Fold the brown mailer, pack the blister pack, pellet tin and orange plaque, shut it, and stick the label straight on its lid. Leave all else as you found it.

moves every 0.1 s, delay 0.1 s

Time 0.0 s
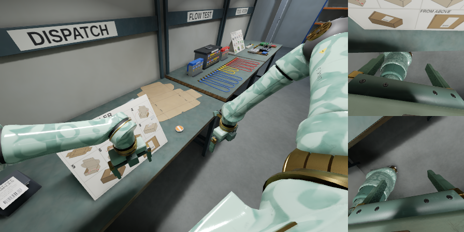C541 R557635350499600500583501556110e586517330 L463620312500600500583500556110e414538266 E466541

hold
B500499500
B500497501
B500494503
B500491504
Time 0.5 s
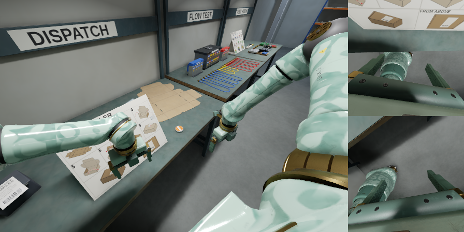C541 R557635350499600500583500556110e586517329 L464620312500600500583500556110e414538266 E466541

B500488505
B500485506
B500482508
B500480509
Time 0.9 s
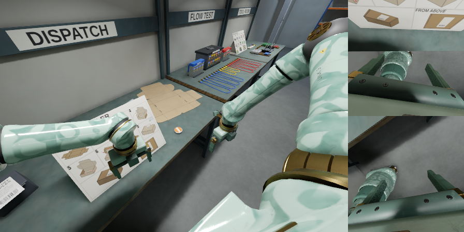C541 R557635350499600500583500556110e586517329 L463620312500600500583500556110e414538266 E466541

R500500500 B501477510
B501474511
B500471512
B500469513
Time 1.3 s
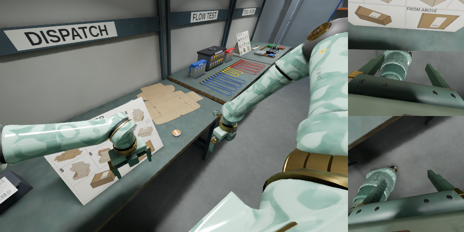C541 R557635350499600500583500556110e586517330 L463620312500600500583500556110e415538266 E466541

L501499499 B501466515
B501464516
B501462516
B501460517
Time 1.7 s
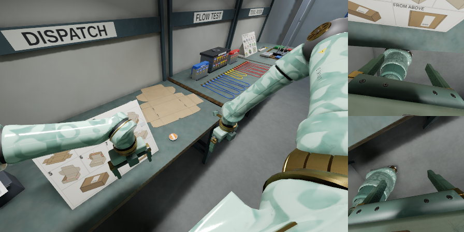C541 R557635350499600500583501556110e585517328 L464620312500600500583500556110e413538265 E466541

L500499499 B501458518
B500456519
B500454520
B501453520
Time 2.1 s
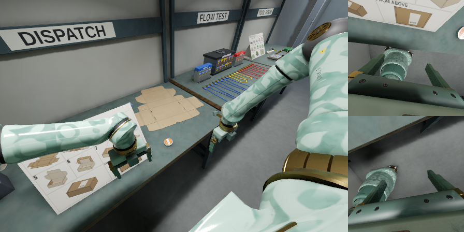C541 R557635350499600500583500556110e585517328 L463620312500600500583500556110e413538265 E466541

B502451521
B501450521
B501449522
B501448522
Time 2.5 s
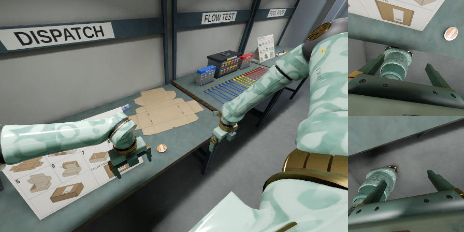C541 R557635350499600500583501556110e585517327 L463620312500600500583500556110e412538265 E466541

B501447523
B501446523
B502446523
B502446523
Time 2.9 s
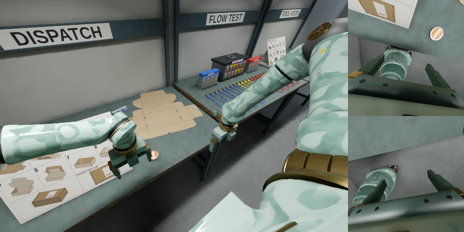C541 R557635350499600500583501556110e585517327 L463620312500600500583500556110e412538265 E466541

B501446523
B501446524
B501445524
B501446523
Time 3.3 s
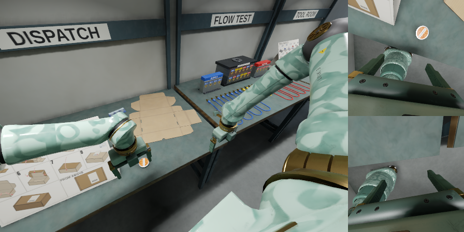C541 R557635350499600500583501556110e585517327 L463620312500600500583500556110e412538265 E466541

B502447523
B502447523
B501448522
B501449522
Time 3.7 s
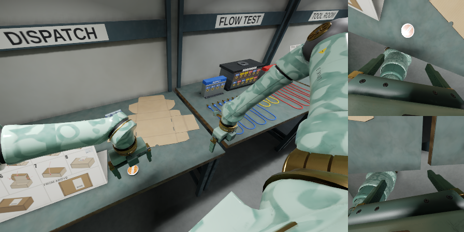C541 R557635350499600500583501556110e585517327 L463620312500600500583500556110e412538265 E466541

B501450521
B501451521
B501452520
B501454520
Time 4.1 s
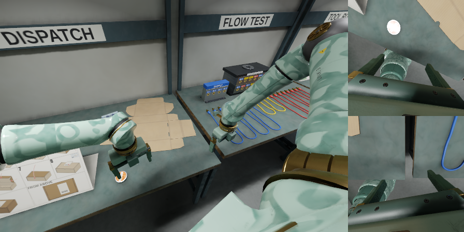C541 R557635350499600500583501556110e586517330 L463620312500600500583500556110e414538266 E466541

B501456519
R500499499 B501458518
B501460517
B501462516
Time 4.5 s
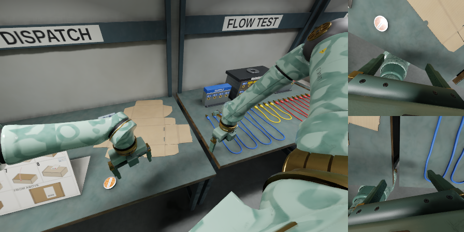C541 R557635350499600500583501556110e585517328 L463620312500600500583500556110e413538265 E466541

B500464515
B500467515
B501469514
B501471512
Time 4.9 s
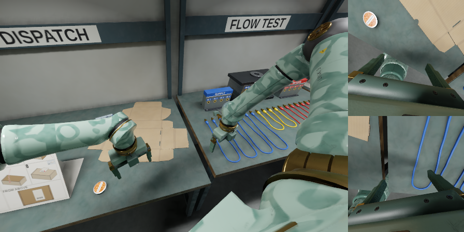C541 R557635350499600500583501556110e586517329 L463620312500600500583500556110e414538266 E466541

B500474511
B500477510
B500480509
B500482507
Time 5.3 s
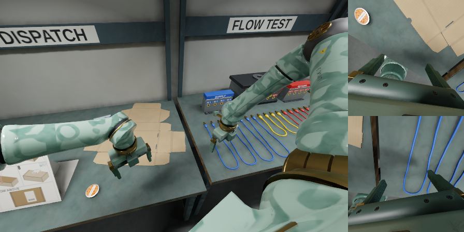C541 R557635350499600500583501556110e586517329 L463620312500600500583500556110e414538266 E466541

B500485506
B500488505
B500491504
B500494503
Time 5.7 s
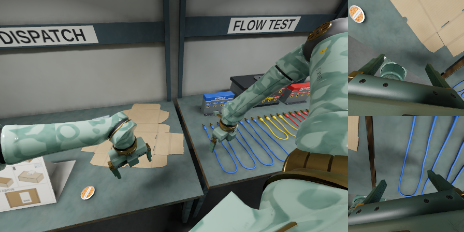C541 R557635350499600500583501556110e586517329 L463620312500600500583500556110e414538265 E466541

hold
hold
hold
E510502
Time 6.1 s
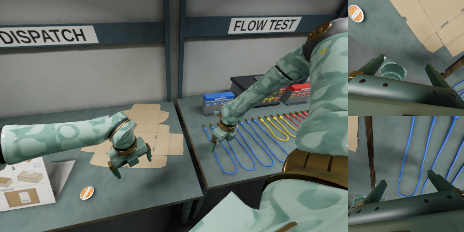C541 R557635350499600500583501556110e586517330 L463620312500600500583500556110e414538266 E466541

E535506
E569512
E598517
E614519
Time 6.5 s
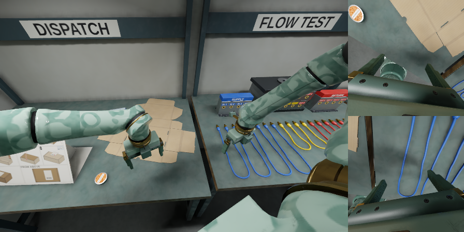C543 R577634338499600500592501540110e602516313 L478620317500600500591500541110e422538281 E476543

E610518
E588515
E554509
hold
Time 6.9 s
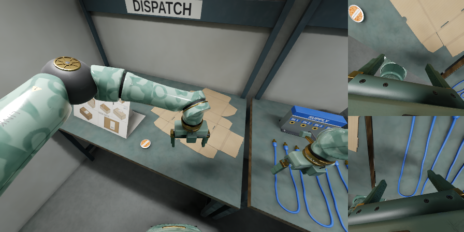C547 R614633300499600501600501500110e627515267 L515618320500600500600500501110e448536309 E500547

hold
hold
hold
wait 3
L500499499499499499500
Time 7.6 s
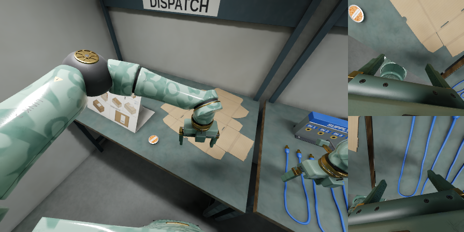C548 R620633289500600501600501491110e630514255 L523618319500600500600500492110e456536314 E505548

L502499496498498498500
L504499493496495497500e499499500
L506498490494492495500e498499501
L509496487492490494500e495499501
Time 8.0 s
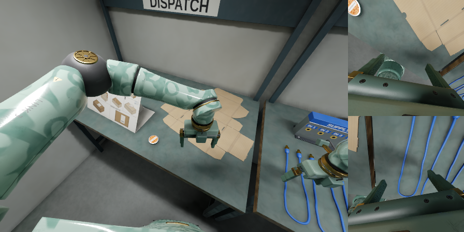C548 R620633290500600501600501491110e630514255 L524618316503600495600497497110e455537314 E505548

L511494484490488492500e494499501
L514491482488484491500e493498501
L517489480485481490500e491500501
L519485480483479489500e489499501
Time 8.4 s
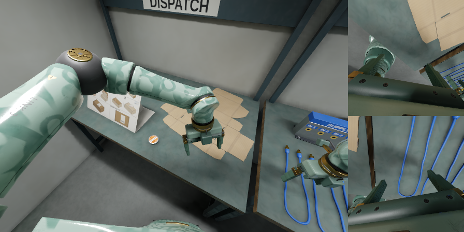C548 R620633289500600501600501491110e630514255 L530615309518597482597486520110e453536314 E505548

L521480481480476488500e488500502
L524476483477472488500e487501502
L525470487474469489500e487499501
L526464491471467489500e486499501
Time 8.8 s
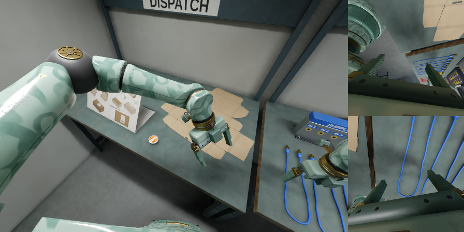C548 R620632289499600501600501491110e630514255 L540606302544583465578484560110e448535315 E505548

L526461497469465489500e485500501
L524459506466463490500e484501501
L521456515463461491500e482499500
L517457524460460492500e482501500
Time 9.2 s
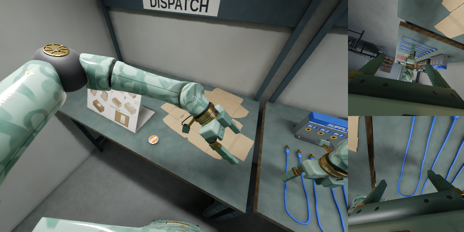C548 R620632290499600501600501491110e630514255 L550591301571560463541508591110e442534315 E505548

L512459532458459492500e482501500
L505465539456459493500e482501499
L497472547454459494500
L488480551453458494500
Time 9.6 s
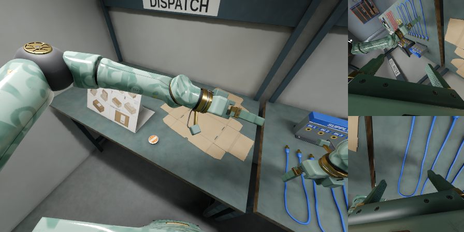C548 R620632289499600501600501491110e630514255 L555574315593534486488563577110e435533315 E505548

L480490552452457494500
L472498551452457494500
L464507549452457494500
L457515544453457494500
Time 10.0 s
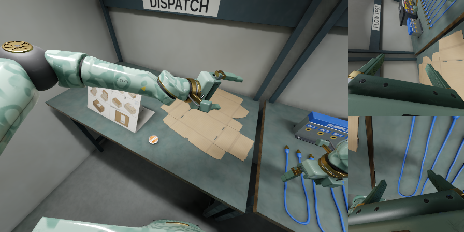C548 R620633290499600501600501491110e630515255 L545570340590531530471595488110e427533314 E505548

L451521536454456494500
L447526527456456494500
L446528518458457495500
L445528508461458496500
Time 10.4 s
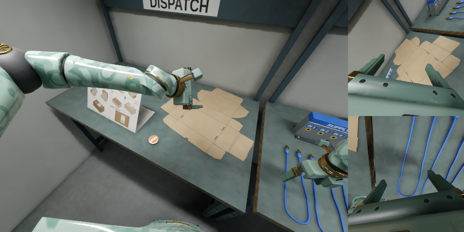C548 R620633290499600501600501491110e630515255 L526578354569551552504569427110e419533312 E505548

L446526499464459497500
L449524492467461498500
L452521486471463500500e488495495
L456518481474466502500e490499496
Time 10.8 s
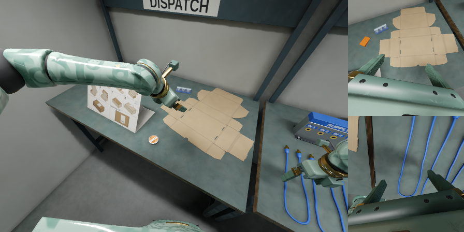C548 R620633290499600501600501491110e630515255 L500590354536580548563518424110e412532309 E505548

L460514478476469503500e490500496
L465510477479473503500e492497496
L470507477482476503500e492497496
L474505478485479504500e494499497
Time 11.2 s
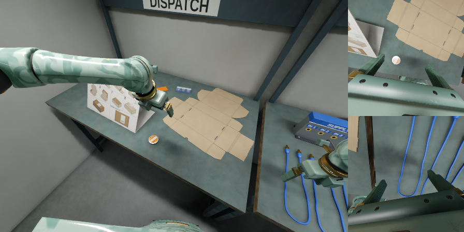C548 R620633289500600501600501491110e630514255 L483596344515594530590499456110e407531307 E505548

L478503480487483504500e494500497
L482501483489486504500e497498498
L486500486492489503500e497498498
L490500490494492502500e499499499
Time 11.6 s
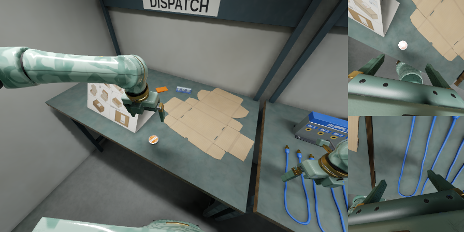C548 R620633289500600501600501491110e630514255 L474597336504599515598499480110e404530306 E505548

L494499494496495502500e498499499
L497499497
hold
hold
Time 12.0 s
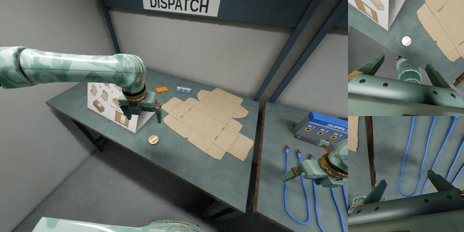C548 R620633290500600501600501491110e630515255 L472597334501599510599500487110e403530305 E505548

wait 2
R501499499500501500500
R504497499500503500500
R506496498501505500500e503499491
R508495497501507499500e504499488
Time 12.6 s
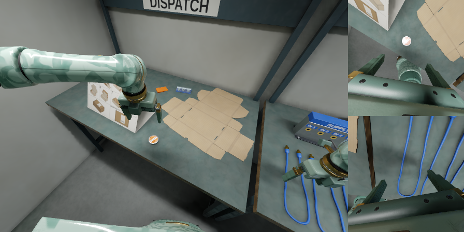C548 R620632289500600501599501489110e630514254 L472597334501599510599500487110e403530305 E505548

R510494497501509499500e505500485
R511493496501511500500e506501482 L500500499500499500500
R511494494502513501500e507502479
R510494494502514501500e507504477
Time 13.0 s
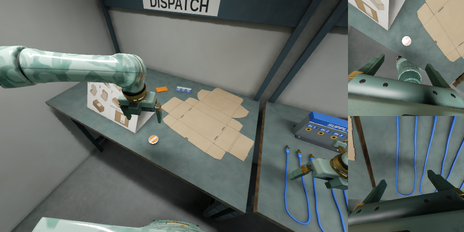C548 R625629288500600503596501473110e632514248 L472597333501599510599500487110e403530305 E505548

R508495494501515502500e508508474
R505497494501516503500e508511473
R501499495501516504500e507513475
R496502496501516506500e507519476
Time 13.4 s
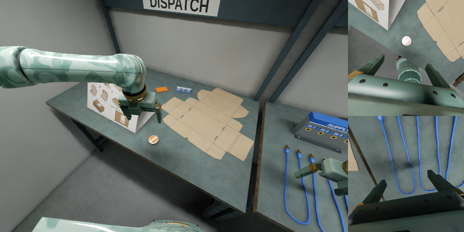C548 R628628286497600505589505455110e636517236 L472597333501599510599500487110e403530305 E505548

R491504498501516507500e506521479
R485505502501515508500e505524482
R479506506500514509500e504529486
R474506510499512510500e503534491
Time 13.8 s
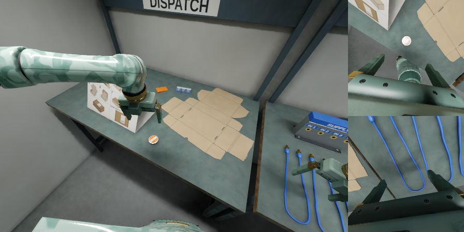C548 R623629286487599508572516433110e638526227 L472597333501599510599500487110e403530305 E505548

R468505514499510511500e502534496
R463502519499508511500
R460500522499506510500
R457498525498504509500e498530516
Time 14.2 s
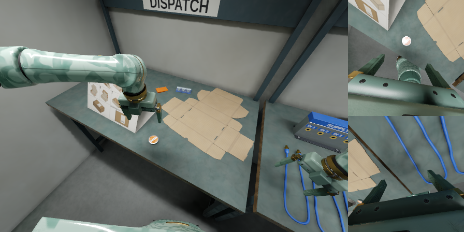C548 R609632293472596509559525423110e639541226 L472597334501599510599500487110e403530306 E505548

R456493528498501508500e496526524
R454487530499499507500e494522531
R456484528499497505500e493516533
R459482526499496503500e492510535
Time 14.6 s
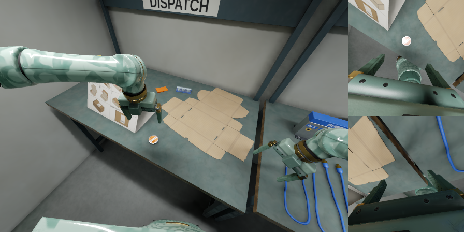C548 R592629302463592507555528421110e637553235 L472597333501599510599500487110e403530305 E505548

R463480525499495500500e491505536
R466477524499494498500e490499537
R470476522500494496500e489493537
R475476519501495494500e488488535
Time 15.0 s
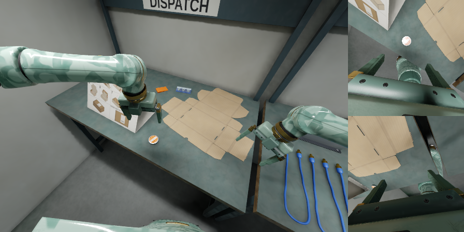C548 R573619315462593502562526426110e633556251 L472597334501599510599500487110e403530305 E505548

R479476517501495493500e488485532
R483476515502495492500e488483529
R487477514502496492500e488481526
R490478512502497492500e488481522 L500499500
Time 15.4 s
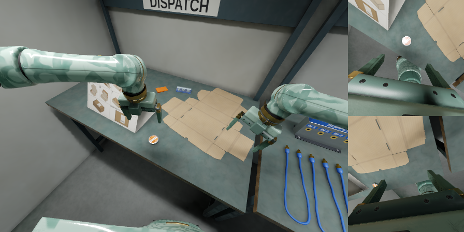C548 R565609322473596501570520431110e628549266 L472597333501599510599500487110e403530305 E505548

R493480511502498491500e489480519
R495482509503498492500e490482515
R496484507503498493500e491483512
R498487506502499494500e492484510
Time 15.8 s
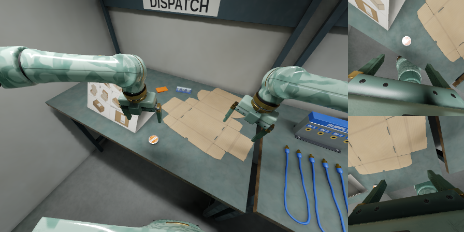C548 R562601326485599504574514434110e623541274 L472597334501599510599500487110e404530305 E505548

R499490505502500495500
R499492503502500496500
R499495501
hold
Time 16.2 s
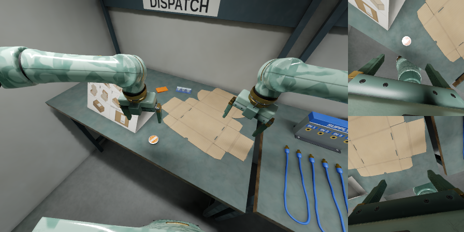C548 R561597328492599507575510435110e621536277 L472597334501599510599500487110e404530305 E505548

hold
hold
R500501500 L500501500
R500505500e500504501 L500505500e500505501
R500512500e501510502 L500512499e499511502
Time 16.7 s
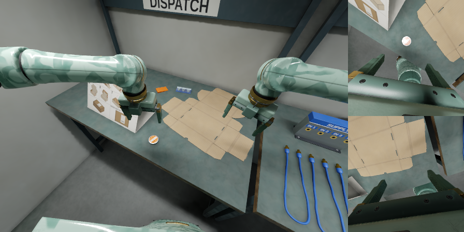C548 R561597329492599507575510435110e620536278 L472598334501599510599500487110e404530305 E505548

R500518500499500500500e502517503 L500518499499500500500e499516504
R500523500e502522504 L500523501e499519505
R500527500e503526504 L500527501e499523505
R500525500e503525504 L499525500e499523505
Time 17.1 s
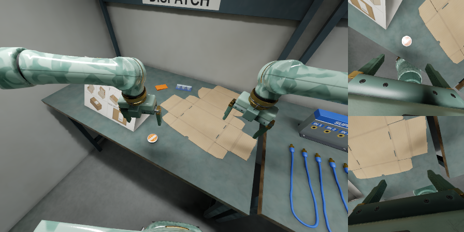C548 R561598326492600506575510435110e621534276 L472599331501600509599500487110e403529304 E505548

R500521499e503523504 L500522499e498521505
R500521499e503523504 L500522499e499521505
R500522500e503523504 L500521500e499521505
R500521500e503521504 L500520500e499520505
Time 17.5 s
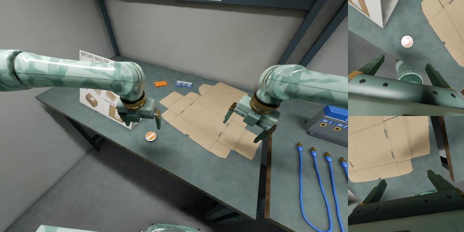C548 R561598322492600506575510435110e622535274 L471599327501600509599500488110e402529303 E505548

R500520500e503521504 L500520499e499519506
R500519500e503522504 L500520499e499520506
R499518499e503521504 L500519500e499519506
R500518499e503520504 L500518500e499518506
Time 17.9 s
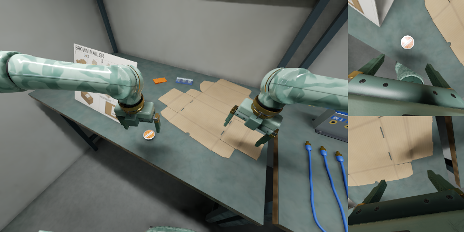C548 R560598318492600506575510435110e623536272 L471599323501600509599500487110e401528301 E505548

R500520499e503521504 L500519499e499519506
R500519499e503520504 L500519499e499518506
R500517499e503519504 L500517499e499516506
R500513499e503518504 L500513499e498514505
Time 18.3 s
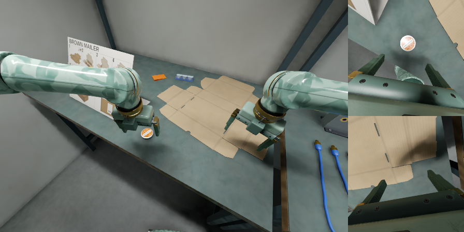C548 R560598315492600506575510435110e624537270 L471599320501600509599500487110e401529300 E505548

R500507499e503513503 L499508499e499509504
R500502499501500500500 L499502499e498501501
L500499499
R499499499
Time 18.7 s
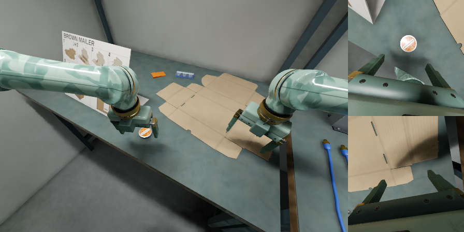C548 R560595311492600506575510435110e625535267 L470596316501600509599500487110e400526298 E505548

hold
hold
L502507515501500500462
L503515529
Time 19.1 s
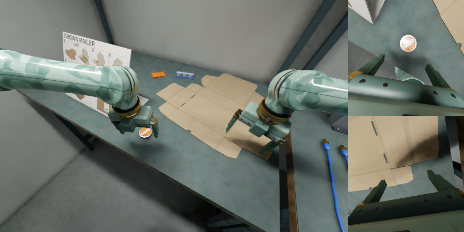C548 R560595311492599507575510435110e624536268 L471596316501600509599500487110e400526299 E505548

L503529530
L503538523
L502532513
L501519504501501500500
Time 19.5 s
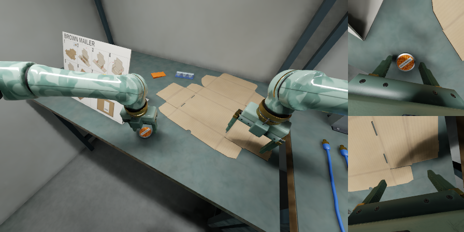C548 R560595311492599507575510435110e624536268 L472609329501600509599500487072e404534302 E505548

L500508500
hold
hold
L499503499500500500476
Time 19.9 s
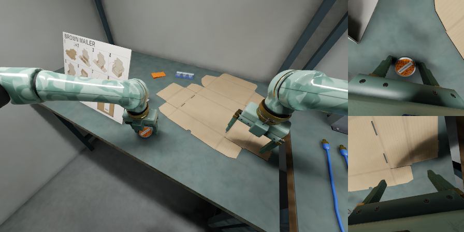C548 R560595311492599507575510435110e624536268 L472612329501599510599500487072e405537303 E505548

L499502499
hold
hold
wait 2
L500491499
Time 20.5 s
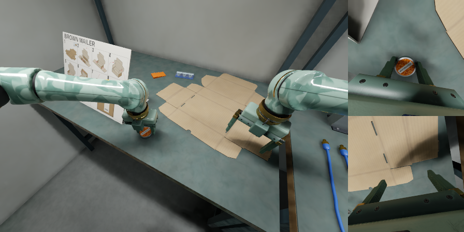C548 R560595311492599507575510435110e624536268 L472612329501599510599500487053e405537303 E505548

L499480500
L490470501500502500500
L478468502500504500500
L465478504499505500500
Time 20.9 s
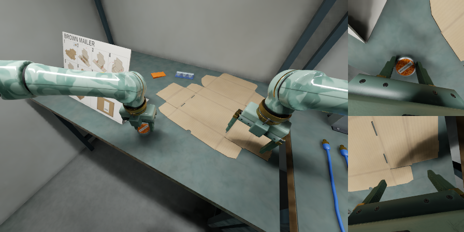C548 R560595311492599507575510435110e624536268 L470604330501599511599500485053e402533301 E505548

L456491506499507501500
L452498508500508501500
L451500508500508500500
L452503507500508500500
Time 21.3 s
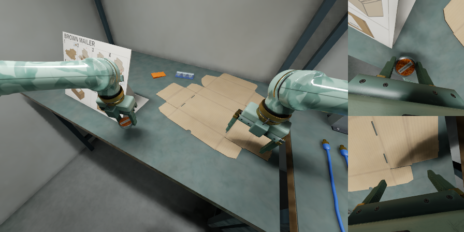C548 R560595311492599507575510435110e625536268 L453599332502599510597500476053e389532291 E505548

L455509506500507501500
L469523505501505501500
L484536503501503500500
L495530501
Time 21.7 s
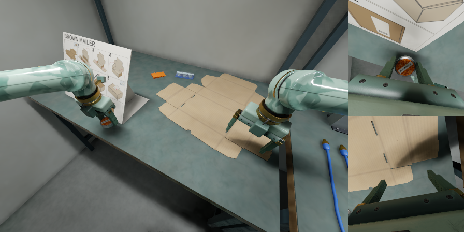C548 R560595311492599507575510435110e625536268 L435602335503599510594500466053e379537282 E505548

L499516499500500500500
L500505499
L500503499
R500500500
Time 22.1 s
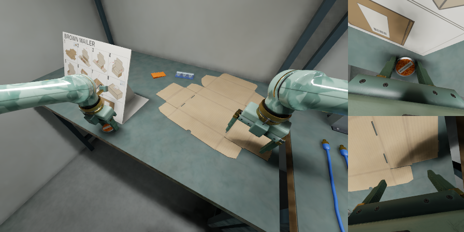C548 R560595311492599507575510435110e624536268 L433612336504599510594500465053e379540282 E505548

hold
R500500500500500500460 L500503499500500500537
R500501500500500500460
R500502500499500500460 L500501499
R501502500499499500475 L504494498
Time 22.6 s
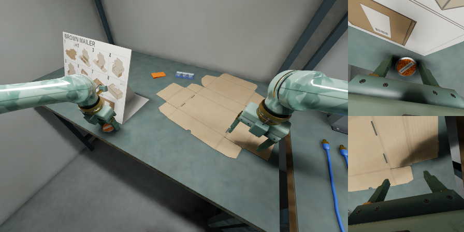C548 R560595311492599507575510435091e624536268 L432612336504599510594500465071e379540282 E505548

L504484498
L509470495500501500500
L517463491499502500500
L531470486498504500500
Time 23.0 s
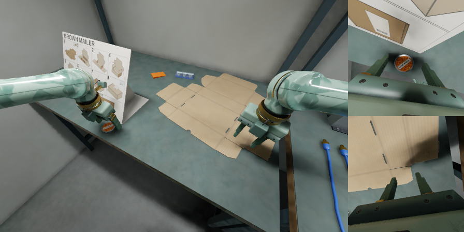C548 R560596311492600506576509436050e624536268 L434605335504599510593500464090e379538281 E505548

L542482481498505500500e517486518
L546490479497505500500e522487522
L547492480497506499500
L548493489497506499500
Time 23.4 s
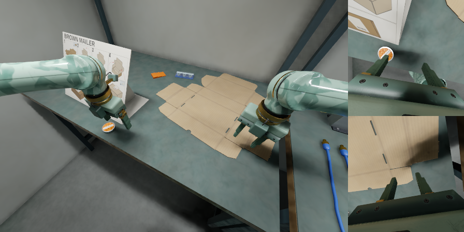C548 R560596311492600506576509436050e624536268 L451596327504600507591499458090e385532288 E505548

L548495500498506499500
L545498515498506499500
L542500526497506499500
L539501532498506499500
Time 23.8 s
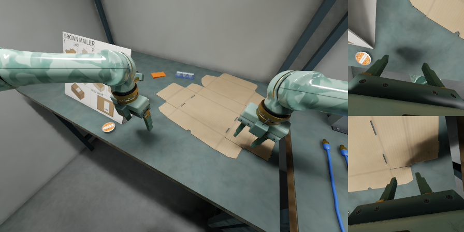C548 R560596311492600506576509436050e624536268 L471594327505600503587497450090e401529300 E505548

L536502536498506499500
L529502540498506498500
L523501545499506498500
L518501548499506499500
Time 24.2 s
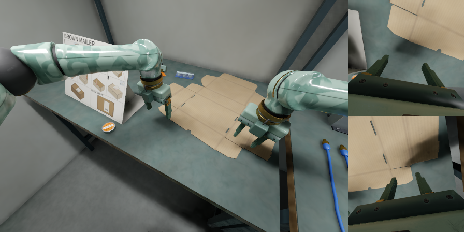C548 R560596311492600506576509436050e624536268 L487595343507600497581493442090e420532308 E505548

L515501548499505499500
L511501541500504499500
L507501532500503500500
L503500518501502500500
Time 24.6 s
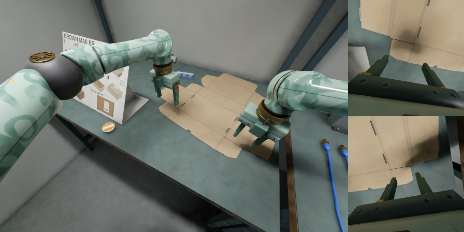C548 R560596311492600506576509436050e624536268 L494595362508599494577490437090e442537311 E505548

L500500506501501500500
hold
L498500501
hold
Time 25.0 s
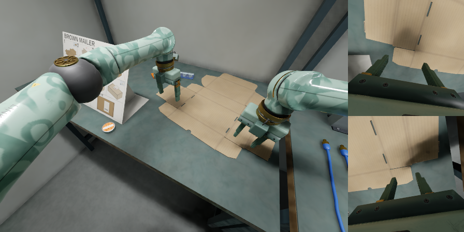C548 R560596311492600506576509436050e624536268 L495595367508599493575490435090e450538310 E505548

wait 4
R500499499 L500499499
hold
hold
hold
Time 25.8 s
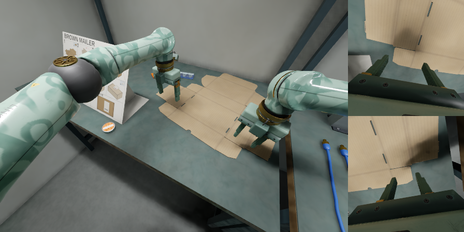C548 R560596311492600506576510436050e624536268 L495595367508600494575490435090e449538311 E505548

R498512499 L500513500
R497525499501501500500 L500527500500501500500
R497529499 L501531500
R499525499 L500525501
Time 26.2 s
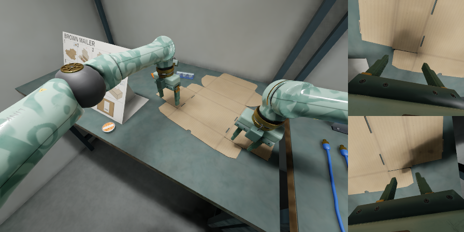C548 R559603311492600506575510435050e624539268 L495603367507600493575490434090e450542310 E505548

R500518499 L500518500
R500513499 L500513499
R500509499 L500509499
R499506499 L500506500
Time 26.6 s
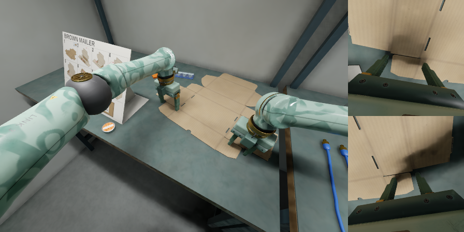C548 R559610311493600507575510435050e624544269 L495611367507600494575490434090e452547310 E505548

R499507500 L500504500
hold
L500504500
hold
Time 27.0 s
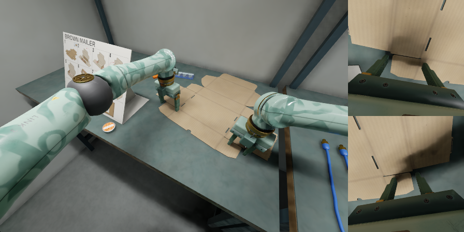C548 R559610312494600506576509435051e623544270 L495611368507600495575491434089e453547310 E505548

R499506500
R497504502 L503502498
R495501504 L505500495
R493501505 L507500494
R493501505 L506500494
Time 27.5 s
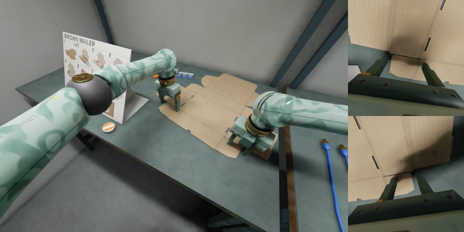C548 R559610312494600505576508435052e622543271 L495611367506600495575492434091e452547310 E505548

R495501503
R497501501501499501500 L501500498
R497501497 L501500494
R496501491 L499500487e482495503
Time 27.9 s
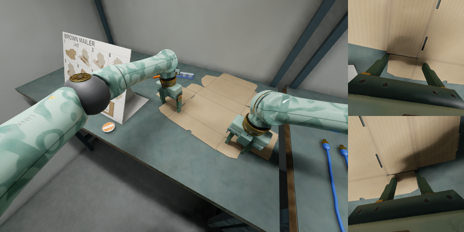C548 R557610313494600506576508435052e621543272 L497611365507600494575491434091e451547310 E505548

R495500482 L498500479
R495500476500499501500 L497500471499499499500
R494500475500498501500 L494500467499497499500
R493500475501497502500 L492500466498496499500
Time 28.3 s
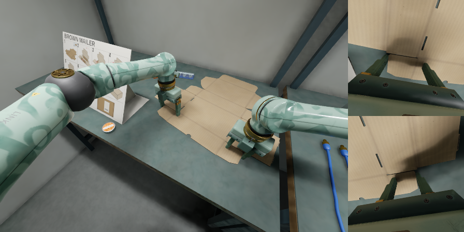C548 R556610307494600506577508436052e623543270 L496611358506600495575492435091e440545311 E505548

R493500476500496502500 L490500465498496499500
R495501478500495501500 L490500463498495499500
R496500481500494501500 L489500463498494499500
R497500482500492501500 L490500463498492498500
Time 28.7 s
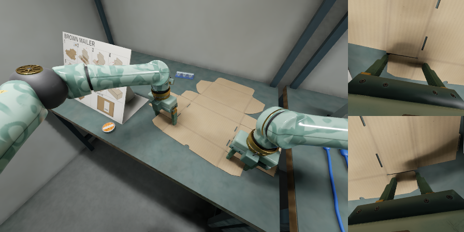C548 R555610298493600506580509440052e625544267 L491611346507600496579492439092e426542310 E505548

R500500485500491501500 L491500463498491498500
R502500488500491501500 L493500463497491499500
R505500493500490501500 L495500465497490499500
R507500497500489501500 L497500466498489499500
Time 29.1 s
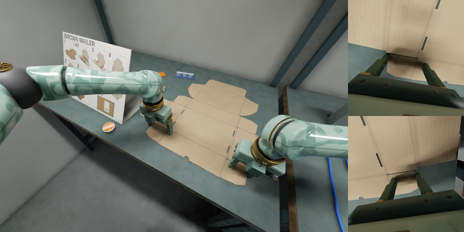C548 R555610291493600505586509451052e627544264 L486611332508600497585492448092e415540307 E505548

R510500501500488501500 L500500466498487499500
R513500506500486501500 L503501466498486499500
R516500511500484501500 L507501466498484498500
R517500515500483501500 L509501466498483498500
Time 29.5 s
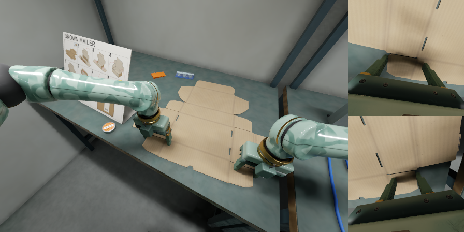C548 R560611291492600503595509468052e630544260 L485611317508600498594492467092e411537306 E505548

R519500520501482501500 L514501469498482498500
R520500524501482502500 L519501473498482498500
R523500527500484502500 L525501478498484498500
R524501528500486501500 L529501484499485498507
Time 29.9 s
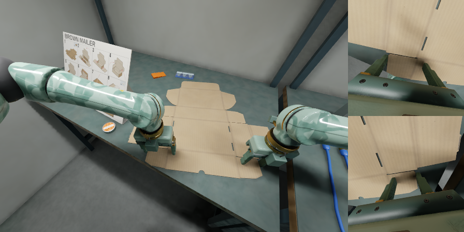C548 R569611299491600500599509494052e631544256 L489611306508600501599492491093e415534307 E505548

R520501525500488501500 L527501491499488498500
R514501519500491501500 L522501494500492498500
R508501511 L514500497500495497500
R503501505 L506500500
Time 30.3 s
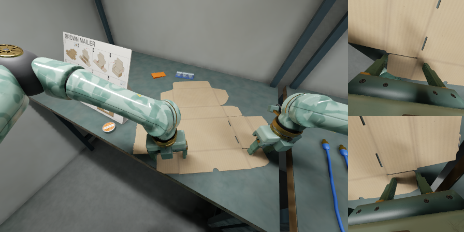C548 R577610308492600499599508509052e631544257 L497611301507600501599493507093e426533310 E505548

R505501503500499502500 L499501500
R509501502 L493501499
R508502502
L496502500
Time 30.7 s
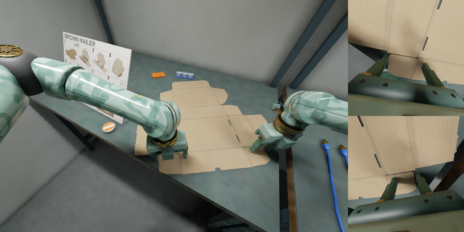C548 R580610310490600498599510512049e631544256 L497611301509600501599491510089e424533309 E505548

R503502500
hold
hold
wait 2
R499501499500501499500 L500501499
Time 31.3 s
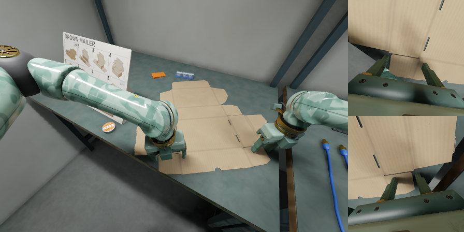C548 R580610310490599499599510512049e632544256 L497611301510600501599490510089e423533309 E505548

R495500497 L502501499
R493500497500501500500 L504500499
R492500497 L506500499
L505500500
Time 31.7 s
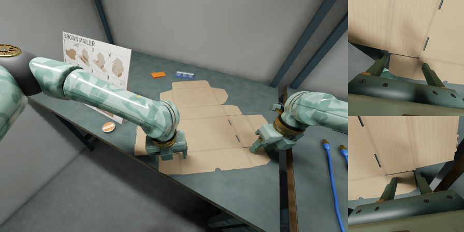C548 R579610309491600499599509511051e631544256 L497611300509600501599491510090e425533309 E505548

R497499499
R497498499 L502498500
R497496499 L502496500
R497493499 L502493500
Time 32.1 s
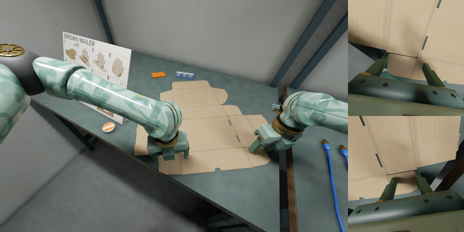C548 R578610309492600499599508511052e631544256 L498611300509600501599491510092e426532310 E505548

R496490499500500502500 L503490500
R495487499500500504500 L504487500501500496500
R494486499499500506500 L504485500501500494500
R493485499499500507500 L506483500501500492500
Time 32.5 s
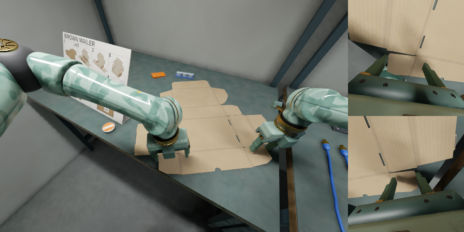C548 R578607309491600499599509511052e631543256 L499608300509600501599491510092e425530309 E505548

R493486499499500508500 L505484501501500491500
R501494499499500509500 L498493500501500491500
R510505500499500509500 L489504499501500491500
R510514501499500508500 L489513499501500493500
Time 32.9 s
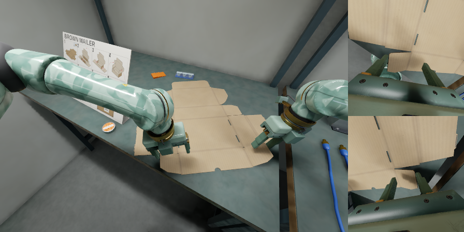C548 R577602309480598498597520510050e633542253 L499602300521598503597479510090e418530308 E505548

R505517500500500506500 L494516499500500494500
R499512499500500503500 L502512500
R494503499500500501500 L506503500
R493495499500500502500 L506494500501500498500
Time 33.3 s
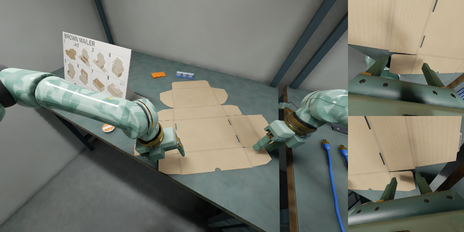C548 R579608309471596497595529510050e634545250 L497607300529596503595471510090e411537305 E505548

R495489499500500504500 L505488500501500496500
R492483498499500506500 L507483501501500494500
R488481498499500509500 L511479501501500491500
R482481498499500512500 L517478501501500488500
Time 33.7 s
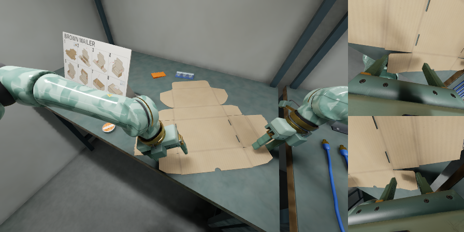C548 R577604309467594496594533510053e634544250 L499603300533594503594467510092e410536305 E505548

R478482498499500513500 L520480502502500487500
R474486497499500508500 L524485502501500491500
R471493497 L528492502
R472499497500500501500e495498513 L529499503
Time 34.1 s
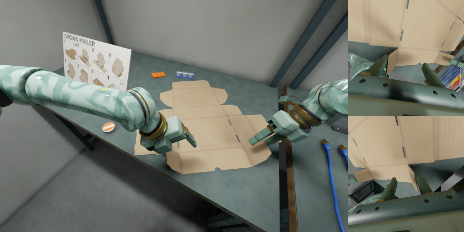C548 R568596308453588495588547509051e634543250 L507595301547588505588453509090e410536305 E505548

R473503497 L528503503
R475508497 L525508502
R477512497 L522512502
R482514497 L517514501
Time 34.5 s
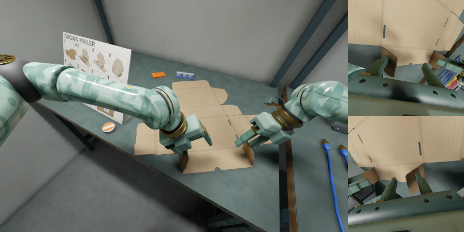C548 R556598307453588495588547509051e631544256 L519596302547588505588452509090e422537309 E505548

R488515498 L512515501
R493512498 L507512500
R496509499 L503509500
R498505499 L501505500
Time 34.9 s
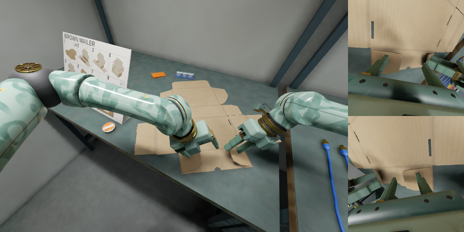C548 R551604306453588495587548509050e629547259 L525603303547588505587452509090e428542310 E505548

hold
R500501499
hold
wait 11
R503491500500500499500 L497491499500500501500
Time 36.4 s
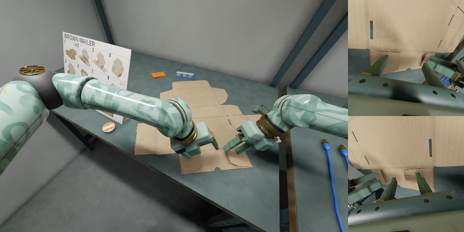C548 R550605306453588495587548510050e629547260 L525604303548588505587452509090e428543310 E505548

R507482500500500498500 L493482499500500503500
R515475501500500495500 L485476498500500505500
R523473502501500493500 L477475497500501507500
R531473503501500490500 L469474496499501510500
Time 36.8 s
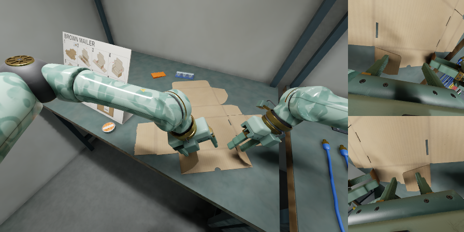C548 R553600306455589495589545509050e630544258 L523599303545589505589455509090e427536310 E505548

R536474506501500488500 L464476498499500511500
R529480520501500490500 L465483512499500510500
R519487535500500493500 L468490529500500507500
R514492543500500494500 L470493538500500506500
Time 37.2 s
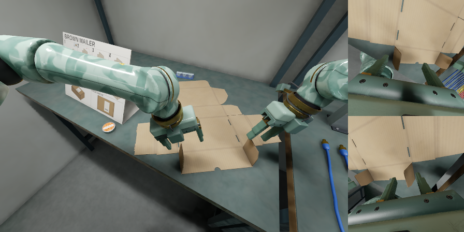C548 R567588311470595497595530510050e631538257 L508588304531595504595469509090e419524307 E505548

R514493544501500495500 L471494539501500506500
R513495543501500495500 L474496539501500506500
R510500543501500494500 L478500541501500506500
R507506544501500494500 L484507543501499506500
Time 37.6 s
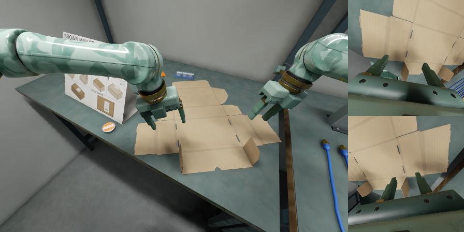C548 R573585329477597497597523510050e624536269 L495585321522597504597477509090e412523305 E505548

R505512543501500494500 L491512544502499505500
R503516542502500494500 L496515544502500505500
R501518540502500494500 L498516543502500505500
R500515535501500495500 L499514536502500505500
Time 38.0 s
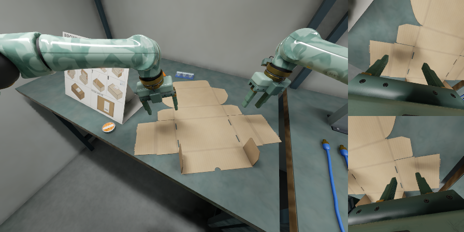C548 R576589348485599498598515511050e612537282 L490590340515599505598485509090e417527307 E505548

R500512527501500496500 L500510527501500504500
R500506514 L500505515
R500502504
hold
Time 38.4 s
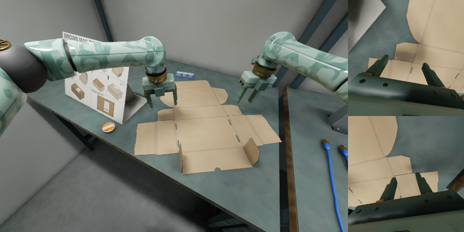C548 R576594359490599498599510511050e600539290 L490595352509599506599490509090e425531309 E505548

R499500500 L501500499
hold
hold
L500499499
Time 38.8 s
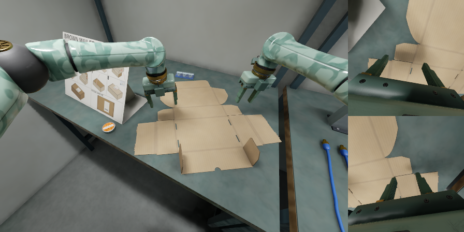C548 R576595359490599499599510511050e600540290 L490595353509599506599490509090e425531309 E505548

hold
hold
R499514499e500504500 L503514501501499500500
R498528498 L505528501
R499531499500501500500 L504531501
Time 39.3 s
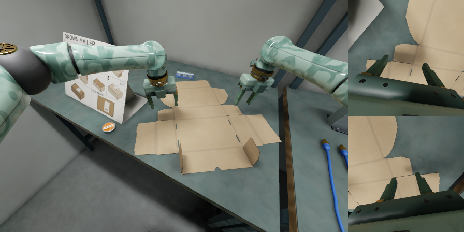C548 R575599359490600499599510511050e600540290 L491599353509599507599490510090e425532310 E505548

R499525500 L501526500
R499518499 L500519499
R500512499 L500513499
R501508500 L500508499
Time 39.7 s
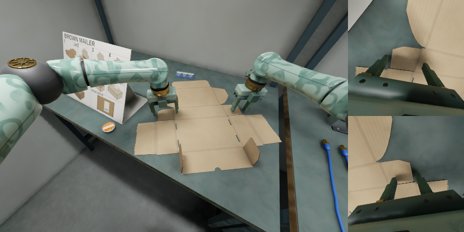C548 R575609359490600499599510510050e599546290 L491610353509599507599490510090e427539310 E505548

R500506499 L500506500
R500505499 L500504500
hold
hold
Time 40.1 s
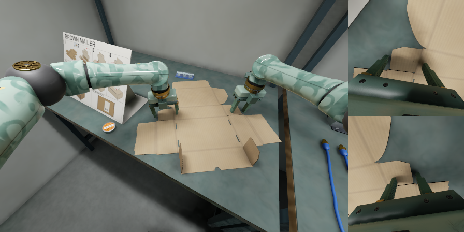C548 R575610360491600500599509510050e599547291 L492611353508599508599491510090e428540311 E505548

R497503499 L503502500
R493501499 L506500500
R491501498 L508500501
R491501498 L508500501
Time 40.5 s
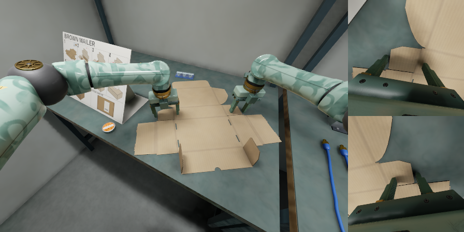C548 R574610359492600499599509510051e599547291 L493611353508599507599492510091e429540310 E505548

R493500499 L506500501
R495500499 L504499500
R495499499 L504498500
R495496499 L504496500
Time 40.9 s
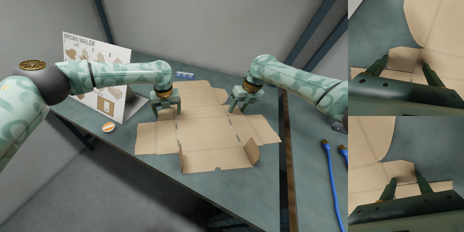C548 R573610359492600499599508510052e598547291 L494611353507599507599492510092e430540310 E505548

R495493499 L504492499
R494490499 L504489499
R493487499500499504500 L505486499500500496500
R492485499500500506500 L506484499500500494500
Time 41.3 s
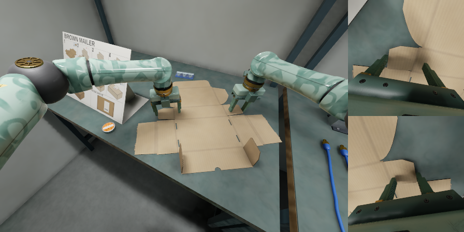C548 R573607359491600499599509510053e599546291 L494608354508599507599491510092e430539310 E505548

R491484499500500508500 L508483499501501492500
R491486499499499509500 L507484499501501491500
R499495500499499510500 L499493499501500490500
R508506500499500510500 L491504498501500490500
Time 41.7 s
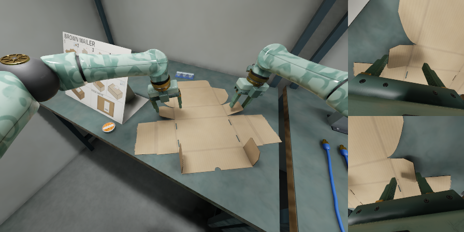C548 R571601359482598498598518510052e600544290 L495602354518598508598482509092e426537310 E505548

R509515500499500508500 L490513498501500492500
R505517500500500506500 L495516499501501494500
R498511499 L502511500
R494503499500500501500 L506503500500500498500
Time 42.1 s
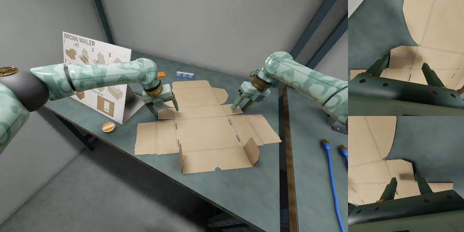C548 R574608359471596497595529510050e601548289 L492607353528596509595471508090e418542308 E505548

R494494499500500502500 L506494500500500498500
R493488499500500504500 L506487499500500496500
R490484499499500507500 L509481500501500493500
R486481498499500509500 L512479499501501490500
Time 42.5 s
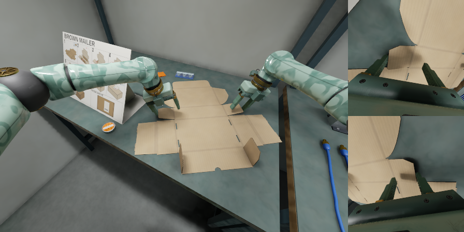C548 R573606359469595497595531510052e601548289 L494605353530595509595469508092e418543308 E505548

R480480498499500512500 L517479500501501488500
R479482498499500512500 L520480501501501488500e499500500
R475487497499500508500e499496501 L525485501501501492500e509498503
R471493496 L528492502e520498506
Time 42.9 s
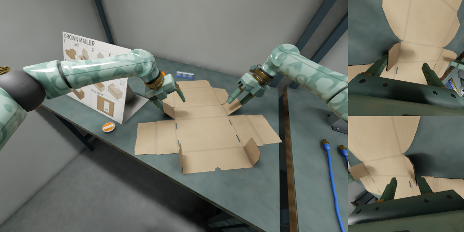C548 R564597358454589495588546509051e601547289 L501596354545588511588454506090e416542307 E505548

R471499497500500501500 L529498502
R473503497 L528503502500500499500
R475508497 L525508502
R477512497 L522512502
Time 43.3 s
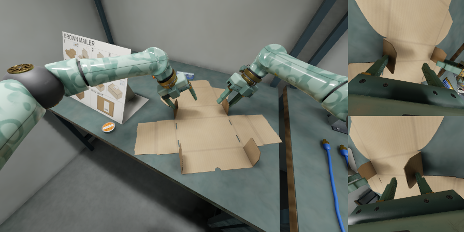C548 R552597357453588495588547509051e600547290 L514595355547588510588452506090e426542310 E505548

R482514498 L517515502
R488515498 L512515501
R493512499 L507512500
R496509499 L503509500
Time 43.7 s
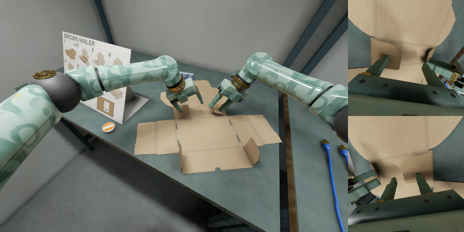C548 R546603356453588495588547509051e597550291 L520601356547588510588452506090e434546310 E505548

R498505499 L502505500
hold
hold
hold
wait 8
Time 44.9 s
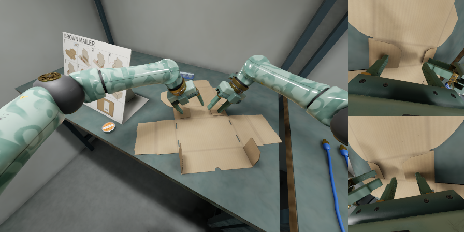C548 R545605356453588495588547509050e596551291 L521604356547588510588452506090e435547311 E505548

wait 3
R502493499500500500520 L497491499500500501480
R506483500500500498500 L493482499500500502500
R516475501501500495500 L485476498500500505500
R524473502501500493500 L477474497499499507500
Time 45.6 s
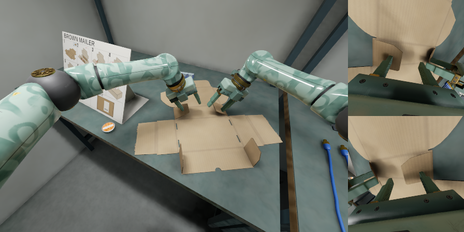C548 R547600356455589495589545509070e597549291 L519599355545589510589455506070e434545310 E505548

R532472503501500491500 L468474497499499510500
R538473502501500489500 L462476494499500512500
R541481494500500489500 L459484486498500510500e475476494
R541490486500500491500 L458493477497500508500
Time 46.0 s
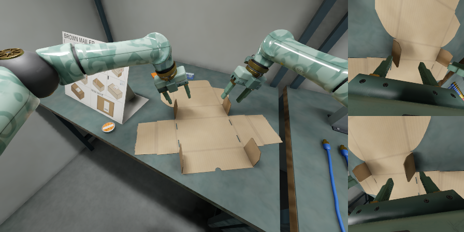C548 R562589357468595497594532510070e600541290 L505588353531595510595468507070e427534310 E505548

R541495483501500493500 L457498473497500507500
R541497482501500494500e526492481 L456499472497500507500
R540499481500500493500 L458500470497499508500
R539502478500500493500 L460503468497499508500
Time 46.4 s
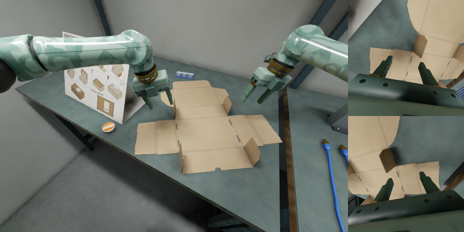C548 R580587350479598499597521510070e611537282 L486587342521597506597478509070e412528305 E505548

R535508475500500493500 L465510466497500507500
R530514473500500493500 L471517464497500507500
R523516476500500494500 L478518468497500506500
R516513481500499496500 L485515475497500505500
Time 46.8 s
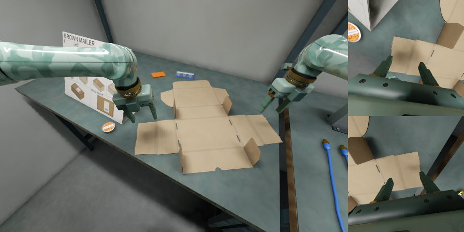C548 R593591341488599499599512510070e621537272 L474591329512599504599487510070e400527299 E505548

R508507489 L492509486
R502502496500500499500 L497503495
hold
hold
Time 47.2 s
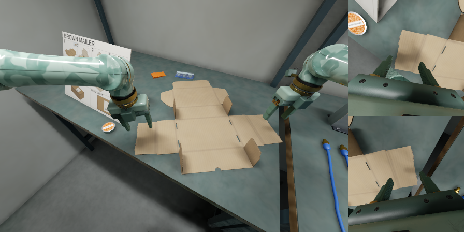C548 R597594336492600499599508510070e625538267 L469595323508600501599492510070e398527298 E505548

hold
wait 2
R501514499 L501514500
R502528499 L502529501
R502531500 L501531501
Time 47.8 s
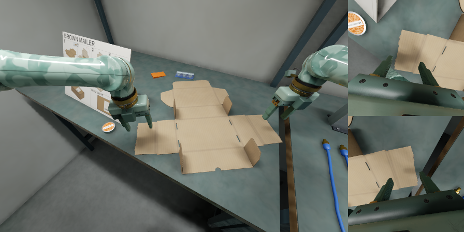C548 R598597336492600499599508510070e625539267 L470598323508600501599492510070e398529298 E505548

R500525500 L500525500
R500518499 L500518499
R500513499 L500513499
R500509499 L500509500
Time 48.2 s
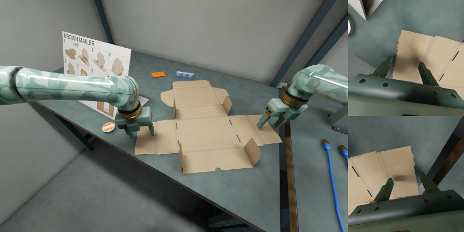C548 R598607336492600499599508510070e624544268 L470609323508600501599492511070e399536299 E505548

R500506499 L500506500
hold
L500505500
hold
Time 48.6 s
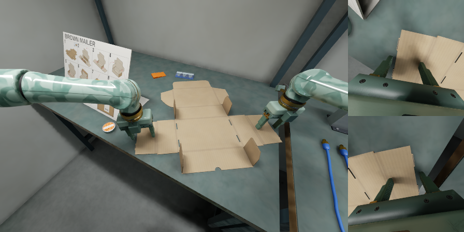C548 R598610336493600500599507510070e624546268 L470611323507600501599492510070e400537300 E505548

hold
R496502499 L503503500
R493501499 L506501501
R491500499 L509501501
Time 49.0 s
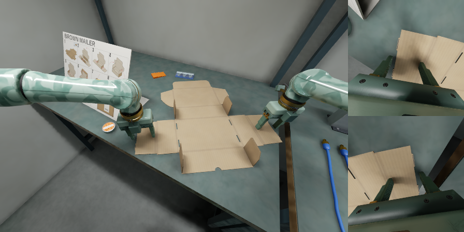C548 R598610336494600500599506510071e624545268 L470611323507600501599493510070e401536301 E505548

R491500499 L509500501
R494500499 L506501501
R496500499 L503500501
R496498499 L503498501
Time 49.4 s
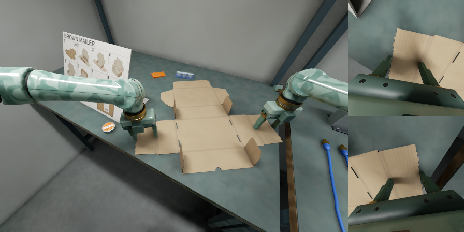C548 R595610336494600500599506510072e624545268 L472611323507600501599493511072e402536301 E505548

R496495500 L503495500
R496491500 L503491500
R495487499500500502500 L504486499
R492483499500500503500 L506482500
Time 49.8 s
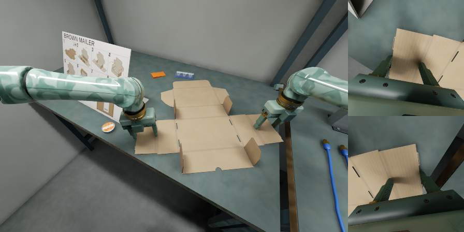C548 R595608335494600499599506510072e624545268 L473610323507600501599493510072e402535301 E505548

R490480499500500504500 L509480500501500497500
R487480499500500504500 L512480501501500496500
R485482498499500504500 L514481501500500495500
R483485498499499505500 L516484501500500495500
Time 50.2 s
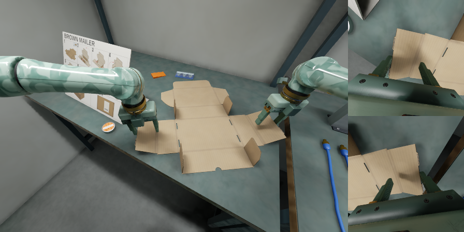C548 R593601335491600500599509509073e624542268 L475602324508600501599491510073e403531301 E505548

R484489499500499505500 L515488501
R488495499 L511494500501500496500
R494502500 L505501500
R501508500499499502500 L498508499500500499500
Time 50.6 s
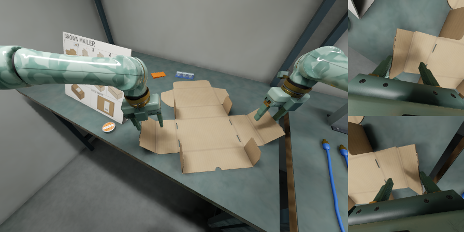C548 R589595335489599499599511510072e624539269 L479596324511599501599489510072e405528302 E505548

R506514501499499501500 L493513499
R509518501500500501500 L491517499499500499500
R509517501 L490517499
R510513501499500503500 L488513498500500497500
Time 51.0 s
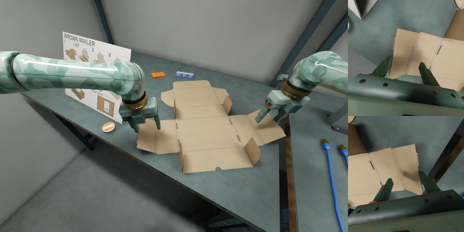C548 R592599335490599499599510510072e624541268 L476600324510599501599490510073e403531301 E505548

R512508501499500504500 L487507498501500496500
R509502499 L491502498
R503499499
hold
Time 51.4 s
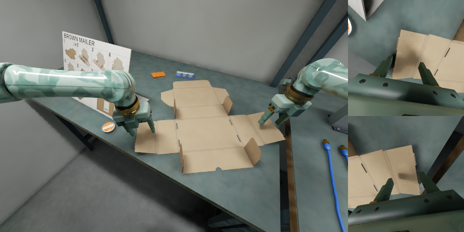C548 R597603336486599498599514510070e625543267 L471604323514599502599486510070e397534298 E505548

hold
hold
hold
hold
R501510500 L498510501
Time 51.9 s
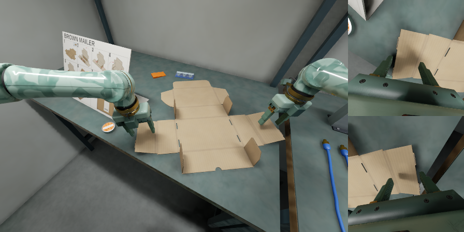C548 R597603336486599498599514510070e625543267 L471604323514599502599486510070e397534298 E505548

R502518500 L498518502
R499515500 L502514502
R495505500 L506505501500500500500
R493500498500499501500 L507500499500500499500
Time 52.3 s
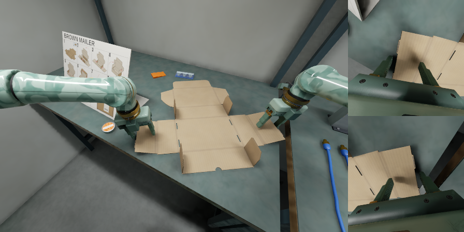C548 R597608336486599498599514510070e624546267 L471609323514599502599486510070e397537298 E505548

R493497498500500502500 L506497499500500498500
R495491499500500503500 L505491500500500496500
R496484500500500505500 L504485500501500494500
R493478499499500509500 L507478500501500491500
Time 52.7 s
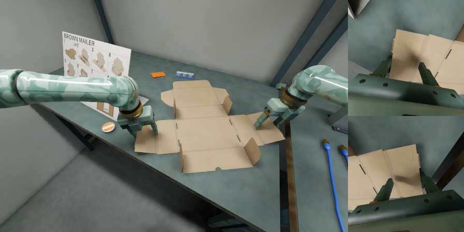C548 R594608336484599498598516510071e624545267 L473609324516599501598484510071e398537299 E505548

R489471498499500512500 L511471501501500488500
R482463498499500514500 L518463502501500486500
R474458497499500515500e501486499 L525458502502500486500
R467458497499500511500 L532459502501500490500
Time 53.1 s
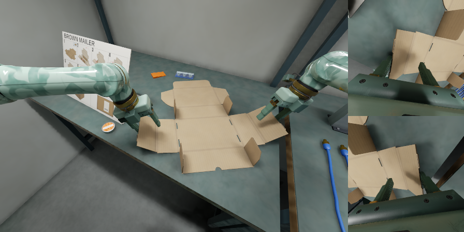C548 R589594335467594497594533510071e625542266 L479595324533594503594467510071e394535296 E505548

R462462496499500506500 L538462502500500494500
R456469496499500501500 L544469504500500498500
R452477496500500498500 L548477505500500502500
R451487495501500495500 L549487505500500505500
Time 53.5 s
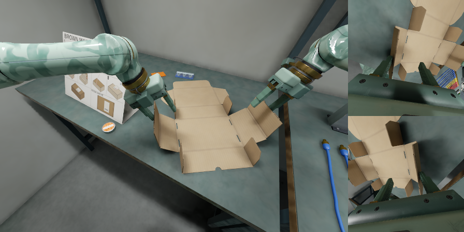C548 R573578334458591496590542509071e624536269 L495579326542591504590458509071e403529301 E505548

R453496495501500494500 L547495504500500507500
R463501496500500494500 L537501503500500506500
R475503497500500495500 L525503502500500504500
R487502498 L512502501500500502500
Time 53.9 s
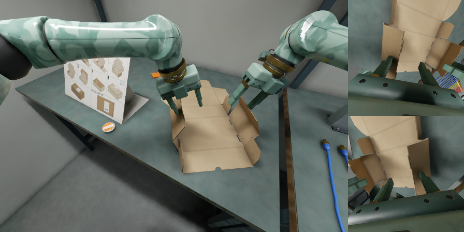C548 R554575332467594497594533509070e617532277 L514576328533594503594467509070e426522308 E505548

hold
hold
hold
R514499501 L485499498
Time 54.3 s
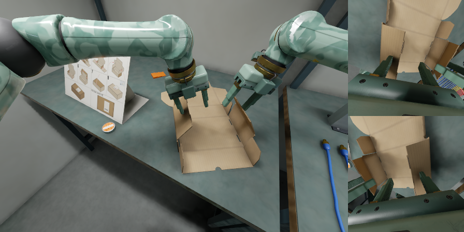C548 R551576331469595497595531509070e615531278 L517577328531595503595469510070e430522309 E505548

R530498503500500501500 L470497497501500499500
R541500503 L458500495
R547504504 L452505494
R547508504500499497500 L452509495499500503500
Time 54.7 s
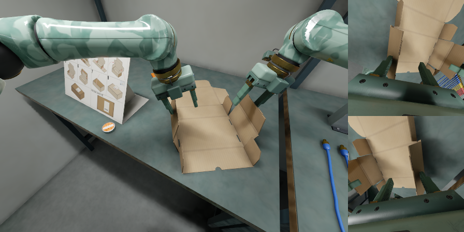C548 R559575332468595497594532509071e619532274 L509576328532595504594468509070e418522306 E505548

R544508504501500494500 L455508495499500506500
R532497502501500492500 L467497496499500508500
R518485499501498491500 L483485497499502510500
R502483490503487492500 L507481499501513508500
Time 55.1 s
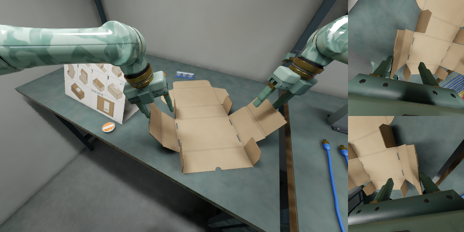C548 R580577334474597497596526510070e623533269 L488578325526597503596474510070e405522301 E505548

R489488479503475495500 L527483501502525506500
R484491474503470497500 L536487503502530505500
R484492473503469497500 L537492503503531504500
R484494473503468497500 L537500502503531503500
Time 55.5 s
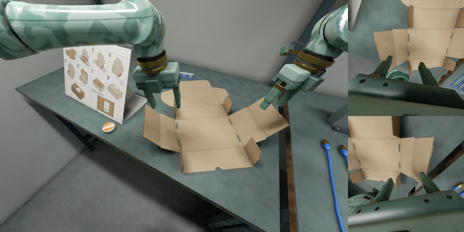C548 R578572327484599496590516540070e624530268 L496571326516599499596484479070e418517305 E505548

R484497473503468497500 L536507502503531503500
R486502474503469498500 L536512503503531503500
R487507474502469498500 L535517504503531503500
R489512475502469497500 L532521503504531503500
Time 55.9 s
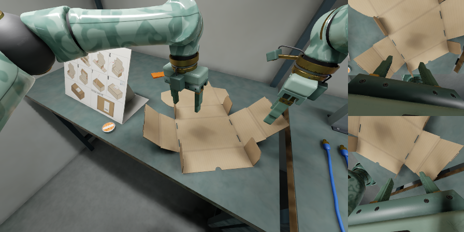C548 R571571315491599496562509578070e625531266 L513574327510599496576490436070e438522309 E505548

R491516478503469497500 L529525503504531503500
R494521484503469498500 L525529502503531503500
R496524490503470498500 L520532501503530503500
R498523495502475498500 L515530502503525502500
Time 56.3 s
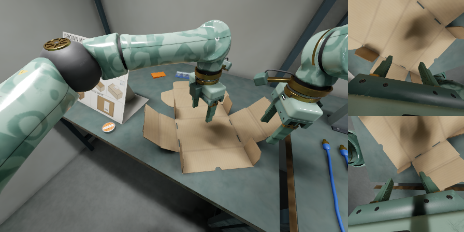C548 R568578306497600498519503598070e626536265 L526584329503600497539496408070e455532310 E505548

R499519498502481498500 L510524501503519501500
R499510499501489499500 L505513500502511501500
hold
hold
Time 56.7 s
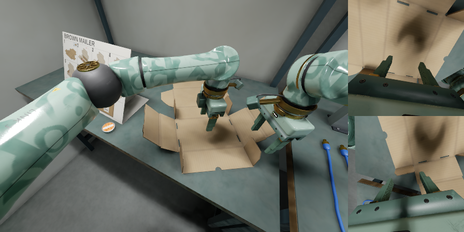C548 R567586305500600500491500600070e626542265 L530594329500600499511499401070e461540308 E505548

hold
hold
hold
hold
R499505500500500500530 L500516498500500499520
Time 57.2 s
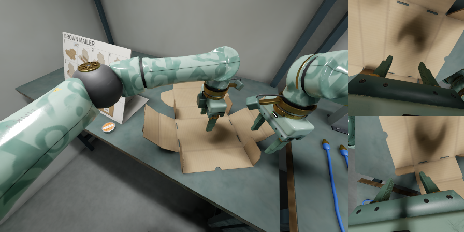C548 R567586305500600500490500599070e626542265 L531595329500600500510500401070e461540308 E505548

R498510500 L500531496
R498516500500501500500 L500534497
R499521500 L500529498
R500528499 L499521499501501500500
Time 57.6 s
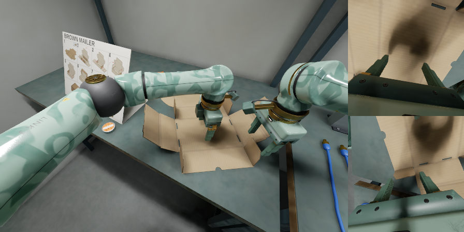C548 R566590305500600500491500600070e626544265 L531605328500600500510499401090e461546308 E505548

R500532499 L499514500
R500529499 L500511500500500500500
R500521500 L500510499
R500506504 L500511499
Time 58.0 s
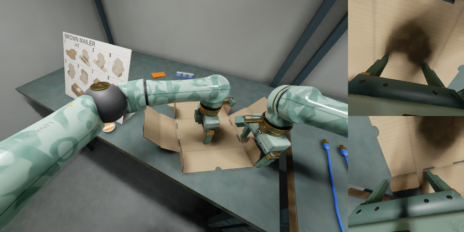C548 R566604306500600500491500600100e626551264 L531612329500600500509500400090e461551308 E505548

R500493507
R500486508
R500483509
R499483511
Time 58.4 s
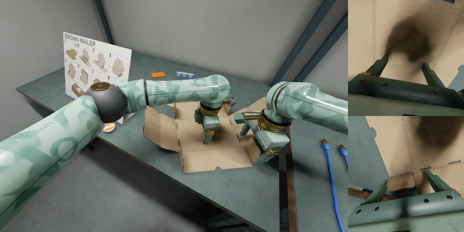C548 R566602308500600500491500600101e625551266 L531612329500600500509500400090e461551308 E505548

R499484513
R499485515
R499485518
R499487521501500500500
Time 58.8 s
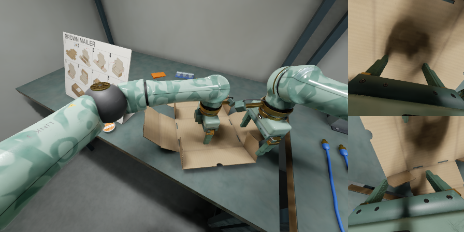C548 R566596312500600499491500600102e623548269 L531612329500600500509500400090e461551308 E505548

R499489523
R499492526
R498495528
R498499528
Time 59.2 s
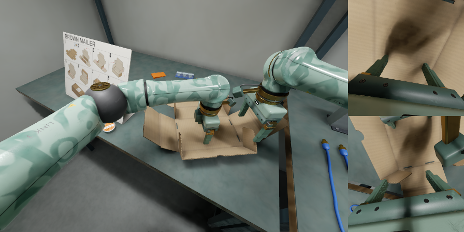C548 R565590323500600499491501600101e619545275 L531612329500600500509500400090e461551308 E505548

R498503528
R498507529
R498510527
R499508517
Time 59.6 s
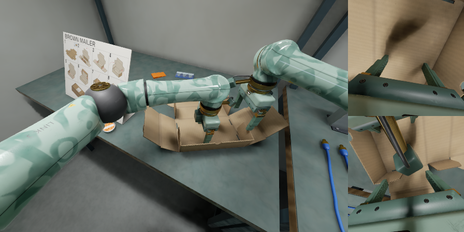C548 R564591333500600499491501600101e613546281 L531612329500600500509500400090e461551308 E505548

R500503507
R501493500
R501484499
R499482514
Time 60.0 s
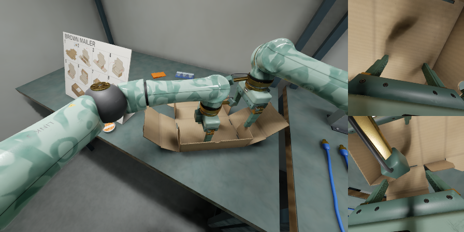C548 R564591337500600500491500600101e611546283 L531612329500600500509500400090e461551308 E505548

R498486533
R496495543
R496501544
R497504538
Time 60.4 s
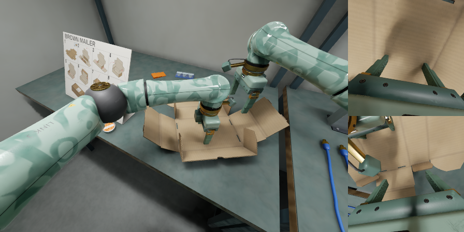C548 R563585348500600500491500600100e603543289 L531612329500600500509500400090e461551308 E505548

R498504530
R499503517
R500502506
hold
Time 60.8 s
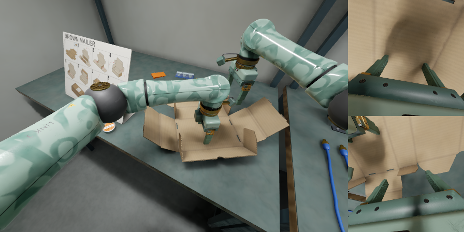C548 R561587360500600500491500600100e591543295 L531611329500600500509500400090e461551308 E505548

hold
hold
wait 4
R501501502
hold
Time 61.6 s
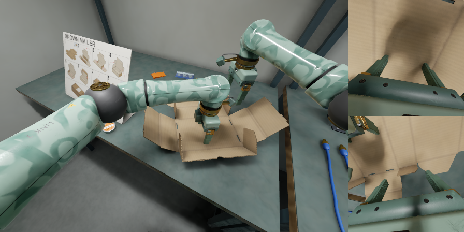C548 R561587360500600500491500600100e591543295 L531612329500600500509500400090e461551308 E505548

hold
hold
R500514501
R499527502
R499534502
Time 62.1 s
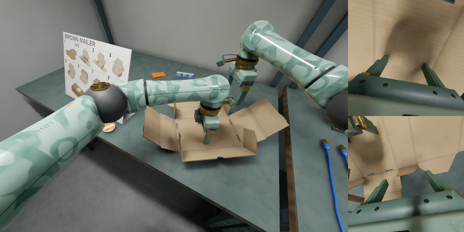C548 R561589361500600500491500600100e591544295 L531612329500600500509500400090e461551308 E505548

R500534501
R500530500
R500522500
R501507497
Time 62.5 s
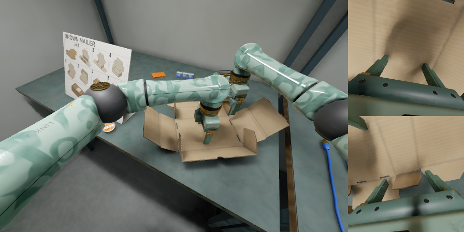C548 R561603361500600500491500600100e589552294 L531611329500600500509500400090e461551308 E505548

R501493494
R501486493500501499500
R500485492500502500500
R499485491500504500500
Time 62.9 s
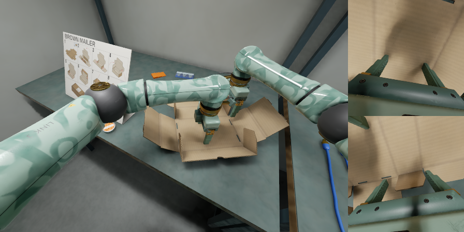C548 R561602359500600501491499600100e592552293 L531612329500600500509500400090e461551308 E505548

R499485489499505500500
R499485486499506500500
R499486484499507500500
R499488481499507500500
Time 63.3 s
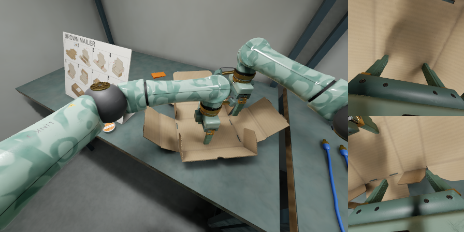C548 R561595354500600501499499600102e597549291 L531611328500600500509500400090e461551308 E505548

R499490479499507501500
R500493476499507501500
R500496475499507500500
R500500474499506500500
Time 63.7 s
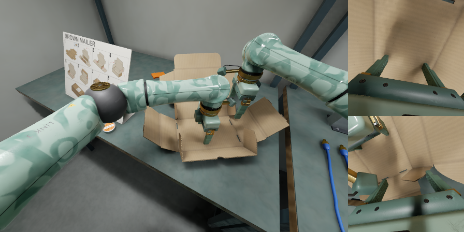C548 R560591345500600501509499600102e604545288 L531612329500600500509500400090e461551308 E505548

R501504473
R503508473498502500500
R503511475 L500509499
R502509484 L501500498
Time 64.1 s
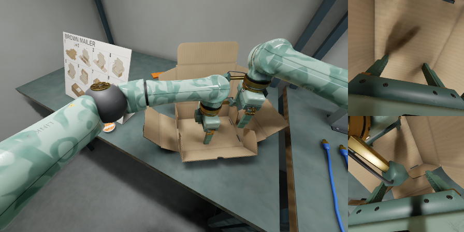C548 R561591334501600502515498599101e612544282 L531612329500600500509500400090e461551308 E505548

L501486497
L501464496
L499449495
L496447491500502500500
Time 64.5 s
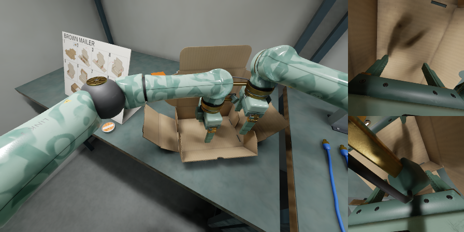C548 R561592329501600501516499599100e614545280 L531607327500600500509500400090e460546308 E505548

L492449485500504500500
L483458476500508501500
L474471467499512501500
L467487462499515500500
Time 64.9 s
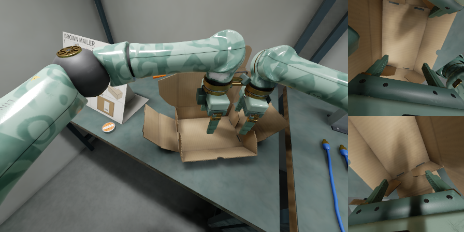C548 R561592330500600501516499599100e614545280 L527583321500600501503501400090e455532310 E505548

L463499462499516500500
L467507468499513501500
L475510476499510501500
L486508487
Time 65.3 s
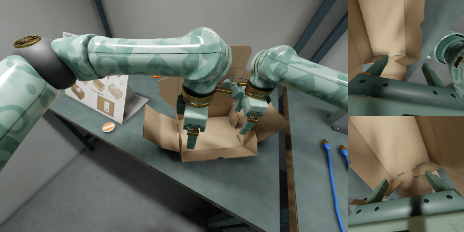C548 R561592330501600501516499599101e614545280 L513581306501600501482501402090e440530311 E505548

L495503496499502501500
L499501499
hold
hold
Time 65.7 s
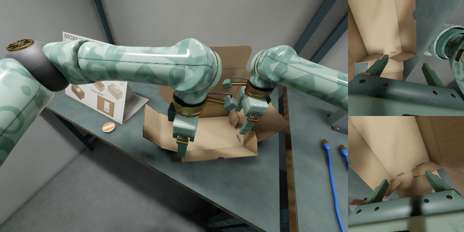C548 R561592330501600501516499599100e614545280 L509582302500600500477500403090e437531311 E505548

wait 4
L501501500
hold
hold
hold
R500505500499499501496 L502513501500500500482
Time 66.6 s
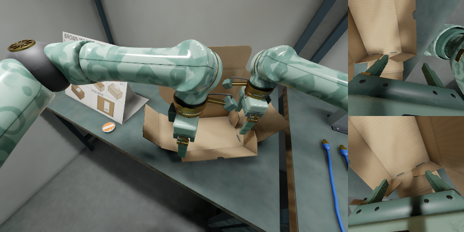C548 R561592330501600501516499599100e614545280 L509583302500600500477500403090e437531311 E505548

R500508500 L503526501
R499507501499500500500 L503528500
L501522502
R500506501 L499510509500499500500
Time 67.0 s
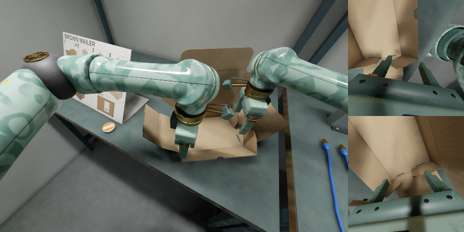C548 R561593330500600502515498599096e614546280 L510590303500600500477500403072e438537311 E505548

L498499516500498500500e496504500
L496494519500494500500
L495493519500490500500
L494494520502487500500
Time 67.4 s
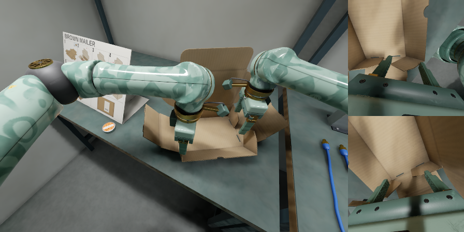C548 R561593330501600503516497599096e614545280 L509593307500600500479500402072e437540311 E505548

L494495523504486500500
L493498525506485500500
L493501525507485499500
L495506526506491500500
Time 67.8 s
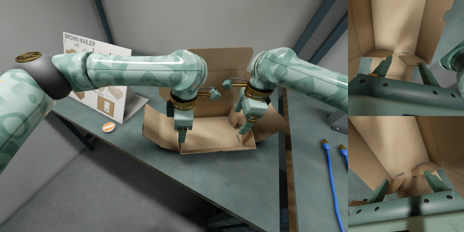C548 R561593330501600503516497599096e614546280 L506590317499600505502505400073e434536311 E505548

L497510525
L499512516496500500500
L499512507491500499500
L500509502493500499500
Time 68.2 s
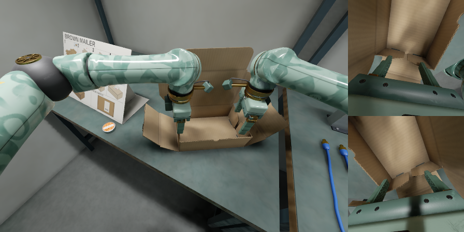C548 R561593330501600503516497599096e614546280 L505592326499600508510508401072e434538311 E505548

hold
hold
R500491501497500500465 L500505501501501500494
R502476501497501501500
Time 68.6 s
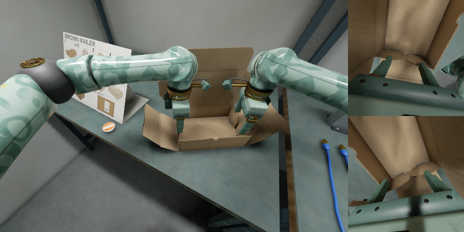C548 R561593330501600503516497599096e614546280 L505594327500600499510499401072e434539311 E505548

R511464504498510501500
R522462505498520502500
R530469507498527502500
R534479508498531502500
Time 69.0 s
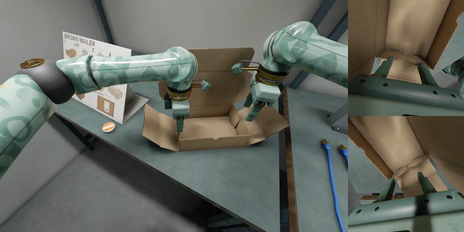C548 R566580331499600499531501595061e616536279 L505594327500600500510500401066e434539311 E505548

R537487508498533502500
R538493507498533502500
R538499505498532502500
R538503504498532502500
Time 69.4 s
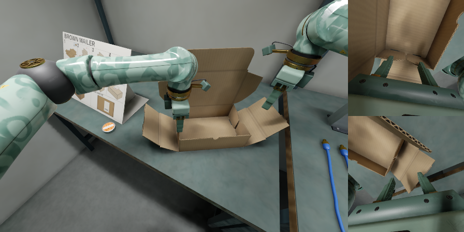C548 R582573334494600498572506569061e620531273 L505594327500600500510500401066e434539311 E505548

R538507504498533502500
R538510503498532502500
R533509502498527501500
R525507502499520501500
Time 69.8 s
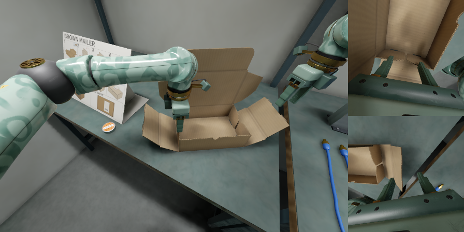C548 R596575336490599498594510532061e624531268 L505594327500600500510500401066e434539311 E505548

R514504501500511500500
hold
R499499500500500500500
R499499501
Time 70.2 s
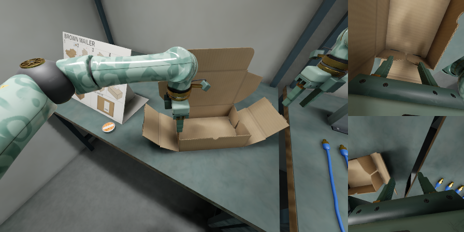C548 R605578336488599499599512507061e626532266 L504594327500600500510500401066e433539311 E505548

hold
R500500500
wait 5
R499499500
hold
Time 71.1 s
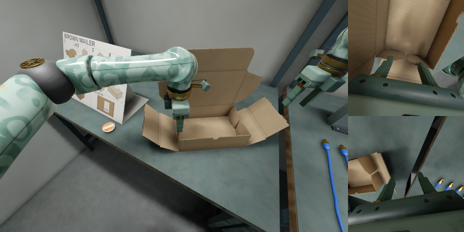C548 R605578336488599499599512508061e625532266 L505594327500600500510500401066e434539311 E505548

hold
hold
R498517500500500501500
R497532500500500503500
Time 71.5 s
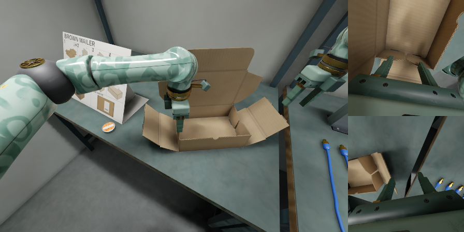C548 R605578337488599499599512508061e625532266 L505594327500600500510500401066e434539311 E505548

R494530500500500506500
R489517499499500509500
R475501498499500513500
R461488497499500515500
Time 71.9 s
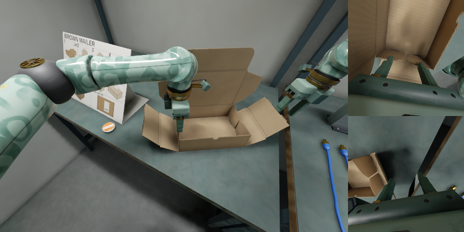C548 R601589336477597498597523508061e626538266 L504594327500600500510500401066e433539311 E505548

R453484497499500515500
R451486497499500514500
R450492497499500511500
R450498497499500508500
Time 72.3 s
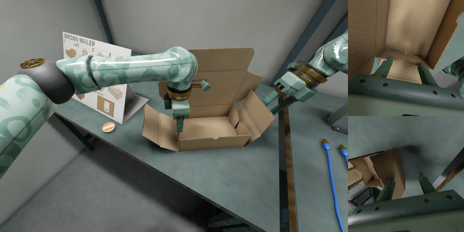C548 R581583335457590497590543507061e625538267 L505594327500600500510500401066e434539311 E505548

R455506497
R464513497501500501500
R476515497505500497500
R487515498509500495500
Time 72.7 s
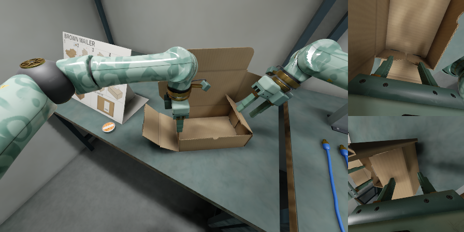C548 R563586333453588498588547507060e623541270 L504594327500600500510500400067e434539311 E505548

R494515498511500494500
R498515498510501493500
R501510499506501495500
hold
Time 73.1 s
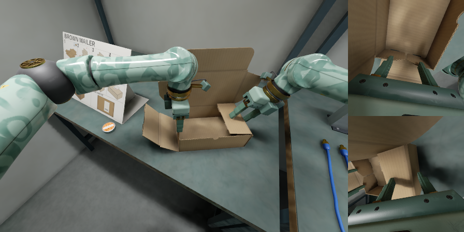C548 R560592333461592511592537512061e624543268 L505594327500600500510500400067e434539311 E505548

hold
hold
R502507501505501493475
R502514501510502487500
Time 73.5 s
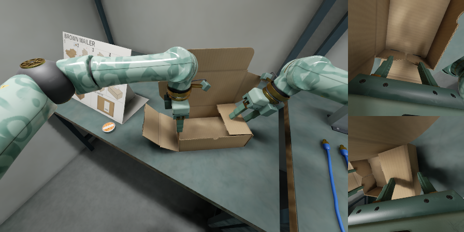C548 R560593333463592513593536513061e625543268 L505594327500600500510500400067e434540311 E505548

R501517500511503485500
R499519500510504485500
R499522501508504486500
R499523501506504488500
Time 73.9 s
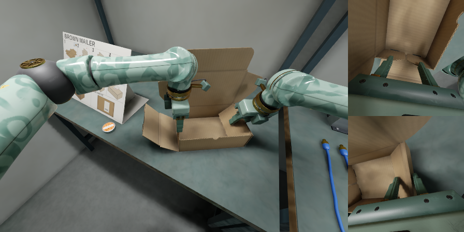C548 R561599333485594530599512511037e624544269 L505594327500600500510500400067e434540311 E505548

R500522501503503492500e493504509
R500518501501502495500
R500511501
R500505500
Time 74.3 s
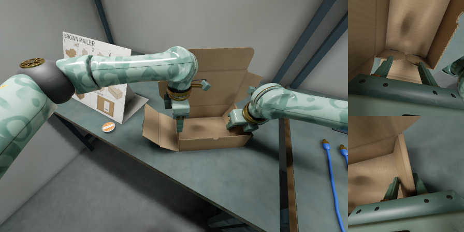C548 R561606333497594535600500507038e621545272 L504594327500600500510500400067e434539311 E505548

hold
hold
R503501500500500499490
R505502501500500499490
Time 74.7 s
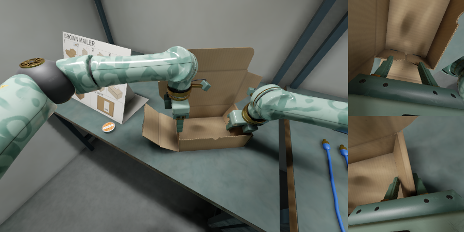C548 R561607333497594534600501508037e621545272 L505594327500600500510500400067e434539311 E505548

R506501501500500500466
R505500501
hold
hold
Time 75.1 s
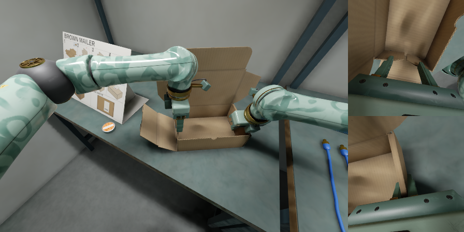C548 R563607333497594534600500508009e622546271 L505594327500600500510500400066e434539311 E505548

R501499501501500499497
R500498501503500500500
R500498501506500500500
R500498500510501500507
R501501500511502497500
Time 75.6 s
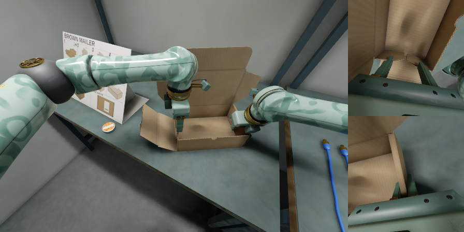C548 R563607333497593536600500508010e622546270 L505594327500600500510500400066e434539311 E505548

R502505500508503494500
R504508501506505490507
R505511500504507487507
R506513500504508486507
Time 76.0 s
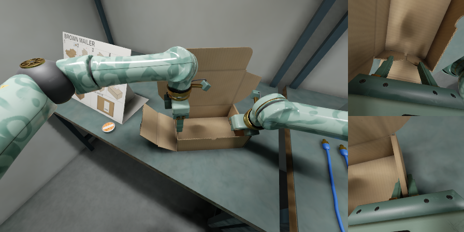C548 R563607333501589546600496506012e623547270 L505594327500600500510500400066e434539311 E505548

R505514501504508487507
R504514501503506490507
R504514501503505492507
R503514500502504494507
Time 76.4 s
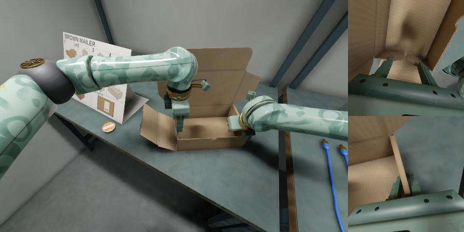C548 R564607334515587547599483500023e619547275 L505594328500600501510500401066e434540311 E505548

R502513500502503496507
R502513500502503497507
hold
hold
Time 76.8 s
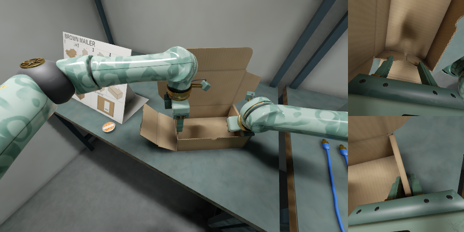C548 R565608334518586547598481498025e619547275 L505594328500600500510500401066e434540311 E505548

hold
R499510500501498504505 L500490499500500500494
R496507500500495511500 L498475499499498500500
R495506500501492514505 L492464499499490500500
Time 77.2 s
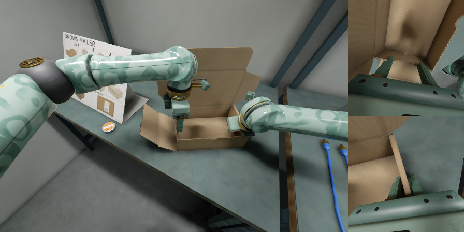C548 R565608334517586547598482498025e619547274 L505593327500600500510500401066e434538311 E505548

R496506500502492512505 L483463497499480499500
R498507501502495507505 L476471496498473498500e474476493
R500507500502498503505 L473481496498469498500e469482491
R501507501502499501505 L472488497498468498500e469486490
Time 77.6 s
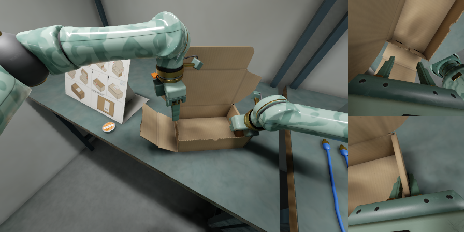C548 R562607333498588547600499507018e624548269 L498578326502600499536499407060e426527309 E505548

R501507500501499501505 L472493497497468498500
R501507500501499501505 L472496496497468498500
R502507500501499500505 L471500497498468498500
R502507500502500500505 L470503497498468498500
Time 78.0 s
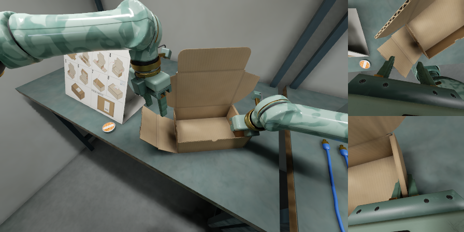C548 R562607333497588547600500507012e624548268 L485574324506600498576494435060e412521304 E505548

R501507500502500500505 L470506497498468498500
L470507498498468498500
R501507500501500500505 L470508498498468498500
L475507498498473498500
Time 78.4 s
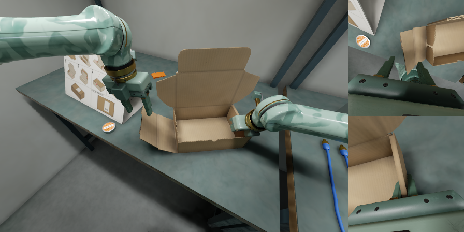C548 R562607333496588547600500508010e624548267 L472576323510599500597490479060e398520297 E505548

L481505498498480499500
L490503499499489500500
hold
hold
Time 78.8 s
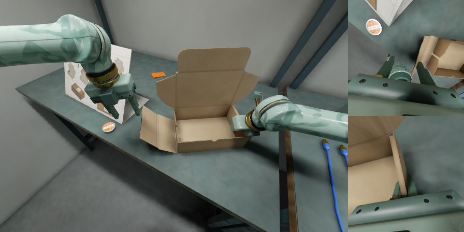C548 R563607333496588547600500508010e624548267 L463578322512599502599488510060e391521291 E505548

hold
hold
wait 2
L496520500499500499500
L493537500500499497500
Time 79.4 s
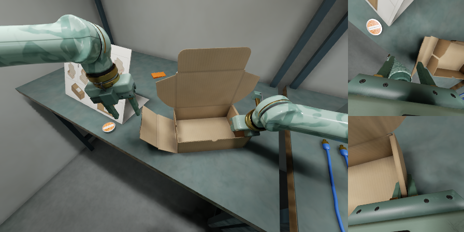C548 R562607333496588547600500508010e624548267 L463579323512599502599488510060e391521291 E505548

L498534500500499494500
L509519500501500491500
L526500502502500487500
L540485505502500484500
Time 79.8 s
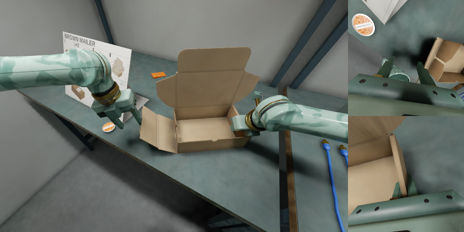C548 R562607333496588547600500508010e624548267 L465591322523597502597477511060e387530290 E505548

L548482506502500485500
L552485506501500486500
L552492505501500489500
L550498506501500492500
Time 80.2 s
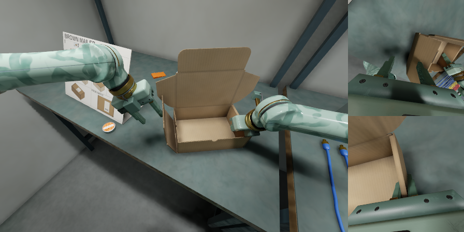C548 R562607333496588547600500508010e624548267 L485584325543590504590457510060e393532295 E505548

L545506505
L537512504501500499500
L525515502504500503500
L514515501508500507500
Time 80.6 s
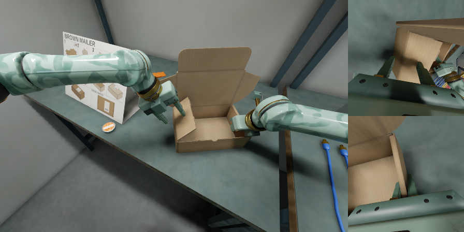C548 R562607333496588547600500508010e624548267 L503587327547588506588453509059e406534303 E505548

L507515500510499509500
L503516499509499509500
L500511499506500506500
hold
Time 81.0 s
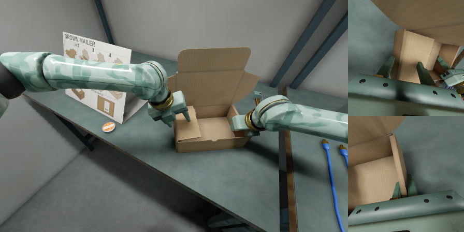C548 R562607333496588547600500508010e624548268 L506593327536591518592462505060e414533307 E505548

hold
hold
L499508500503499508476
L498514500507497515500
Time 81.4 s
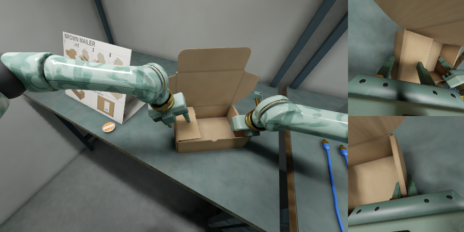C548 R562607333496588547600500508010e624548267 L506594327536591519593463504060e415532307 E505548

L499517501508496517500
L501519501507496517500
L501521502506496515500
L500522502504496513500
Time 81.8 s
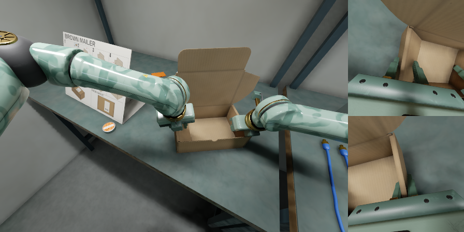C548 R563607333496588547600500508010e624548268 L506600327513594530599484506037e429527310 E505548

L500521501502496510500
L500518501500497507500
L499511500
hold
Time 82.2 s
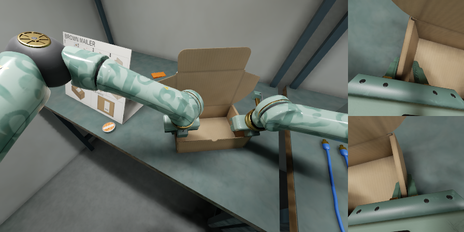C548 R562607333496588547600500508010e624548268 L505608327496594534599500511037e440528311 E505548

hold
L500500501
L500500501500500500464
L497500501
R501507500 L496500500
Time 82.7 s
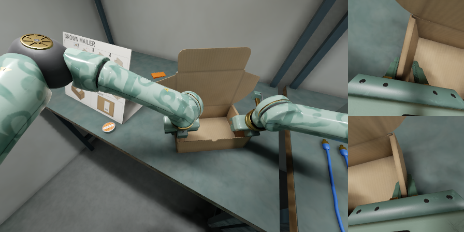C548 R563607333496588547600500508010e624548267 L505609327496594534599500511033e440529311 E505548

L495501500
L496501500
L497501500
hold
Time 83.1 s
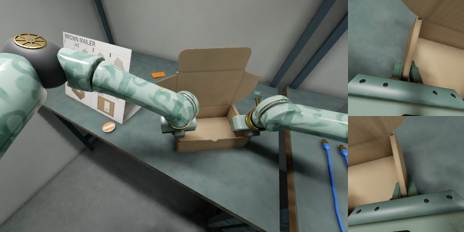C548 R563607333496588547600500508010e624548267 L503608327498594534599498511016e438529311 E505548

hold
L501501500501500501497
L500500500502499500500
R500507500501501500505 L500500500506499500500
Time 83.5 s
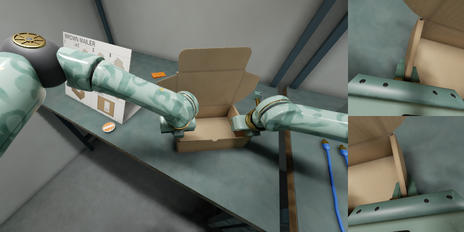C548 R563607333496588547600500508010e625548267 L503608327496594534599500510009e438528311 E505548

L500500500510499502507
L500502500510498505500
L498506499507496508500
L497508499504494511507
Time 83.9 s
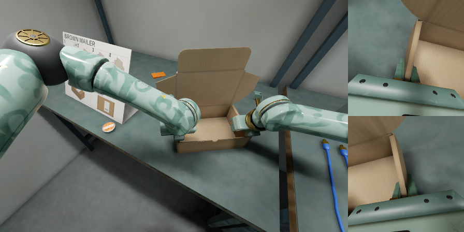C548 R563607333496588547600500509010e625548267 L502608327494590544599501511010e441527311 E505548

L496511499502492513507
L495513499501492514507
L496514499501492513507
L496514500501493511507
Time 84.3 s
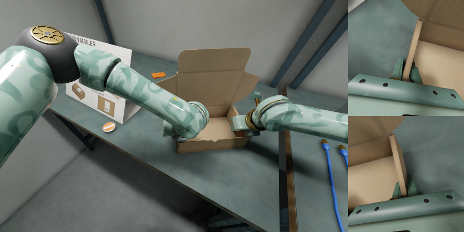C548 R563608334496588547600500509010e625548268 L501609327482588544598512516018e448525310 E505548

L497514500502494509507
L497513500502495507507
L498513500502496505507
hold
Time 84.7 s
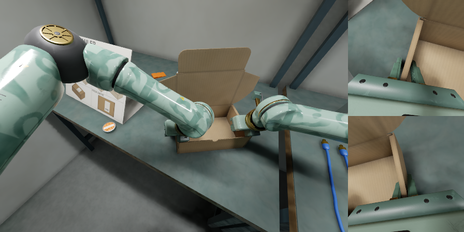C548 R563608334496588547600500509010e625548268 L501609327476587542597518519024e452525310 E505548

L499512500503497505507
hold
hold
R501507500501501500540 L502509501504501497505
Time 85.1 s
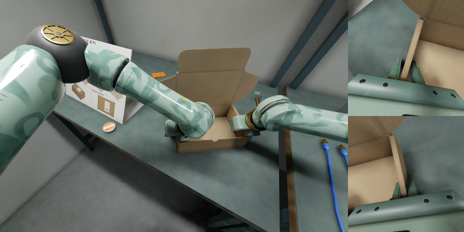C548 R563608334496588547600500509010e625548268 L501609327475587542596519519025e452525310 E505548

L504506501504504490500
L505505501505507487500
R500505501502501499500 L504505501505508489505
R501499501 L501505501504506494505
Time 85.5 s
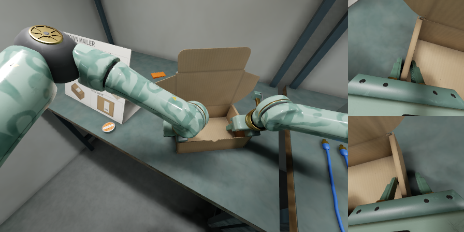C548 R563607333496589546600501509050e624548267 L502609327487589544599506516022e445526310 E505548

R501489500501501500500 L499505501503503498505
R500471501497501500500 L498505501503502499505
R500456501492500499500 L498505501503501500505
R500449500490500499500 L498504500503501500505
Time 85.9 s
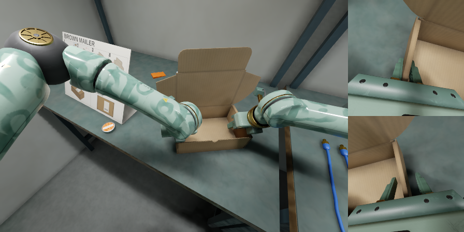C548 R563604333496589546600500508050e624545268 L503609327494589545599500512016e441526310 E505548

R504451496491501499500 L499502500502501500505
R516466483494501500500 L499501500502500500505
R530483470496502500500 L500500501502501501505
R538494463497503500500 L504499502502505501505
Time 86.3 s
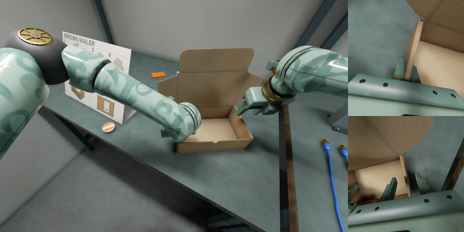C548 R566582330498594534600500507050e625534267 L503608326495589546599499511011e442526310 E505548

R539498462497503500500 L508500504501509501505
R538499462496503500500 L513501506501514500505
R539499462496503500500 L518501508501518500505
R539499462496503500500 L520501508501520500500
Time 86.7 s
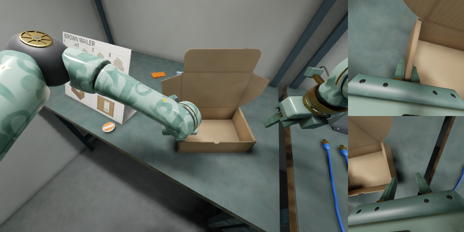C548 R582580314499595531600500503050e635535247 L506608328501588547600500498010e440528310 E505548

R539499461497502500500 L521500508502520500500
R538499461497502500500 L521500508502520500500
R539499461496503500500 L520500508501520499500
R539499462496503500500e497508449 L520500508501520499500
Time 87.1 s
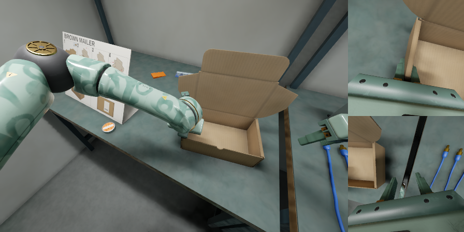C548 R599580298500596527600501499050e639537223 L515608331515588545595500468010e440532311 E505548

R538499462497503499500e492510452 L519501507501520500500
R538500461497503500500e489512454 L520500506501520499500
R537499462496503500500 L520500507501520499500
R532499468 L520500507501520499500
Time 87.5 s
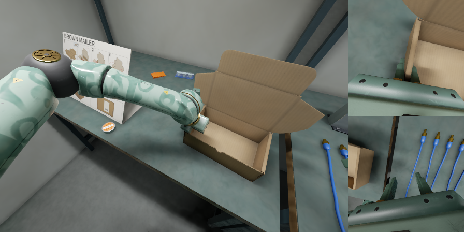C548 R616579282501597523600500495050e636541201 L523608334528588538581500441009e439536311 E505548

R525500475498502500500 L518501506501519500500
R514500486 L514500505501515499500
L511500504501511499500
L506502502501507499500
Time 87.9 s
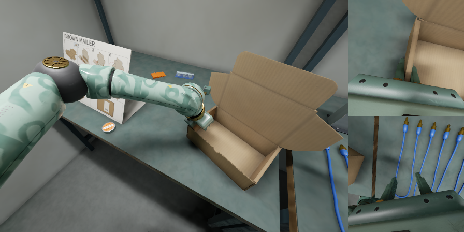C548 R627579271501598521600501492050e631543190 L531608337537588529562500421010e442539311 E505548

R500500500 L502503501
L500503501
L500503501501500499500
hold
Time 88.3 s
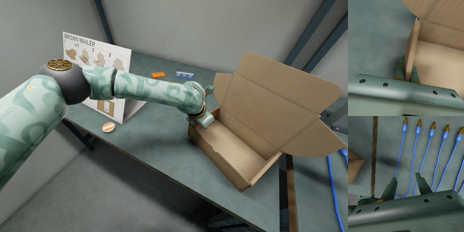C548 R627579271501598520600500492050e632543190 L533608337539588527557500418010e443540311 E505548

hold
L500501501501500499540
L499499500501499499540
L494496497501498499540
L489490494500497500540
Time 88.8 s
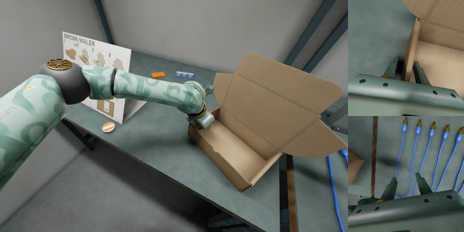C548 R627579271501598520600500492050e632543190 L533608337539588527557500418041e443540311 E505548

L491469495497498504540e497472499
L492451496494498508515e505459497
L478453492493496509500e492459495
L458466487493494507500e472465493
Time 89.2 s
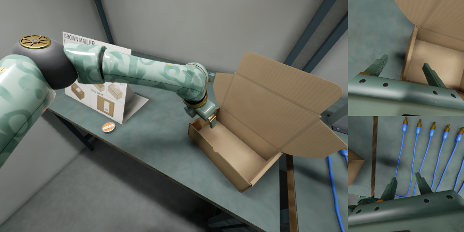C548 R627579271501598520600500492050e631543190 L528593335531592524561500420094e441529311 E505548

L444482485494491505500e459477492
L439493483496490504500e452483489
L438498482497490503500
L438498482496490503500
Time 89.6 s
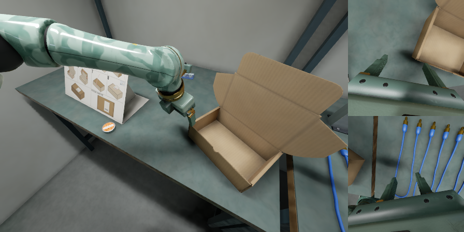C548 R627579271501598520600500492050e632543190 L504587328522595521570499429094e425518307 E505548

L437498482496490503500
L437498484496489503500
L437501489496489503500
L437504495497489503500
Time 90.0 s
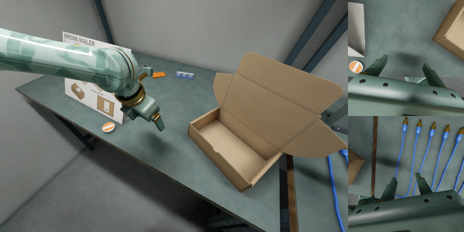C548 R627579271501598520600500492050e632543190 L481586322517597519579498439094e402515297 E505548

L436507502497490503500
L436510508496490503500
L437511511496489503500
L439511511497490503500
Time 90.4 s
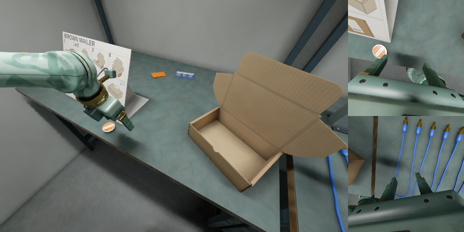C548 R627579271501598520600500492050e632543190 L450589323511598516589498454094e383521283 E505548

L448509509498491503500
L459507507498493502500
L477504504499496502500
hold
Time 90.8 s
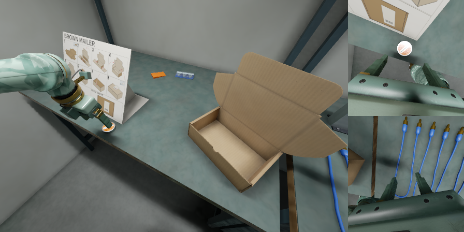C548 R627579271501598520600500492050e632543190 L430593327506599514593499464094e373527272 E505548

L499500500
hold
hold
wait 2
L504510511500500500478
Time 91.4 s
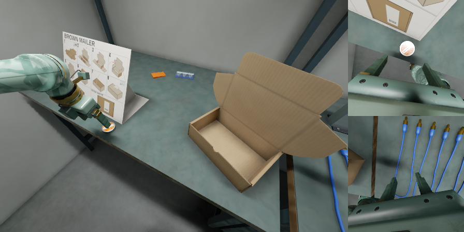C548 R627579271501598520600500492050e632543190 L429593327505599514594500465094e373527271 E505548

L508522522e515500523
L509536523e516506525
L506542516500500500500e514512521
L503534508
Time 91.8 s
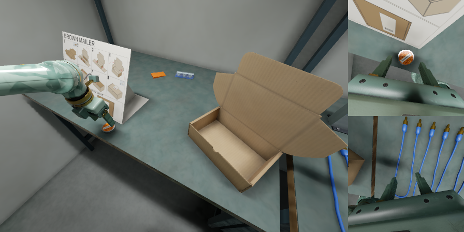C548 R627579271501598520600500492050e632543190 L432602334505599514594500465072e378528279 E505548

L501519502
L500509499
hold
hold
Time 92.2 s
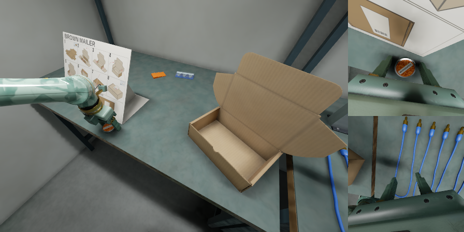C548 R627579271501598520600500492050e632543190 L433612337505599514594500465072e380532283 E505548

L500502500500500500476
L500501500
hold
hold
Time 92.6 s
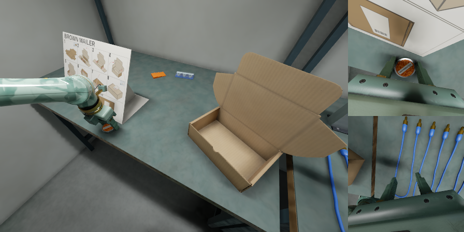C548 R627579271501598520600500492050e632543190 L433612336505599514594500465053e380532283 E505548

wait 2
L500490500
L503479499500498500500
L516475493501492500500
L530479486501486500500
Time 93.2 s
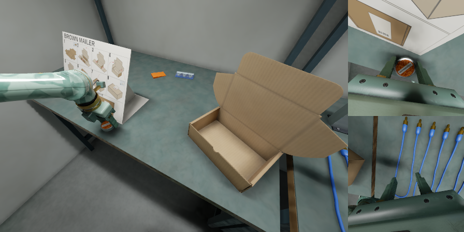C548 R627579271502598520600500492050e632543190 L434606336505599514595500467053e380530282 E505548

L540487483501481500500
L545495481502479500500
L546499480502478499500e534482526
L545499480502478499500
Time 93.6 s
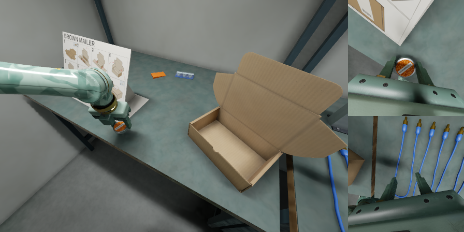C548 R627579271502598520600500492050e632543190 L452602328500598518600501496053e388523289 E505548

L538499483501481499500
L529498487501486499500
L515499492500492499500
hold
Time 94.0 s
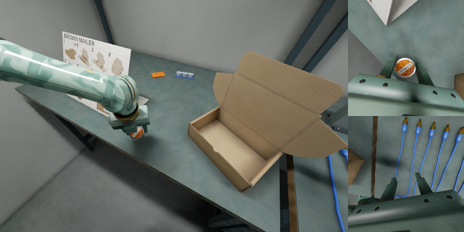C548 R627579271502598520600500492050e632543190 L466601322496598519598500519053e404516298 E505548

L500500500
hold
R500499499 L500499500
R500495498e499478496 L500494500501500500500e501495498
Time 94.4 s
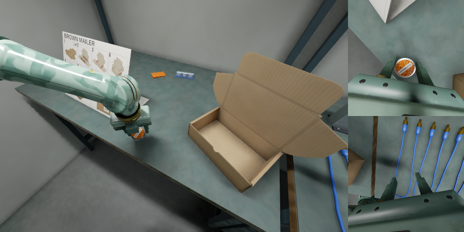C548 R627579271501598520600500492050e632543190 L467601321496598519598500522053e405516299 E505548

R500487498e498452492 L500486500e501487496
R500479498e497440493 L500479499e501481493
R500476499e497443496 L499476498e499480493
R500475500e497448498 L500475499e499479492
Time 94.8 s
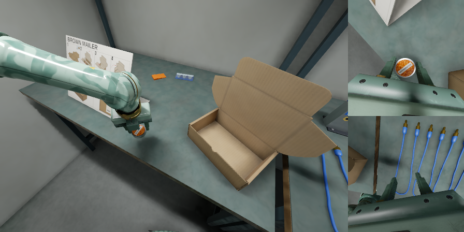C548 R627577273501598520600500492050e631532190 L468600324496598520598500521053e405516300 E505548

R500478499e497455499 L500478500e501480493
R500483499e498464499 L500482500e501483495
R501484500500500499500e499467500 L499483500e500484495
R501481500e498465501 L500482500e501483495
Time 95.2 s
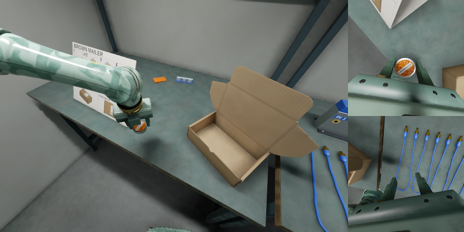C548 R628577277501598520600500492050e630520193 L468599328496598520598500521053e406515301 E505548

R500481499e497464501 L500481499e501483495
R500483499e497465502 L500483499e501485496
R500484500e497463504 L500485500e501486496
R500489501e497464506 L500490500e501489498
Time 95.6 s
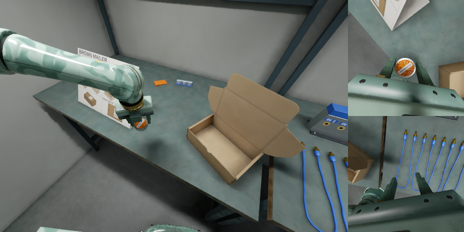C548 R628578281502598520600500492050e630514198 L468600332496598520598500522053e407518303 E505548

Re496475506
L500500500
hold
R500498500500500500500
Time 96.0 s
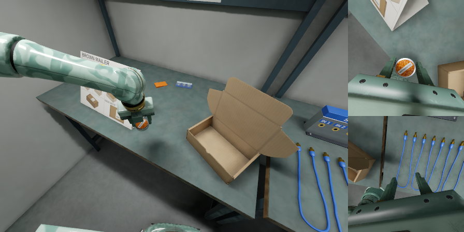C548 R628580283502598520600500492050e629507202 L468603333496598520598500522053e407519304 E505548

hold
hold
B500502495
B499507488
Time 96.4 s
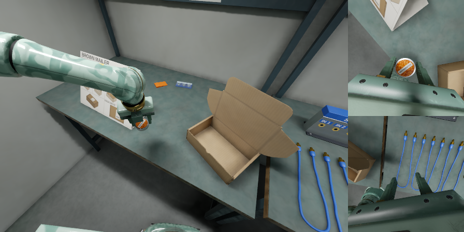C548 R628580283502598520600500492050e629507202 L468602333496598520598500522053e407519304 E505548

B499512480
B499516473
B499519466
B499523459
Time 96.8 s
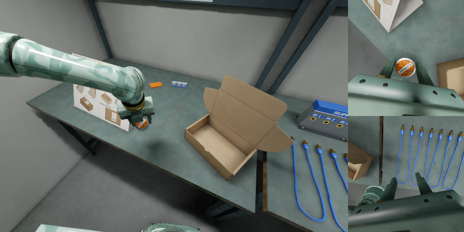C548 R628580283502598520600500492050e629507202 L468602333496598520598500522053e407519304 E505548

B499528452
B498531446
B498534441
B499537437
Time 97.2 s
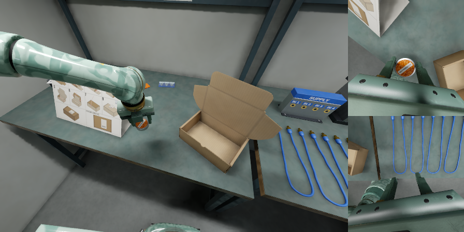C548 R628580283502598520600500492050e631507205 L468602333496598520598500522053e407519301 E505548

B499540432
B499542427
B499544424
B499545421
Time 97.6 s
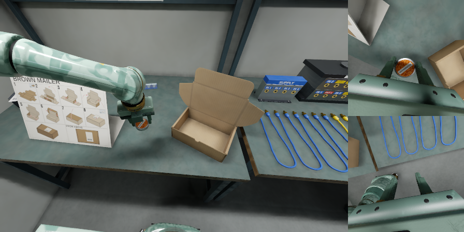C548 R628580283502598520600500492050e631507206 L468602333496598520598500522053e407519301 E505548

B499547419
R499500500 B499548418
B499548417
B499548417
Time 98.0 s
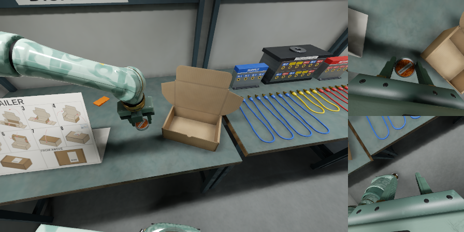C548 R628580283502598520600500492050e632507206 L468602333496598520598500522053e407519301 E505548

B499548417
B499546419
B499545421
B499544424
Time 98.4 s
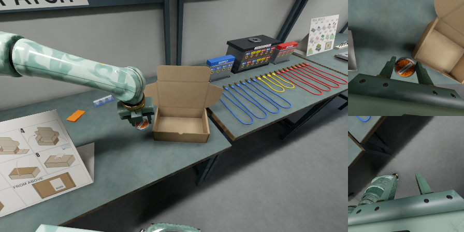C548 R628580283502598520600500492050e631507206 L468602333496598520598500522053e407519301 E505548

B499542428
B499540432
B499537436
B499534441
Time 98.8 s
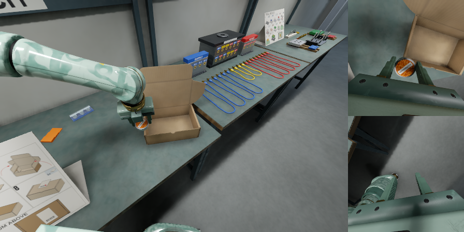C548 R628580283502598520600500492050e629507202 L468602333496598520598500522053e407519304 E505548

B498531446
B498527452
B499523459
B499520466
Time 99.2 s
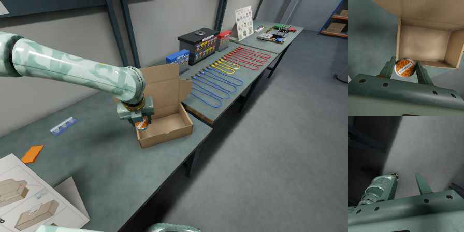C548 R628580283502598520600500492050e629507202 L468602333496598520598500522053e407519304 E505548

B499516473
B499511481
B499507488
hold
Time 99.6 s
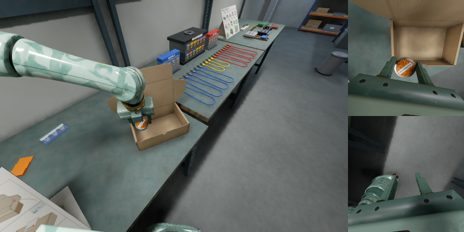C548 R628580283502598520600500492050e629507202 L469602333496598520598500522053e407519303 E505548

hold
hold
L506503513501497500500
L512507527502494501500
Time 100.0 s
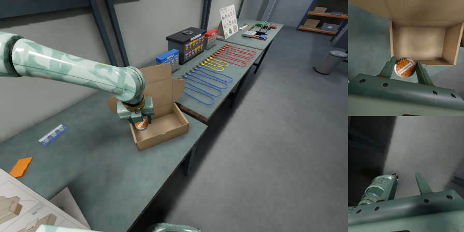C548 R628580283502598520600500492050e628507202 L468602333496598520598500522053e407519303 E505548

L518510538503492501500
L520512543503490501500
L519517542503490501500
L517523538504492500500
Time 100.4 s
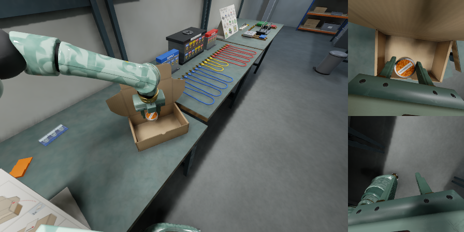C548 R628580283502598520600500492050e628507202 L476607351491597521594501535053e419523309 E505548

L512535526503494500500
L506545514502497500500
L502550505
L500548501
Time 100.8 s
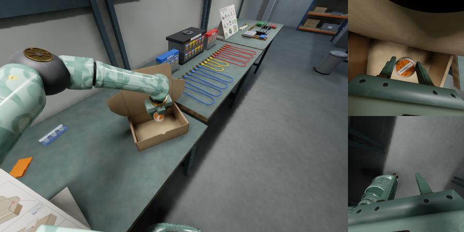C548 R628580283502598520600500492050e628507202 L481624360489597524591501541053e431535313 E505548

L499535499
L499520499
hold
L500502499
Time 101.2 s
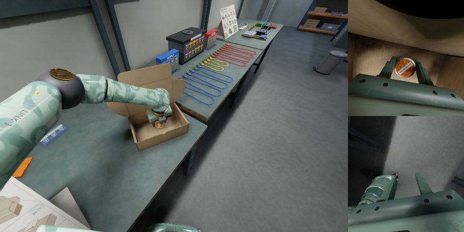C548 R628580283502598520600500492050e629507202 L481637361489596524591500541053e434546313 E505548

hold
hold
L500491499500500500513
L500478498e497482501
L501459497
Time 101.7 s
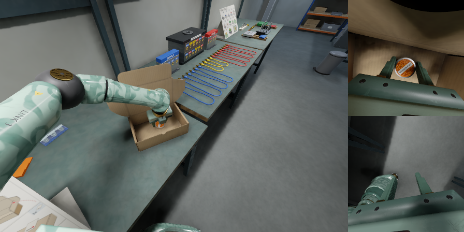C548 R628580283502598520600500492050e629507202 L481635360489596524591500541060e434545313 E505548

L500445495
L493443490499501500500
L483449483499502500500
L468465474499504500500
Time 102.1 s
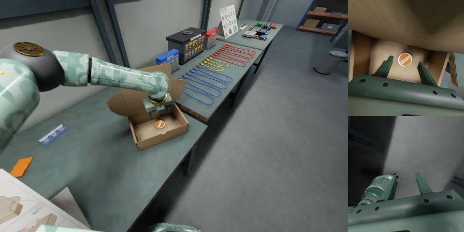C548 R628580283502598520600500492050e629507202 L481618359489596525591500541066e428530313 E505548

L457481467498505500500
L451490464498506500500
L450492463498506500500
L451492463498506500500
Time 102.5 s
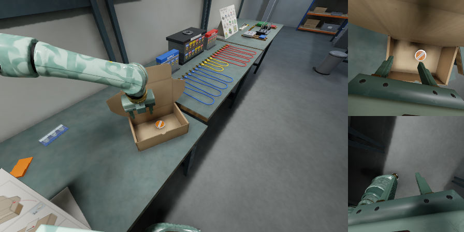C548 R628580283502598520600500492050e629507202 L463604345492597524594500534066e407522304 E505548

L450493464497507500500
L448496469497509500500e446514454
L444501476497512501500e449523449
L442507489496517501500e459525450
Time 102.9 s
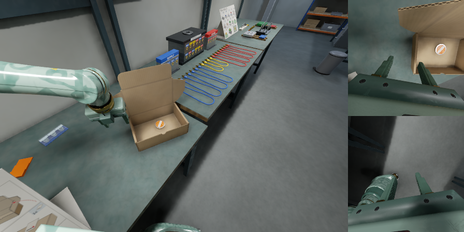C548 R628580283502598520600500492050e629507202 L442601331495597522597499523066e383523287 E505548

L442512502496521501500e471522457
L441515509496523501500e480518465
L441515510496523502500e486514472
L442515511497523502500e491510480
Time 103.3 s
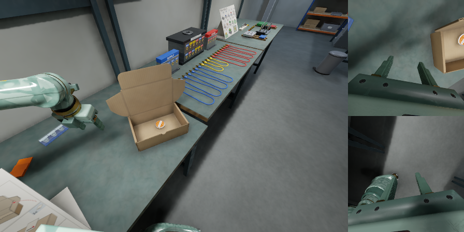C548 R628580283502598520600500492050e629507202 L417605330501598518600500493066e369533268 E505548

L442515511497523501500
L442515511497523501500
L442515510497521502500
L441513508497514502500
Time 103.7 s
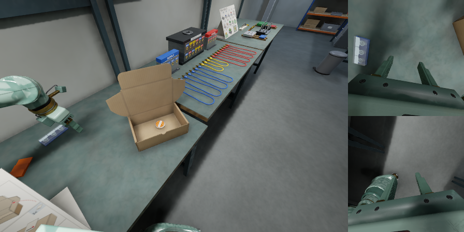C548 R628580283502598520600500492050e629507202 L391612334505599512591500459066e367537262 E505548

L440510505497506502500
L438508502497499502500
L440507501497494502500
L449506500498493503500e506501515
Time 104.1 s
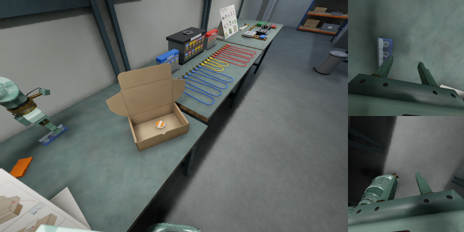C548 R628580283502598520600500492050e629507202 L365617337505600506586499449066e368539265 E505548

L461504500499494503500
L478501501
hold
hold
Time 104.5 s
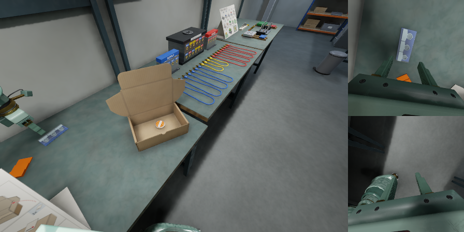C548 R628580283502598520600500492050e629507202 L348619336502600504590500456066e370539270 E505548

hold
hold
hold
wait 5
L502511510500500500503
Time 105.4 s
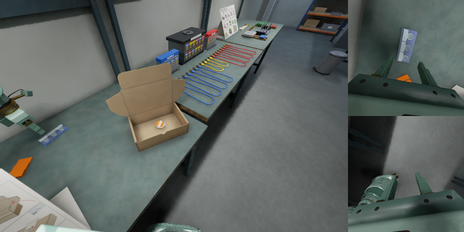C548 R628580283502598520600500492050e629507202 L348619337501600504590501456066e370539270 E505548

L505524518
L505537517499500500500
L503542511
L501533505
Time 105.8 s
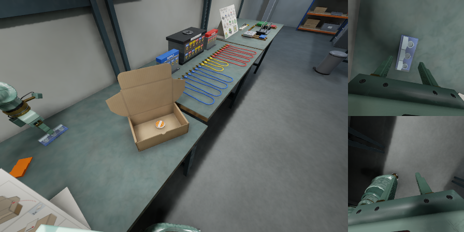C548 R628580283502598520600500492050e628507202 L350628342502600503590500456069e376545279 E505548

L500519501
L500508499
hold
hold
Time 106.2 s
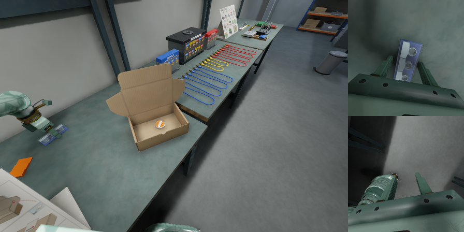C548 R628580283502598520600500492050e628507202 L350638344502600503590500456068e380552284 E505548

L500501500500500500496
hold
hold
L500500500500500500496
hold
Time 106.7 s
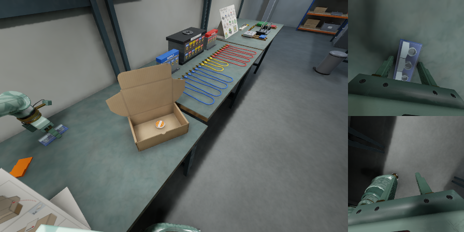C548 R628580283502598520600500492050e628507202 L350638344502600503590500456065e380552284 E505548

L500500500500500500496
hold
L500500499500500500496
hold
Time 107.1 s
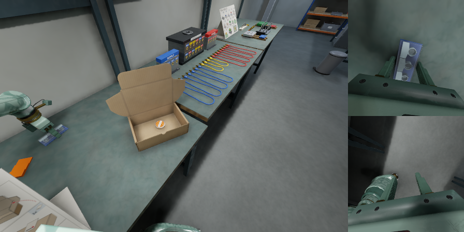C548 R628580283502598520600500492050e629507202 L350638344502600503590500457057e380552284 E505548

L500500500500500500496
hold
hold
L500488499
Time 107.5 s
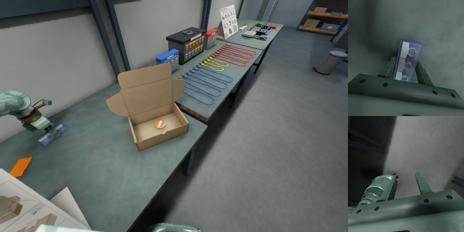C548 R628580283502598520600500492050e629507202 L350638344502600503590500457051e380552284 E505548

L501474499500501500496
L509461497501502499500
L520455495501503499500
L535465491502505499505
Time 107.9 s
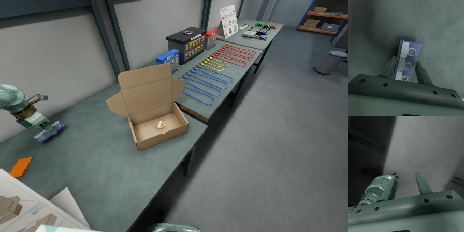C548 R628580283502598520600500492050e629507202 L352628343502600504589500455051e376545279 E505548

L549479488502506498500
L556486488502505497500
L557487488502502498500
L557487488503495498500
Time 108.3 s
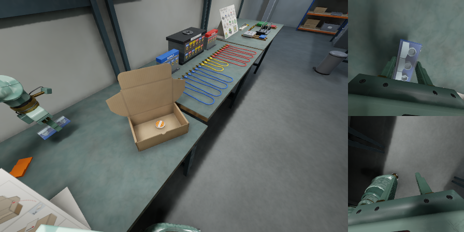C548 R628580283502598520600500492050e629507202 L371617339504600507586501449050e368539266 E505548

L557487488503487498500
L556486488503481498500e499494499
L556485488503479498500
L556485489503478498500
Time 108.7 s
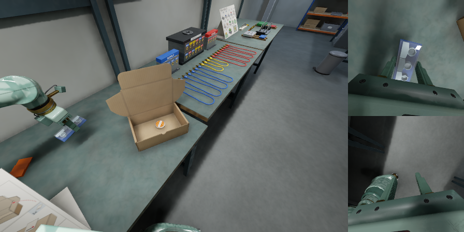C548 R628580283502598520600500492050e629507202 L395611334503599513593502464050e367537262 E505548

L556486489502477499500
L556485489503477499500
L555486489503478499500
L555489494502479498500e526481540
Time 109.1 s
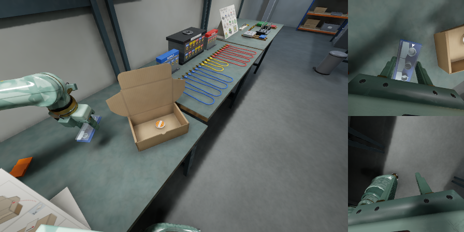C548 R628580283502598520600500492050e629507202 L416605330500598518600502493050e370533269 E505548

L555494502500480498500e535478547
L553502513498484498500
L550510522496488498500
L549514528495490497500
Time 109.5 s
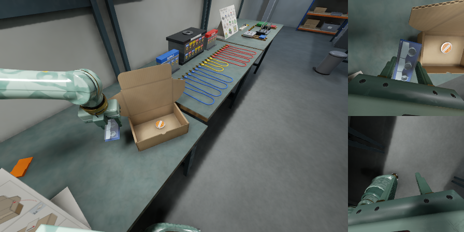C548 R628580283502598520600500492050e629507202 L443602331495598518597500526050e384526289 E505548

L547514529495491497500
L540512525496492498500
L530509519498494498500
L516505511499497498500
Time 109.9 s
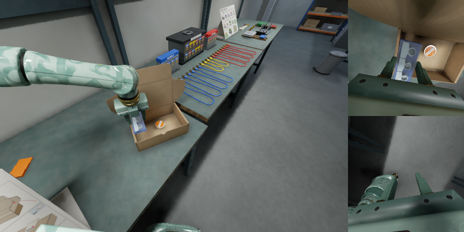C548 R628580283502598520600500492050e629507202 L463608342495599510592501539050e405527305 E505548

hold
hold
hold
L500500500
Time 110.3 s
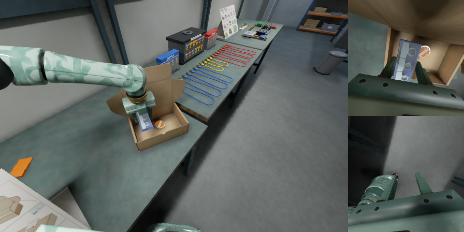C548 R628580283502598520600500492050e629507202 L467610345496600509591500541050e410529307 E505548

hold
hold
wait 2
L499512502
L498526503500499500500
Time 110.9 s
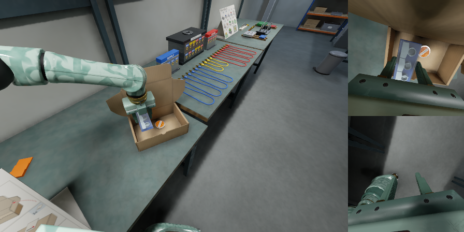C548 R628580283502598520600500492050e629507202 L467610345496600509591500541050e410529307 E505548

L498536504
L498540503500500500500
L499542502499500500500
L499540501
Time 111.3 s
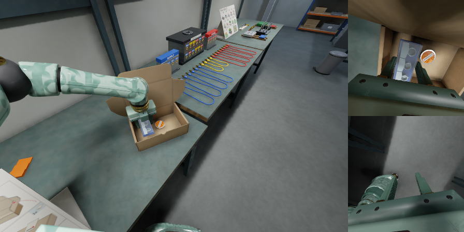C548 R628580283502598520600500492050e629507202 L466622346496600508591500542050e412538308 E505548

L499529500499500499500
L500517499
L500507499
hold
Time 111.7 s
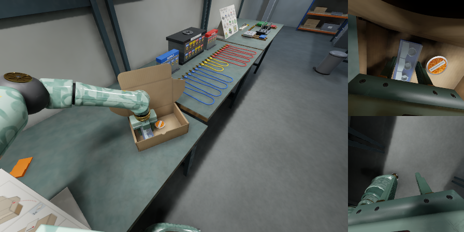C548 R628580283502598520600500492050e629507202 L466637347497600506591500542050e414547309 E505548

hold
hold
L500492499501500500511
L501479498502500501500
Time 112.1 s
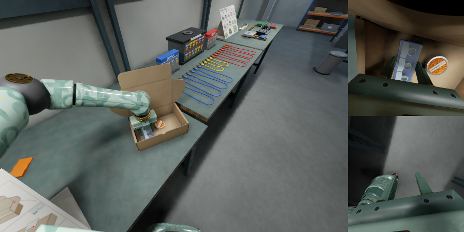C548 R628580283502598520600500492050e629507202 L466637347497600506591500542051e414547309 E505548

L501460498503500501500e493471499
L499447496503501502500
L493444493504504502500
L484448488505509502500
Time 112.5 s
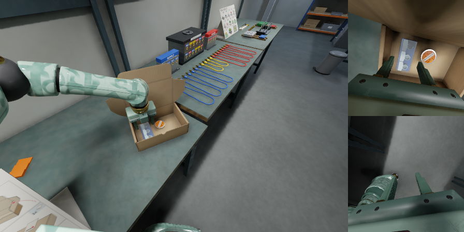C548 R628580283502598520600500492050e629507202 L466619345495599511592500540062e411536308 E505548

L470463481504517501500
L457477476504524501500
L449488475503525501500
L447494476502521501500
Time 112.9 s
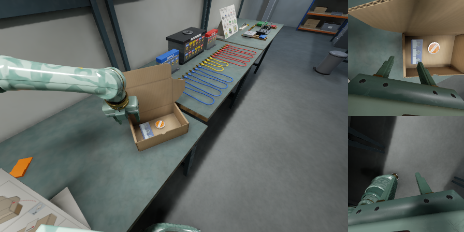C548 R628580283502598520600500492050e629507202 L451605337498598520599499514062e394527298 E505548

L445500481500513501500
L443506487499506501500
L441510491498501501500
L441511492498499501500
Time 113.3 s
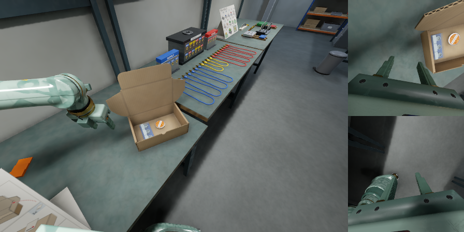C548 R628580283502598520600500492050e629507202 L427606330501598520600500497062e374532277 E505548

L442511493498498500500
L442511493498497500500
L442511493498497501500
L442511493498498501500
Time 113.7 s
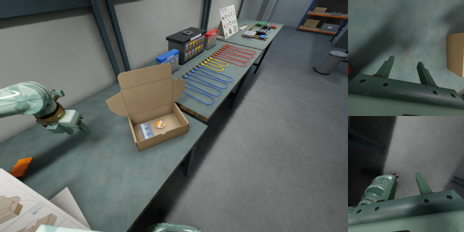C548 R628580283502598520600500492050e629507202 L402611327501598517600499500062e366538259 E505548

L443512493498498501500
L443511493498497500500
L444510489497496500500
L446509482497496501500
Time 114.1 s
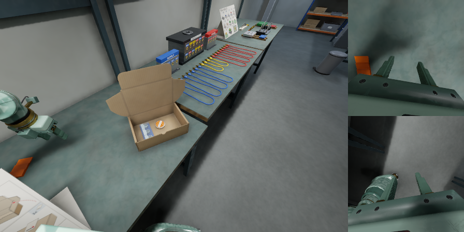C548 R628580283502598520600500492050e629507202 L377616324500599514600499504062e363541248 E505548

L450506471497494501500e498508473
L455503462497492500500e499511466
L460502457497491500500e500510465
L462502457497491500500e502507466
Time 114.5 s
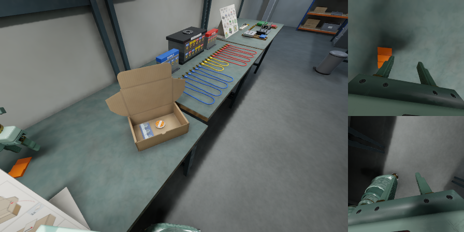C548 R628579283502598520600500492050e628507201 L356617310499600509599499514062e362543237 E505548

L468502462497492500500e503507472
L476502471498494500500
L487501485498496500500
L496500495
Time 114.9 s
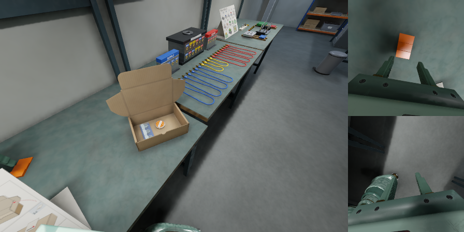C548 R628580283502598520600500492050e629507202 L343619295499600506597500524062e363547225 E505548

hold
hold
hold
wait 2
L496510511500500500508
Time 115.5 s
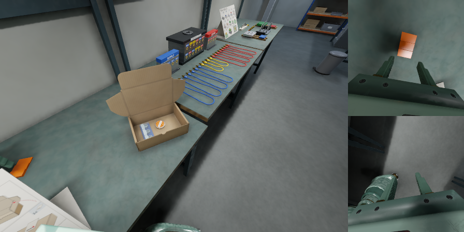C548 R628580283502598520600500492050e629507202 L343619295499600505597500525062e363547225 E505548

L493523520
L493535520
L494541514501501501500
L497533507
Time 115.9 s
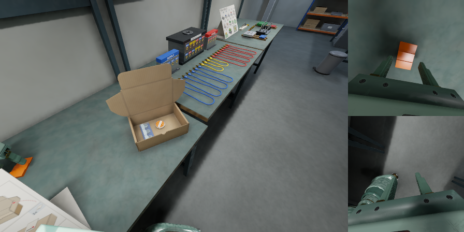C548 R628580283502598520600500492050e629507202 L340631302499600504597500525070e362545235 E505548

L499519501
L500508499
hold
hold
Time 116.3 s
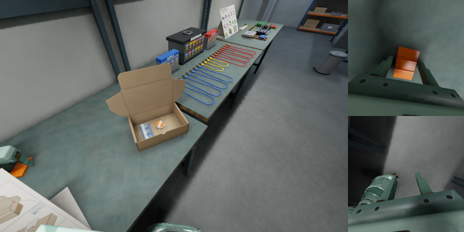C548 R628580283502598520600500492050e629507202 L340638303498600505597500524070e363544243 E505548

hold
L500501500500500500477
L500500500
hold
hold
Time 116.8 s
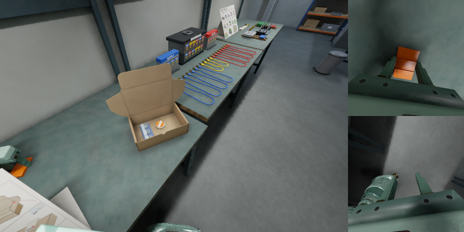C548 R628580283502598520600500492050e629507202 L340638303498600505597500524051e363544243 E505548

hold
L500500500500500500494
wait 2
L500488500
L502475501
L509465506500502500500e498497486
L519462513501504500500
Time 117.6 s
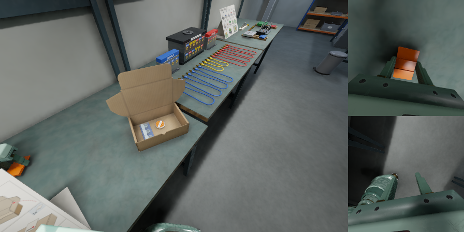C548 R628580283502598520600500492050e629507202 L340633303498600506597500524052e363544239 E505548

L531471523502507500500
L540483531503508500500
L545490533503509500500
L547491531503509500500
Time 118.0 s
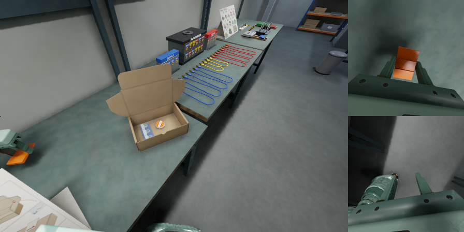C548 R628580283502598520600500492050e629507202 L352621313498600509599500515052e362542240 E505548

L549490524503507500500
L551489518503505500500
L553489512503504500500
L554489508502503499500
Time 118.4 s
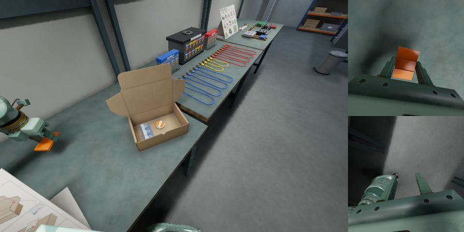C548 R628580283502598520600500492050e629507202 L371617323499599513600501505052e363541248 E505548

L554489506502502499500
L554489506502502500500
L554489505502502500500e507494527
L554489506502502499500e509491529
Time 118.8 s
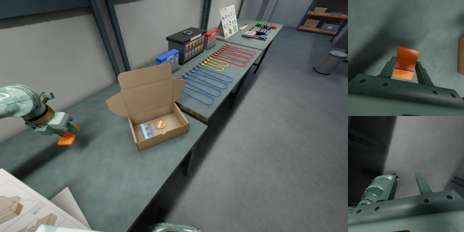C548 R628580283502598520600500492050e629507202 L397612327499599517600501501052e365540256 E505548

L554489506502503499500e512490532
L554489505e516490536
L554489506501502500500e519489538
L554490507502502499500e524489539
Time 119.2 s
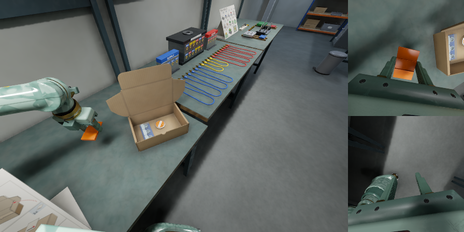C548 R628580283502598520600500492050e629507202 L418608329500598519600501498052e370536270 E505548

L553493509501500499500
L553495512500497499500
L552500515499495499500
L551504519498492498500
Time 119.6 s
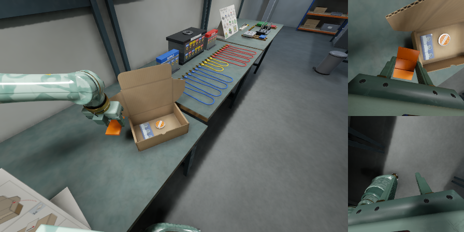C548 R628580283502598520600500492050e629507202 L445604334500598520600500498052e383531289 E505548

L550506521498491498500
L550506521498491498500
L550507521498490498500
L550507522497490497500
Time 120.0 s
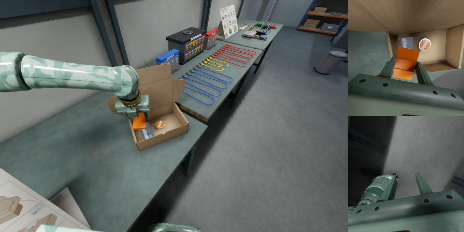C548 R628580283502598520600500492050e629507202 L467606342499599517599499511052e404530304 E505548

L550507522497490497500
L548506521498490498500
L541505518499492498500
L531504514499494498500
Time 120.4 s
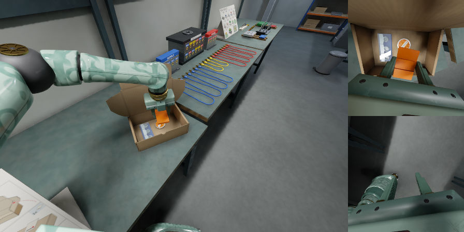C548 R628580283502598520600500492050e629507202 L489610352500599512596497526052e428534313 E505548

L516502508
L504500503500499500500
hold
L498500500
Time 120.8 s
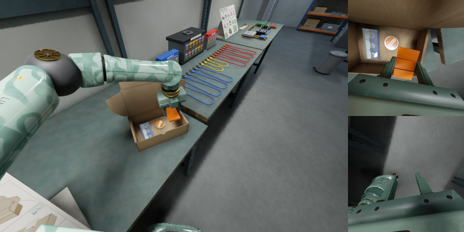C548 R628580283502598520600500492050e628507202 L498611355500599511595496532052e438536314 E505548

hold
hold
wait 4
L499499499
hold
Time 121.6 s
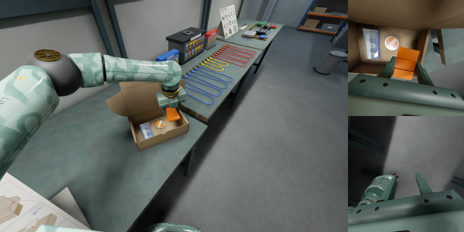C548 R628580283502598520600500492050e629507202 L497611356500599511595497532052e437536314 E505548

hold
hold
L500511499500499499500
L500524499499499499500
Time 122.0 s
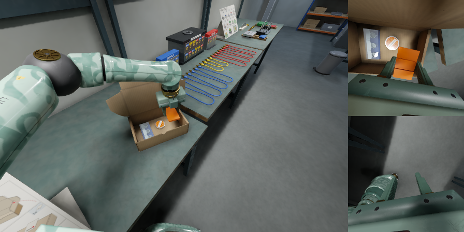C548 R628580283502598520600500492050e629507202 L497611355500599511595496532052e437536314 E505548

L500534499498499499500
L501538499
L501540499499500499500
L500538499498500499500
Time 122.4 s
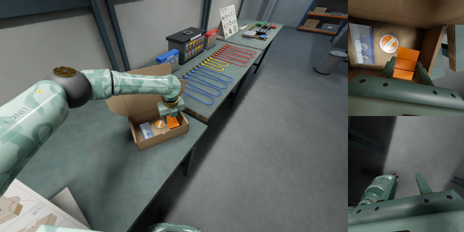C548 R628580283502598520600500492050e629507202 L498627355501600508594496533052e439545314 E505548

L499527499
L500515499e505507499
L500506499
L500502500
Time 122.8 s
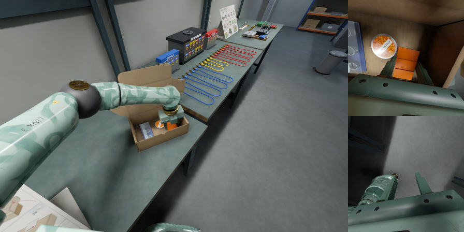C548 R628580283502598520600500492050e629507202 L498637355502600506594496533052e442553312 E505548

hold
hold
R488501510500492500476 L500493499501500500510
R476503520500483500500 L499483498502500500506
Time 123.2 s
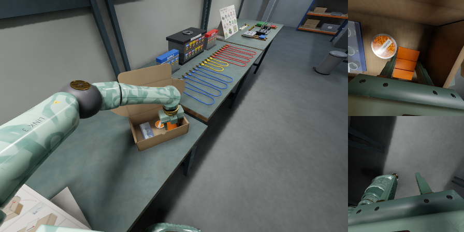C548 R628580283502598520600500493049e629507202 L498637355501600506594497533052e443553313 E505548

R468504527500476501500 L498467499503500500500
R464504529500473501500 L497456497504500501500
R463504529500473501500 L497452496504501501500
R464505529500474501500 L496454495503502501500
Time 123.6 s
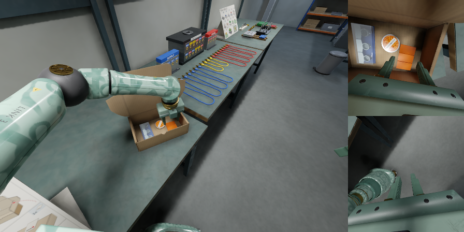C548 R613582295494598519596500530026e635517213 L497622354501599512594496533058e438544314 E505548

R466505528500476501500e507592550 L490460494502509501500
R467505527501477501500e494583554 L482468492502518501500
R464503529501475500500 L475476489502525501500
R462503530500473500500 L471483487501529501500
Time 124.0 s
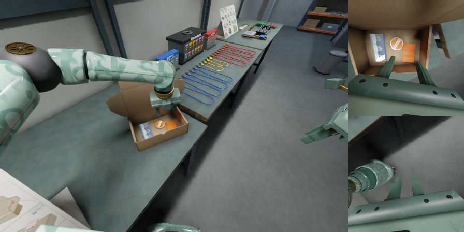C548 R598584307486598515578502562026e637550234 L491606351502599516599496514058e428533313 E505548

R461503531500472500500 L470489487500532500500
R462505531501472500500 L470491487500533500500e459502486
R463505530501472501500 L469492486500533501500e463501485
R463504529500472501500 L469491486500533501500
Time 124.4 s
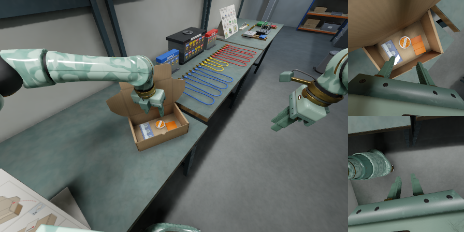C548 R584586319481598509550502587026e628563258 L480602346509599515596496473058e411532308 E505548

R466504526500475500500e473502538 L469492486500533500500
R472503522501479500500e478499529 L470492486500533500500
R482502514501486501500e485499518 L473493486500530501500
R493501505 L477494489500524501500
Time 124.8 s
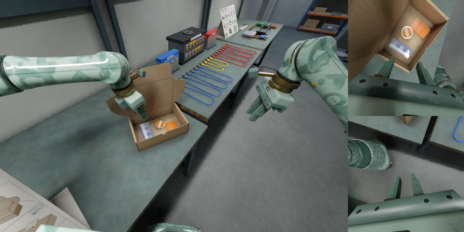C548 R568587331479598500511502599026e616564274 L465597339515598509567496426058e396534299 E505548

L485495493500516500500
L494498496500507500500
hold
hold
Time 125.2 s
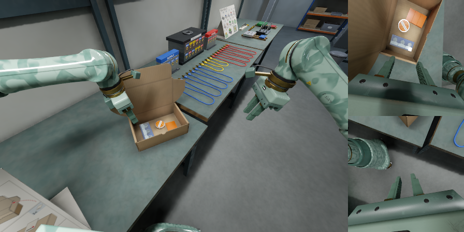C548 R567587332478598500509502600026e614565276 L460596337517598506551497414058e390535295 E505548

hold
hold
hold
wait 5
R500497499e503493499 L500497499
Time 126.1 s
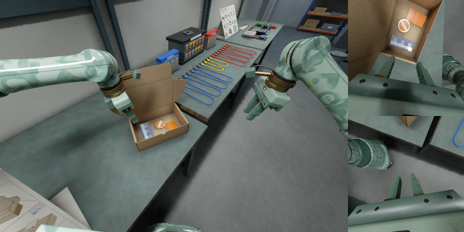C548 R567588332478598500509502600026e614565276 L460596337516598506552497414058e390535295 E505548

R500492499e507479497 L500492499e500496498
R500484499e508467495 L500485499e501491497
R501478498501500500500e506462495 L499478499e501486496
R500474498e504462495 L500474499e501482496
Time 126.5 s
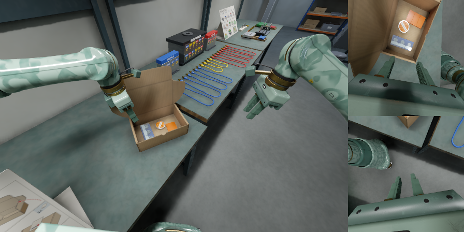C548 R567587333478598500509502600026e617560277 L460595338516598506552497414058e390537296 E505548

R500473499e502463497 L500474499e502481496
R500476500e500469497 L500477500e502482496
R500480500e499473497 L499480500e502482496
R500479500e499473497 L500479500e502481497
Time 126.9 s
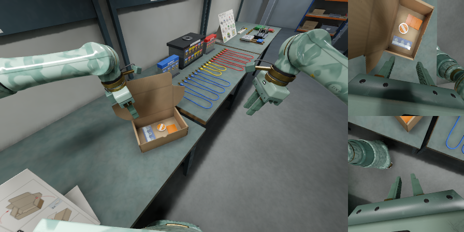C548 R568585337478598501509501600026e618554278 L460594341516598506552497414058e391538298 E505548

R500479499e499474498 L500479500e502481497
R500480499e499475498 L500480499e502483497
R500481500e498476498 L500481499e502483497
R500480500e498474498 L500480500e502482497
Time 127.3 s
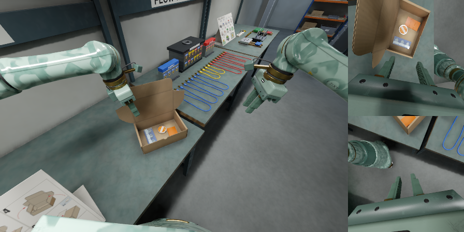C548 R568585339478598501509501600026e618552280 L461594344516598506552497414058e392539299 E505548

R500480500e498473498 L500479500e502482498
R500483500e498476498 L500483499e502484498
R500489500500500500500e499482498 L500490500e501490498
Re500491499
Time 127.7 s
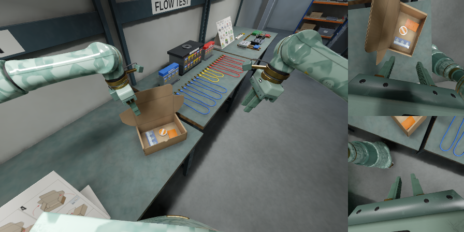C548 R568587342478598501509501600026e617550281 L461596347516598506552497414058e393541300 E505548

L500500500
R501500500
hold
hold
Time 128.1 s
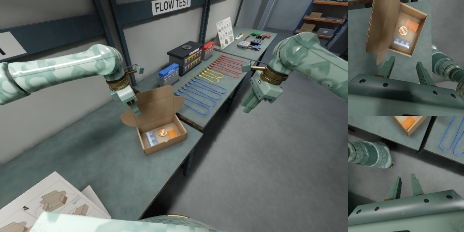C548 R568588342478598500509502600026e617549281 L461597347516598506552497414058e394541300 E505548

B500500501
B501497509
B504493523
B506489538
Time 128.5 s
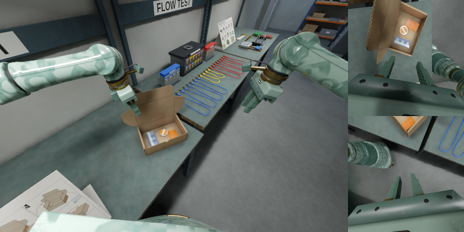C548 R569588342478598501509501600026e618549280 L461597347516598506552497414058e394541301 E505548

R500500500 B508485550
B510482560
B512480567
B512478571
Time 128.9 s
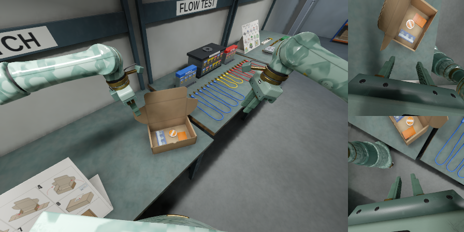C548 R568588342478598501509501600026e618549277 L461597347516598506552497414058e394541303 E505548

B512478572
B512479570
B511481564
B510484555
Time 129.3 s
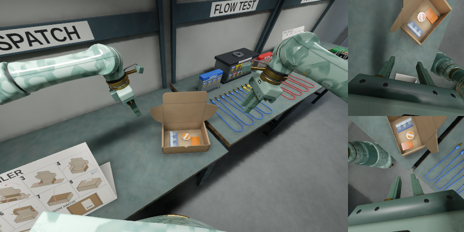C548 R568588342478598500509502600026e618549278 L461597347516598506552497414058e394541302 E505548

B508487545
B505491531
B502495517
R500498499500500500500
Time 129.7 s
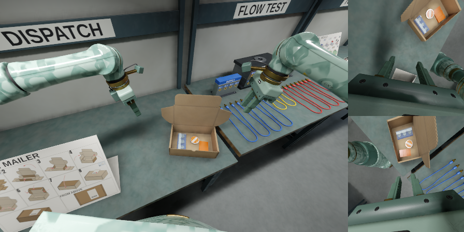C548 R568588342478598500509502600026e617549280 L461597347516598506552497414058e393541300 E505548

hold
hold
hold
R502509510 L508504508500506500468
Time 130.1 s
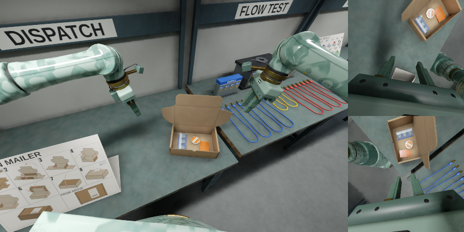C548 R568588342478598500509502600026e617549281 L461597347516598506552497414058e393541300 E505548

R504519520 L517509517501512499500
R505528528 L524514524501515499500
R505531532 L527516527501517499500
R505532533 L528516528501519499500
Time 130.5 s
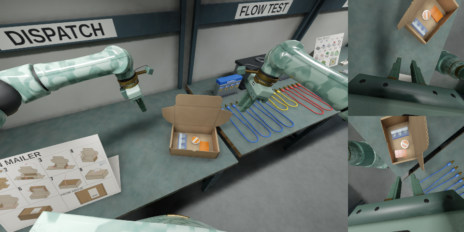C548 R570597351478598500509502600026e613553285 L469601355518598503535497407026e401545305 E505548

R506531533 L528516528501519498500
R505527528 L528515528502519498500
R503521522 L527515528502519499500
R502511512501499499500 L523513523502516499500
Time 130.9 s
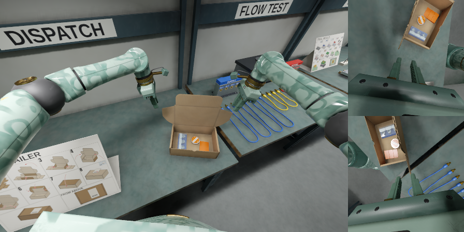C548 R572610364477597499509503600026e600558293 L481609367521598498507497400026e420551312 E505548

L518510517502512499500
L509505509
R500499499 L503501503501502500500
hold
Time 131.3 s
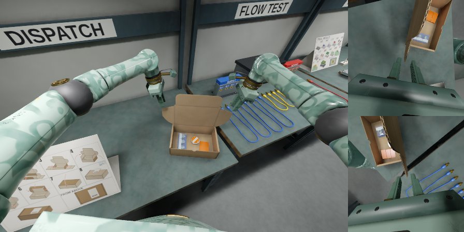C548 R572611367478598500508502600026e596558295 L487612373521598496492498400026e436553315 E505548

hold
hold
hold
hold
R495512501 L503512498
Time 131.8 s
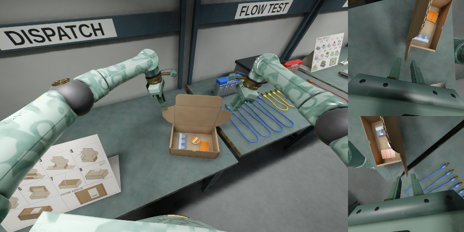C548 R572612367478598500508502600026e596558295 L487612374521598496492498400026e436553315 E505548

R491524502 L507524497
R491530501 L509530498
R492529500 L508530499
R494523499 L506523499
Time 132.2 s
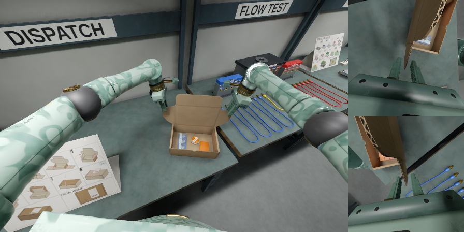C548 R569622367478598499508502600026e592562295 L490623373521598496492498400026e440558314 E505548

R496516499 L503515499
R498508500 L501508499
hold
hold
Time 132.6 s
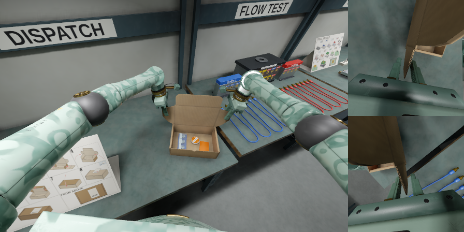C548 R568628367478598500508502600026e589565296 L491629373521598496492498400026e444561313 E505548

hold
R500499499501501500474 L500499499500499500474
hold
R500500498500502500500 L500500499500498500500
R500500498500504500500 L500500499500497500500
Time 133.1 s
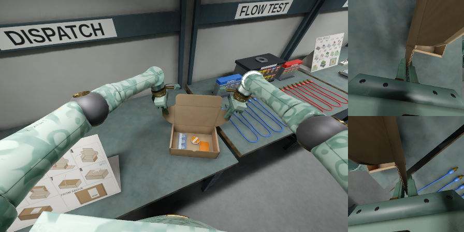C548 R568628367478598501509501600003e590565295 L491629373521598496493498400003e444561313 E505548

R499500497500507500500 L500500497500493500500
R499500495500512500500 L500500495500487500500
R498500493500520500500 L501500492500480500500e477498500
R496500491500526500500 L502499490500474500500
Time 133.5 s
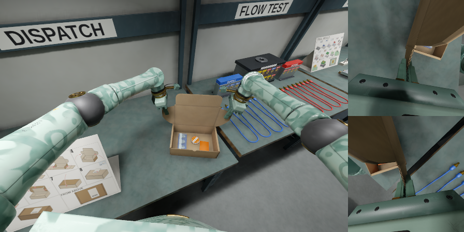C548 R568628366479598503520501598003e593566293 L491629371521598499504498400002e440562313 E505548

R494500489500531500500 L503499489500470500500
R493500489500534500500 L505499488500466500500
R491500489499535500500e513497492 L507499488499464500500
R489500490499536500500 L509499489499463500500
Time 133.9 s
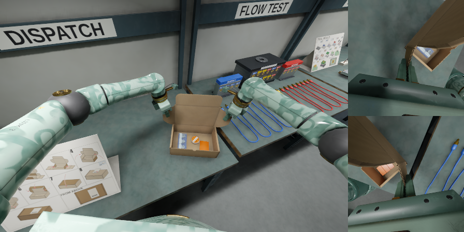C548 R566628362483598513561500579003e602568287 L492629367519598510547500412002e431560312 E505548

R488500492499538500500 L511499490499462501500
R487500493500539499500 L512499491499462501500
R486499495500537499500 L513499493499463500500
R487500497500534500500 L513500495500465500500
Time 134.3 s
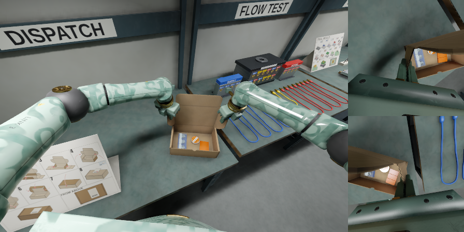C548 R561628358492598520594501533003e604567286 L496629363511598518587500451002e432557313 E505548

R487500498502531500500 L512500495502469500500
R489502496506526500500 L510502494506475499500
R493506490513515499500 L505506489513485498500
R496510484520504498500 L501510484520495498500e488502499
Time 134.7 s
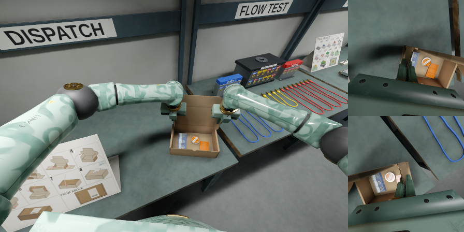C548 R557628357502597523600501491003e602567288 L501629361502597523600500493002e439556314 E505548

R497514480526500497500 L498514481526500499500
R497517481528499497500 L498517481528501499500
R498519483528499497500 L499519483528500498500
R498518486526499497500 L500519486526500499500
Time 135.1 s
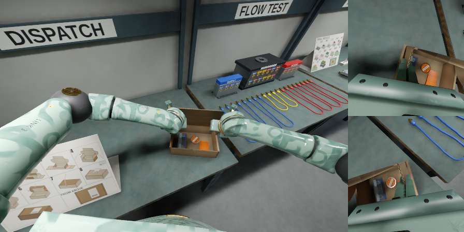C548 R555634350507581558598504483003e610576277 L501635353503581558600496500003e433560313 E505548

R499515489521498496500 L500516490521502500500
R499512493515496496500 L499512493516503502500
R499507496508497497500 L499507497509502502500
hold
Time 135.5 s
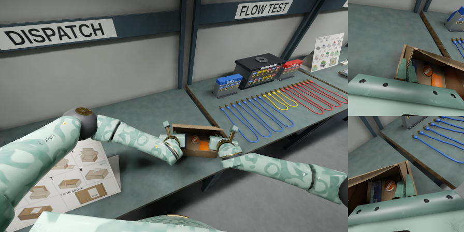C548 R555641345508558581599505487003e611585266 L500642348506559581600495496002e434573308 E505548

hold
L501499501
L501499501501500501528
hold
L501498499
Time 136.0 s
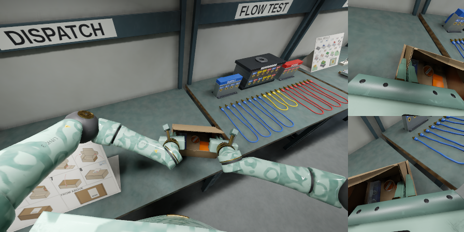C548 R555641344508556582599504487003e610586265 L500642348506557582600495496002e434574307 E505548

L499494493
L498489485500500501500
L497484478
L496481474
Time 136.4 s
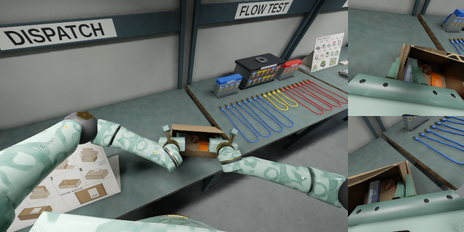C548 R555641344508557582599504488003e610586266 L500640344506556582600496495030e433575307 E505548

L487481479498502502500
L476483489495504504500e473482504
L467484505491505505500e466465508
L465483516486506505500e462454507
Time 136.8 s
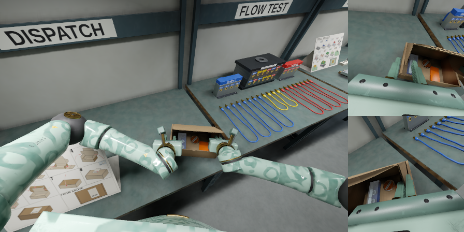C548 R555641344508557582599504488003e610586266 L496633336507559581600498493030e425573307 E505548

L473475516482506506500e467448506
L485465511480507506500e478448505
L499459503480507505500e491451505
L511458497481506505500
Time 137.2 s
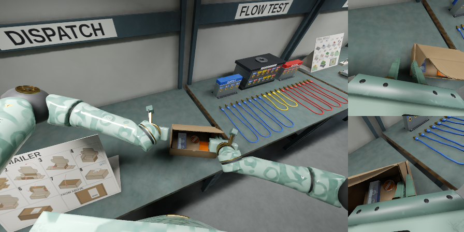C548 R555641344508557582599504488003e611586266 L484623341508575565599504484030e411552309 E505548

L524465493481506505500
L536475489480507505500
L543486487480507505500
L546496486482506505500
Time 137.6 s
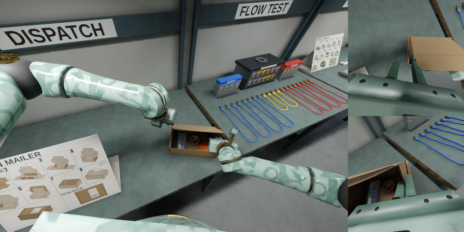C548 R555641344508557582599504488003e610586266 L492607339507593537596504471030e419537313 E505548

L546503486483506504500
L544508486483506504500
L537511489486505503500
L527511491490504502500
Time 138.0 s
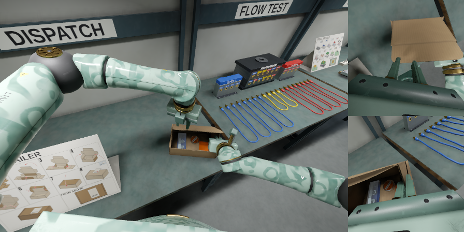C548 R555641344508557582599504488003e610586266 L512607333502599510592502462030e441537316 E505548

L514506495495502501500
L504502498
hold
L499500500500500500500
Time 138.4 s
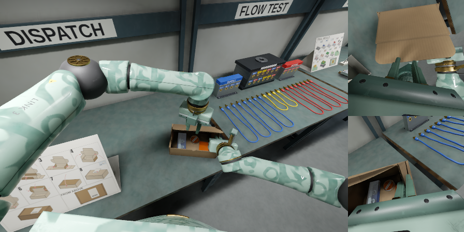C548 R555641344508557582599504488003e610586266 L520611330500600500591500458030e450540316 E505548

hold
hold
R500499500500500500540 L499503500
R500498498500500500540 L499506500
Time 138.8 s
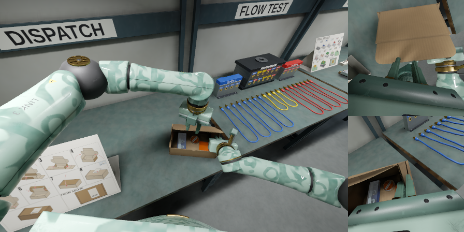C548 R555641344508557582599504488003e610586266 L520611330500600500591500458030e450540316 E505548

R499494492501500500540e504497498
R498489485500500500540
R498484478500500500540
R500481473500500500515
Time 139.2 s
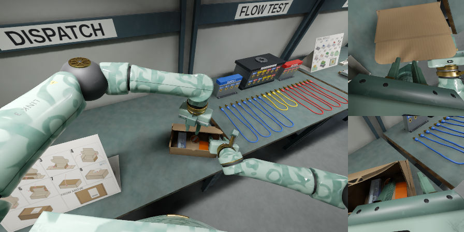C548 R555640342508556582599503488060e612585265 L520612330500600500591500458030e450541316 E505548

R509481477498498499500
R520484486495495497500
R522491498493485494500
R519498507492474493500e528456497
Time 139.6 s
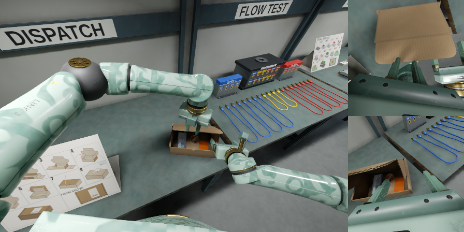C548 R558631332506559580600501492090e619581259 L520612331500600500591500458030e450541316 E505548

R517501511491470493500
R515502511491469493500
R510503511491469493500
R506505512491470493500
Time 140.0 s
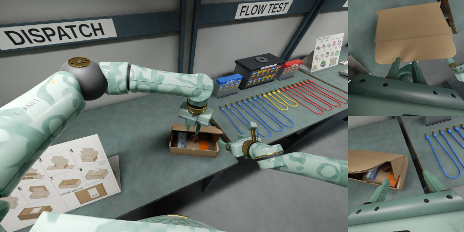C548 R566631335481569569594492534090e629563258 L520612330500600500591500458030e450541316 E505548

R502507512492472494500e492465531
R497508511493474495500e483460542
R497507510493477495500e477461543
R500505510495481494500e478475533
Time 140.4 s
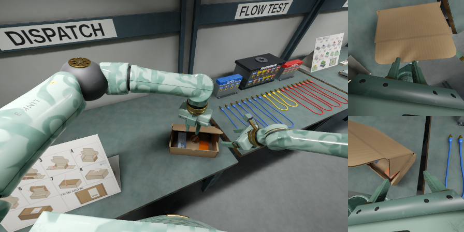C548 R567634339464578551574490567090e626548270 L520612331500600500591500458030e450541316 E505548

R499505510496484495500e486497518
R496507507495484496500e492516508
R494509508494480495500e489525509 L500501500
R493511512493474494500
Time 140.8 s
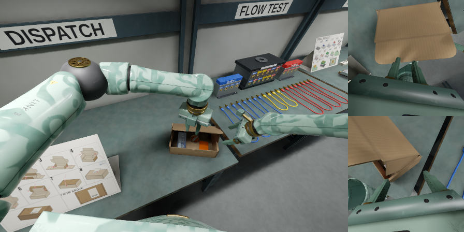C548 R565637344458585532549492587090e620545279 L520612330500600500591500458030e450541316 E505548

R492512511492474494500
R493510510493478495500
R496506506496485496500
R499502502
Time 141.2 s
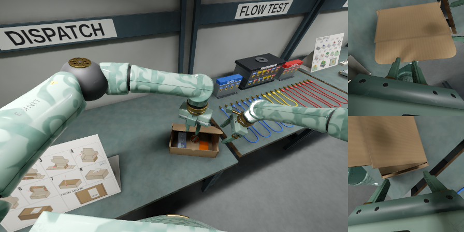C548 R563641349458590509517498598090e609555287 L520612330500600500591500458030e450541316 E505548

hold
hold
L500501500
hold
hold
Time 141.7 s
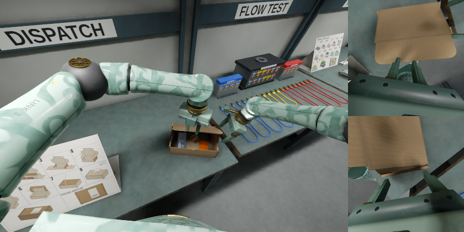C548 R562642350459591504509500600090e606556289 L520612331500600500591500458030e450541316 E505548

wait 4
R495509504500499500500
R492517506500498500500
R493520504
R497517502 L499502501
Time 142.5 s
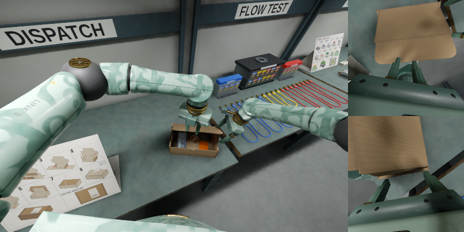C548 R560646351459591503507500600090e603559291 L520612331500600500591500458030e450541316 E505548

R499514500 L497508503
R500510500 L495515505500498500500
R500508499 L495525503500493500500
L497534501501488500500
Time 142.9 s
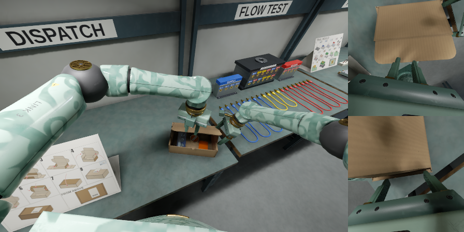C548 R560651353459591504507498600090e600564292 L519615332500600500591500459030e450543316 E505548

L498539499502485499500
L497541497504484499500
L497541494505485499500
L497540493505487499500
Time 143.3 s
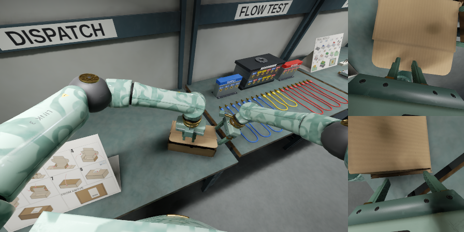C548 R559651353458591505507497600089e601564291 L517630330500600502598500478031e450551315 E505548

L498539492505492499500
L499536490504498499500
L499532486502500500500
L498528484501500500500
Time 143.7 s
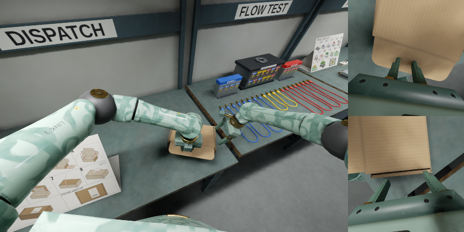C548 R559651353458591505507497600089e601564291 L516647326501600509600500491030e451561313 E505548

L499528484
L499529485
L499530491
L499527500
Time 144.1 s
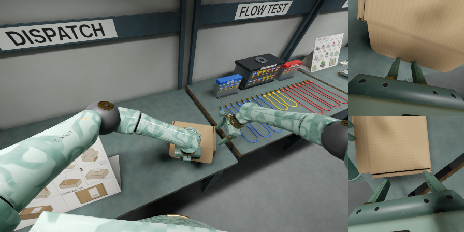C548 R560651353458591505507497600089e601564291 L516659319502599511600499491030e452568310 E505548

L500518504
L500508505
L500503504
hold
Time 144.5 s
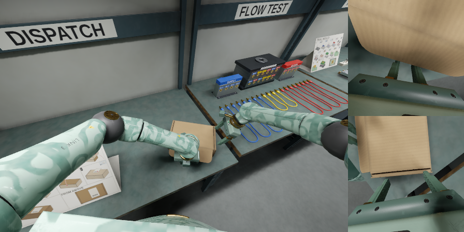C548 R560651353458591506507497600089e601564291 L515667319501599510600500490030e453574307 E505548

hold
L501498497
R500506498 L501495492500501500500
R500499498 L502489489500503500500
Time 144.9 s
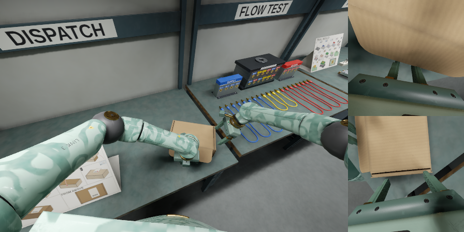C548 R560651353458591505507497600089e601564291 L515667319501599510600500490030e453574307 E505548

R500493498497501499500e501490503 L502482491500504500500
R497491498499507499500 L503477493500504500500
R493492497500513500500 L504475493499503500500
R494499497500509500500 L505476495500503501500e503482506
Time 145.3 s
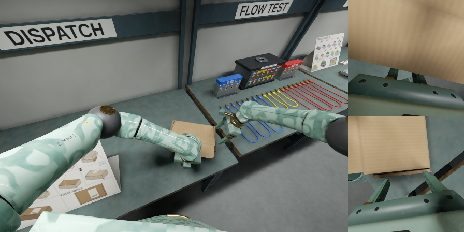C548 R559649352459591505509499600090e602560290 L516661314502599510599499486030e451569309 E505548

R496506499500503500500 L505479498500503501500e504484505
R496511500 L504485501e502489504
R496512500 L502490502
R497511500 L500495501
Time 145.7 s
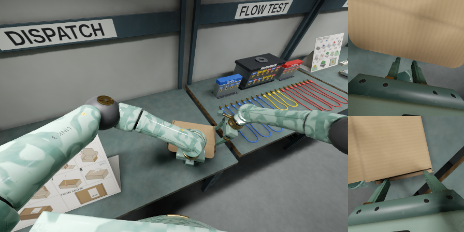C548 R557650351460591509520499598091e602560291 L518651313502599510598500482030e452563311 E505548

L500498501
hold
hold
hold
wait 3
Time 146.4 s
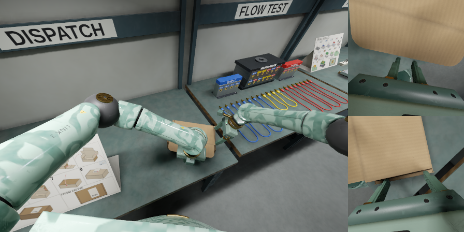C548 R557650352459591508519500598090e602561291 L518649314502599510598500482030e452562312 E505548

hold
L500501503
hold
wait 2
L500489501
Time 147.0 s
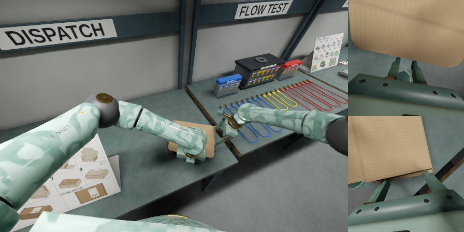C548 R557650352459591508519500598090e602561291 L518649315502599510598500482030e452562312 E505548

L500478502
L501473505
L502475509
L503483518499500500500
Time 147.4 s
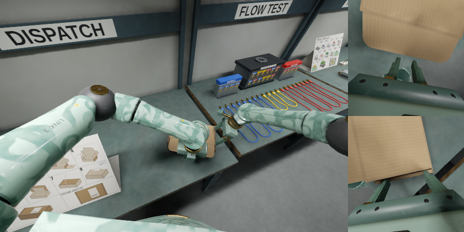C548 R557650352459591508519500598090e602561292 L519640316502599510598500482030e451557314 E505548

L505493527498500500500
L505505529
L504515525
L502525516
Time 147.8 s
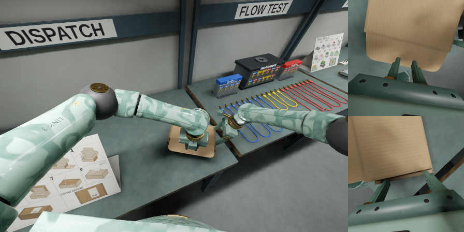C548 R557650352459591508519500598090e602561291 L521639326502600508598500482030e453555314 E505548

L501532506502500500500
L499532496
L497529488
L497529485
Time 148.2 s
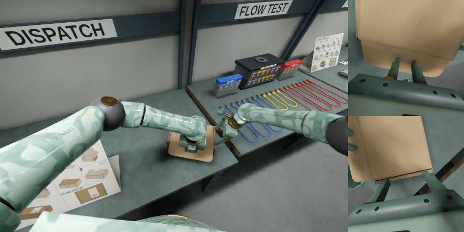C548 R557650352459591508519500598090e601561291 L521651327502599510598500482030e456564311 E505548

L497529487
L498530492
L499528499
L499521503
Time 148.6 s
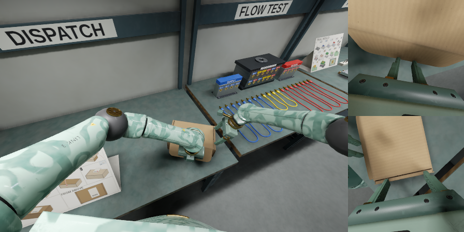C548 R557650352459591508519500598090e602561292 L520662323502599511598500482030e456571308 E505548

L499513504
L500505505
hold
hold
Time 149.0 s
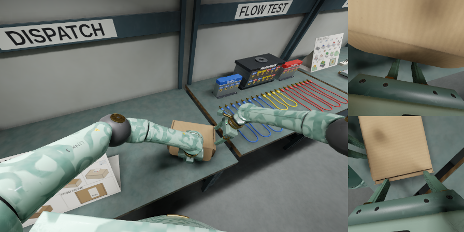C548 R557650352459591508519500598090e602561292 L520667323502600510598500481030e458575306 E505548

L500498505
L501495507499500500500
L501489510497500500500
L502484512497500500500
L502479512497500501500e502485506
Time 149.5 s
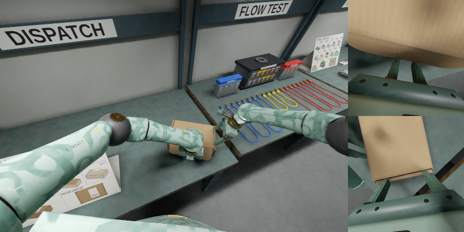C548 R557650352459591508520500598090e602561292 L520664324502600507598500481030e458574306 E505548

L502477511496499501500
L502476512496500500500
L502477513497500500500
L503481514498500500500
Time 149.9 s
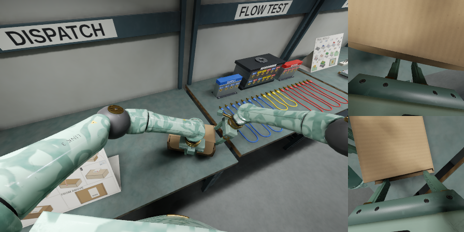C548 R557650352459591508520500598090e601561292 L521656328500600502598500481030e458568309 E505548

L503487514
L503493515
L503498516
L502503512
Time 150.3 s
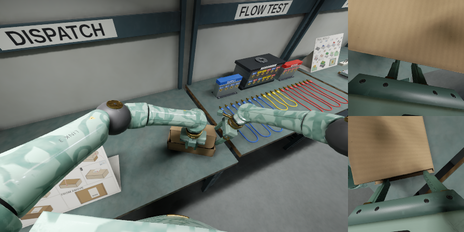C548 R557650352459591508520500598090e602561292 L522650333500600500598500481030e460566309 E505548

L501507508
L500510505
L500510503
L500510502
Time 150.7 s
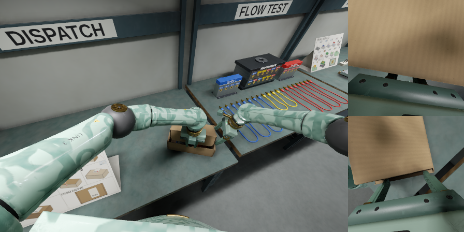C548 R557650352459591508520500598090e601561292 L523652336500600500598500481030e463568308 E505548

hold
hold
R505496503500500498478
R511481508499500496500
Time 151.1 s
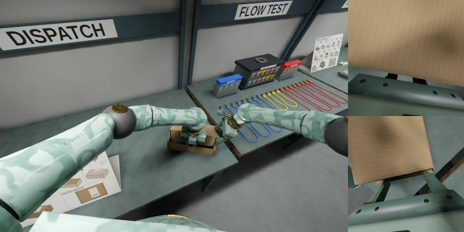C547 R557651353459591509520500598090e601561292 L523652336500600500598500481030e463568308 E505548

R512469519499500492500
R508467525498500489500e484474516
R498473529497500487500e469479521
R488482528497500487500
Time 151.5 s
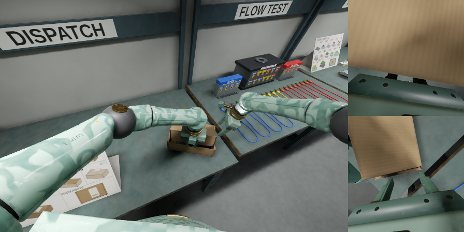C548 R561639358469595506520500598068e599553296 L523652336500600500598500481030e463568308 E505548

R479492521498500488500
R475501512498500490500
R480509505499500494500
R488516500
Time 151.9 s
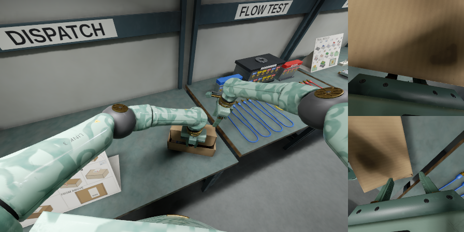C548 R553634366486599503520500598068e582550303 L523651336500600500598500481030e463567308 E505548

R496520496
R498520495 L500509502
R499520493 L500503500502500500500
R499520493 L499495496504500499500
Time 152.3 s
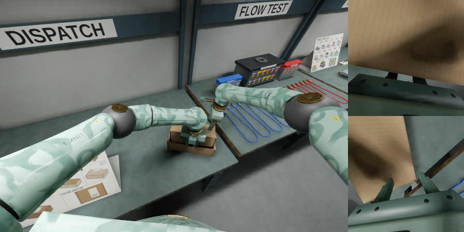C548 R549641365488599503520500598068e578555303 L523651336500600500598500481031e463568308 E505548

R499517492 L497489488507499498500
R498515491 L493484483508501499500e481480511
R498511493 L479480492507509504500
R499510496 L465476508506517510500
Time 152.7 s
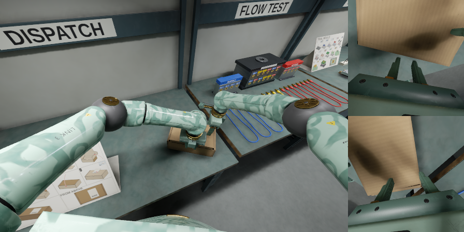C548 R548649361488599502520500598068e579558301 L521648331501600508598500481030e456562311 E505548

R500507498 L458475517505521513500
L458474519505521514500
L458474520505521515500
L458473519505522515500
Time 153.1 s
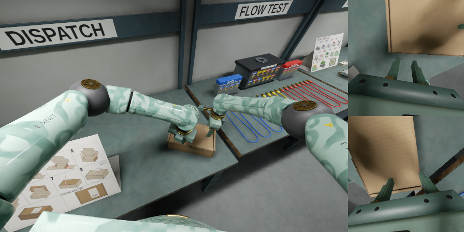C548 R548650360488599503520499598068e579559301 L505637336489598519587519455030e447552315 E505548

L458473519505522514500
L458473520505521514500
L458473520505521514500
L459473520505521514500
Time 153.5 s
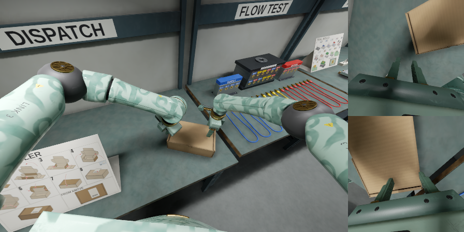C548 R548650361488599503520499598068e579559301 L487625345478592532563539433030e435542316 E505548

L460473520505521514500
L462474519505520514500
L467477516505517512500
L475483513504513509500
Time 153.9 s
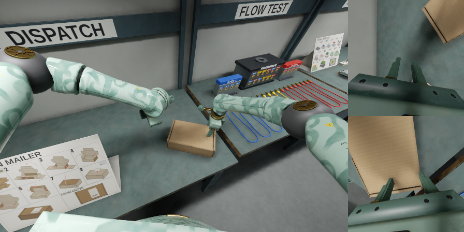C548 R548650361488599503520499598068e579559301 L469614353473584547530554421030e421534314 E505548

L487491508502507505500
L496497503
hold
hold
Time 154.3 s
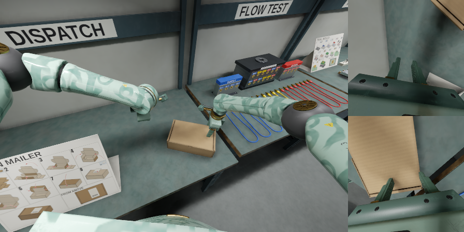C548 R548650361488599503520499598068e579559301 L462609356472580554515559421030e415532312 E505548

hold
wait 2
L501500499
hold
hold
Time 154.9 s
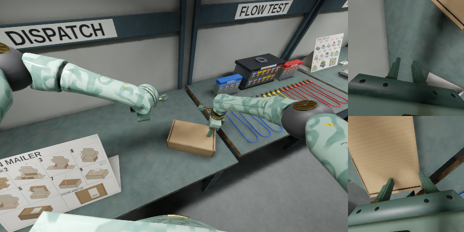C548 R548650361488599503520499598068e579559301 L463609356472580554515559421030e415531312 E505548

hold
R499495498 L487493506505504500504
R500482498 L473486511511507499500e467496486
R501464498 L462480514516509498500
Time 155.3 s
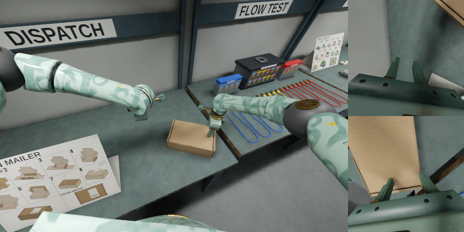C548 R548649360488599503520500598068e579558301 L458607357474577559512563423034e412531310 E505548

R502452495 L458477514518510498500
R504449493 L457475514519511498500
R506449492 L458475514519511498500e446514455
R507449491499500500500 L457475515519511499500
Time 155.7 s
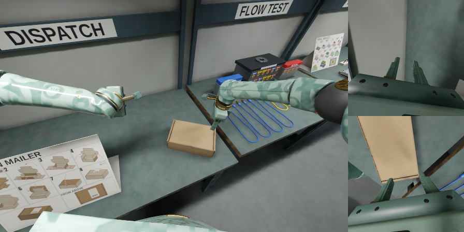C548 R549629358488599503520499598068e589544301 L441597364488559580504581441034e390532297 E505548

R507449490499500499500e516464491 L456474515519510499500
R507449490e513464490 L456473514519511498500
R507450490e512467489 L457474513519511498500
R507450490 L464479510517509499500
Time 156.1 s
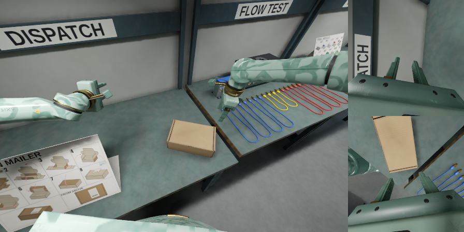C548 R552610354489599503520499598068e596529297 L424587370501538593499593462034e373537277 E505548

R507451490 L473484508513507499500
R506458492 L486490505
R505467494499500499500 L496496501502502500500
R503482497 L500499500
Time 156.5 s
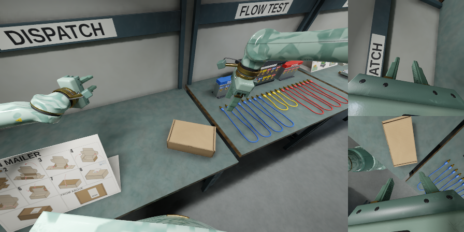C548 R555588350489599503520499598068e602517291 L412580373511520597498598480034e368539266 E505548

R501494499
R500499500
hold
hold
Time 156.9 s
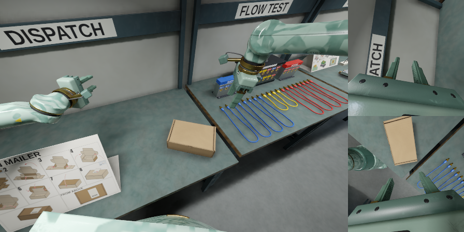C548 R556585349490599502520500598068e602514290 L412580373512520597498598480034e367540265 E505548

hold
L500499499
L500499498
hold
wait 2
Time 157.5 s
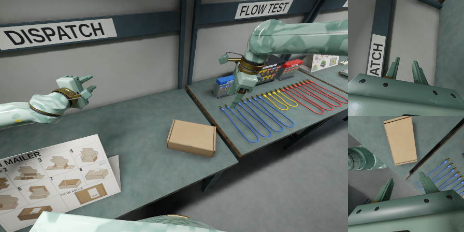C548 R556585349490599502520500598068e602514290 L412580373512520597498598480034e367540265 E505548

B499502503
B498507510
B496514521
B493522532
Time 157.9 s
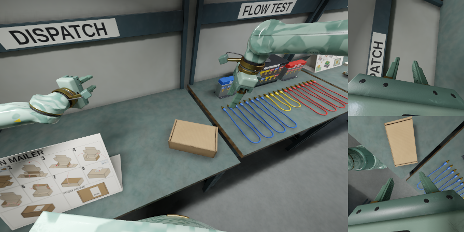C548 R555585349490599502520500598068e601514290 L412579373512520597497598480034e366540265 E505548

B491528542
B489533549
B488538555
B487540559
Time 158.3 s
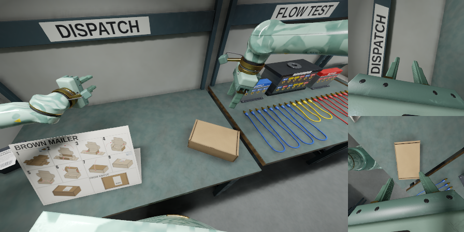C548 R556585349490599502519500598068e605514288 L412580373512520597497598480034e370540268 E505548

B486541562
B485542562
B486541560
B488537555
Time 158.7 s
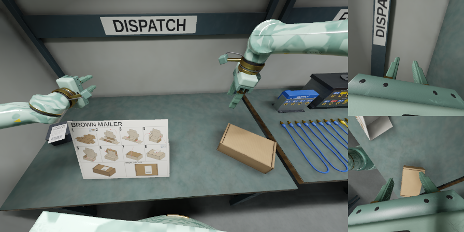C548 R556585349490600502520500598068e606514288 L412580373512520597498598480034e371540268 E505548

B489533549
B491528541
B493522532
B495515522
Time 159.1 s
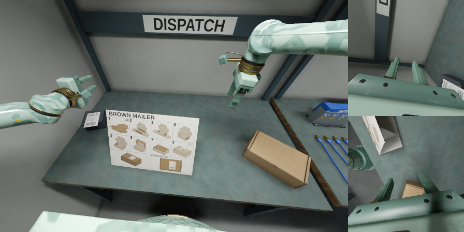C548 R556584349490600502520500598068e604514289 L412580373512520597498598480034e370540267 E505548

B498507511
hold
hold
hold
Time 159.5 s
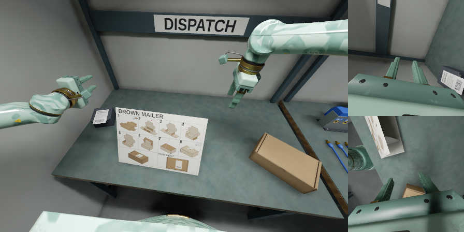C548 R556584349490600502520500598068e602514290 L412580373512520597498598480034e368540265 E505548

hold
L492513495500499500500
L487526492500498500500
L484536490500497500500
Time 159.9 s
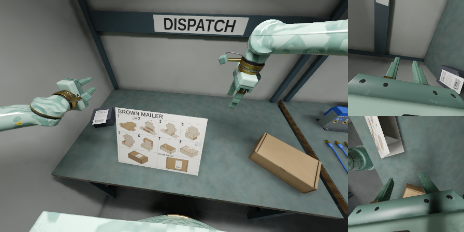C548 R556584349490599502520500598068e602514290 L410584372511520597498598480034e367540265 E505548

L481541488500496500500
L479543487500496500500
L479543487500496500500
L479543488500496500500
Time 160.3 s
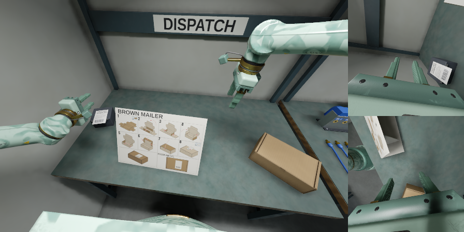C548 R556585349490599502520500598068e602514290 L402602367506520598499598480034e368545265 E505548

L479543488500496500500
L479544487500496500500
L480542487500496500500
L483536489500496500500
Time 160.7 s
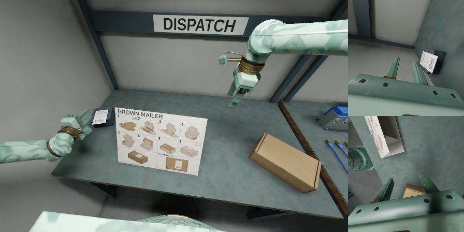C548 R556585349490599502520500598068e602514290 L394618362501520598500598480034e370552268 E505548

L487528492
L493515495
hold
hold
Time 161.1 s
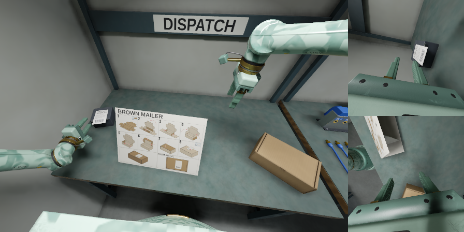C548 R556585349490599502520500598068e602514290 L388631358498520598501598481034e372558271 E505548

hold
hold
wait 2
L499513504
L499528509
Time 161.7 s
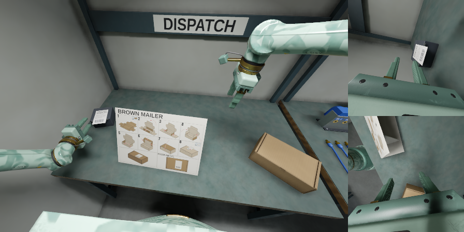C548 R556585349490599502520500598068e602514290 L388631359497520598501598480034e372558271 E505548

L500538513e524528522
L499540517e529532523
L499533527e533532522
L499524533e535529520
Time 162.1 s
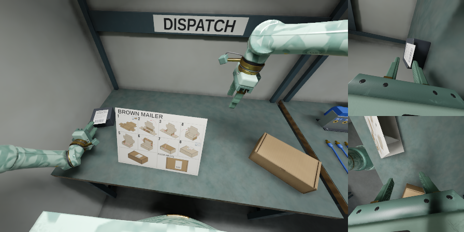C548 R556585349490600502520500598068e602514290 L387648365498520598501598480034e382569279 E505548

L500512527
L500504515
hold
L499499501
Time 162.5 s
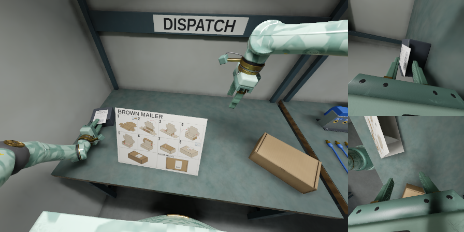C548 R556585349490599502520500598068e602514290 L387652375498520598501598480034e393579285 E505548

hold
hold
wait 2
L500500499500499500466
hold
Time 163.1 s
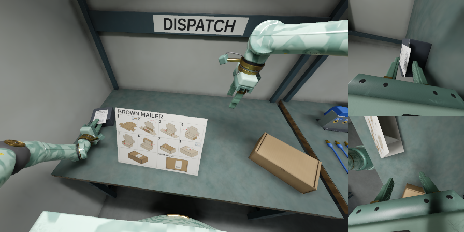C548 R556585349490599502520500598068e602514290 L387652376497520598501598480034e393579285 E505548

L500500500500500500500
L500499500
hold
hold
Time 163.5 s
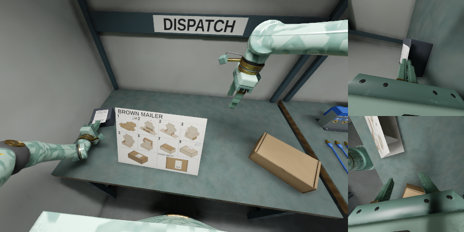C548 R556585350490599502520500598068e601514290 L387652376497519598501598481000e393579286 E505548

L500502499
L500500499
L500494499
L501485497
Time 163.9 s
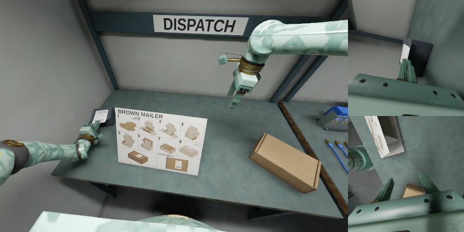C548 R556585349490599502520500598068e602514290 L387652376497519598501598481000e392578285 E505548

L501476493
L502469489
L502465486
L503463485e475469484
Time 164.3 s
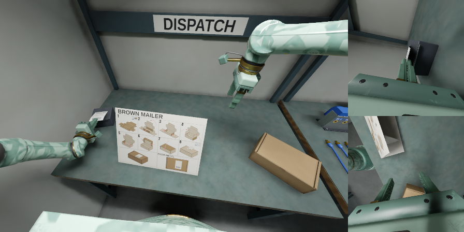C548 R556585349490599502520500598068e602514290 L388642373496520598501598480000e384569282 E505548

L502461488e478470484
L501460494e481473482
L501457499e483475480
L501453500e485475480
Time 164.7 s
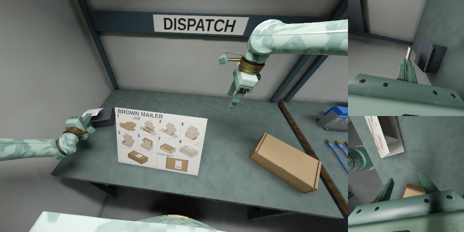C548 R556584349490599502520500598068e602514290 L388626368496520598501598480000e374556275 E505548

L504452498500502500500
L509453496500504500500
L519457493501507500500
L530464490501510500500
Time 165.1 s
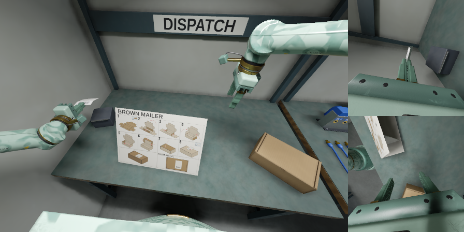C548 R556585349490599502520500598068e602514290 L390605367499521598500598479000e367546264 E505548

L538470487501513500500
L543476485500515500500
L545479484500516500500
L546480483500516500500
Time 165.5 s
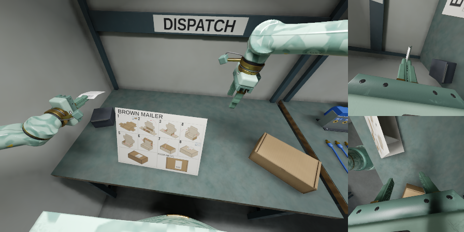C548 R556585349490599502520500598068e602514290 L406592362517520597496598480000e365543256 E505548

L542482485500515500500
L534486487500512500500
L523490491501508499500
L511495496
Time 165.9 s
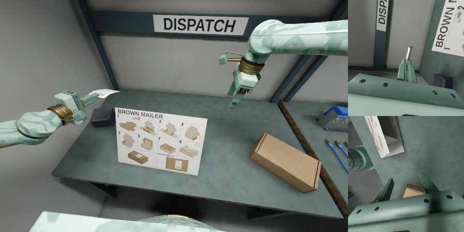C548 R556585349490599502520500598068e602514290 L422585356535520592492598481000e364542253 E505548

L503499499500502500500
hold
L499499500500500500500
hold
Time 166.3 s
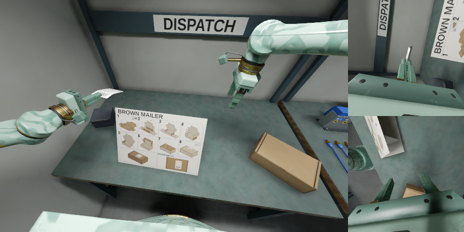C548 R556585349490599502520500598068e602514290 L426583354540520589492598482000e364542253 E505548

L500500500
hold
hold
hold
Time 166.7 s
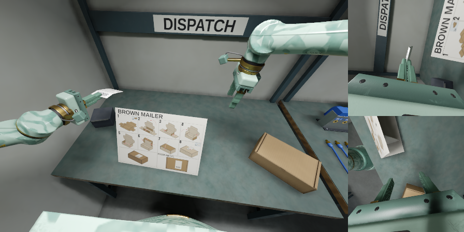C548 R556585349490599502520500598068e602514290 L426583355540520590492598482000e364542253 E505548

B500498500
B500494498
B499488497
B499481495
B498474494
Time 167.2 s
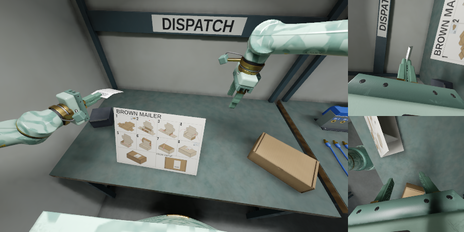C548 R556585349490600502520500598068e602514290 L427584355540520590492598482000e365542253 E505548

B498469493
B498464491
B497458490
B496454489
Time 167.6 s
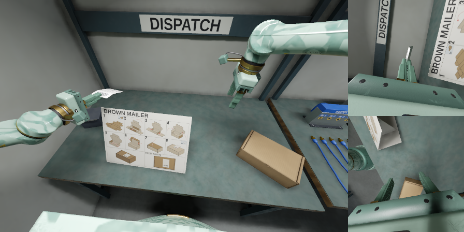C548 R556585349490600502520500598068e602514290 L426583355540520590492598482000e364542253 E505548

B496450488
B497447487
B496445486
B496443486
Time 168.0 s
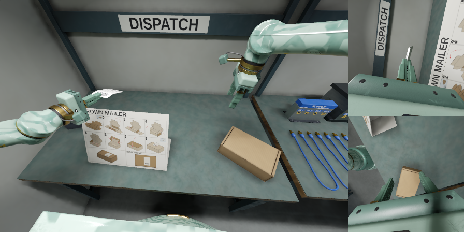C548 R556585349490600502520500598068e605514289 L426583355540520590492598482000e367542254 E505548

B496442486
B496442486
B496442486
B496443486
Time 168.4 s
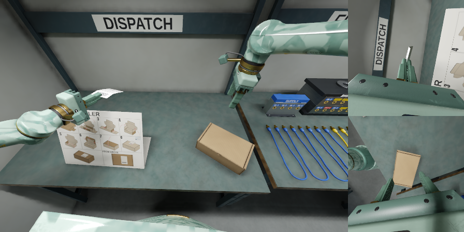C548 R556585349490599502520500598068e601514290 L426583355540520590492598482000e364542253 E505548

B496446487
B496449488
B496452488
B497456489
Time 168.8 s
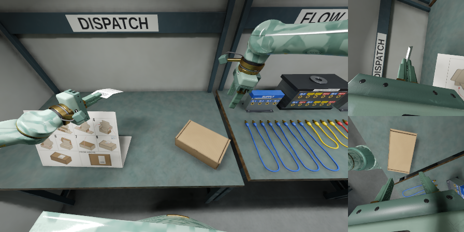C548 R556585349490599502520500598068e601514290 L426583355540520590492598482000e364542253 E505548

B497460490
B498465492
B498471493
B499478495
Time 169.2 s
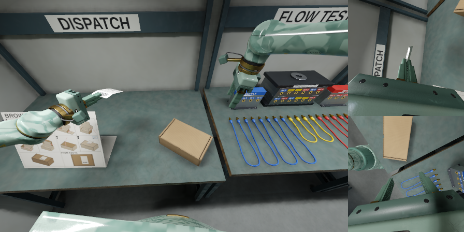C548 R556585349490599502520500598068e601514290 L426583355540520590492598482000e363542253 E505548

B499484496
B499490497
hold
hold
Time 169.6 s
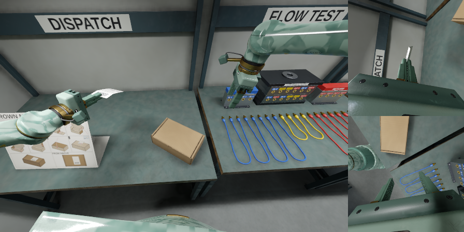C548 R556585349490599502520500598068e601514290 L426583355540520590492598482000e364542253 E505548

hold
hold
hold
R500502499500501500460 L503501499
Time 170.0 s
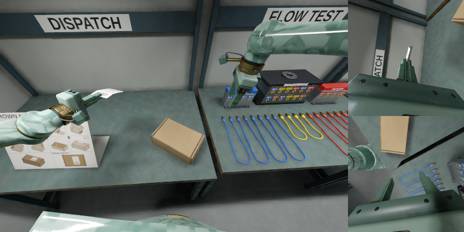C548 R556585349490600502520500598068e602514290 L426584355540520590492598482000e364542253 E505548

R493514497500503500460 L513508495500501500500
R485528495500506500460 L526516491500503500500
R481540493500509500472 L537523488500504500500
R478546493500510500500 L544527486500505500500
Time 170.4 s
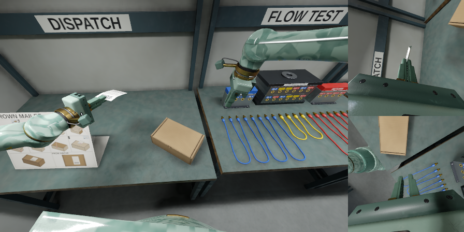C548 R553591348490600502524500597006e601517292 L432587353542520589492598482000e365543257 E505548

R477548492500511500500e483517514 L546529484500505500500
R476548491500511500500 L545528484500505500500
R476547491501511501500e485528512 L545528484499505500500e520519535
R477546492501511501500e486531511 L545529484499505500500e523521534
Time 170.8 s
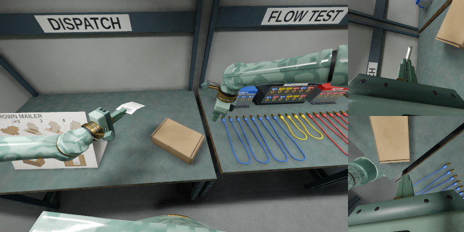C548 R544609346491600503538500592000e593525297 L449598347547520586490598483000e371550271 E505548

R482540493500509500500 L546528485500505500500e526525531
R486530495500506500500e488521506 L545528485500505500500e528527527
R492516496500503500500e495514502 L544528484500506500500e530529523
L545528484500506501500e532529520
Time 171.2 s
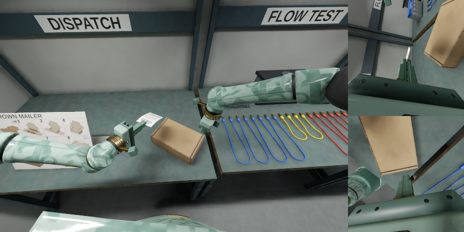C548 R535628342491600504551501586000e587536301 L469610341553520582489598483000e382560285 E505548

R500499500 L545528484500505501500e534530517
L544527484500504500500e535529514
L537523487499504500500
L528517490499504500500
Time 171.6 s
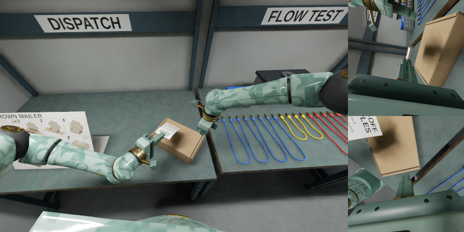C548 R533631342491600504553501585000e587538302 L491624333560520577488598485000e397574293 E505548

L515509494
hold
hold
hold
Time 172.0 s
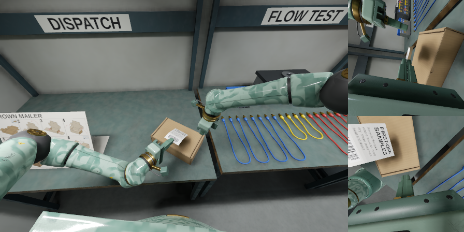C548 R533631342491600504553501585000e587538302 L499629330563520575487598484000e403579294 E505548

L500500500
hold
hold
hold
L505503506
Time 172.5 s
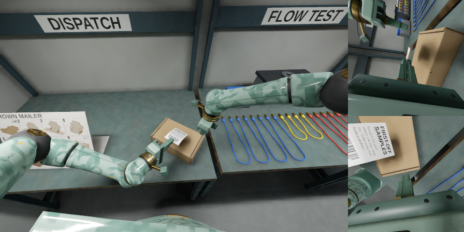C548 R533631342491600504553501585000e587538301 L499629330563520575487598484000e403578294 E505548

L510508514
L515512521
R499501501 L516514525e523504509
R491503508 L511516517e519505506
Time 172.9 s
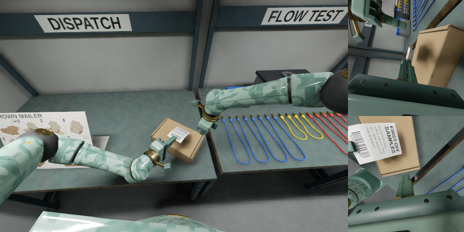C548 R533631342491600504553501585000e587538302 L502632335563520575487598484000e408580296 E505548

R481506515 L504517507e512507501
R473509521501501500500 L499515500
R470511525 L498512497
R471516524 L498512496
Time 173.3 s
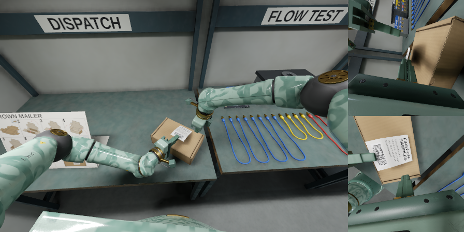C548 R526633348491600505553501585000e578542304 L506639341563520575487598484000e414583297 E505548

R475522520 L497513495
R482525513 L497513494
R488524507 L497512496
R495520504 L499507497
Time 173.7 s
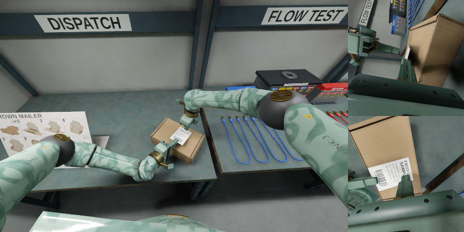C548 R515642356491600504553501585000e562555304 L505645339563520575487598484000e415586295 E505548

R499516501
R500510500 L500500499
R500506500
hold
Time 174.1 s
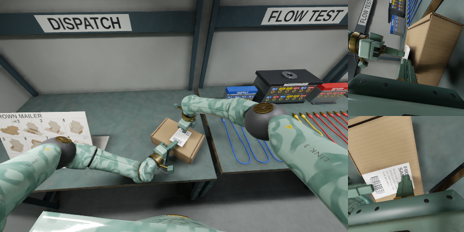C548 R514650357491599505553501585000e557562302 L504647338563520575487598484000e416587294 E505548

hold
L500497500500500500514
L499495499
L497495495
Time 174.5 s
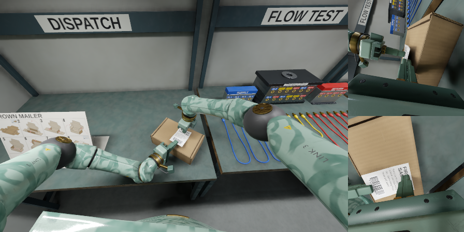C548 R514650358491599505553500585000e556562302 L504647338563520575487598484004e416587294 E505548

L494497491500500501500
L488499480496500504500e486493498
L483503472493500506500e481491497
L485512477495500504500e488499494
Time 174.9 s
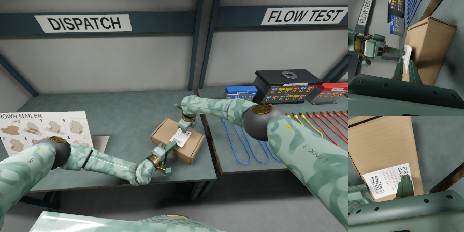C548 R514650358491599505553500585000e556562302 L501646333562524574485597482014e411586293 E505548

L492521488
R499502498 L500521499
R497503495 L504516505
R492503487 L503508506
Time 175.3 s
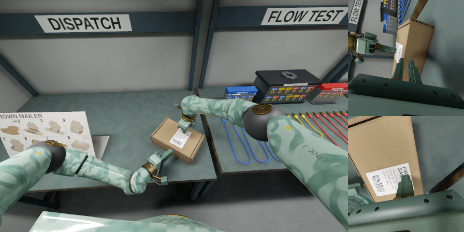C548 R514650358491599505553500584000e556562302 L498653327561529573481596478014e410588291 E505548

R486502478e506490503 L502503503
R483502472e504487504
R482501470
R483501471
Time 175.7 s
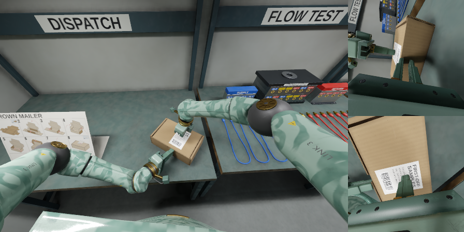C548 R509650350492599506553499585000e558557304 L499655329562529573481596478015e412589291 E505548

R486500476
R490500483e502501500
R495498492e504504499 L500500500
R498492497 L498499497
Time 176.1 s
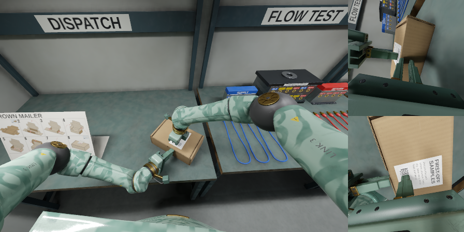C548 R503650340491599506553500585000e558555304 L499655329561529573481596478015e412589291 E505548

R500487499 L497498495
R500490500 L498499496
hold
hold
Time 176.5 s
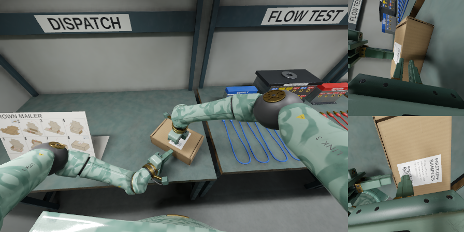C548 R503647339491599505553500585000e560553305 L498654328561529573481596477014e411589290 E505548

L500499500
R501498499500500500540 L499498498500500500536
R504485498500500500540 L496494493
R510472497500500500540 L493488487
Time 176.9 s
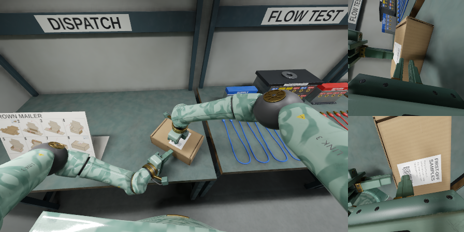C548 R503646339491599505553500585005e560553304 L497654327561529573481596477014e410589290 E505548

R521464494500500500514 L491480484e483490499
R530464490 L491476485e483487500
R529472489 L494479490
R523482491 L497484494
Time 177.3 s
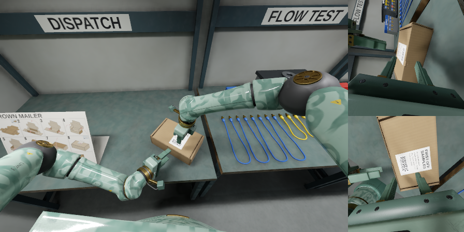C548 R511632337491599506553500585050e572541305 L494647321561530573481595477050e404585289 E505548

R513492495 L499492497
R504497498 L500497499
hold
hold
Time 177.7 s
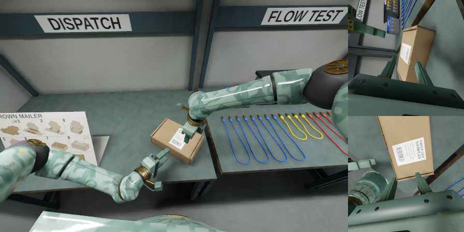C548 R517628334491599506553500585050e578536304 L493643320561530573481596477050e401583289 E505548

hold
hold
hold
hold
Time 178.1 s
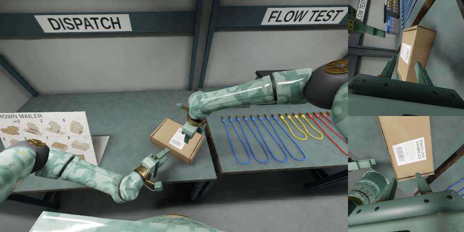C548 R517628334491599505553500585050e578536304 L493643320561529573481596477050e401583289 E505548

hold
hold
hold
hold
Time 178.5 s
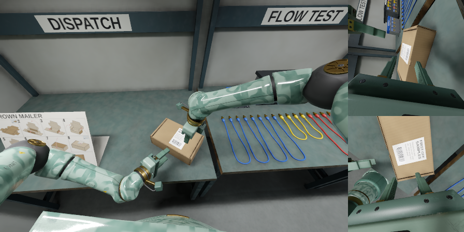C548 R517628334491599505553500585050e578536304 L493643320561529573481596477050e401583289 E505548

done
